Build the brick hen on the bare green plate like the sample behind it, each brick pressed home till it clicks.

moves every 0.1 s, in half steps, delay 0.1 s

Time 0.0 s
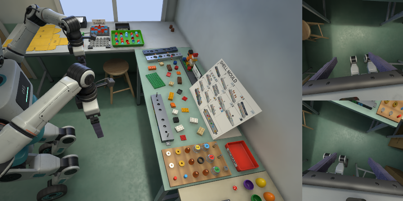C550 R452652343500600500537500407128e411599281 L417655429500600500537500407128e357600472

hold
R496500485
R488500461
R479500432e484532439
R472500411e478548423
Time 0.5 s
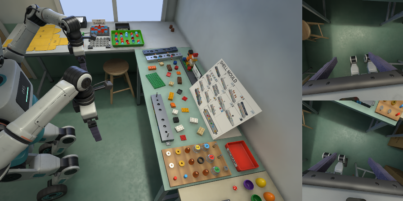C550 R449652335500600500537500407128e409602274 L417655429500600500537500407128e357600472

R467500399
R466500394
R469500403
R473500413
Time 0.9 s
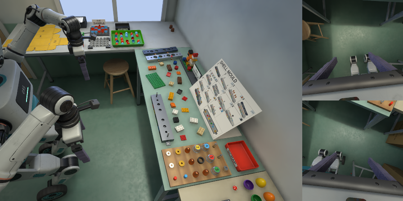C550 R443652313500600501537501407128e402615257 L417655429500600500537500407128e356600472

R476500421e457526458
R482500444e457504472
R490498473e477496489
R498500493
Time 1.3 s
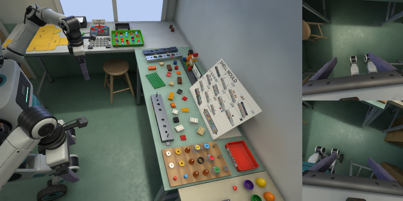C550 R439652301500600501537501407128e395619250 L416655429500600500537500407128e356600472

hold
hold
hold
R500498500 L500498500
R500488500e500486500 L500488500e500486500
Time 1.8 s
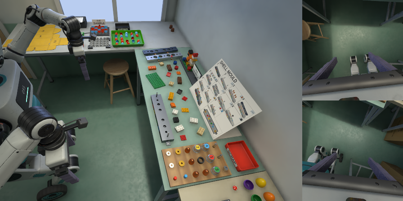C550 R439652301500600500537500407128e395619250 L417655429500600500537500407128e356600472

R500472500e500470500 L500472500e500470500
R499458501e500460500 L500458500e500460500
R500450500e500454503 L500450500e500458497
R500450500e500454503 L500450500e500458497
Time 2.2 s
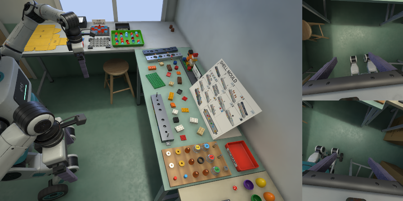C550 R439645301500600500537500407128e395610251 L417648429500600500537500407128e356593472

R500458500e501458501 L500458500e500460500
R500462500e501462499 L500462500e500460500
R501462501e500460500 L500462500e500460500
R500462500e500460500 L500462500e500460500
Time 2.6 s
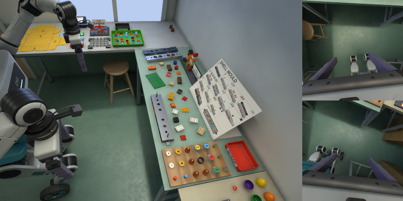C550 R439635301500600500537500407128e395601251 L417639429500600500537500407128e356584472

R500460500e500460500 L500460500e500460500
R500460500e500462500 L500460500e500460500
R500464500e501464499 L500464500e501462501
R500476500e501470496 L500476500e501466504
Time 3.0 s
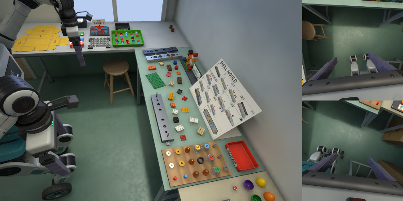C550 R439626301500600500537500407128e395593251 L417630429500600500537500407128e357575472

R500490500 L500490500
hold
hold
hold
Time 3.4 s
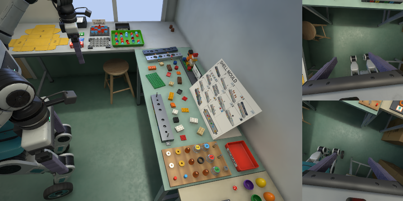C550 R439625301500600500537500407128e395591250 L417628429500600500537500407128e357573472

hold
hold
B505500496
B514500489
B524500481
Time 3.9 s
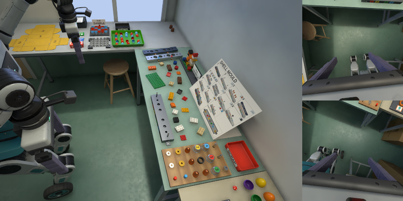C550 R439624301500600500536500407128e395591250 L417627429500600500536500407128e358573472

B534499474
L503500500 B542498467
R503502500 B549498460
B556498455
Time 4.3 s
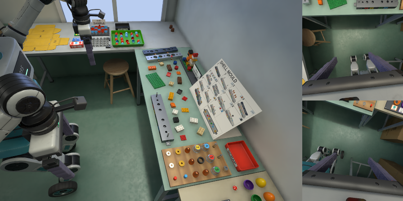C550 R448624296500600500528500404128e401591250 L438627425500600500528500404128e387573474

L501502499 B561498452
B565497449
B567497447
B568496446
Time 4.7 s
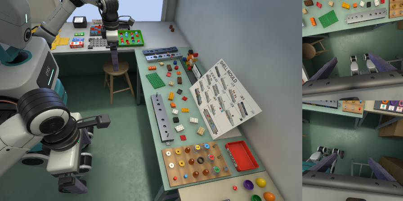C550 R463624287500600500513500401128e409591248 L472628416500600500513500401128e430573472

B567496446
B564497448
B561497451
B556498455
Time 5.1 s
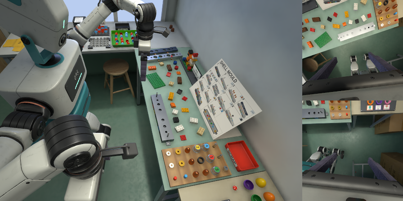C550 R476625274500600500497500400128e417591245 L506628400500600500497500400128e473573462

B550498460
B543498466
B535499473
B525500480
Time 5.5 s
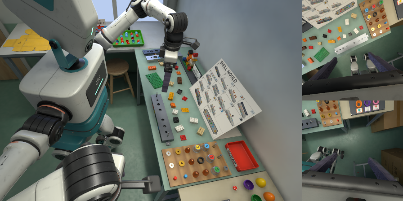C550 R485624264500600500485500401128e422591242 L529628385500600500485500401128e501573452

B515500487
L497498503 B507500495
R497498500 B507500508
B516500525
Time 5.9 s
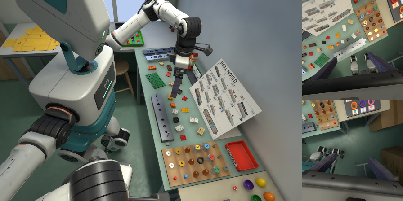C550 R487624261500600500482500402128e425591241 L535628381500600500482500402128e507573450

R504500501 L503500503 B529501541
B540502554
R506502503 B547503563
R503500503 L501502501 B549503566
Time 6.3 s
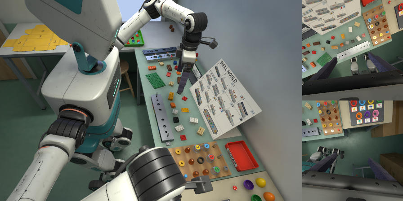C550 R515624269500600500496500400128e461591241 L547627395500600500496500400128e510573461

B547503564
L499500501 B541502557
B533501546
R496498499 B522501532
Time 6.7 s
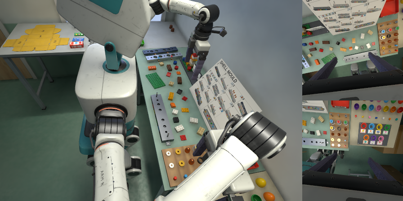C550 R554624286499600500514500401128e502591248 L561628416500600500514500401128e512573473

L497498497 B510501515
R494498497 L499498496
hold
hold
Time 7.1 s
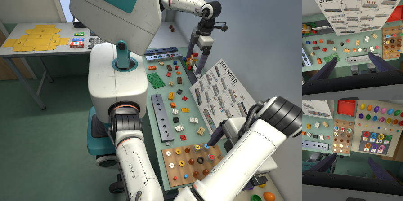C550 R560624290500600500518500402128e508591249 L563627420500600500518500402128e512573474

hold
hold
hold
L496522504500504500460
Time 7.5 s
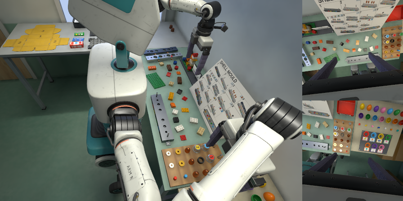C550 R560624290500600500518500402128e508591249 L563628420500600500518500402128e512573474

L492548511500508500460
L486576517500512500460
L482594521500516500500e498536540
L481608523500520500468e496540541
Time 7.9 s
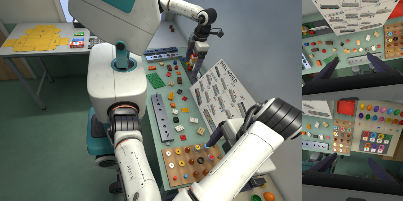C550 R560624290500600500518500402128e508591249 L561640423500600500511500401095e512579481

L479614524500520500500e498546540
L479616524500520500500e500548534
L479614524500520500500e499548533
L479614524500520500500e500548528
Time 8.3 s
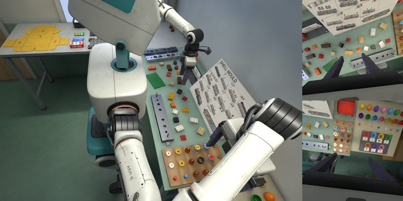C550 R560624290500600500518500402128e508591249 L556665428500600500496500400074e512589489

L479614524500518500500
L481610523500518500500
L482602521500516500500
L485584519500514500500
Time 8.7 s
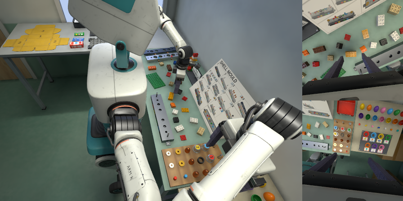C550 R560624290500600500518500402128e508591249 L552690433500600500482500402074e513601493

L487564513500510500500e502526507
L493540507e503510500
L497520503500502500500e501506501
L501506501
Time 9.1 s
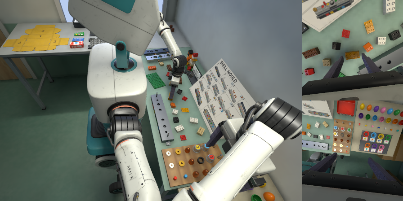C550 R560624290500600500518500402128e508591249 L549702435500600500476500403074e513605494

L501502501
hold
hold
L499520499
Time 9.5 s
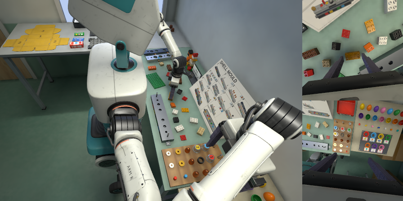C550 R560624290500600500518500402128e508591249 L550703436500600500475500403074e513605494

L499536499
L501528499
L500512500499500499460
L500502500499500499460
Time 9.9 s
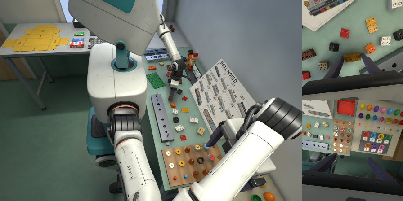C550 R560624290500600500518500402128e508591249 L549708435500600500475500403074e515608494

L500500500500500500460
hold
L500500500500500500460
L500500500500500500490
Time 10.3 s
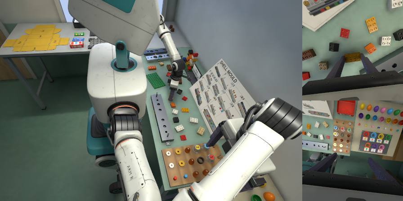C550 R560624290500600500518500402128e508591249 L549708435500600500475500403063e515608494

L499496501500498500490
L496482507500488500490
L490468516500476500500
L481466529500456500500
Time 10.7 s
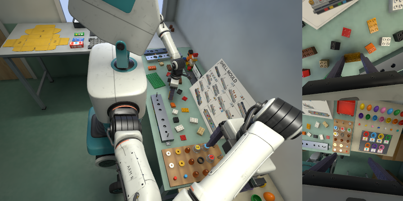C550 R560624290500600500518500402128e508591249 L548704437500600500484500401063e512606496

L475472540500438500500
L471480547501428501500e450490532
L468486547501426501500e447494532
L468492547500424500500e444506532
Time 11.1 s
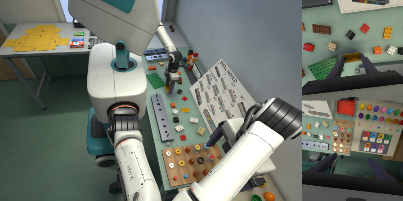C550 R560624290500600500518500402128e508591249 L542699446500600500535500406063e501605503

L470496549500422500500e438524535
L470498549500422500500e435528532
L467500549500424503500
L470500549501424501500
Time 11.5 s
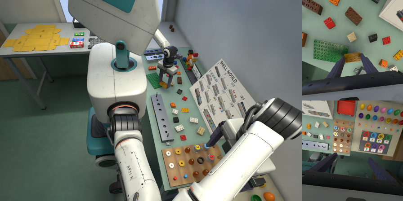C550 R560624290500600500518500402128e508591249 L535699457500600500581500442063e486610510

L470502549500424500500
L470506549500424500500
L468508547500424500500
L470508546501426501500
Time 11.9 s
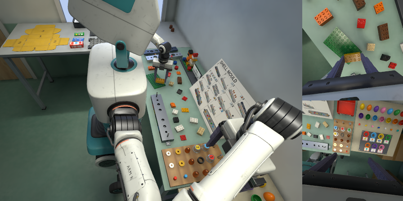C550 R560624290500600500518500402128e508591249 L529700468500600500600499496063e471615514

L472510543501430501500
L476512536501444501500
L483512526500458500500
L490512516500474500500
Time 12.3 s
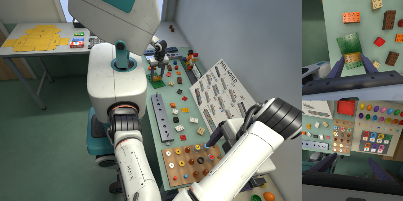C550 R560624290500600500518500402128e508591249 L523702475500600500592500538063e461619514

L494510509500486500500
L497506503
hold
L500500500
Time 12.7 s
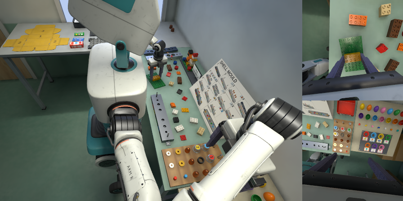C550 R560624290500600500518500402128e508591249 L523704476500600500590500544063e460620514

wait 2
L501504501
L501510501
L500512500
L500510500
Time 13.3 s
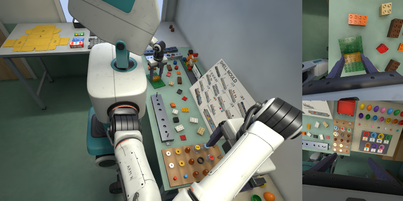C550 R560624290500600500518500402128e508591249 L523705477500600500590500544063e460620514

L500510500
L500514500
L500518500
L500522500500500500500
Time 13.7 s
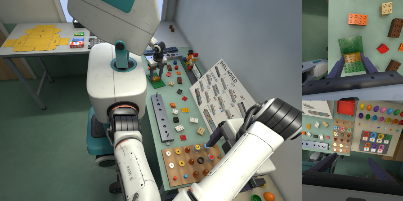C550 R560624290500600500518500402128e508591249 L523706476500600500590500544063e461620514

L500522500
hold
hold
L500518500
L500522500
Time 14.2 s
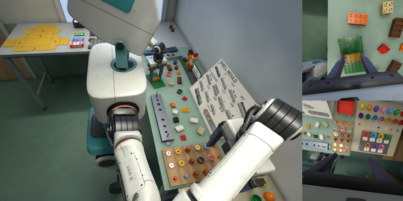C550 R560624290500600500518500402128e508591249 L523707476500600500590500544063e461620514

hold
hold
L500510503
L499502501500500500511
L500500500
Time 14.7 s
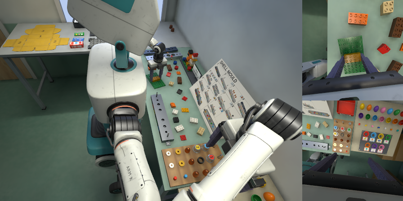C550 R560624290500600500518500402128e508591249 L523707476500600500590500544063e461620514

L500500500
hold
hold
hold
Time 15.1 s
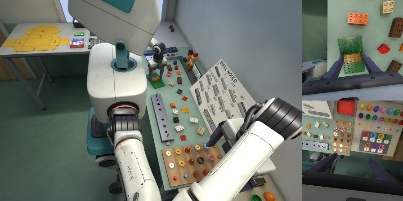C550 R560624290500600500518500402128e508591249 L523707476500600500590500544074e461620514

L500496500
L501478501500498500500
L508460500500494500500
L534450500500478500500
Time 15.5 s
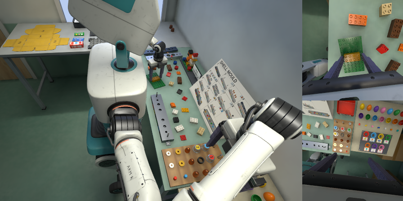C550 R560624290500600500518500402128e508591249 L523704477500600500589500545074e460620514

L561450501500460500500
L585470502500446500500
L598492503500436500500
L600506503500434500500
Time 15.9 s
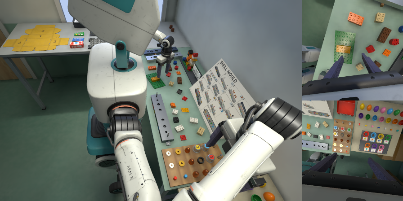C550 R560624290500600500518500402128e508591249 L540696477499600500565500576074e476614513

L602510501500434497500
L598512503500436497500e583486472
L592514503500440497500
L576516502501450499500
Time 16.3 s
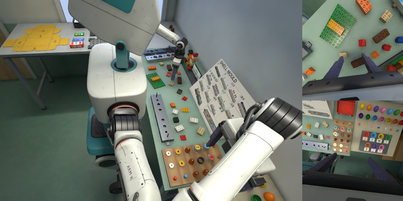C550 R560624290500600500518500402128e508591249 L562698478500600500523500597074e495612507

L555518501501464499500
L531516502500480497500
L514512503500492497500
L503508503
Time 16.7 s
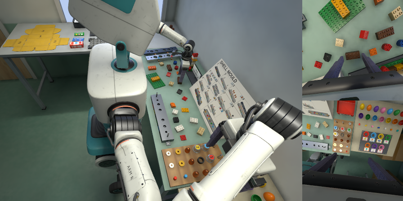C550 R560624290500600500518500402128e508591249 L569701478500600500505500600074e502613504

L500504500500500500500
hold
hold
L500520500
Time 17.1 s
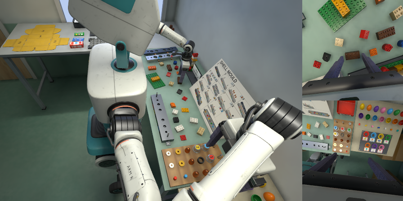C550 R560624290500600500518500402128e508591249 L570702478500600500504500600074e502613503

L499540499
L497532500
L500512500500500500460
L500502500500500500460
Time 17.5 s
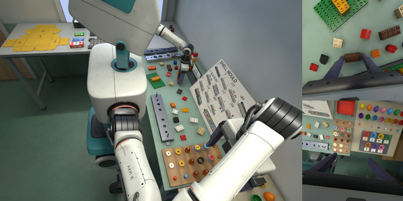C550 R560624290500600500518500402128e508591249 L569708478500600500504500600074e503616503

L500500500500500500460
hold
L500500500500500500460
L500500500500500500490
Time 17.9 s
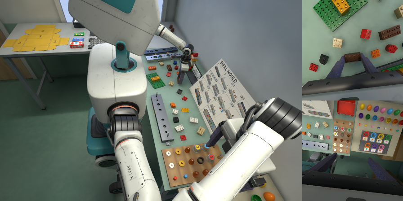C550 R560624290500600500518500402128e508591249 L569708478500600500504500600063e503616503

L500496500500500500490
L496478499500502500490
L487458496500508500500
L463442492500526500500
L438438490500544500500
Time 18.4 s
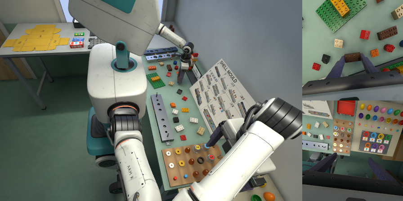C550 R560624290500600500518500402128e508591249 L568703477500600500507500600063e501614504

L418450484500558500500
L408470480500566503500e430494526
L405490480500570503500e431502522
L405504480500570503500e431510519
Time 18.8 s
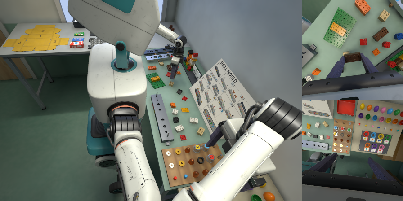C550 R560624290500600500518500402128e508591249 L549692473501600500552499586063e483612511

L406520482500566503500
L416532483500560503500
L435540487499544501500
L459542491499528501500
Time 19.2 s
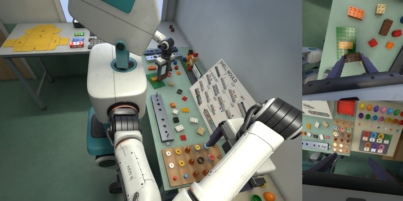C550 R560624290500600500518500402128e508591249 L531697469500600500585499552063e470616514

L480534495500516500500
L493522499
hold
hold
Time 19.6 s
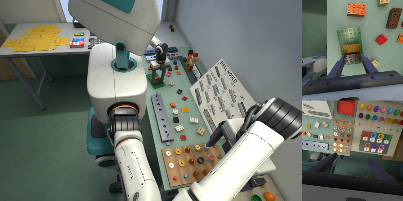C550 R560624290500600500518500402128e508591249 L526704469500600500590499543063e469618514

hold
L500504503
L497510506
L497512503
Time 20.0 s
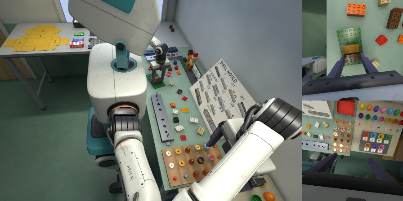C550 R560624290500600500518500402128e508591249 L526705469500600500590500544063e469618514

L499510501
L500510500
L500514500
L500522500
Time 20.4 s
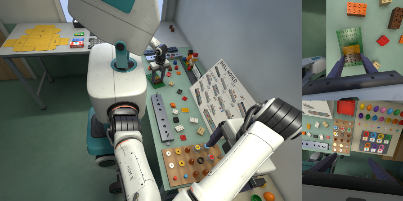C550 R560624290500600500518500402128e508591249 L526706469501600500590499544063e469618514

L500528500
L500526500499500501500
hold
hold
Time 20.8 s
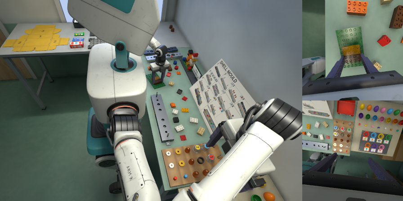C550 R560624290500600500518500402128e508591249 L526708469500600500590500544064e470619514

hold
L499508501
L499502501500500500511
L499500501
hold
L500500500
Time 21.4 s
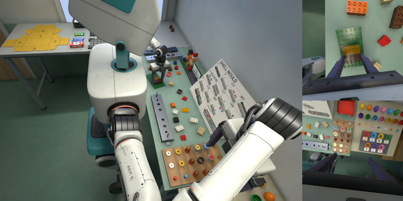C550 R560624290500600500518500402128e508591249 L526708469500600500590500544075e469619514

L500496500
L501480501500498500500
L504458507500494500500
L517440525500480500500
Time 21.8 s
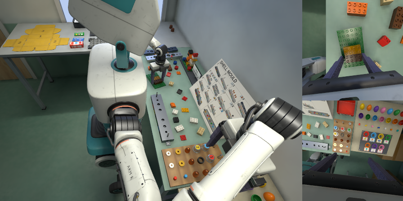C550 R560624290500600500518500402128e508591249 L526704470500600500589500545075e468618514

L526434545500464500500
L536448563500448500500
L544468576500438500500
L548488580500434500500e514488497
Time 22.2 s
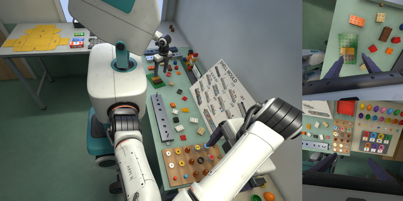C550 R560624290500600500518500402128e508591249 L533692480500600500571500570075e466617514

L548502580501434501500
L548512580503436500500
L548520580501436499500
L545528577501436499500
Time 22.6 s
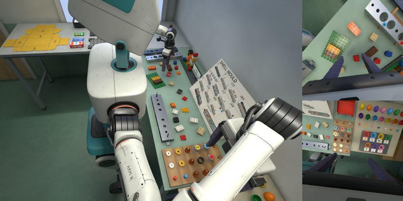C550 R560624290500600500518500402128e508591249 L543693498500600500529501596075e471615514

L542532572501442499500
L535532559501454499500
L526528545501464499500
L516522527503478500500
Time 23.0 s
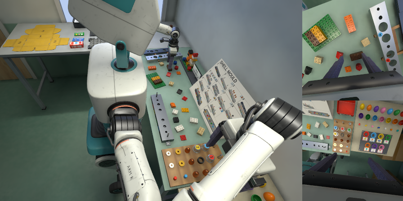C550 R560624290500600500518500402128e508591249 L551699512500600499489501599075e478616513

L506514511503490500500
L503508503501498499500
hold
hold
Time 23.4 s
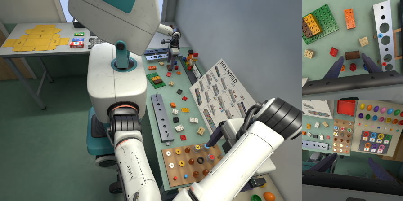C550 R560624290500600500518500402128e508591249 L553702515500600500482500598075e480616512

hold
L499522499
L499540499
L500532500
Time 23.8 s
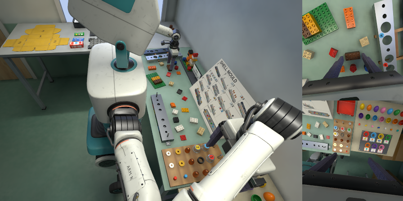C550 R560624290500600500518500402128e508591249 L552705515500600500482500598075e480617512

L500512500500500500460
L500502500500500500460
L500500500500500500460
hold
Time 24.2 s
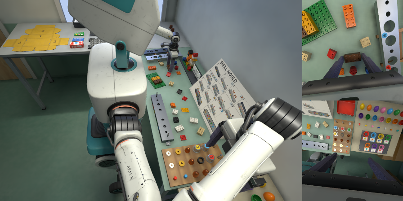C550 R560624290500600500518500402128e508591249 L553708515500600500482500598065e481618512

L500498500500500500460
L500498500500500500490
L499496499500502500490
L493478493500508500490e487490502
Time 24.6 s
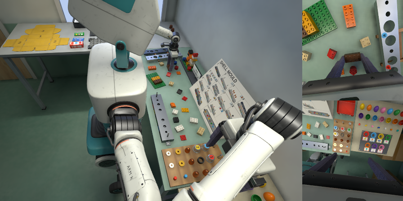C550 R560624290500600500518500402128e508591249 L552708515500600500483500598063e481618512

L483458486500518500500e473486505
L463450467500540500500e453492508
L444450451499560501500e436496508
L434460442499572501500
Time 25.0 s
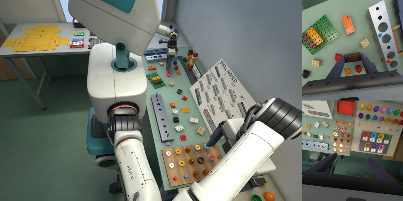C550 R560624290500600500518500402128e508591249 L545698508501600501511499599063e471616514

L430472437499576501500
L430484437500576503500
L430494437500576503500
L431510439499574501500
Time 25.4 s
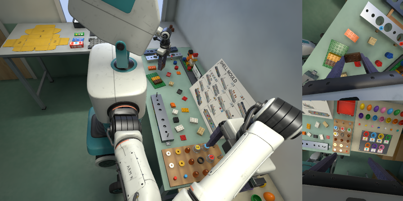C550 R560624290500600500518500402128e508591249 L530693494501600501563499577063e457620514

L437524444499568501500
L453538457499552501500
L468544472499534501500
L483536486499518501500
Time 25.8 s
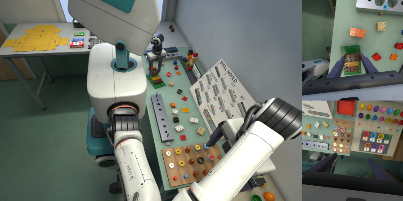C550 R560624290500600500518500402128e508591249 L519701485500600500589499546063e450622513

L494522494
L499510499
hold
L501500501
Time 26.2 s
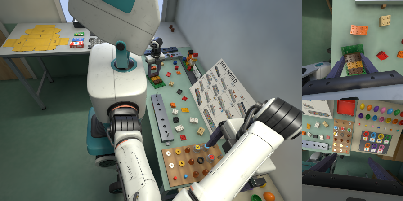C550 R560624290500600500518500402128e508591249 L518704484500600500590500544063e450622513

hold
hold
L504504499
L508510497500498500500
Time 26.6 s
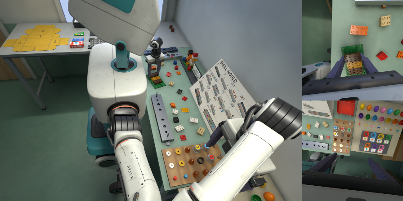C550 R560624290500600500518500402128e508591249 L519704484500600500590500544063e451622513

L507512498
L503510500
L500510500
L499516499
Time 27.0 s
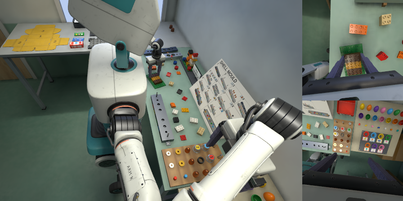C550 R560624290500600500518500402128e508591249 L520706484500600500590500545063e453622513

L499524499
L499530499
L497528500
hold
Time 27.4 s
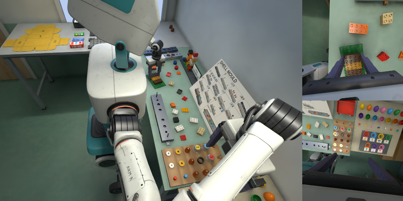C550 R560624290500600500518500402128e508591249 L520708484500600500590500545064e454622513

L499516501
hold
hold
L499520501
L499522501
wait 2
L499510501
L499500501
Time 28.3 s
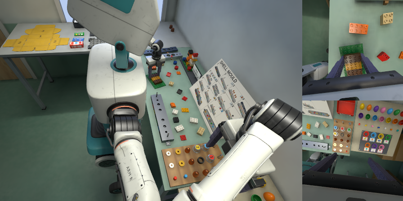C550 R560624290500600500518500402128e508591249 L520708484500600500590500545063e453622513

L499498501
L499498499500500500510
L499498499500500500508
hold
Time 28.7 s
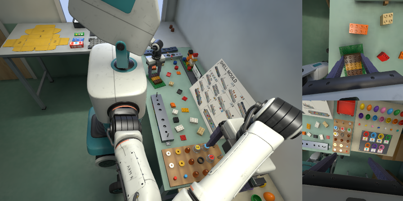C550 R560624290500600500518500402128e508591249 L520707484500600500589500545063e453622513

L500500500
hold
hold
hold
L500492500
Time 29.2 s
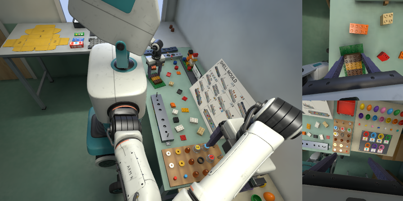C550 R560624290500600500518500402128e508591249 L520707484500600500589500545071e453622513

L499486501500500500460
L499490501500500500460
L500496500500500500460
hold
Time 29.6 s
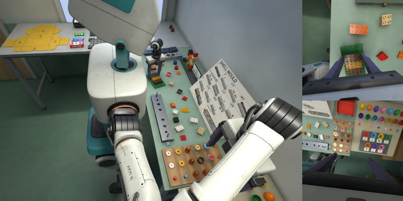C550 R560624290500600500518500402128e508591249 L519705484500600500589500545071e452622513

hold
hold
hold
L500500500500500500490
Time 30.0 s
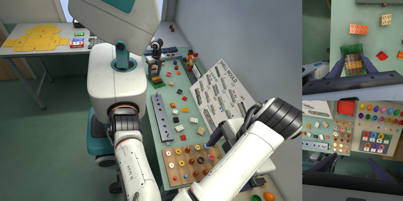C550 R560624290500600500518500402128e508591249 L520705484500600500590500545063e452622513

L500500500500500500490
L500500500500500500490
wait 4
L500504500
L500506500
L500508500
hold
hold
L500516500
L500524500
L500524500
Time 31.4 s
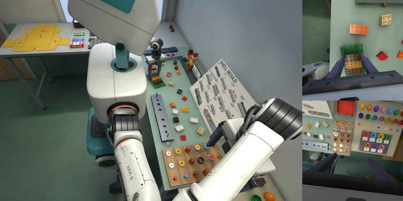C550 R560624290500600500518500402128e508591249 L520706484500600500590500545063e453622513

hold
hold
hold
L500508500
L500502500500500500511
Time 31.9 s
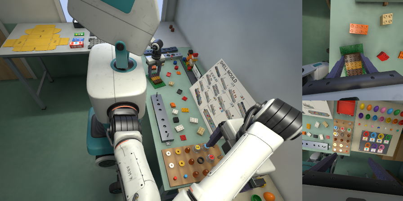C550 R560624290500600500518500402128e508591249 L520707484500600500589500545063e453622513

L500500500
hold
L500500500
hold
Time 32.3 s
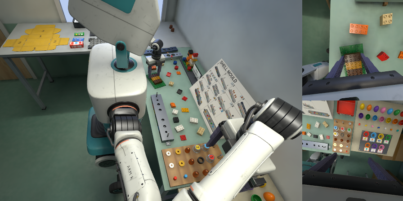C550 R560624290500600500518500402128e508591249 L520707484500600500589500545074e453622513

hold
L500496500
L500476500
L507452504500498500468
L530438521500492500500
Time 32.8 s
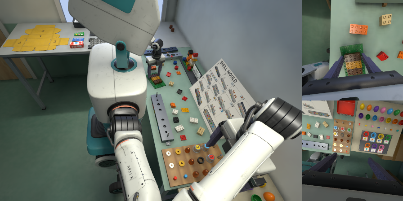C550 R560624290500600500518500402128e508591249 L520703484500600500589500545074e452622513

L557438539500486500500
L586462555500480500500
Re500500500 L603492566500476500500e585468502
L609512572500476500500e596466496
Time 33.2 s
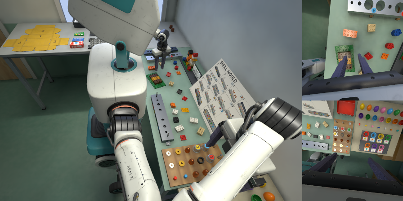C550 R560624290500600500518500402128e508591249 L534693493500600499583501555042e465617514

L609518575501476499500
L603526569501476499500
L596528565501476499500
L577526553503482497500
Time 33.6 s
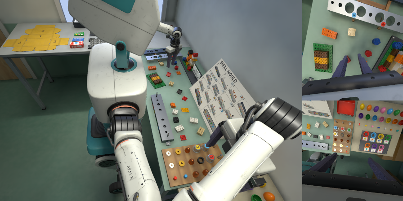C550 R560624290500600500518500402128e508591249 L554696507499600499573501568042e481614512

L557524539503488497500
L533520524501492499500
L516518513
hold
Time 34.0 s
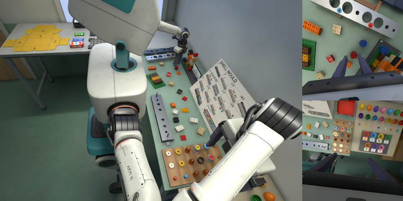C550 R560624290500600500518500402128e508591249 L567701516500600499565501576042e496616507

hold
hold
L499522501
L497540500
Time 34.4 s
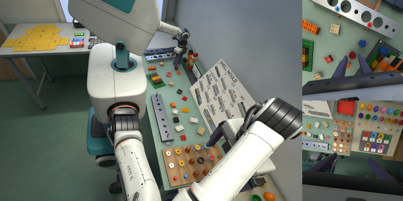C550 R560624290500600500518500402128e508591249 L568702516500600500566500576042e496617507

L499532499
L501510499501500499460
L500500500501500499460
L499500501500498500460
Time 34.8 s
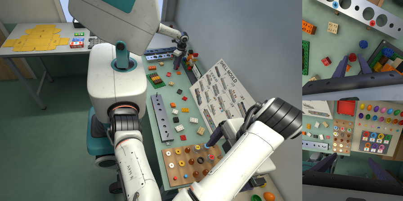C550 R560624290500600500518500402128e508591249 L568708516500600500566500575042e496618507

hold
L500502500500500500490
L500502500500500500490
L499498499500500500490
L494480492500502500500
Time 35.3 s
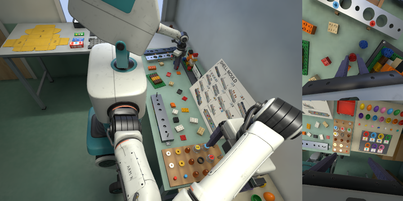C550 R560624290500600500518500402128e508591249 L567708516501600500565500576030e496618507

L484462479500504500500
L464456451500510500500e458472515
L441462423500516503500e439478519
L427470406500518503500e434490519
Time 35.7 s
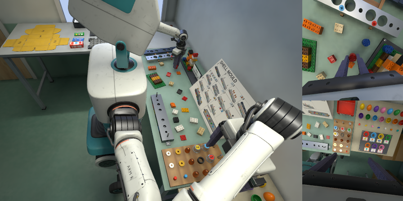C550 R560624290500600500518500402128e508591249 L562700508501600501569499572030e487614510

L424476401499520501500
L421480398499520501500
L419482396499520501500
L421488395497520503500
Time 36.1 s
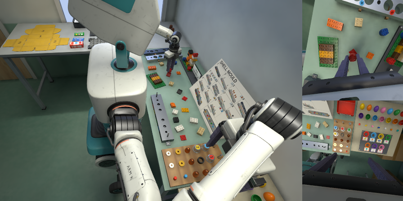C550 R560624290500600500518500402128e508591249 L545695487501600501579498561030e474614513

L421494395497520503500
L424504401499520501500
L431516410499518501500e506496500
L452534437497512503500
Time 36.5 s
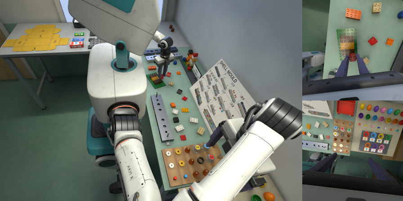C550 R560624290500600500518500402128e508591249 L529694465501600501587499549030e473615513

L474548466499506501500
L490542487
L497524497
L500510500
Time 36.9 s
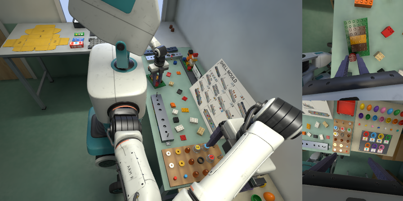C550 R560624290500600500518500402128e508591249 L523703458500600500589500545030e476616513

hold
L500500500
hold
L500500500
L497504503500502500500
L497508506
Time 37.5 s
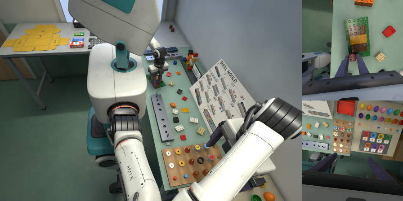C550 R560624290500600500518500402128e508591249 L523703458500600500589499545030e476616513

L499510504
L499510501
L500508500
L500508500
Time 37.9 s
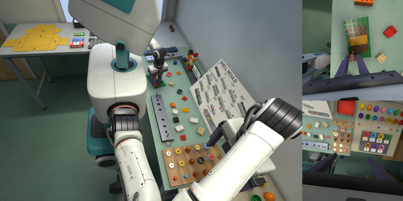C550 R560624290500600500518500402128e508591249 L523705459500600500590499544030e475617513

hold
L500508500499500501500
hold
hold
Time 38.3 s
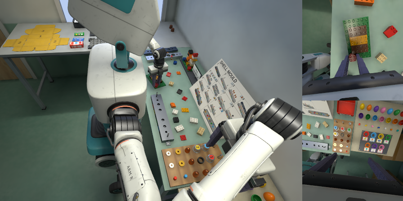C550 R560624290500600500518500402128e508591249 L523705459500600500590500544030e475617513

L500514500
L500522500
L500520500
hold
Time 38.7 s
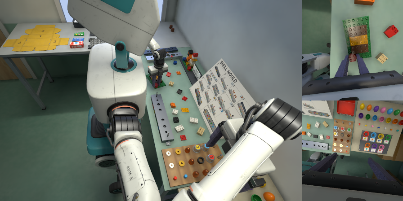C550 R560624290500600500518500402128e508591249 L523707459500600500590500544031e476617513

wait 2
L499506501
L499502501500500500512
L500500500
hold
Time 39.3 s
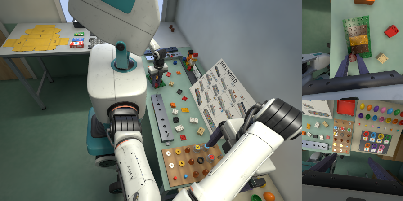C550 R560624290500600500518500402128e508591249 L523707459500600500590500544031e476617513

hold
hold
hold
L500496500
L500476503
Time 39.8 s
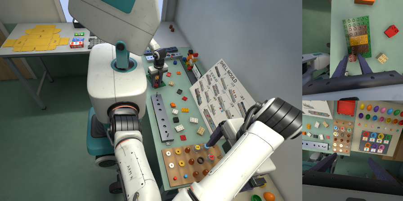C550 R560624290500600500518500402128e508591249 L523707459500600500590500544043e476617513

L506456511500498500500
L523450539500490500500
L543456570500484500500
L556472591500480500500
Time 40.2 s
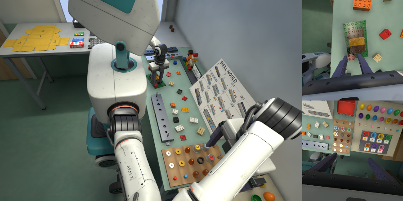C550 R560624290500600500518500402128e508591249 L527698465500600500587500549043e470616514

L562488602500478500500
L562500608501476501500e510492498
L562506608501476501500e521490498
L565506608501476499500e532490495
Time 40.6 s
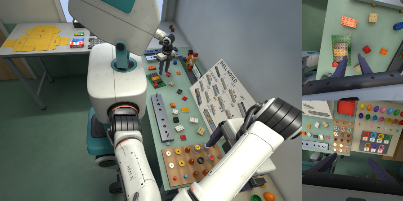C550 R560624290500600500518500402128e508591249 L540695487499600499578501563043e471615514

L565508608501476499500
L565510608501476499500
L564512607503478500500
L562514602504478499500
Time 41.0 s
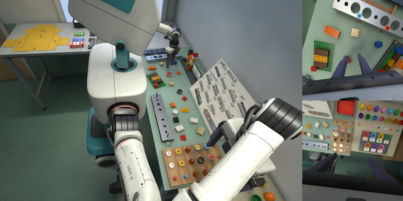C550 R560624290500600500518500402128e508591249 L553697511499600498565502576043e482614512

L558514595503478497500
L548514577501482499500
L536516557503488500500
L523516534504494499500
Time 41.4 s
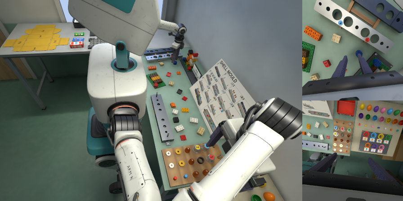C550 R560624290500600500518500402128e508591249 L564700530500600498553502585043e496617507

L510514515
L503508506
hold
hold
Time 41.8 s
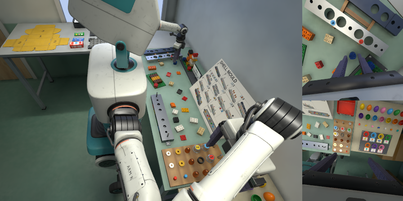C550 R560624290500600500518500402128e508591249 L566702533500600500552500585043e498618506

hold
L500520500500498500500
L500538500
L500532500
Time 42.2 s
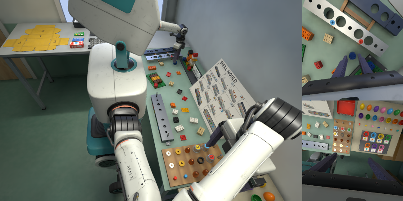C550 R560624290500600500518500402128e508591249 L566704533500600500552500586043e498618506

L501512499500500500460
L500500497500500500460
L499500499500500500460
L500500500500500500464
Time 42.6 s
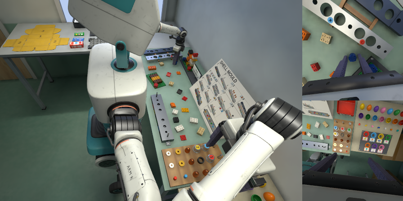C550 R560624290500600500518500402128e508591249 L566708533500600500551500586031e499620506

L499498499
L490482493500504500500
L476462482500508500500
L451452464500514500500
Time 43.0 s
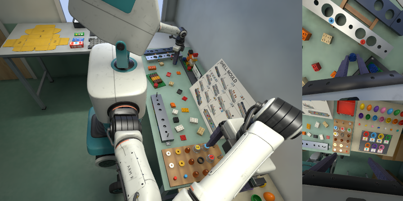C550 R561624290500600500518500402128e508591249 L565705532500600500553500585030e495618508

L427454446500520500500e403470531
L409462433499524501500e393484527
L401470424497526503500
L398478424497528503500
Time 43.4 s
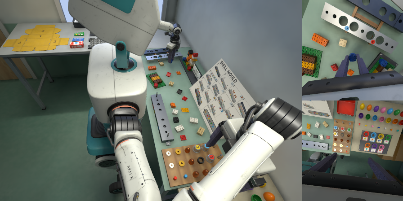C550 R560624290500600500518500402128e508591249 L549696519501600501566499575030e471615514

L398486424497528503500
L397496422497528503500
L397502422499528501500
L401514426499528501500
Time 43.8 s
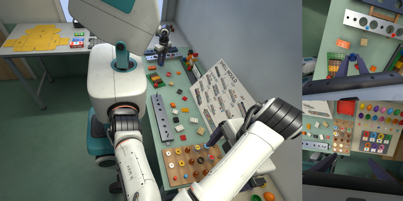C550 R560624290500600500518500402128e508591249 L527693502501600501580499560030e449623513

L411526433500524503500
L431538450499518504500
L456542468497512503500
L479534485499506501500
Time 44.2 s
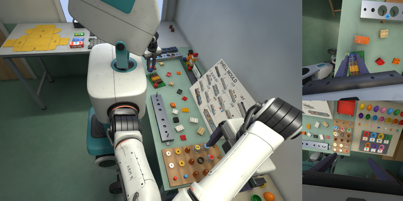C550 R560624290500600500518500402128e508591249 L510699490500600501589499546030e437627509

L491520494
L499510499
hold
hold
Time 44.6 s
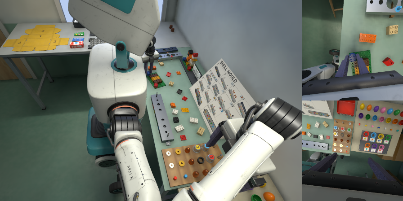C550 R560624290500600500518500402128e508591249 L508703488500600500589500545030e437627509

hold
L503504497
L504510496
L503512497
L499510499
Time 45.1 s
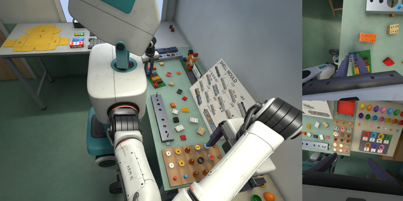C550 R560624290500600500518500402128e508591249 L509705488500600500589500545030e438626509

L499508499
L499508499
hold
hold
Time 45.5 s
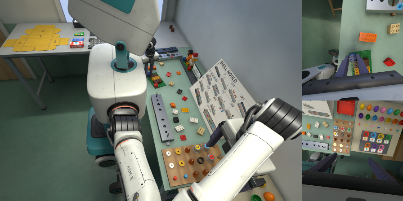C550 R560624290500600500518500402128e508591249 L509705488500600501589499545030e438626509

L499516499
L499522499
L499518499
hold
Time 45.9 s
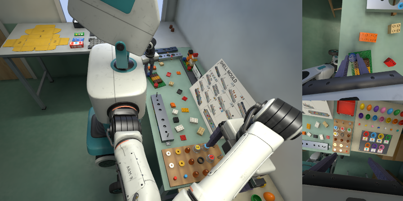C550 R560624290500600500518500402128e508591249 L509706488500600501589499545031e438626510

L497516500
hold
L497514500
L499508501e499506499
L497502500499500501512e496506499
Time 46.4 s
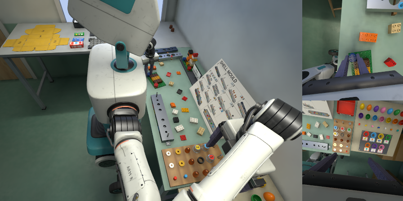C550 R560624290500600500518500402128e508591249 L509707488500600501589499545031e438627509

L497500500e499504499
hold
L500500500
hold
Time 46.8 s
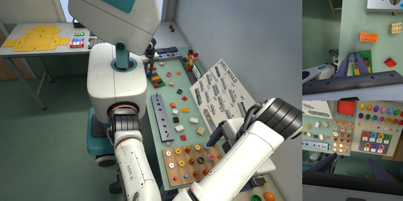C550 R560624290500600500518500402128e508591249 L509707488500600500589500545031e438627509

hold
hold
hold
L501496499
L503476497
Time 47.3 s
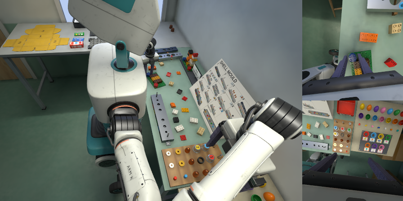C550 R560624290500600500518500402128e508591249 L509707488500600500589500545043e438627509

L508456489500498500500
L526452461500490500500
L547456431500482500500
L564470411500476500500
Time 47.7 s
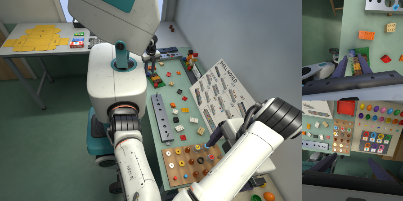C550 R560624290500600500518500402128e508591249 L513698482500600500587500550043e447623512

L569482403500474500500
L571490399499474499500
L572496397499474499500e654450477
L572498397497472500500e649452458
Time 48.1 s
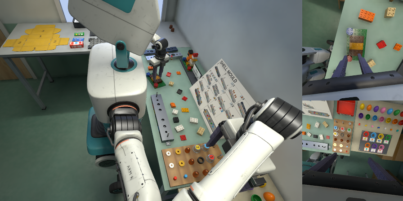C550 R560624290500600500518500402128e508591249 L528694461500600501576500565043e480612512

L572498397497472500500e638462444
L572500397499474499500
L575502397499474499500
L575504397497472497500
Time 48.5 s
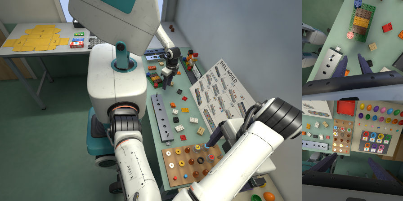C550 R560624290500600500518500402128e508591249 L543694438499600501562500579043e510606497

L575504397497472497500
L574504399499474499500e584498405
L574504399499474499500
L576506398500472497500
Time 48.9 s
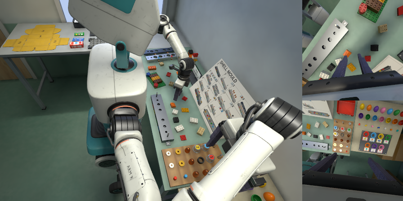C550 R560624290500600500518500402128e508591249 L559694416499600501544500590043e529606477

L575510400500472497500
L574512404497474497500
L567514411497476497500
L554520433500482497500
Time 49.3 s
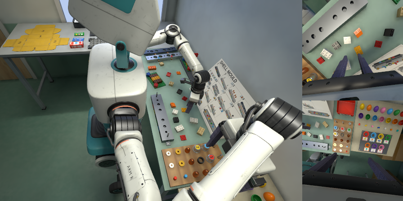C550 R560624290500600500518500402128e508591249 L574697394499600500526500597043e539611454

L539526454500488497500
L524526478
L511518494499496499500
L504510501499498499500
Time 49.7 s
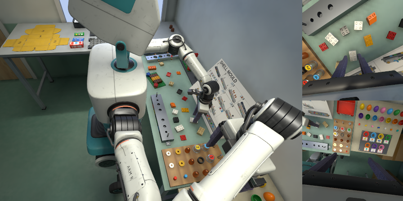C550 R560624290500600500518500402128e508591249 L581701385499600500518500598043e541615445

hold
hold
hold
L500520503500502500500
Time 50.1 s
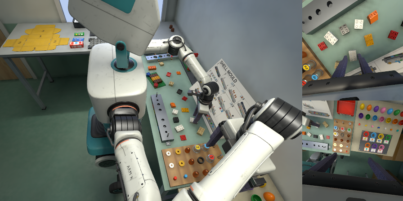C550 R560624290500600500518500402128e508591249 L581702386500600500517500598043e541615446

L500536503
L499530501
L500512500500500500460
L500502500500500500460
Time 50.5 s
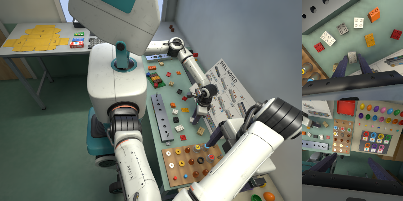C550 R560624290500600500518500402128e508591249 L581707386499600500518500598043e541618446

L500500500500500500460
hold
L500500500500500500469
hold
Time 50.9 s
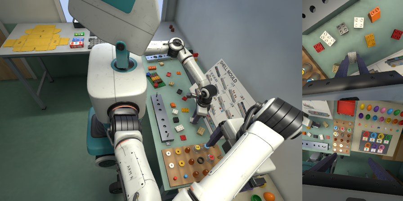C550 R560624290500600500518500402128e508591249 L581708386499600500518500598031e541619445

L500496500
L496478507500502500500
L489462517500506500500
L471460547500514500500
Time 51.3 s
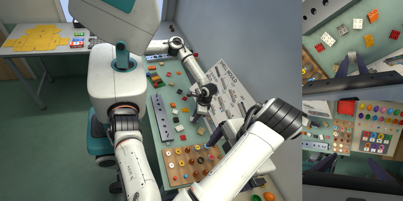C550 R560624290500600500518500402128e508591249 L580703388500600500520500598031e540616448

L452468578500520500500
L441478596500524500500
L436486603501528501500e456472602
L434492606501528501500e446478601
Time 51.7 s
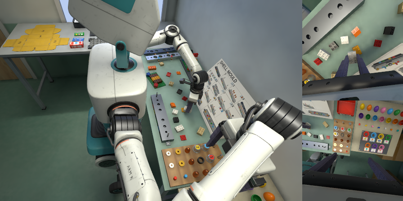C550 R560624290500600500518500402128e508591249 L568698407501600500537500593031e533609470

L434494606500528503500e438486598
L435496607500528503500
L434496606501530501500
L434498606503530503500
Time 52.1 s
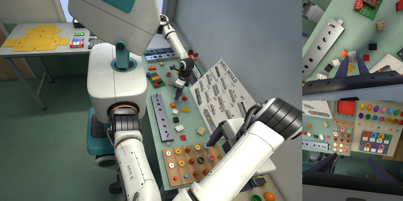C550 R560624290500600500518500402128e508591249 L554697429501600499556500583031e517607492

L434498606503528503500
L435498607501528501500
L434500606501528501500e378510565
L434500606501528501500
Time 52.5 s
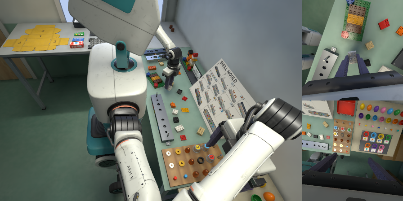C550 R560624290500600500518500402128e508591249 L540696452501600499573500569031e492609508

L435500604501528501500
L436502603501528501500
L441504596501526501500
L452504578503520503500
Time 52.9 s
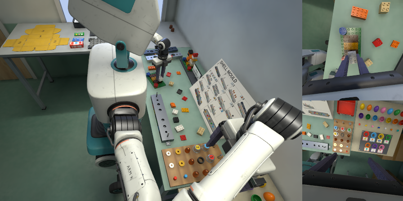C550 R560624290500600500518500402128e508591249 L526697474501600499585500552031e462618514

L465506558504514501500
L481508537503510500500
L490510519
hold
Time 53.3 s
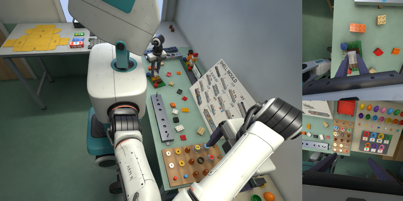C550 R560624290500600500518500402128e508591249 L521698482501600500589499545031e452622513

hold
hold
hold
L500506500
L497512500
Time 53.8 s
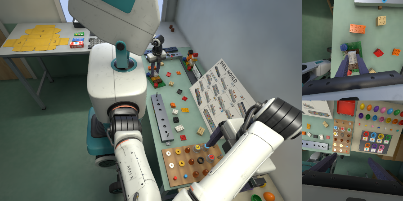C550 R560624290500600500518500402128e508591249 L521698482500600500589499545031e452622513

L497512500
L500510500
L503508500
L503510500
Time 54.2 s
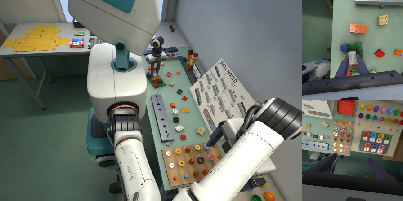C550 R560624290500600500518500402128e508591249 L520700482500600500589500545031e452622513

hold
L500506500
hold
hold
L500514500
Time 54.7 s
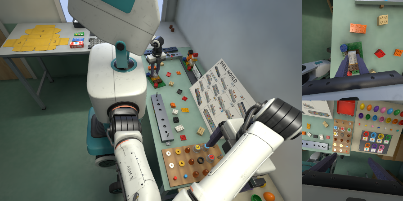C550 R560624290500600500518500402128e508591249 L520701482500600500589500545031e453622513

L500522500
L500522500
L500516500499500501500
hold
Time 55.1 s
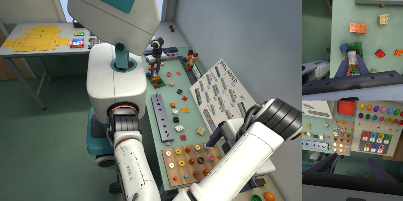C550 R560624290500600500518500402128e508591249 L520702482501600501589499545031e453622513

hold
L500508500
L500502500500500500511
L500500500
hold
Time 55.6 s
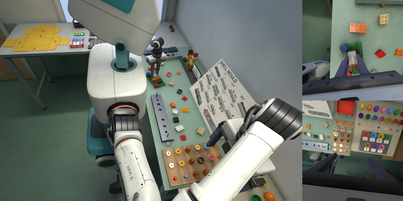C550 R560624290500600500518500402128e508591249 L520702482500600500589500545031e453622513

hold
L500496500
L503476497
L508454486500504500500
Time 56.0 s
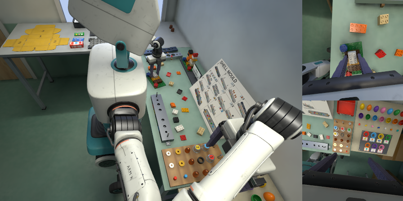C550 R560624290500600500518500402128e508591249 L520701482500600500589500545042e453622513

L528452454500512500500
L548460422500522500500e595454503
L561474400500526500500
L565486390500528500500
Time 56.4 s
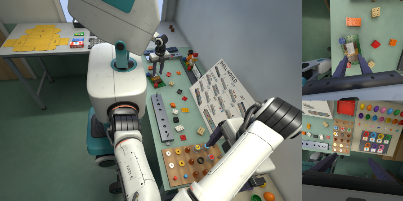C550 R560624290500600500518500402128e508591249 L528691470500600501594500535042e471613513

L566496383499530501500
L568500384497530500500
L568504384499530499500e631474432
L568506384499530499500e622480420
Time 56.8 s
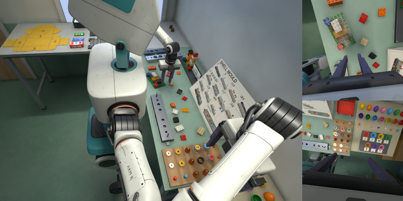C550 R560624290500600500518500402128e508591249 L541690449499600501599500516042e496606506

L570506384499530499500e610490412
L569506386497530500500e598498405
L570508384497530500500
L569508383497530497500
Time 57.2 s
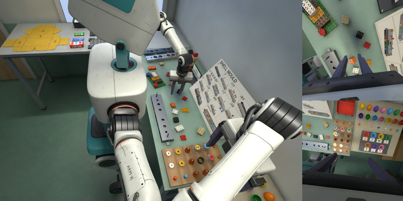C550 R560624290500600500518500402128e508591249 L557692421499600501600501491042e526604481

L568510384497530497500
L569510386499530499500
L571512387499530499500
L571514387497530497500
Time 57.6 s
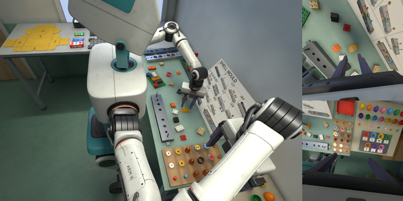C550 R560624290500600500518500402128e508591249 L572694396499600501595501468042e538609456

L566516392497530497500
L562518399500528497500
L551524421500520497500
L536528446499514499500
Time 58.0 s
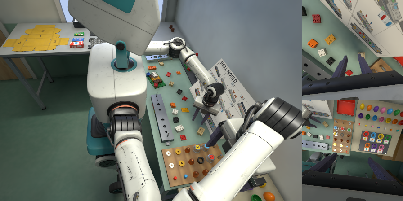C550 R560624290500600500518500402128e508591249 L584696375499600501587501451042e541616435

L522526474497508497500
L510522493
L506512503500500497500
L503504503
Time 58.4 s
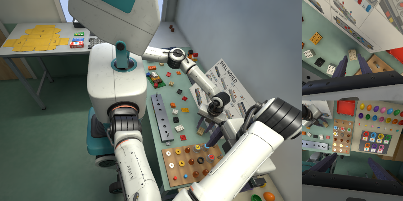C550 R560624290500600500518500402128e508591249 L588702367500600500584500445042e540621423

hold
hold
L501520501
L501538501
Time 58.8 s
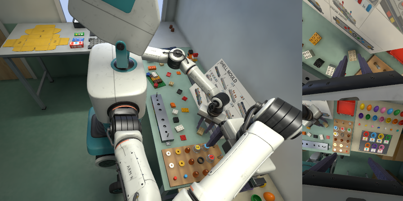C550 R560624290500600500518500402128e508591249 L589704368500600500584500445042e540622423

L500532500
L500512500500500500460
L500502500500500500460
L500500500500500500460
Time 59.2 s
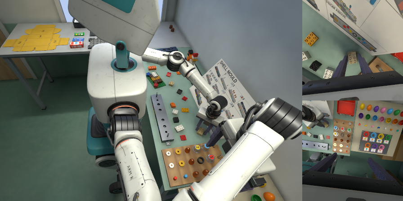C550 R560624290500600500518500402128e508591249 L589708368500600500584500445031e540625423

L500500500500500500469
L499496501
L493478510500498500500
L486460526500492500500
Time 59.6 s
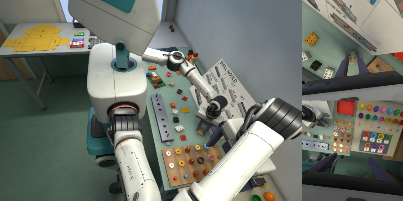C550 R560624290500600500518500402128e508591249 L589707368500600500584500445031e540624423

L468454553500484500500
L452456578499478501500e502444610
L441462598499472501500
L436472608500468503500
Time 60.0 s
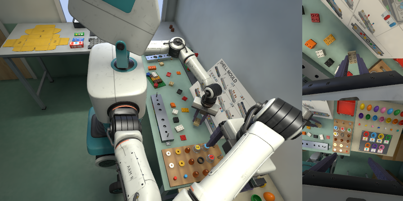C550 R560624290500600500518500402128e508591249 L579696384502600499591498460031e540612447

L432484613501468504500
L432490613501468504500
L432492613500466503500
L432494613501466501500
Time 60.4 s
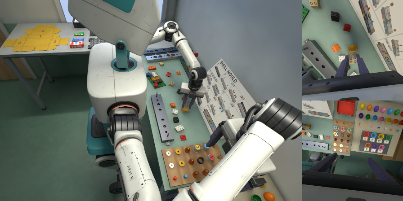C550 R560624290500600500518500402128e508591249 L564693408501600499599499483031e531606473

L431498614501468501500
L432502613501468501500e418492596
L434504614501466501500e408496589
L432506613501466504500e398506585
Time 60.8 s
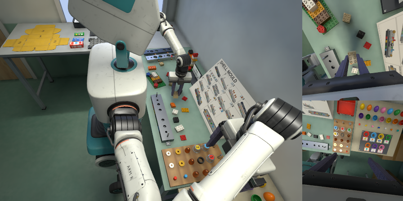C550 R560624290500600500518500402128e508591249 L550693432501600499600499508031e512604495

L431508614501468504500e387518579
L434510614501468501500e378526568
L436512608501468501500e374530556
L441514601501470501500
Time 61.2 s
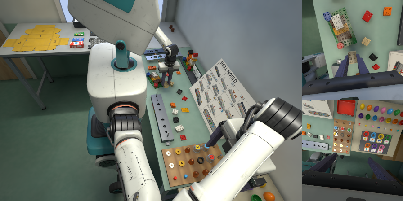C550 R560624290500600500518500402128e508591249 L535695456501600499595500532031e485610510

L452514584501476501500
L461514563501482501500
L478514540503490503500
L489510520501496501500
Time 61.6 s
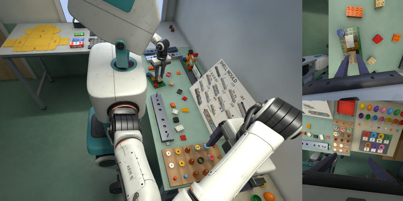C550 R560624290500600500518500402128e508591249 L527698470500600499590500544031e467616514

L496506510
hold
hold
hold
L499504501
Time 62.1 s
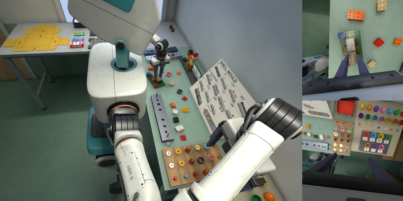C550 R560624290500600500518500402128e508591249 L526699471500600500589500545031e466617514

L499510504
L499512504
L500510500
L500508500
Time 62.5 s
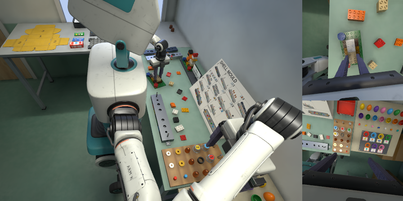C550 R560624290500600500518500402128e508591249 L526700472500600500589500545031e465617514

L500508500
L500508500500500500500
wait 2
L500516500
L500522500
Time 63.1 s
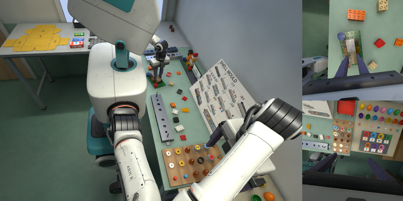C550 R560624290500600500518500402128e508591249 L526701472500600500589500545031e466617514

L500520500
hold
L500516500
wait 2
L500508500
L500500500500500500511
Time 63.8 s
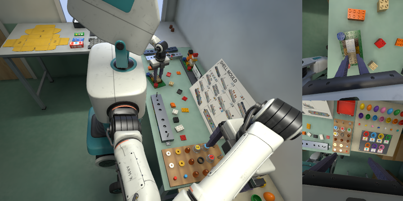C550 R560624290500600500518500402128e508591249 L526702472500600500589500545031e466617514

hold
hold
hold
L500496500
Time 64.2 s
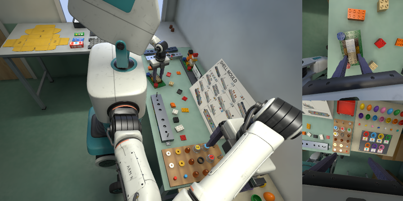C550 R560624290500600500518500402128e508591249 L526702472500600500589500545042e466617514

L499476504
L497456511500502500532
L491450541500508500500
L483454572500512500500
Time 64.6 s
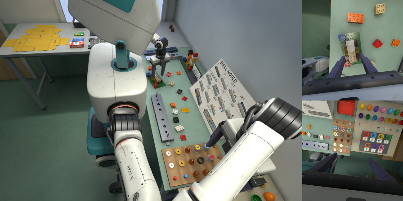C550 R560624290500600500518500402128e508591249 L525694476500600500591499543074e460618514

L477480595500516500500
L475510606501520501500
L475530606501520501500e449530487
L477540598501518501500e460526489
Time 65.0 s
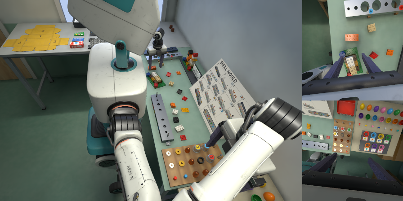C550 R560624290500600500518500402128e508591249 L520694498500600500595500530074e446624512

L483540575501514501500
L488534555501510501500
L493524533
L496514516501502499500
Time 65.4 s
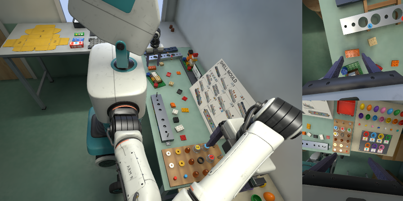C550 R560624290500600500518500402128e508591249 L517701510499600499597501523074e442626511

L499506507
hold
hold
L501500499
hold
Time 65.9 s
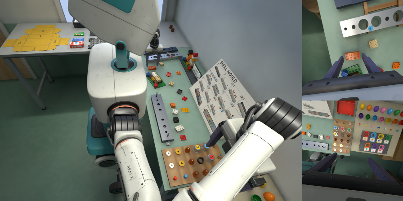C550 R560624290500600500518500402128e508591249 L516702511500600500597500522074e442626511

hold
L501520499
L501538499
L499532499
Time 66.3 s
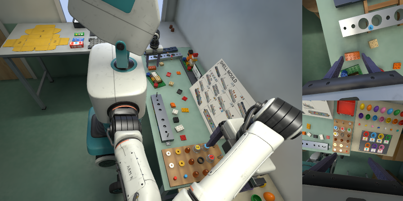C550 R560624290500600500518500402128e508591249 L517706511500600500597500522074e443626511

L500512500500500500460
L500502500500500500460
L500500500500500500460
hold
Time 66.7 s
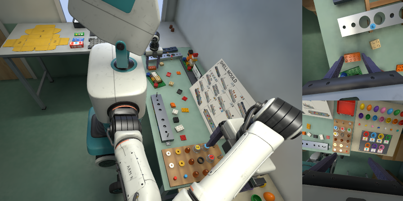C550 R560624290500600500518500402128e508591249 L517708511500600500597500523063e443625511

L500500500500500500460
L500500500500500500490
L500496500500500500490
L500476497500500500490
L501452487500498500500
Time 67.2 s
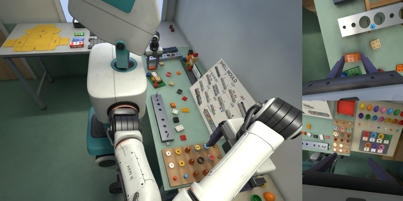C550 R560624290500600500518500402128e508591249 L516707511500600500597500523063e443625511

L505434460500490500500
L510430432500484500500
L516448406500478500500
L515474395499476501500
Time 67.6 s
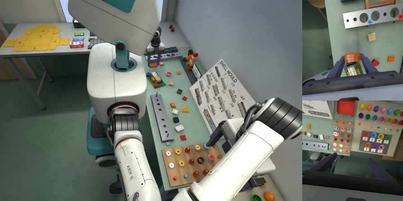C550 R560624290500600500518500402128e508591249 L518693500501600501595499531063e443625511

L513496409499480501500
L512508431497484500500
L506514456497490500500
L501512479
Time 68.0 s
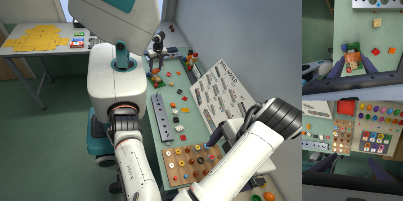C550 R560624290500600500518500402128e508591249 L521693482500600500590500544063e453621513

L501506493499498499500
hold
L500502500
hold
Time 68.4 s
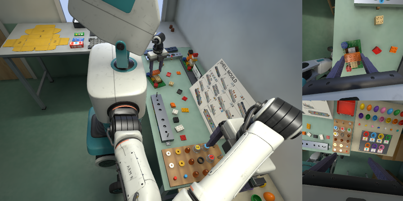C550 R560624290500600500518500402128e508591249 L521694481500600500589500545063e453621513

hold
L500504500
L500510500
L500512500
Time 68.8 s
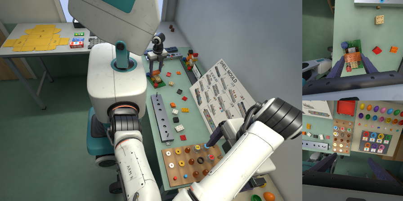C550 R560624290500600500518500402128e508591249 L521695480500600500589500545063e454621513

L501510501
L501508501
L500508500
hold
hold
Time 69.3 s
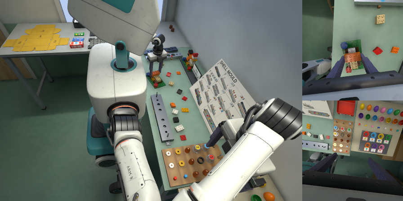C550 R560624290500600500518500402128e508591249 L521696481500600500589500545063e454621513

L500516500
L500522500
L500518500
hold
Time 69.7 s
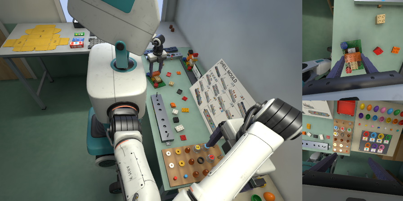C550 R560624290500600500518500402128e508591249 L521697481501600500589499545063e454621513

hold
hold
L500508500
L500502500500500500511
L500500500
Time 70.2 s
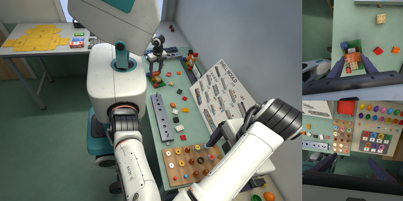C550 R560624290500600500518500402128e508591249 L521697481500600500589500545063e454621513

hold
hold
L500496500
L500476500
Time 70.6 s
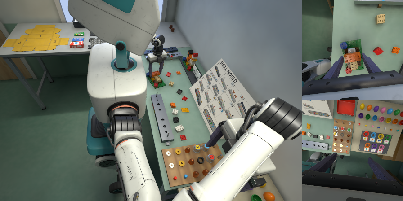C550 R560624290500600500518500402128e508591249 L521697481500600500589500545074e454621513

L503452494500498500468
L508434474500490500500
L516428449500480500500
L526446419500466503500e583452500
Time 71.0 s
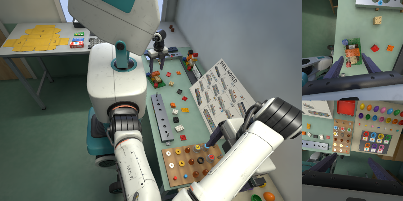C550 R560624290500600500518500402128e508591249 L523686477501600500587499550067e455620514

L534472393499456501500e610436493
L538492386500452500500
L536504382499452501500
L538510381497452500500
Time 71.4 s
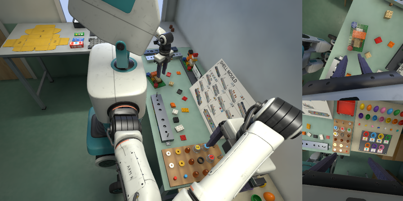C550 R560624290500600500518500402128e508591249 L531680451499600501563499578042e485605510

L538512381499452499500e626460436
L538516381499452499500e619466426
L538518381497452497500e611480415
L538520381496452499500e600488405
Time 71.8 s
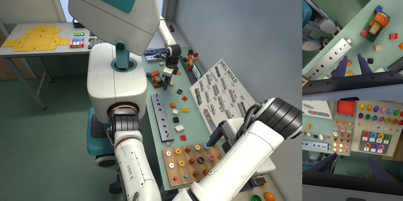C550 R560624290500600500518500402128e508591249 L538683429500600502536499593042e506599498

L538520381496452499500
L538522381499452499500
L539524382499452499500
L539526382496452499500
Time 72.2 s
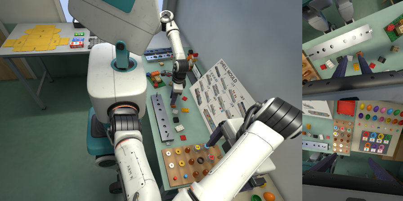C550 R560624290500600500518500402128e508591249 L547688400499600502496498600042e531598469

L538528383497454497500
L537532391499456499500e535520392
L533538401499460499500
L526544427497470497500
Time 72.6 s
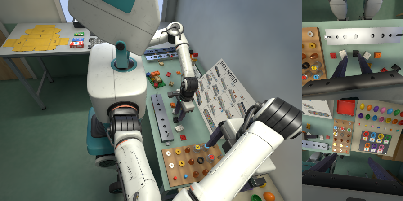C550 R560624290500600500518500402128e508591249 L554694377499600501464498593042e539602445

L518544453497480497500
L510534479
L504522493
L503510500
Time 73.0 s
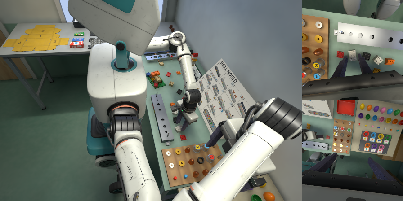C550 R560624290500600500518500402128e508591249 L557702371500600500455500589042e540607439

L501504501
hold
hold
L500520500
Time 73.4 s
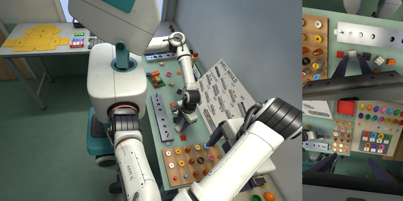C550 R560624290500600500518500402128e508591249 L557702371500600500456500590042e540608439

L500538500
L499530499
L500512500500500500460
L500502500500500500460
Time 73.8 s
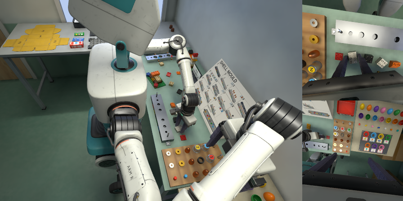C550 R560624290500600500518500402128e508591249 L557708371500600500456500590042e541611438

L500500500500500500460
hold
hold
L500500500500500500490
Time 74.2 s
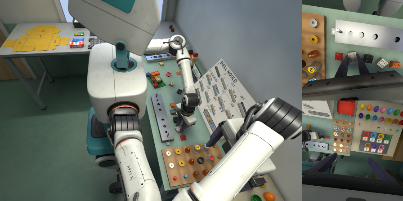C550 R560624290500600500518500402128e508591249 L557708371500600500456500590031e541611438

L501496501500500500490
L499476504500502500490
L497454511500504500500
L491432530500514500500
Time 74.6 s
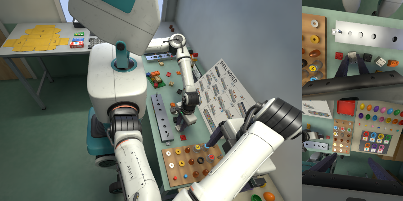C550 R560624290500600500518500402128e508591249 L556703372500600500457500590031e540608440

L484422554500524500500
L476428580500536503500
L470442599501544501500
L466458609501548501500
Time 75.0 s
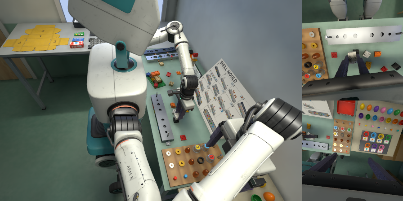C550 R560624290500600500518500402128e508591249 L552687388501600500481501598031e535598459

L465470614501550501500
L465482616501552501500e439494608
L465490619503552503500e429500607
L465496619503552503500e421514604
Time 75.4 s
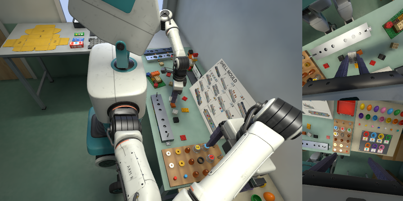C550 R560624290500600500518500402128e508591249 L544682413501600499519500598031e521597483

L465500619501554501500e409520599
L464506621501554501500e398524591
L465510619501552501500
L465516619503552500500
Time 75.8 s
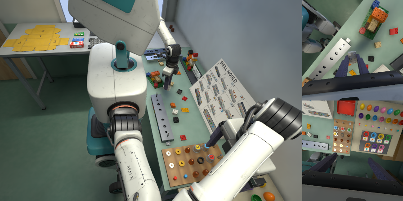C550 R560624290500600500518500402128e508591249 L537683435501600499552501586031e505600499

L465520616503552500500
L465526611503550503500
L469530604503546503500
L474532584501536501500
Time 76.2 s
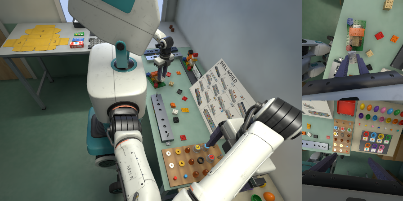C550 R560624290500600500518500402128e508591249 L529688462500600499582500557031e473613513

L482532561501526501500
L491524535503516500500
L496516516
L499508504
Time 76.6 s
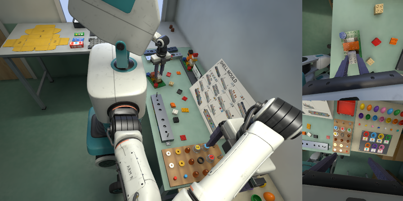C550 R560624290500600500518500402128e508591249 L526693471500600500589500545031e465617514

L500504500
hold
hold
L499504501
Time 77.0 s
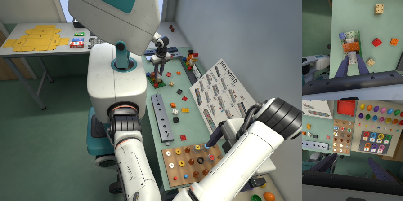C550 R560624290500600500518500402128e508591249 L526694471500600500589500546031e465617514

L497510506
L499512504
L499510501
L500508500
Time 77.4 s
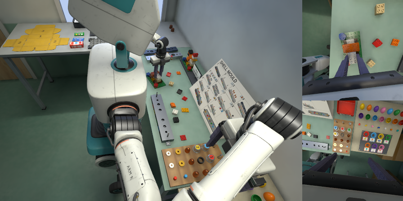C550 R560624290500600500518500402128e508591249 L526696472500600500589500546031e465618514

L500506500
L500508500
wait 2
L500516500
L500522500
L500520500
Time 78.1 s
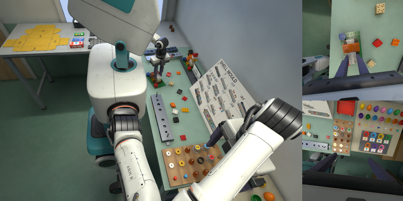C550 R560624290500600500518500402128e508591249 L526697472500600501589500546031e465618514

hold
hold
L500508500
L500500500499500501511
hold
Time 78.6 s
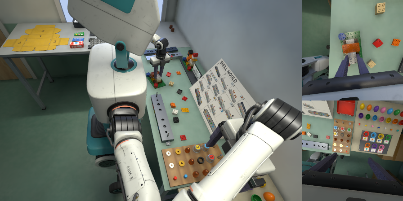C550 R560624290500600500518500402128e508591249 L526697472500600500589500545031e465618514

hold
hold
hold
hold
L500496500
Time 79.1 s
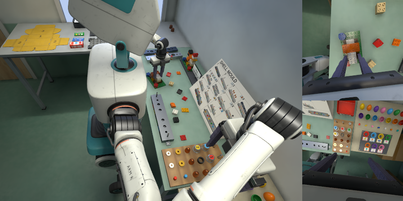C550 R560624290500600500518500402128e508591249 L526697472500600500589500545042e465618514

L501480499
L507464498500496500500
L527454495500480500500e524480498
L549458492500464500500e549468495
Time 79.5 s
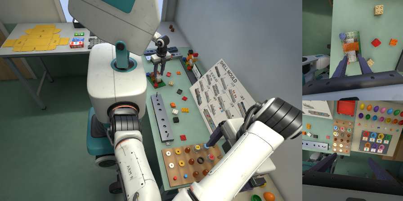C550 R560624290500600500518500402128e508591249 L527692471500600500588500548042e465617514

L565488488500452500500e572470489
L575520486500444500500e582480485
L575544486500444500500e578486483
L568552488501450499500
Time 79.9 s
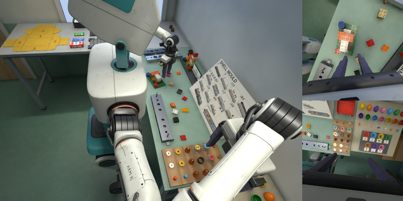C550 R560624290500600500518500402128e508591249 L544692469499600500560501580042e484611511

L554548491500460497500
L537540494500472497500
L520528497500484497500
L510516498
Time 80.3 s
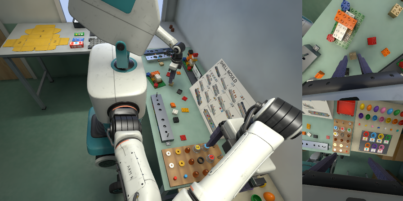C550 R560624290500600500518500402128e508591249 L552701467500600500540500592042e493612508

L503508500500498500500
hold
hold
hold
L500520500
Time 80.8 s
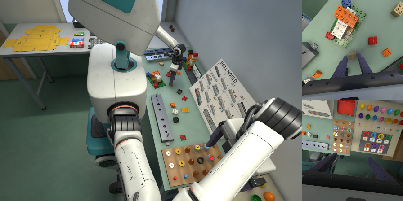C550 R560624290500600500518500402128e508591249 L552702467500600500539500592042e494612508

L500538500
L500530500
L500510500500500500460
L500502500500500500460
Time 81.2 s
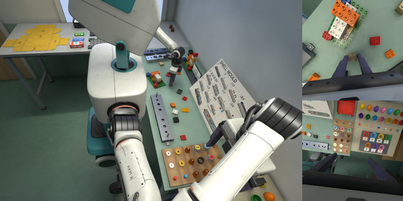C550 R560624290500600500518500402128e508591249 L553708467500600500539500592042e495614507

L500502500500500500460
hold
L499500501500500500465
hold
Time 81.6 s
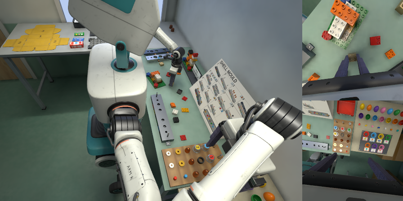C550 R560624290500600500518500402128e508591249 L553708467500600500539500592031e495614507

L499496501
L494480503500502500500
L487460507500508500500
L472442517500518500500
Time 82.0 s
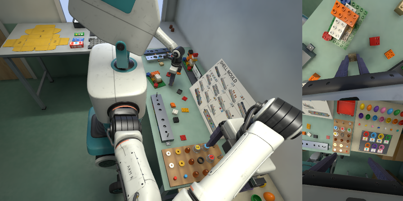C550 R560624290500600500518500402128e508591249 L552706467500600500540500592031e494614508

L455432529500526500500
L437432539500534500500
L426440545501542501500
L419452549500546503500
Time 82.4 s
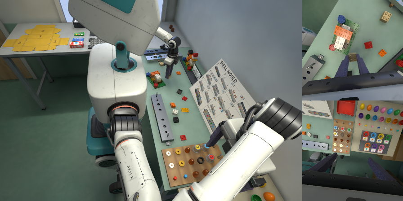C550 R560624290500600500518500402128e508591249 L541690474501600500560499580031e473614513

L416464552500548503500
L417490551500546503500
L424516546501542501500
L447536532501530501500
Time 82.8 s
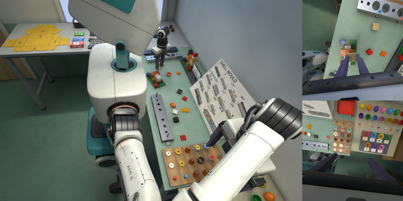C550 R560624290500600500518500402128e508591249 L523685485501600500583500555031e450622513

L472544517500516503500
L490536507
L499520501
L500508500501500499500
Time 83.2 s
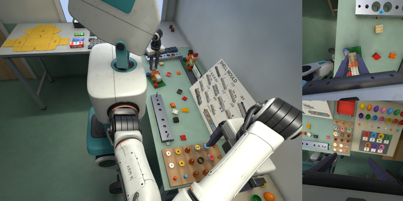C550 R560624290500600500518500402128e508591249 L517693489500600500589501546031e446624512

hold
hold
hold
L501506496
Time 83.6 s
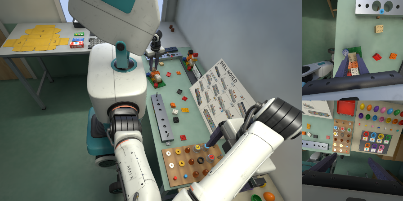C550 R560624290500600500518500402128e508591249 L517694489500600500589500546031e446624512

L503510491
L503510494
L501510499
L500508500
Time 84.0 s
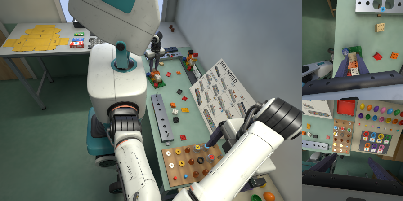C550 R560624290500600500518500402128e508591249 L518696487500600500589500546031e447624512

L500506500
hold
L500506500
hold
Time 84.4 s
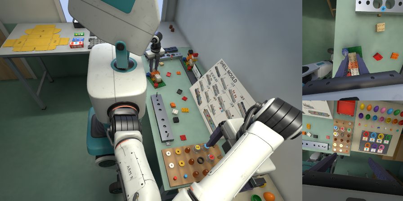C550 R560624290500600500518500402128e508591249 L518696487500600500589500546031e447623512

hold
L500512500
L500520500
hold
hold
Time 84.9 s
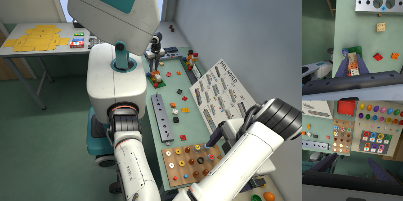C550 R560624290500600500518500402128e508591249 L518697487500600501589499546031e447623512

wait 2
L499508501
L499502501499500501511
L500500500
hold
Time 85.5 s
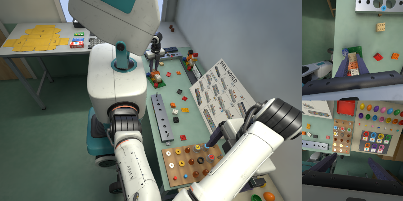C550 R560624290500600500518500402128e508591249 L518697488500600500589500546031e447623512

hold
hold
hold
L500496500
L500478497
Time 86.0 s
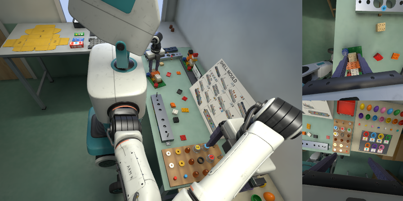C550 R560624290500600500518500402128e508591249 L518697487500600500589500546042e447623512

L504458490500496500500
L518456462500480500500
L533464432500462500500
L544484409500450500500e596458507
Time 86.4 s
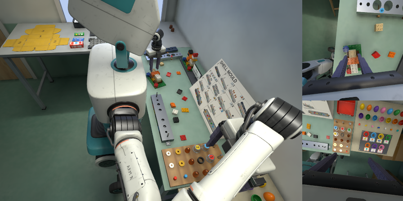C550 R560624290500600500518500402128e508591249 L519690484500600500586500551042e450622513

L548502399500444500500e617450500
L548514393500444500500e629448488
L548518393499444499500e627456476
L549520395499442499500
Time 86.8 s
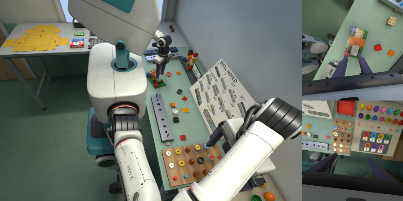C550 R560624290500600500518500402128e508591249 L529689463499600501560499580042e475612513

L549524395499442499500
L549526395497442497500
L549526395497444497500e609494431
L548526399499446499500e599498426
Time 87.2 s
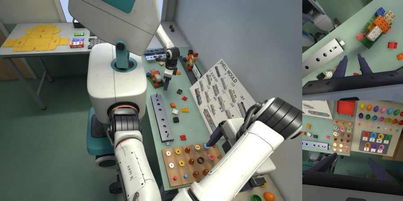C550 R560624290500600500518500402128e508591249 L541694437500600501515499599042e510606498

L544526406499450499500e585504424
L537524425499458499500
L528520446499468499500
L517518469497482497500
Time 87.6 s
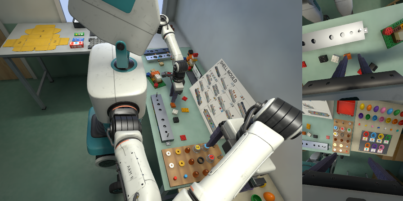C550 R560624290500600500518500402128e508591249 L549699420499600501484499599042e523607485

L508514486497494497500
L501508496499498499500
hold
hold
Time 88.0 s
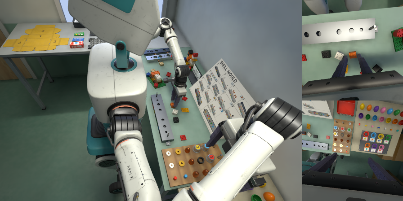C550 R560624290500600500518500402128e508591249 L551702416500600500475500597042e526609482

hold
L501520501
L501538501
L499532501
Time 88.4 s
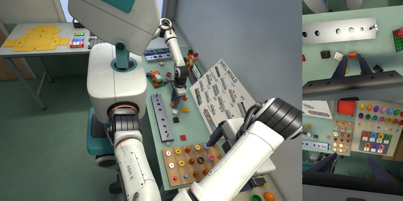C550 R560624290500600500518500402128e508591249 L552706416500600500476500597042e527611481

L500512500500500500460
L500502500500500500460
L500500500500500500460
hold
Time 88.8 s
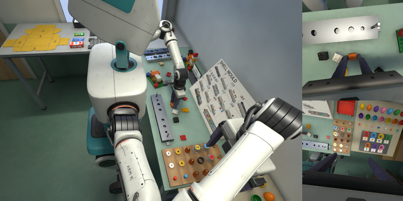C550 R560624290500600500518500402128e508591249 L552708416500600500476500597041e527612481

hold
L500500500500500500490
L499496501500500500490
L493480510500506500490
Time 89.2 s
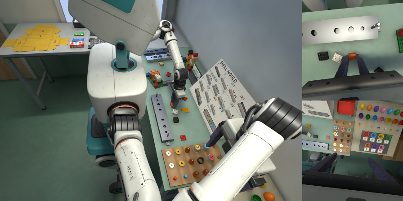C550 R560624290500600500518500402128e508591249 L551708416500600500476500597031e527612481

L488462524500514500500
L477450550500530500500
L466448575500546503500
L457450593500556503500
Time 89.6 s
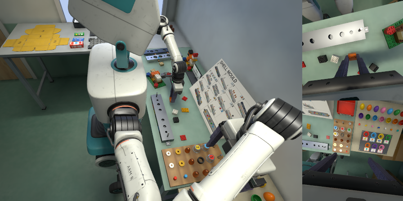C550 R560624290500600500518500402128e508591249 L547698426500600500497500600031e517607492

L453456603501560501500e394484581
L451464605501562501500e384496574
L451468608501564501500e375508563
L451474611501566501500
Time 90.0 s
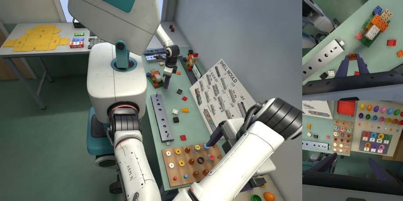C550 R560624290500600500518500402128e508591249 L536689449501600499543500590031e491607508

L448480611501566501500
L451486608503564503500
L455494601504560501500
L463504584503548500500
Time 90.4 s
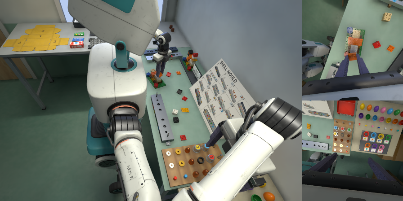C550 R560624290500600500518500402128e508591249 L526686472501600499580500561031e463616514

L471514561501536501500
L485516536503520503500
L495514517501508501500
L499508504
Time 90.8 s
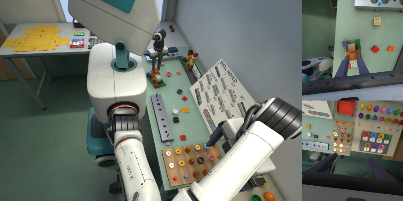C550 R560624290500600500518500402128e508591249 L522689480500600500589500546031e454621513

L499504501
hold
hold
L501504499
L501510499
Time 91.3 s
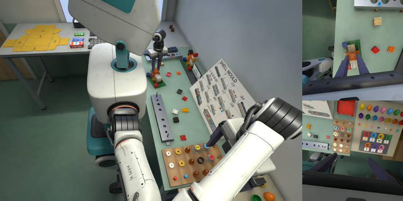C550 R560624290500600500518500402128e508591249 L521689481500600500589500546031e454621513

L500512500
L500510500
L500508500
L500508500
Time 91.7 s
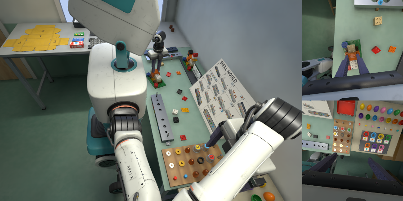C550 R560624290500600500518500402128e508591249 L521691481500600500589500546031e454621513

hold
L500506500500500500500
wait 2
L500516500
L500522500
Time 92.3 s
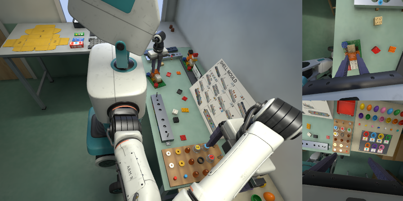C550 R560624290500600500518500402128e508591249 L521692481500600500589500546031e454621513

L500518500
hold
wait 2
L500508500
L500502500500500500511
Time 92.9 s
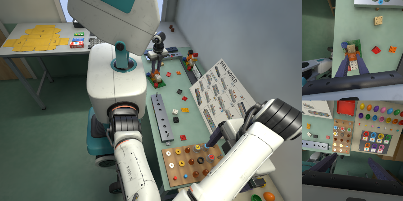C550 R560624290500600500518500402128e508591249 L521692481500600500589500546031e454621513

L500500500
hold
hold
hold
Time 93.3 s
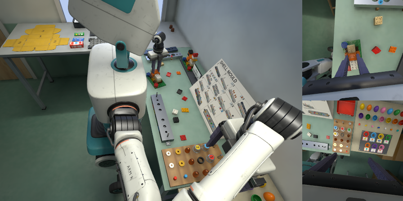C550 R560624290500600500518500402128e508591249 L521692481500600500589500546042e454621513

hold
L501496499
L501476493
L507454482500502500500
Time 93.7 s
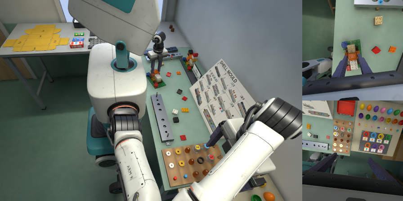C550 R560624290500600500518500402128e508591249 L522691480500600500589500546042e454621513

L516442452500506500500
L527442420500508500500e578452500
L535458395499510501500
L539474382499512501500
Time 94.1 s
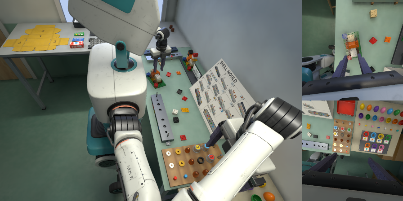C550 R560624290500600500518500402128e508591249 L527679464500600500591499541042e470611513

L539492374499512501500
L541504372499512499500e636448446
L542514374499512499500e632456430
L543518375497512500500e626470416
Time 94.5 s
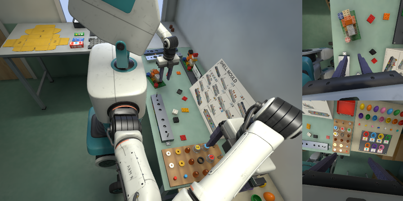C550 R560624290500600500518500402128e508591249 L536678437500600501595500532042e501599501

L543526375497512500500
L542532376497512500500
L541538378496512499500
L541544381497512497500e580520391
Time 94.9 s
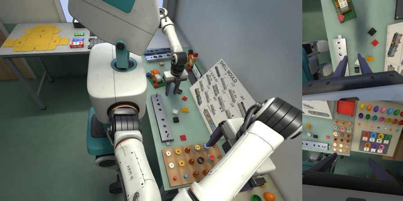C550 R560624290500600500518500402128e508591249 L544684414499600501597501524042e520598485

L539552388497512497500e566526394
L534556399497510497500
L527556426499506499500
L519552452499504499500
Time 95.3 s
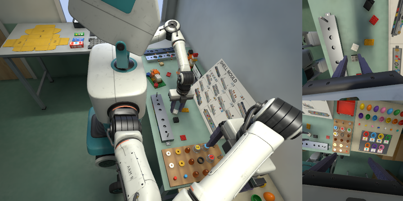C550 R560624290500600500518500402128e508591249 L552696390499600501599500517042e537605459

L512540476
L506524491
L501510499
hold
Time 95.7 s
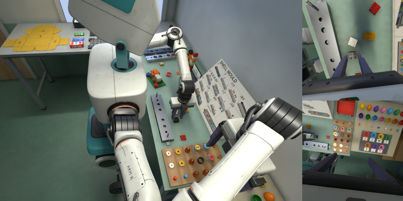C550 R560624290500600500518500402128e508591249 L553702386500600501599500515042e538609455

hold
L501522501
L501540501
L500530500
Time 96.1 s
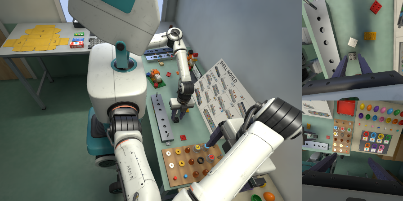C550 R560624290500600500518500402128e508591249 L553706387500600500599500515042e539612455

L500510500500500500460
L500502500500502500460
L500500500500502500460
L500500500
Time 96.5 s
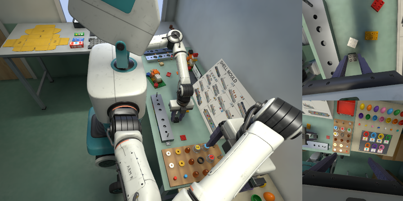C550 R560624290500600500518500402128e508591249 L553708386500600500599500515040e539612454

L500500500500500500461
hold
L499496501
L497478506
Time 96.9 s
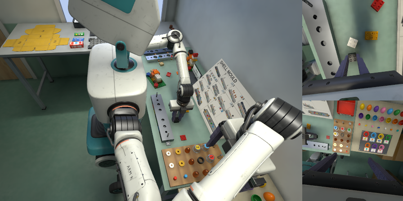C550 R560624290500600500518500402128e508591249 L553708387500600500599500515031e539612455

L496456516500498500500
L489438537500496500500
L480428558500494500500
L471428578499492501500
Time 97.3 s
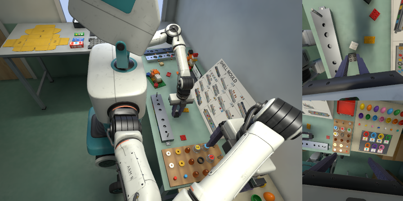C550 R560624290500600500518500402128e508591249 L551697392501600500599499517031e537607460

L467434591500492503500e445456588
L465444600501492501500
L465452602501490501500
L463458607501490501500
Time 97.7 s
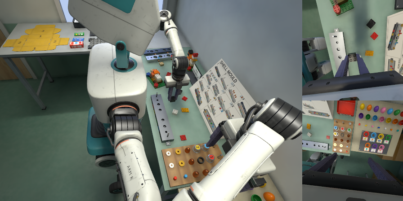C550 R560624290500600500518500402128e508591249 L543682415501600499597499524031e520597485

L462462608501490501500
L463468609501490501500e396504581
L462472611503490503500e391512572
L461478612503490503500e385526564
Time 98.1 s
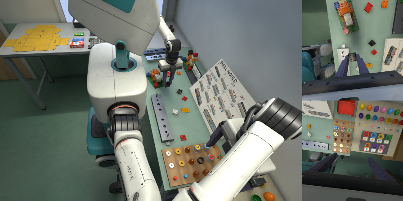C550 R560624290500600500518500402128e508591249 L535675438501600499595500531031e497599504

L462484614501490501500e382542553
L462490614501490501500e382552541
L461498615503490503500e384558530
L461508615503490503500e393560516
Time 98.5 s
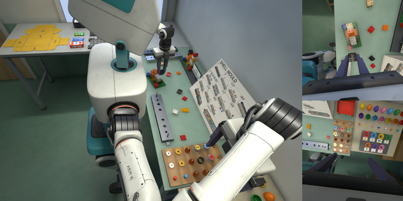C550 R560624290500600500518500402128e508591249 L527672460501600499593500537031e476606512

L462520614501490501500
L468538602503490500500
L472554587504492501500
L480560558
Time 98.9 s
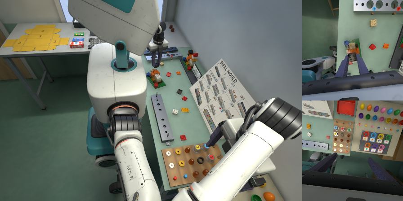C550 R560624290500600500518500402128e508591249 L519680484500600499590500545031e450622513

L488556533501498501500
L495540514
L500522506
L501510501
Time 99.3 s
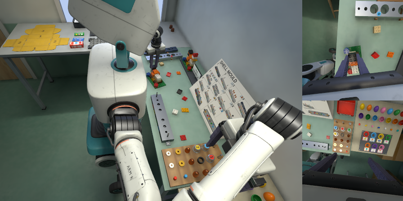C550 R560624290500600500518500402128e508591249 L517689489500600500589500545031e446624512

hold
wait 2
L500504497
L501510493
L501510496
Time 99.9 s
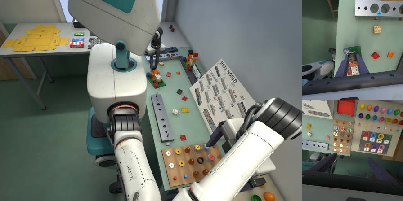C550 R560624290500600500518500402128e508591249 L518690488500600500589500545031e447624512

L501510499
L500508500
L500506500
L500508500
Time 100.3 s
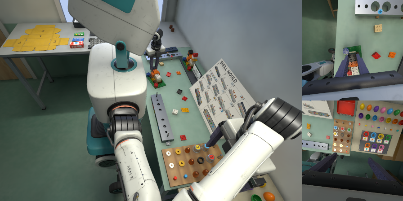C550 R560624290500600500518500402128e508591249 L518691488500600500589500545031e447624512

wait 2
L500516500
L500522500
L500518500
hold
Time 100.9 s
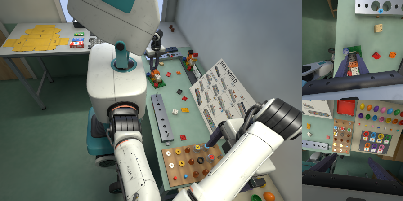C550 R560624290500600500518500402128e508591249 L518692488500600500589500545031e447623512

hold
L500508500
L500502500500500500511
L500500500
hold
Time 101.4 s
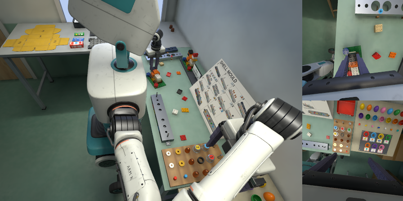C550 R560624290500600500518500402128e508591249 L518692488500600500589500545042e447624512

hold
L500496500
L500480503
L504462510
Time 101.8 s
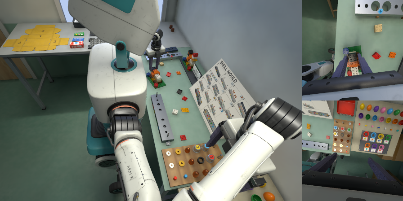C550 R560624290500600500518500402128e508591249 L518690488500600500589500545042e447624512

L517452534
L531456558
L539482577500502500500
L545510588
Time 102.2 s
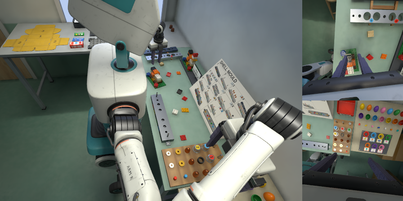C550 R560624290500600500518500402128e508591249 L524682499500600500589500545042e450622513

L545532591500502500500
L544546587
L538556579501502499500
L534558569
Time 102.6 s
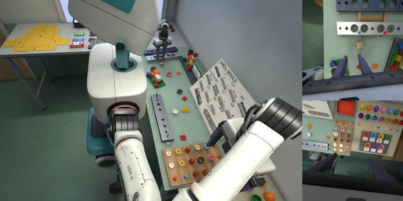C550 R560624290500600500518500402128e508591249 L533691518500600499590501544042e458619514

Re500500500 L526556551e535488501
L517548534503502500500
L510532518
L500522506
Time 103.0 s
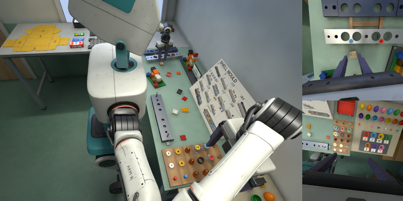C550 R560624290500600500518500402128e508591249 L537701526499600500590501543042e465617514

hold
L500502500
hold
hold
L500522500
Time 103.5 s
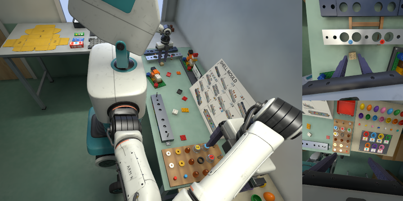C550 R560624290500600500518500402128e508591249 L537702526500600500590500543042e465618514

L500538500
L500530500
L501512499
hold
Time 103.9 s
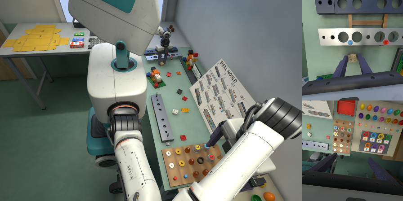C550 R560624290500600500518500402128e508591249 L537708526500600500590500543042e466618514

hold
L500500500500500500460
L500500500500500500460
L500500500500500500460
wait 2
L500500500500500500490
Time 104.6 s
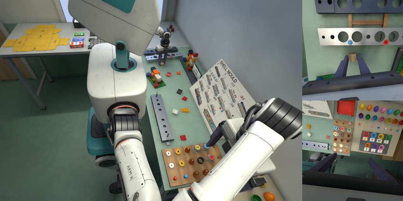C550 R560624290500600500518500402128e508591249 L537708526500600500590500543031e466618514

L499496499500500500490
L497480492500500500490
L495462479
L492448456
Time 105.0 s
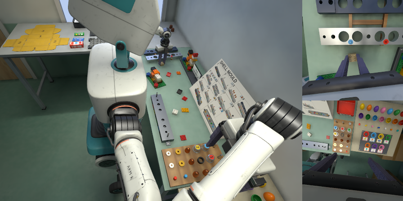C550 R560624290500600500518500402128e508591249 L536705525500600500590500543031e464618514

L488440435500498500500
L486436420
L483440411
L483448405499498501500
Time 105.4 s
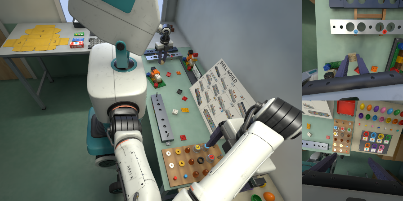C550 R560624290500600500518500402128e508591249 L534692510501600501590499544031e458619514

L482454401
L480460397
L482470396
L482488398497498500500
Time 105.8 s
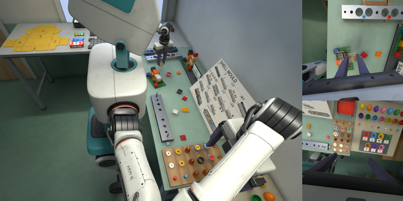C550 R560624290500600500518500402128e508591249 L531683491501600501590499544031e459618514

L482508407
L488528432
L494540460
L497534483
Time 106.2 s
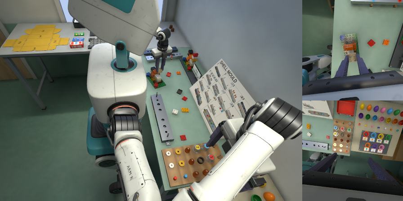C550 R560624290500600500518500402128e508591249 L527684472501600501589499545031e465616514

L500520494499500501500
L500510500
hold
hold
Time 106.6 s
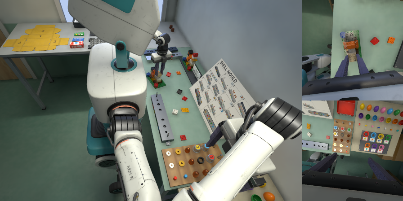C550 R560624290500600500518500402128e508591249 L527689470500600500589500545031e466616514

hold
L501504499
L501510499
L500512500
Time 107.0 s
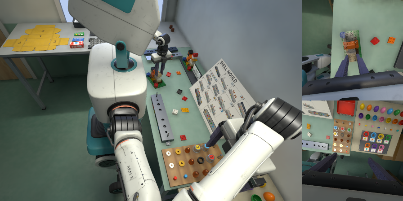C550 R560624290500600500518500402128e508591249 L527690470500600500589500545031e467616514

L500510500
L500508500
L500508500
hold
hold
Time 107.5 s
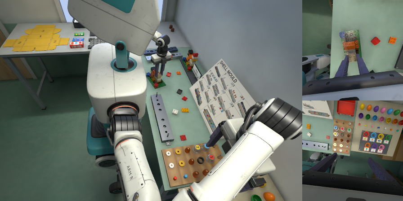C550 R560624290500600500518500402128e508591249 L527691470500600500589500545031e467617514

L500516500
L500522500
L500518500
hold
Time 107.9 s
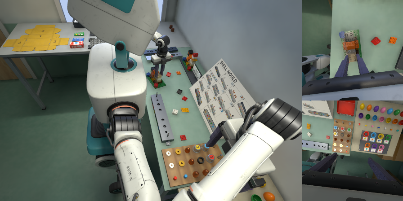C550 R560624290500600500518500402128e508591249 L527692470500600500589500545031e467617514

hold
L500508500
L500502500500500500511
L500500500
hold
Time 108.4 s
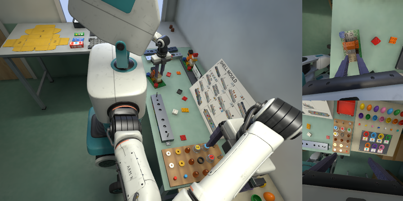C550 R560624290500600500518500402128e508591249 L527692470500600500589500545031e467617514

hold
hold
hold
L500496500
L501476501500498500500
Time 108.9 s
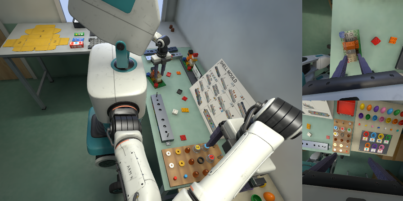C550 R560624290500600500518500402128e508591249 L527692470500600500589500545042e467617514

L507456507500492500500
L536458526500470500500e513480498
L566474547500448500500
L586500561500434500500
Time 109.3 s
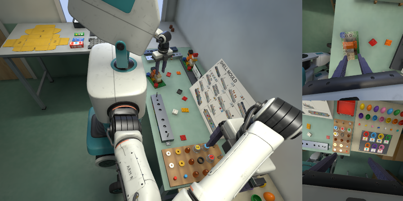C550 R560624290500600500518500402128e508591249 L530685472500600500584500554042e467615514

L593522565500426500500
L596534568500422500500
L597540569501424499500
L593546568501426499500e570494479
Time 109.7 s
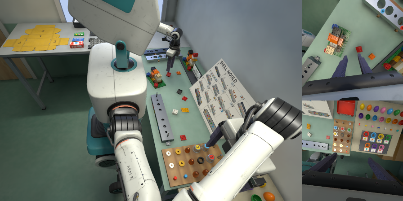C550 R560624290500600500518500402128e508591249 L552689488499600499538501593042e484612511

L586546561501432499500e568500476
L569542550503446497500
L547540535503462497500
L526532519503480497500
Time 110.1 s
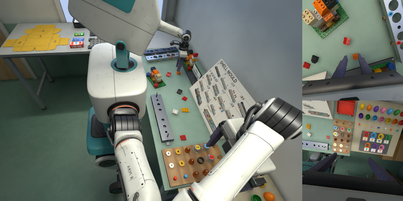C550 R560624290500600500518500402128e508591249 L567697499499600499496501600042e495613507

L510522507501492499500
hold
hold
hold
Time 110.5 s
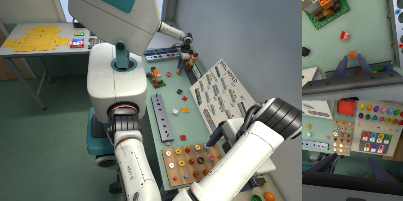C550 R560624290500600500518500402128e508591249 L571702502500600500486500599042e499615506

L500520500
L499540499
L499538499
L500526500
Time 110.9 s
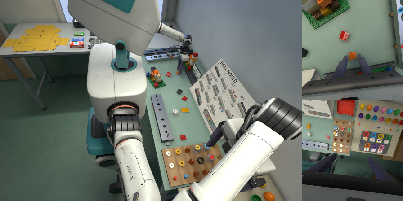C550 R560624290500600500518500402128e508591249 L571707502500600500486500599042e499617505

L500512500
L500506500500500500460
L500500500500500500460
L500500500500500500460
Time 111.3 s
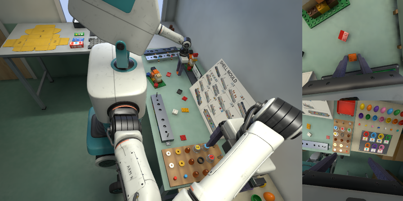C550 R560624290500600500518500402128e508591249 L571710502500600500486500599039e500618505

L500500500500500500469
L500496500500502500500
L489480497500508500500
L474460495500516500500
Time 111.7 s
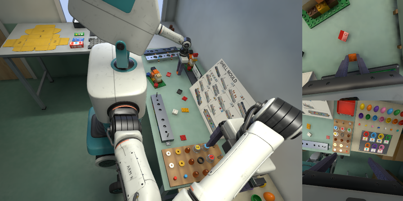C550 R560624290500600500518500402128e508591249 L570709501500600500488500599031e499617506

L449446487500534500500
L425438480500550500500
L406438476500562500500
L395442473499568501500
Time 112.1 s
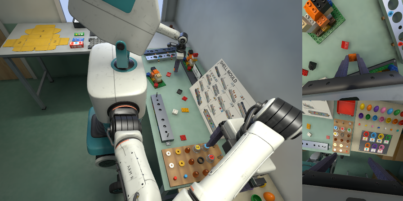C550 R560624290500600500518500402128e508591249 L560699499501600501511499599031e487614510

L391450472499572504500
L391456472499574504500
L395464473500572503500
L399474475500566503500
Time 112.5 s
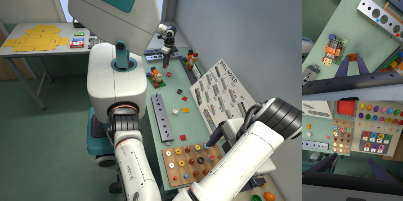C550 R560624290500600500518500402128e508591249 L535686492501600500565499576031e459618514

L418490479500554503500
L439504485499540504500
L466512492499524504500
L484514496499510501500
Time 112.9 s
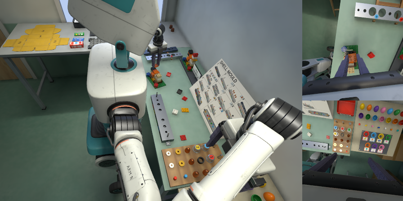C550 R560624290500600500518500402128e508591249 L519685488500600500588500547031e447622512

hold
hold
hold
L500506503e500508497
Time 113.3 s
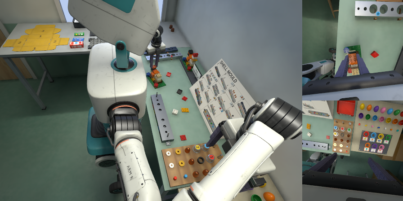C550 R560624290500600500518500402128e508591249 L518686488500600500589500545031e447623512

L500510503
L499510501
L500510500
L500508500
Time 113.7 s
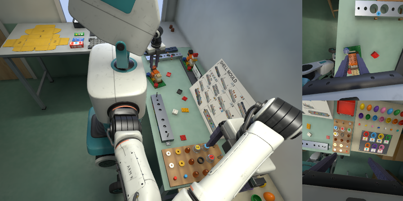C550 R560624290500600500518500402128e508591249 L518688488500600500589500545031e446624512

L500510500
hold
hold
L500502500
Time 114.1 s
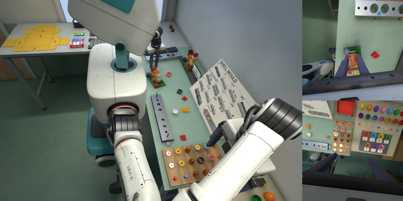C550 R560624290500600500518500402128e508591249 L518688488500600500589500545031e446624512

L500496500
L501492499
hold
L500500500
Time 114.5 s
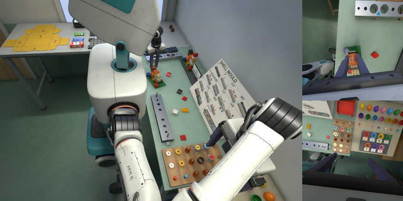C550 R560624290500600500518500402128e508591249 L518687488500600500589500545031e447624512

L500504500
L500506500
L500508500
L500508500
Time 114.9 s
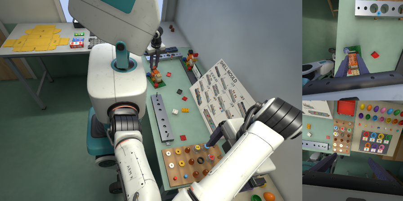C550 R560624290500600500518500402128e508591249 L518688488500600500589500545031e446624512

L500508500
hold
hold
L500516500
L500522500
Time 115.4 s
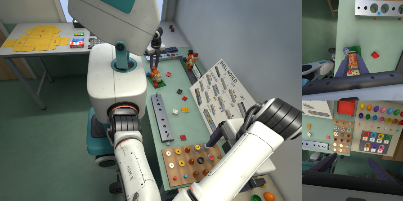C550 R560624290500600500518500402128e508591249 L518689488500600500589500545031e446624512

L500518500
hold
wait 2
L500508500
L500502500500500500511
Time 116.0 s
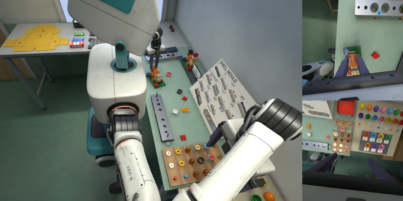C550 R560624290500600500518500402128e508591249 L518689488500600500589500545031e446623512

L500500500
hold
hold
hold
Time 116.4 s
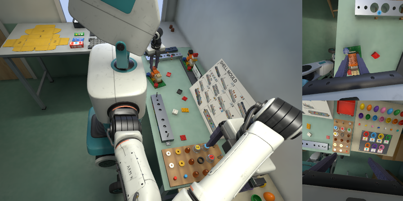C550 R560624290500600500518500402128e508591249 L518689488500600500589500545043e446624512

hold
L501496499
L504480496500502500500
L513462490500508500500
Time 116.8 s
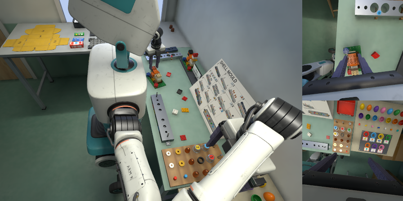C550 R560624290500600500518500402128e508591249 L518688488500600500589500545042e447623512

L535458470500524500500
L561466448499538501500
L577490435499546501500e610450504
L582512430500552500500e617446494
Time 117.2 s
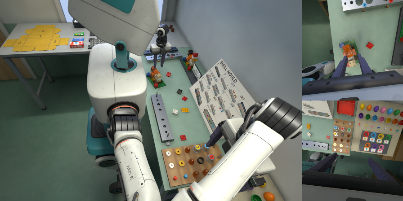C550 R560624290500600500518500402128e508591249 L530681478499600500598501521042e464616514

L585524429501554499500e619458484
L585534429499552499500e617474474
L582542430499552499500
L580546432499550499500
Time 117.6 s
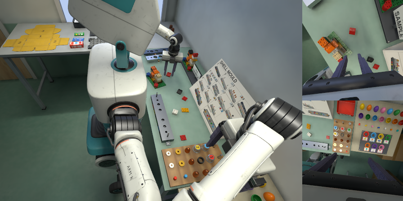C550 R560624290500600500518500402128e508591249 L548688463499600500598501481042e490609509

L575550437499548499500
L570550442499544499500
L556544454500534497500
L542538468500524497500
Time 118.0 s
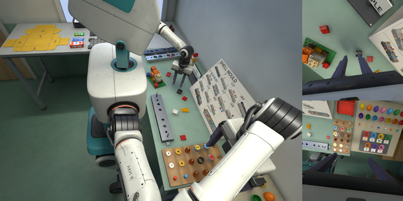C550 R561624290500600500518500402128e508591249 L563698450499600500587501452042e509611499

L524526484499514499500
L511516494499506499500
L504508499500502497500
hold
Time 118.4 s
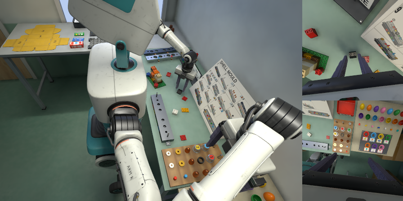C550 R560624290500600500518500402128e508591249 L566702448500600500584500446042e513613496

hold
L500500500
L500504500
L500520500e504500496
L500536500
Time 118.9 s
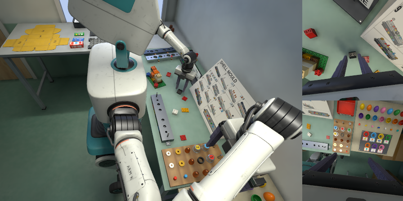C550 R560624290500600500518500402128e508591249 L566703448500600500584500446042e513613496

L500528500
L500512500500500500460
L500504500500500500460
L500502500500500500460
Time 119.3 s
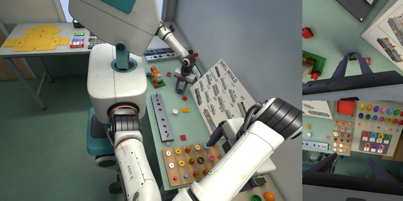C550 R560624290500600500518500402128e508591249 L566708448500600500584500446042e514615495

L500500500500500500465
L500496500
L496478504500498500500
L489458509500494500500
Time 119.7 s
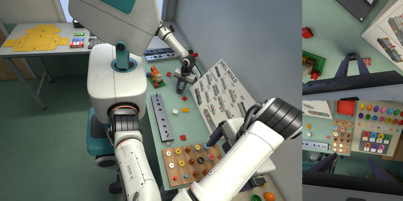C550 R560624290500600500518500402128e508591249 L566707448500600500584500446031e513614496

L472440523500482500500
L452430540500470500500
L436434555499460501500
L426444562499454501500
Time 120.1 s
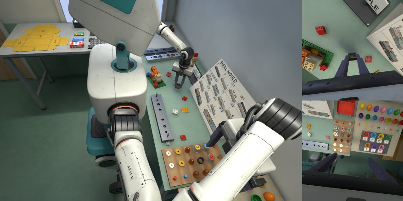C550 R560624290500600500518500402128e508591249 L558694454501600500592499460031e500609504

L420454568500450503500
L416460569500448503500
L413468572501448501500
L413476572501446501500
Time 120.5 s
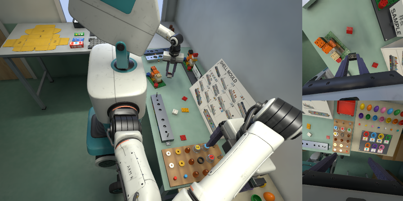C550 R560624290500600500518500402128e508591249 L541684469501600499600499497031e475612513

L415484571500448503500
L420490568500452503500
L434498556500460503500
L451506542501468501500
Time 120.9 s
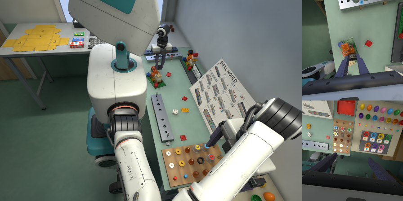C550 R560624290500600500518500402128e508591249 L523680483501600499594499534031e452621513

L471512524503482503500
L489512511501492501500
L497508506
hold
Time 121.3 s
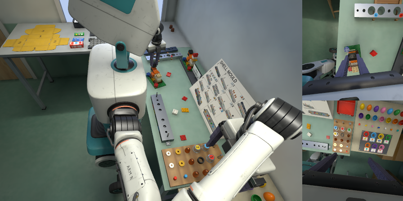C550 R560624290500600500518500402128e508591249 L518682488500600500589500545031e447624512

L500500500
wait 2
L501506499
L501510499
L500510500
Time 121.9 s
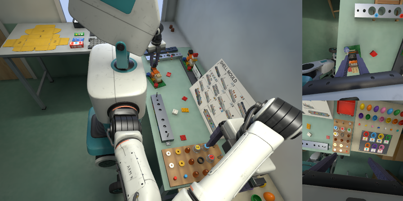C550 R560624290500600500518500402128e508591249 L518683488500600500589500545031e447624512

L499510501
L500508500
L500506500
L500508500
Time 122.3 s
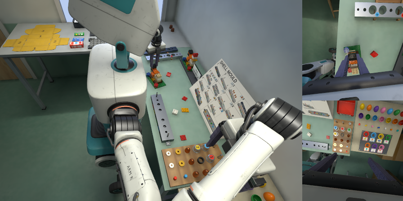C550 R560624290500600500518500402128e508591249 L518685488500600500589500545031e447624512

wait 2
L500514500
L500522500
L500518500
hold
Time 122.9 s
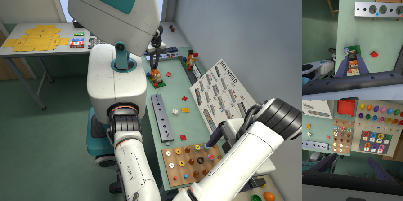C550 R560624290500600500518500402128e508591249 L518686488501600501589499545031e447624512

hold
L500508500
L500502500499500501511
L500500500
hold
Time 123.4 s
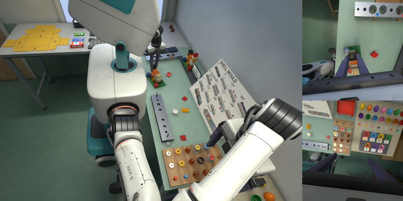C550 R560624290500600500518500402128e508591249 L518686488500600500589500545033e447624512

hold
L500496497
L504478496500498500500
L511456489
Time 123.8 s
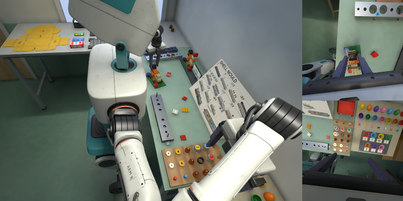C550 R560624290500600500518500402128e508591249 L518685487500600500589500545042e448623512

L533450468500492500500
L557456444500486500500e586454509
L575476428500482500500e610436501
L584500420500480500500e619440493
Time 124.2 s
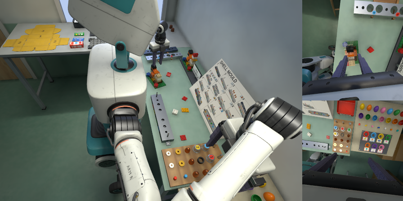C550 R560624290500600500518500402128e508591249 L527675479500600500585500552042e465614514

L584520417500478500500e623452480
L584532414499478499500
L584538417499480499500
L582544418499480499500
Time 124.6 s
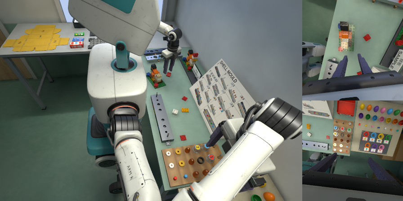C550 R560624290500600500518500402128e508591249 L545680461499600501576500565042e492605507

L582550421499480499500
L580554424499482496500
L575556428499482496500e587512437
L568556433499484499500
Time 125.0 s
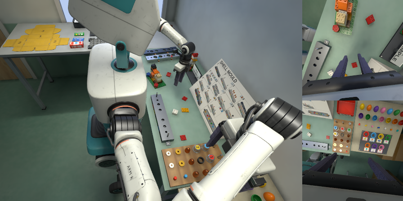C550 R560624290500600500518500402128e508591249 L563690444499600501566500575042e514607494

L554552447499488499500
L538544464500490497500
L522530483
L511518491
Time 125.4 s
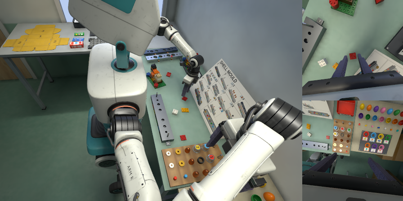C550 R560624290500600500518500402128e508591249 L573700434499600501559500581042e524611485

L504510499499500499500
hold
hold
L500500500
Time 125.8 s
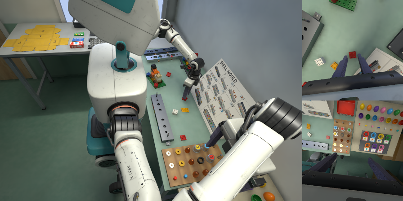C550 R560624290500600500518500402128e508591249 L574702433500600500558500581042e524612484

L500504500
L500520500
L500536500
L500536500
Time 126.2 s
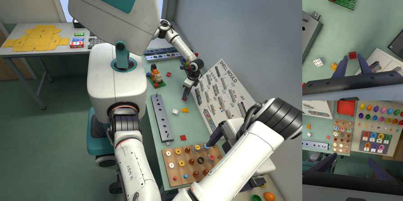C550 R560624290500600500518500402128e508591249 L574706433500600500558500581042e525614484

L500526500
L500512500
L500504500500500500460
L500502500500500500460
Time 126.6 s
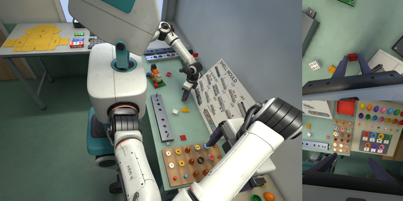C550 R560624290500600500518500402128e508591249 L574710433500600500558500581042e525616484

L500500500500500500460
L500500500
L500500500500500500463
L500500500
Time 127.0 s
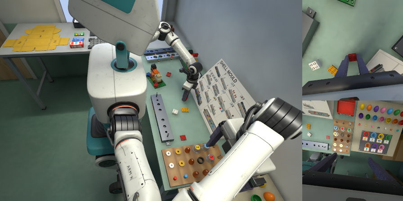C550 R560624290500600500518500402128e508591249 L574710433500600500558500581031e525616484

L499496501
L490480507500502500500
L478460517499506499500
L454446536500514500500
L433438555500520500500
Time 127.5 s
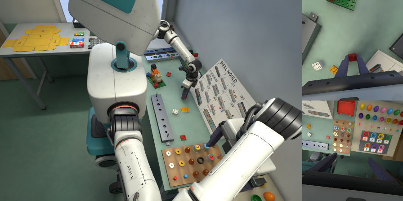C550 R560624290500600500518500402128e508591249 L570704436501600500561500579031e520612490

L417438565499524501500
L410444569500526503500e403476568
L406450573503526503500e392482562
L405456575503528503500
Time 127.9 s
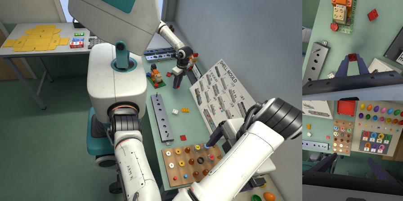C550 R560624290500600500518500402128e508591249 L555692448501600499573500568031e504608502

L405464575500528503500
L412474571500526503500
L426490559501520504500
L445502545503516503500
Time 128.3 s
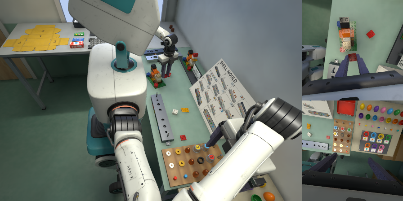C550 R560624290500600500518500402128e508591249 L533684465501600499586499551031e472612513

L469510526501510501500
L486514512
L496510504
hold
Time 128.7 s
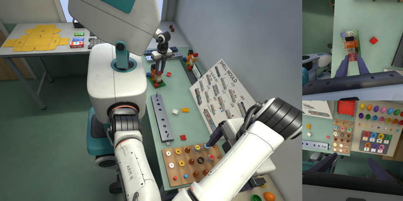C550 R560624290500600500518500402128e508591249 L527686470500600500589500546031e466615514

hold
L500504500
L500510500500502500500
L500512500
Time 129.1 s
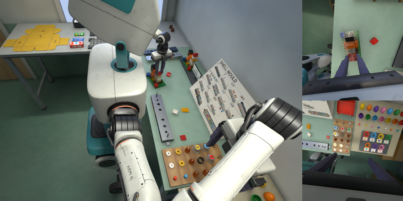C550 R560624290500600500518500402128e508591249 L527687470500600500589500545031e466616514

L500510500
L500506500
L500506500
L500508500
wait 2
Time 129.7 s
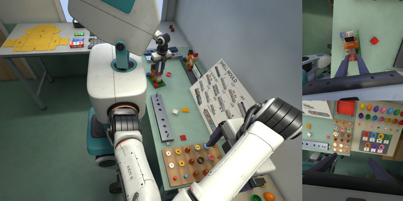C550 R560624290500600500518500402128e508591249 L527688470500600500589500545031e466616514

L500514500
L500522500
L500520500
hold
hold
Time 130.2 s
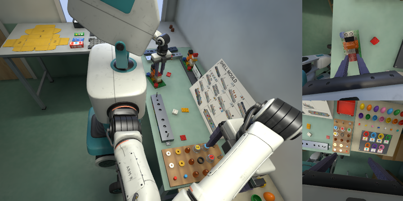C550 R560624290500600500518500402128e508591249 L527689470500600500589499545032e466616514

L500508500
L500502500499500501511
L500500500
hold
hold
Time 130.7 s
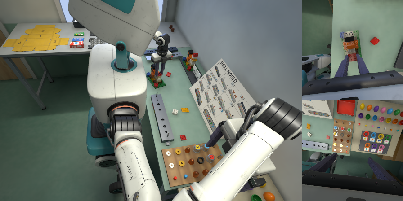C550 R560624290500600500518500402128e508591249 L527689470500600500589500545031e466616514

L501496499500498500500
L506476491500496500500
L514458480500490500500
L533460451500474500500e562458491
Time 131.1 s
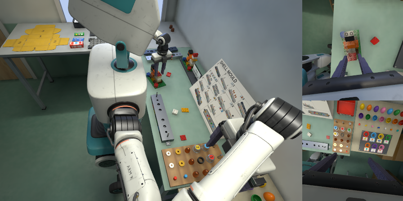C550 R560624290500600500518500402128e508591249 L527687469500600500589500546042e467615514

L557472421500460500500
L569494403500450500500
L572514394500446500500
L573528393499446499500
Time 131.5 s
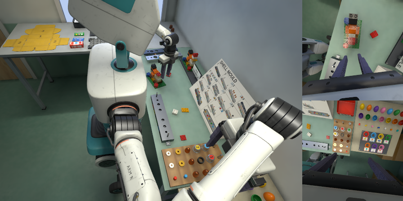C550 R560624290500600500518500402128e508591249 L538681454500600500573500568042e488606509

L575536394499446499500e619486423
L573542396499446499500
L572546397499448499500
L569548403497452497500
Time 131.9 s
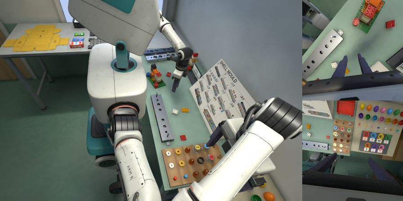C550 R560624290500600500518500402128e508591249 L556690428499600501535500594042e521603487

L564548411499454496500
L551542430500462497500
L539534449499472499500
L525524469499484499500
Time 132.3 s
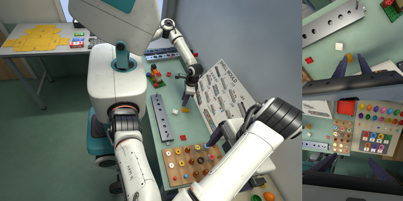C550 R560624290500600500518500402128e508591249 L568699411499600501505500600042e533609471

L513516484500492497500
hold
L503502500
L501500501
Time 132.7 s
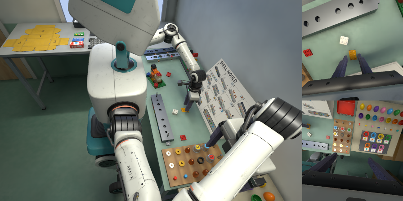C550 R560624290500600500518500402128e508591249 L571702408500600500499500600042e534611468

hold
L500504500
L500520500
L499536501
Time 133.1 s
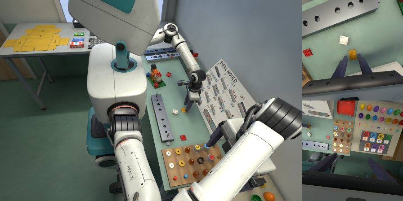C550 R560624290500600500518500402128e508591249 L571704408500600500499500600042e534612468

L499536501
L500526500
L501514499
L500506500500500500460
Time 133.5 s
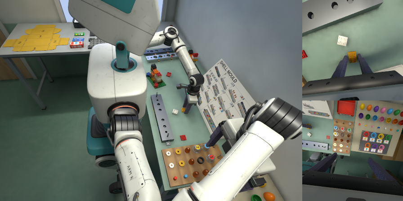C550 R560624290500600500518500402128e508591249 L571710408500600500499500600042e535615467

L500500500500500500460
L500500500500500500460
L500500500500500500462
hold
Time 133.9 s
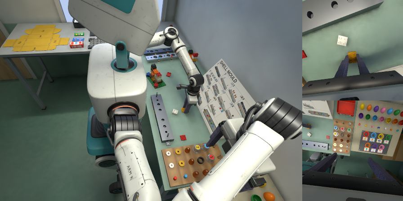C550 R560624290500600500518500402128e508591249 L571710408500600500499500600031e535615467

hold
L497496503
L490482513500506500500e493484513
L481466529500516500500e481470534
L464454554500528500500e464464560
L447448574499538501500
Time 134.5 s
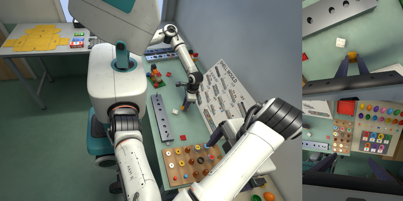C550 R560624290500600500518500402128e508591249 L568705412501600500508500600031e530609475

L438446587500544503500
L435448593501548501500
L432452596501552501500
L429456599501552501500
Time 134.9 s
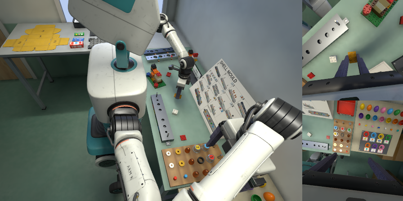C550 R560624290500600500518500402128e508591249 L554693431501600500541500591031e512604495

L429460601501552501500e386498574
L429464601503552503500e378504565
L431470597501550504500
L436478591501548504500
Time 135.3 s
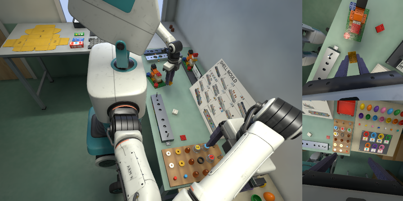C550 R560624290500600500518500402128e508591249 L539685453501600499573499569031e485606510

L447490577501540501500
L460502559501530501500
L478508534501518501500
L490512516501508501500
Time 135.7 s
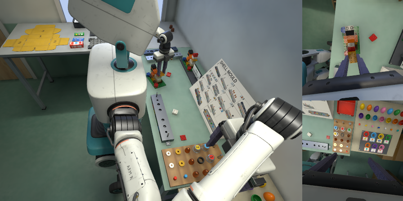C550 R560624290500600500518500402128e508591249 L529683466501600499588500548031e470612513

hold
hold
L500500500
hold
L500502500
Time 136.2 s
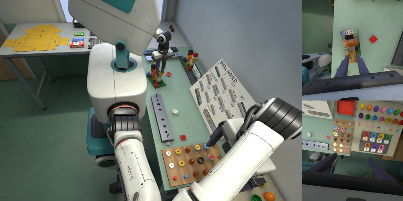C550 R560624290500600500518500402128e508591249 L528685468500600500589500545031e468614514

L500506500
L500508500
L500510500
L500510500
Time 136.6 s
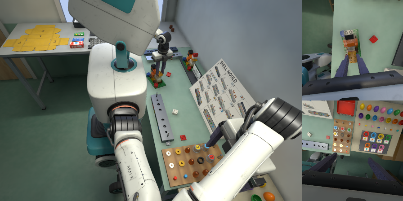C550 R560624290500600500518500402128e508591249 L528686468500600500589500545031e468614514

L500508500
L500508500
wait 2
L500516500
L500522500
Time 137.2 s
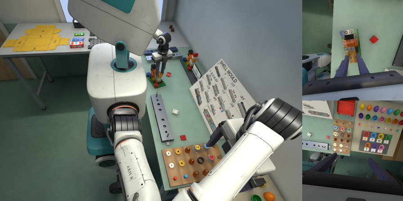C550 R560624290500600500518500402128e508591249 L528687468500600500589500545031e468614514

L500518500
hold
hold
L500508500
L500502500500500500511
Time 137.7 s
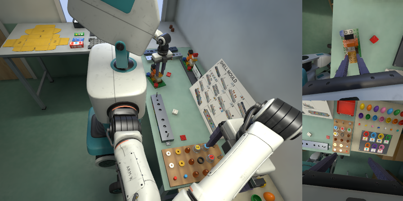C550 R560624290500600500518500402128e508591249 L528688468500600500589500545031e468614514

L500500500
hold
hold
hold
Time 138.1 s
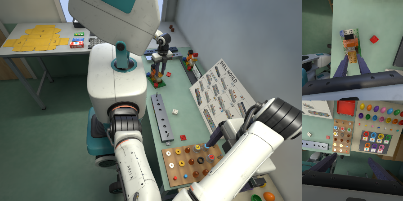C550 R560624290500600500518500402128e508591249 L528688468500600500589500545042e468614514

hold
L500496500
L501478493500498500500
L507460479500494500500
L520460447500484500500e561460486
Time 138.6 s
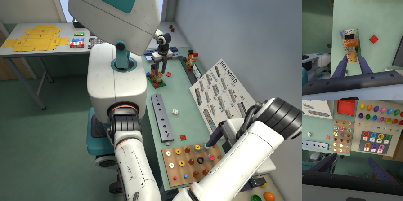C550 R560624290500600500518500402128e508591249 L528685467500600500589500546042e470613513

L534474413500472500500e596442476
L541496395500466500500
L541516386499464501500
L542532385497464500500
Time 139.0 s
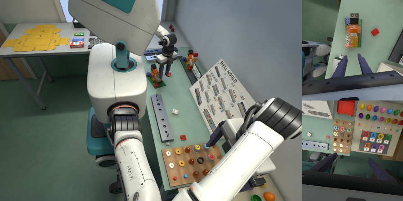C550 R560624290500600500518500402128e508591249 L535681448500600501577499564042e494602505

L542540385499466499500
L542544388499466499500e613496412
L541548389499466499500e601504408
L541550395497468497500e586518408
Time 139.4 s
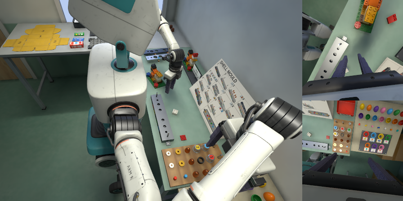C550 R560624290500600500518500402128e508591249 L545689424499600501558499582042e520601487

L538550403497470497500e571526416
L530544423499476499500e553528429
L523536442499482499500e535524447
L515524464497488497500e518514470
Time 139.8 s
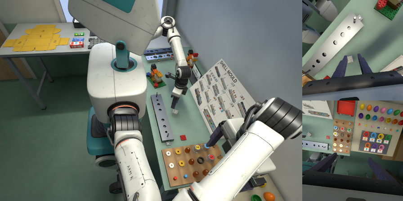C550 R560624290500600500518500402128e508591249 L551699405499600501540499591042e532606470

L508516483499494499500
hold
L501502499
L500500500
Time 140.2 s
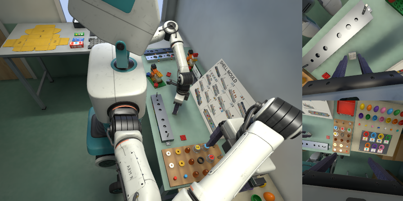C550 R560624290500600500518500402128e508591249 L553702401500600501536500593042e534607468

hold
L500504500
L499522501
L499536501
L500528500
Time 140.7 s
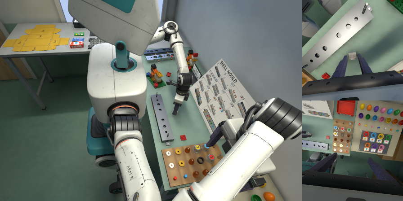C550 R560624290500600500518500402128e508591249 L553705401500600501537500593042e534609468

L501512499499500499460
L500502500500500500460
L499500501500500500460
hold
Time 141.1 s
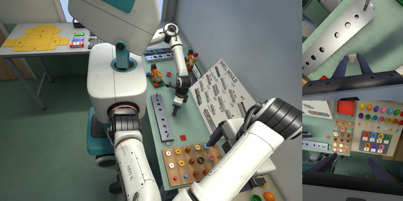C550 R560624290500600500518500402128e508591249 L553708401500600500537500593038e534610468

L500500500500500500469
hold
L500496503
L496478510500504500500
L490458524500508500500
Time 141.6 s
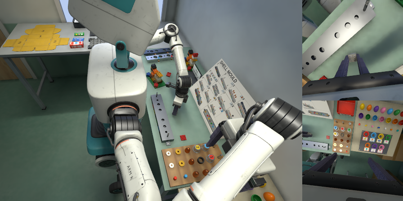C550 R560624290500600500518500402128e508591249 L553707402500600500537500593031e534609469

L480444553500516500500
L471438581500524500500
L463440598500528503500
L461446607500532503500e409474596
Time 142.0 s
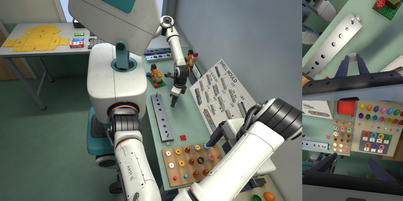C550 R560624290500600500518500402128e508591249 L548695415501600500550500587031e522602485

L458450612501534501500
L455454615501534501500
L455460618503534503500
L458466618503536503500
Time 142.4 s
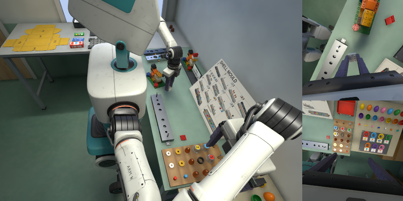C550 R560624290500600500518501402128e508591249 L539684439501600499570500572031e496602505

L458474615501536501500
L459482608501532501500
L466494590503526500500
L474504567504520501500
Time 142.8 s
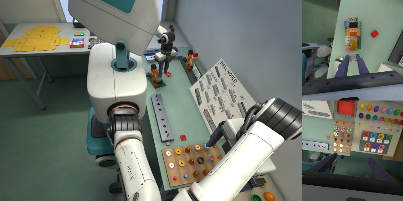C550 R560624290500600500518500402128e508591249 L530679463501600499585500552031e470611513

L486510540503512503500
L496514518
L499510507
L499504501501500499500
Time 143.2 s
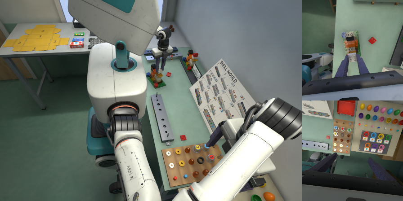C550 R560624290500600500518500402128e508591249 L527681470500600500589501546031e466614514

hold
hold
L500504500
L500508500
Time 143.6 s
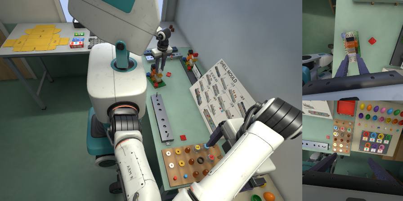C550 R560624290500600500518500402128e508591249 L527681470500600500589500546031e466614514

L500510500
L500510500
L500508500
L500508500
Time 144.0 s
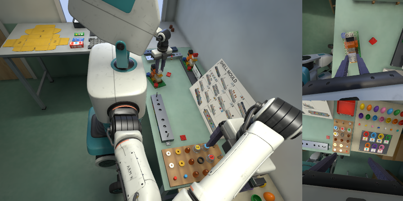C550 R560624290500600500518500402128e508591249 L527683470500600500589500546031e466615514

hold
hold
L500516500
L500522500
L500520500
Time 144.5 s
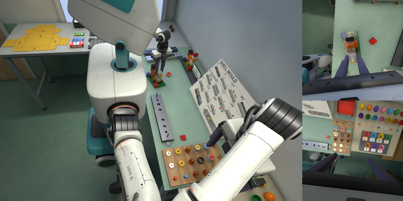C550 R560624290500600500518500402128e508591249 L527684470501600501589499546031e466615514

L500518500499500501500
hold
hold
L500508500
L500502500500500500511
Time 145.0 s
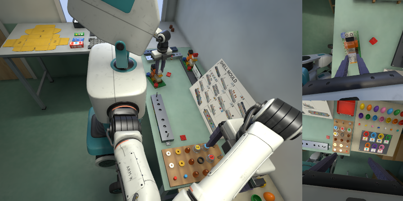C550 R560624290500600500518500402128e508591249 L527684470500600500589500546031e466615514

L500500500
hold
hold
hold
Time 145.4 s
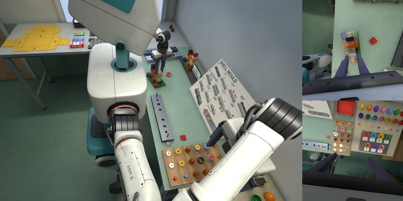C550 R560624290500600500518500402128e508591249 L527684470500600500589500545040e466615514

hold
L500496500
L501478496
L505458486500502500500e514476497
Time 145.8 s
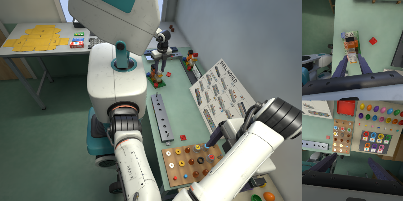C550 R560624290500600500518500402128e508591249 L527682470500600500589500546042e466614514

L514446457500504500500
L522446429500506500500
L527466403499508501500
L532486389499508501500
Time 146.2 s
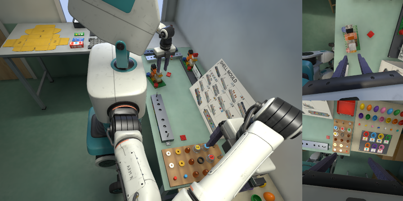C550 R560624290500600500518500402128e508591249 L531672456500600500591500542042e480604511

L535502384500508500500e617446446
L535514384499510499500e614456435
L534522385497510500500e608470426
L535526386497508500500
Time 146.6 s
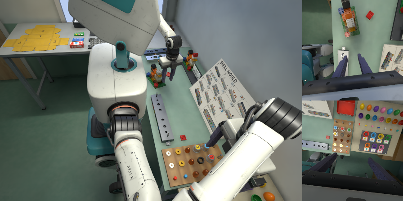C550 R560624290500600500518500402128e508591249 L539674431500600501594500535042e506594496

L535530386497508500500
L535532386497510497500
L534536388497510497500
L534538388499508499500e569514397
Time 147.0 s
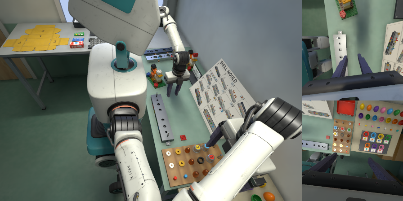C550 R560624290500600500518500402128e508591249 L546681406500600501596500529042e526595476

L535540389499508499500e559518393
L535542389499508499500e549528397
L535544392497508500500e541538398
L535546392496510499500
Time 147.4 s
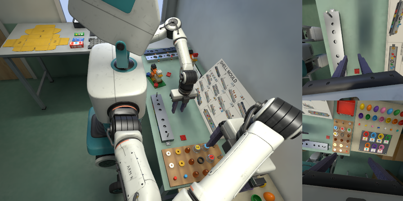C550 R560624290500600500518500402128e508591249 L552689385499600501597501524042e535598458

L534546396497510497500
L531544405499508496500
L527538423499506499500
L522532443499504499500
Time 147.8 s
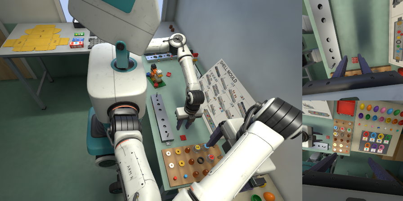C550 R560624290500600500518500402128e508591249 L559699362499600501599501517042e541610431

L515522467
L508514483
hold
L504502499
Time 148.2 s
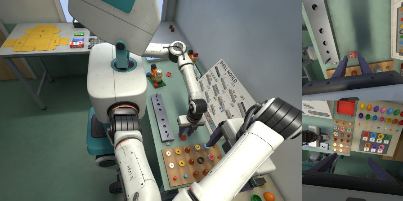C550 R560624290500600500518500402128e508591249 L561702357500600500599500516042e540613426

hold
hold
L499520501
L499540501
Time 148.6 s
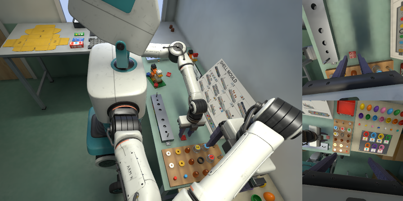C550 R560624290500600500518500402128e508591249 L561704357500600500599500516042e540614426

L500538500500502500500
L501524501
L501512501
L500506500500500500460
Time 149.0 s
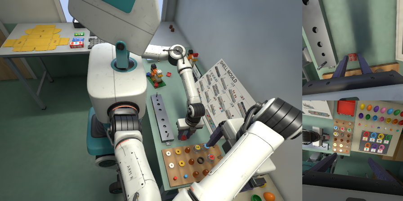C550 R560624290500600500518500402128e508591249 L561710357500600500599500515042e541617425

L500502500500500500460
L500500500500500500460
hold
L500500500500500500461
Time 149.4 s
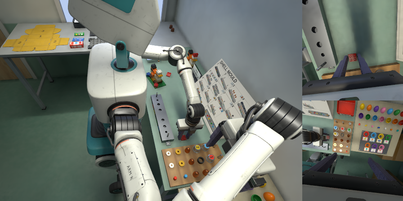C550 R560624290500600500518500402128e508591249 L561710357500600500599500515031e541617425

hold
L499496501
L495480514500498500500
L491462533500496500500
L482452561500494500500
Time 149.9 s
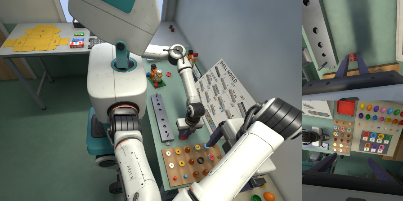C550 R560624290500600500518500402128e508591249 L560707359500600500599500516031e541614429

L474448587500494500500
L469450607500492503500
L466454615500490503500e476450611
L464458618501490501500
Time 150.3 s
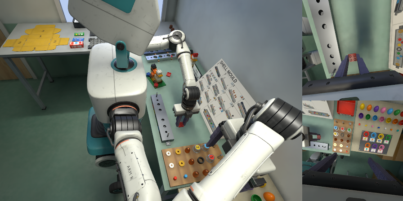C550 R560624290500600500518500402128e508591249 L555696379501600499598500522031e538603452

L464460618503492503500
L464462621503492503500
L464466624501490501500
L464468624501490501500
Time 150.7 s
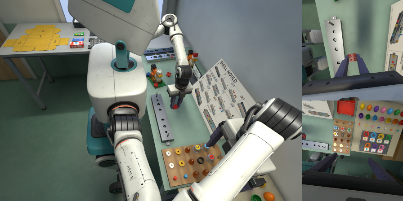C550 R560624290500600500518500402128e508591249 L547687405501600499596499528031e525596478

L464470624503490503500e408488603
L464472624503490503500e397498598
L464474624501490501500e384512594
L462476625501490501500e377522581
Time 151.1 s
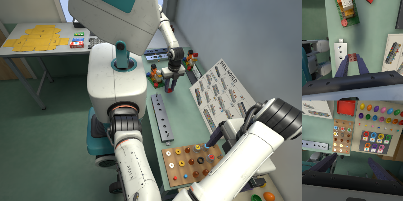C550 R560624290500600500518501402128e508591249 L539681431501600499594500535031e502597500

L464478624503490503500e375532568
L465484619503490503500e378542554
L466490612503492503500
L473498594501494501500
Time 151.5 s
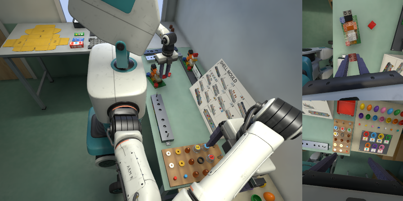C550 R560624290500600500518500402128e508591249 L532677454501600499591500541031e481603510

L480506572501494501500
L488512544
L493512521
L499508507
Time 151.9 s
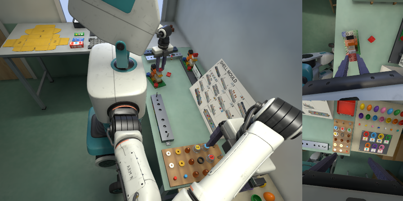C550 R560624290500600500518500402128e508591249 L527678470500600499589500545031e465612514

hold
hold
hold
L499504501
L499508501
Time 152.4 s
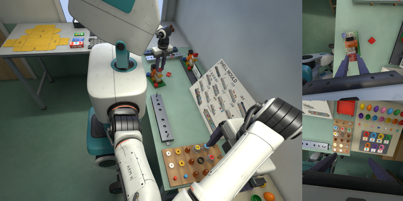C550 R560624290500600500518500402128e508591249 L527678470500600500589500545031e465613514

L500510500
L500510500
L500508500
L500506500
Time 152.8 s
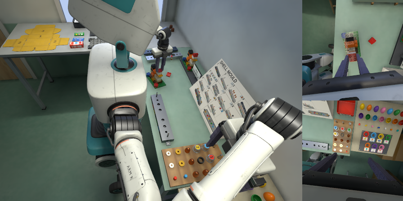C550 R560624290500600500518500402128e508591249 L527680470500600500589500545031e465613514

L500506500
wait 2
L500516500
L500522500
L500518500500500500500
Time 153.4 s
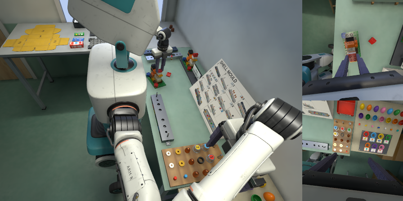C550 R560624290500600500518500402128e508591249 L527681470500600500589500545031e465613514

hold
hold
L500508500
L500502500500500500511
L500500500
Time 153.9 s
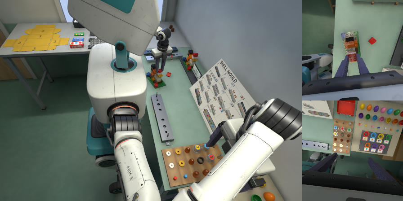C550 R560624290500600500518500402128e508591249 L527681470500600500589500545031e465613514

hold
hold
hold
hold
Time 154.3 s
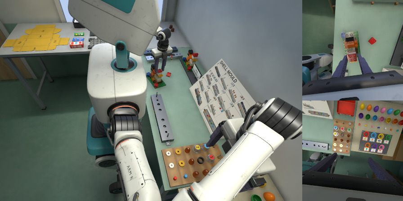C550 R560624290500600500518500402128e508591249 L527681470500600500589500545042e465613514

L500496500500498500500
L501476501500494500500
L506454506500484500500
L513452515500462500500
L520462522500440500500
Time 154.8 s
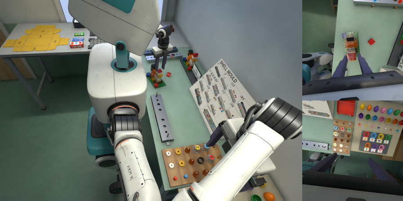C550 R560624290500600500518500402128e508591249 L527676471500600500586500550042e466612514

L526484525499428501500e511484497
L529502528500424500500
L529516528500422500500
L526526528500420500500
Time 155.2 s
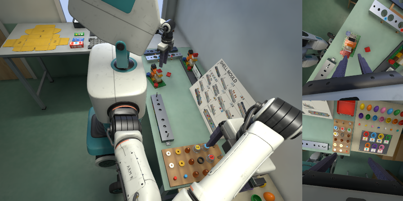C550 R560624290500600500518500402128e508591249 L533672477500600500544500590042e468610513

L527532529500420500500
L529536528501422499500
L529540528501422499500
L527544529500422500500e520496497
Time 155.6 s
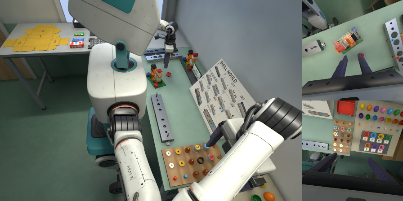C550 R560624290500600500518500402128e508591249 L539679483500600500486500599042e471611513

L526548528500422500500e520494497
L529548528501422499500e523502497
L527552526501424499500e521514498
L524554524501430499500e521514498
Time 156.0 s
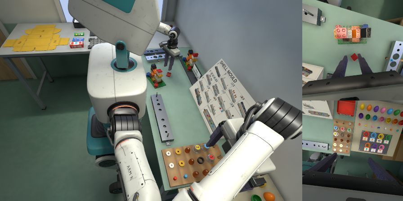C550 R560624290500600500518500402128e508591249 L545690489500600500433500574042e476611513

L520550520501442499500e518512498
L516542515500456500500
L510532510500474500500
L504520504501488499500
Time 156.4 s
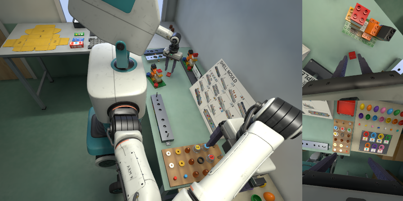C550 R560624290500600500518500402128e508591249 L549700493499600500409499542042e480613512

L501510501
L499502501
L499500501500500500500
hold
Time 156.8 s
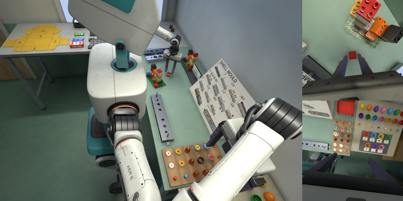C550 R560624290500600500518500402128e508591249 L550702494500600500408500539042e480613512

L500502500
L500520497
L500538497
L500530500
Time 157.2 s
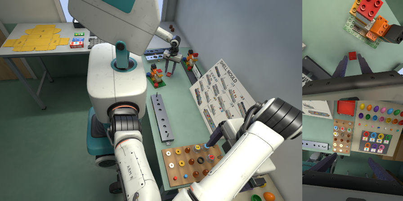C550 R560624290500600500518500402128e508591249 L550706493500600500408500539042e481614512

L500512500499500499460
L500502500499500499460
L500500500500500500460
hold
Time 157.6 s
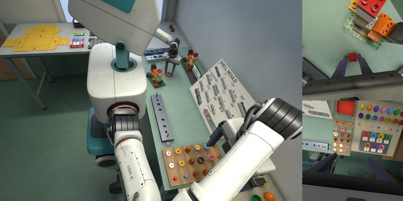C550 R560624290500600500518500402128e508591249 L550708494500600500408500539031e481615512

L500500500500500500490
L500500500500500500490
L499496499500502500490
L496476496500510500500
L491452492500522500500
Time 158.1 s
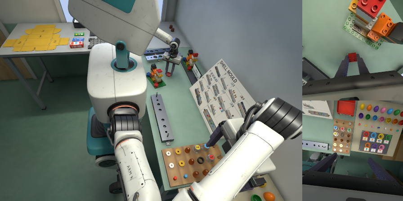C550 R560624290500600500518500402128e508591249 L549706493500600500409500542031e480615512

L484434485500544500500
L478428479500562500500
L474430475500572503500e475486503
L473434471500576503500e479484502
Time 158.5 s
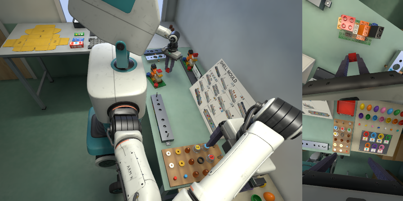C550 R560624290500600500518500402128e508591249 L545691489501600500435500576031e474612513

L473440471500578503500
L471446472499580501500
L473450474499580501500
L474454472500578500500
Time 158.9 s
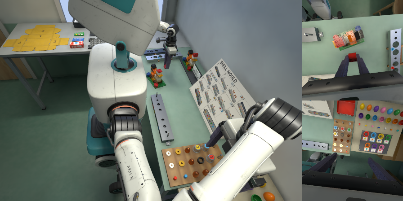C550 R560624290500600500518500402128e508591249 L539678483500600500489500599031e470611513

L473458471500578500500
L471462472499578501500
L473468474499578501500
L474476472500578500500e493492499
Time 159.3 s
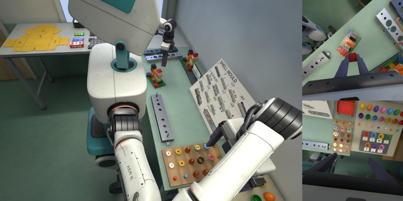C550 R560624290500600500518500402128e508591249 L533670477500600500547500588031e468611513

L473486474501576501500
L476498476501570501500
L480518480499556501500
L486532486499540501500
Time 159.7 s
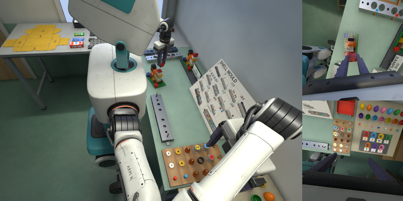C550 R560624290500600500518500402128e508591249 L528670471500600501584500554031e466611513

L494530492499520501500
L499522496500506500500
L500512500
hold
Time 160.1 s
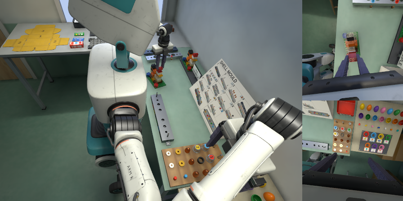C550 R560624290500600500518500402128e508591249 L527675470500600500589500546031e466613514

hold
hold
L500504500
L500508500
L500510500
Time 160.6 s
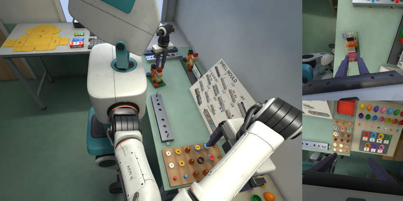C550 R560624290500600500518500402128e508591249 L527675470500600500589500546031e466613514

L500510500
L500510500
L500508500
hold
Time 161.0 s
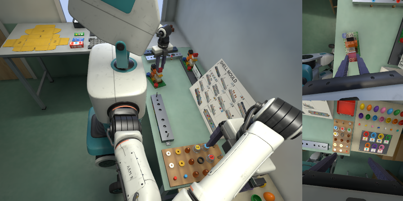C550 R560624290500600500518500402128e508591249 L527677470500600500589500546031e466613514

hold
L500502500
L500496500500502500500
L501492499
hold
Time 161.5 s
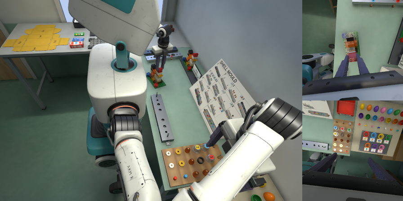C550 R560624290500600500518500402128e508591249 L527676470500600500589500545031e466613514

hold
L500502500
L500506500
L499510499
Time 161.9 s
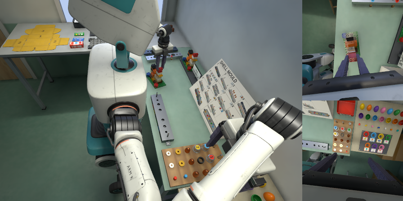C550 R560624290500600500518500402128e508591249 L527676470500600500589500545031e466613514

L500510500
L500506500
hold
L500506500
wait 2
L500514500
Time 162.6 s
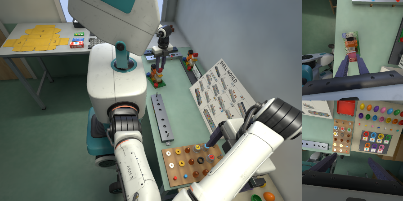C550 R560624290500600500518500402128e508591249 L527677470500600500589500545031e466613514

L500522500
hold
hold
L499516501
hold
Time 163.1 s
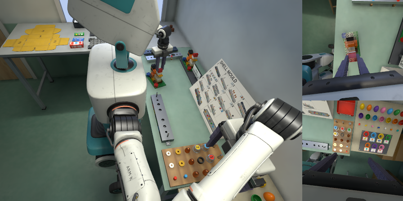C550 R560624290500600500518500402128e508591249 L527678470501600500589499545031e466613514

hold
L500508500
L500502500499500501511
L500500500
hold
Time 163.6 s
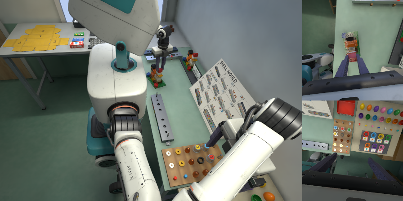C550 R560624290500600500518500402128e508591249 L527678470500600500589500545032e466614514

hold
L500498500
L499482496
L500462486500500500540
L500444466500500500540e525466494
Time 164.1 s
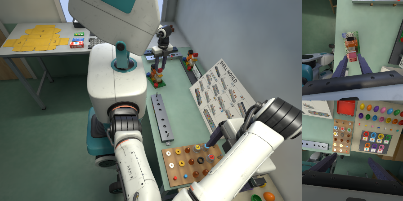C550 R560624290500600500518500402128e508591249 L527675469500600500589500545051e467612514

L499434446500500500528
L498432431
L496436421
L497442419
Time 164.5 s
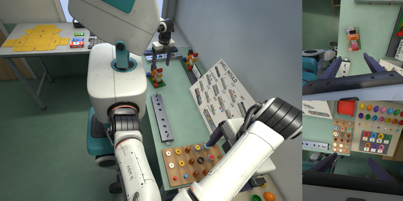C550 R560624290500600500518500402128e508591249 L527661457500600500589500545090e477601510

L499450421
L498462434e545448468
L498476448e532458473
L500488466
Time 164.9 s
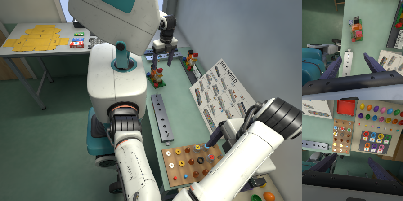C550 R560624290500600500518500402128e508591249 L526652443500600500589500545090e486592505

L500496483
L501498493
L500500497500500500500
hold
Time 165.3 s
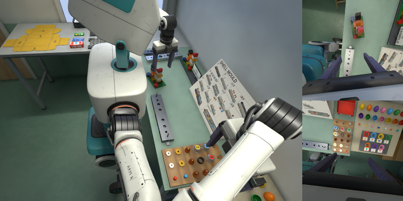C550 R560624290500600500518500402128e508591249 L526650438500600500589500545090e489588503

hold
hold
hold
hold
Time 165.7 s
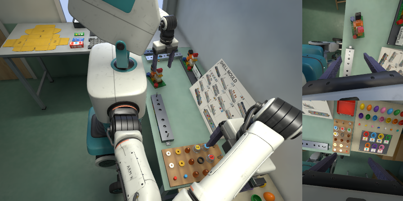C550 R560624290500600500518500402128e508591249 L526650438500600500589500545090e489588503

hold
hold
hold
hold
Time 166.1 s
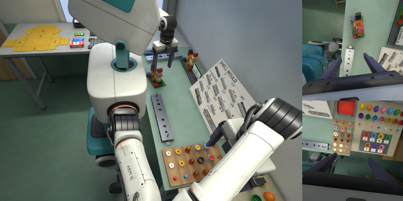C550 R560624290500600500518500402128e508591249 L526650438500600500589500545090e489588503

done
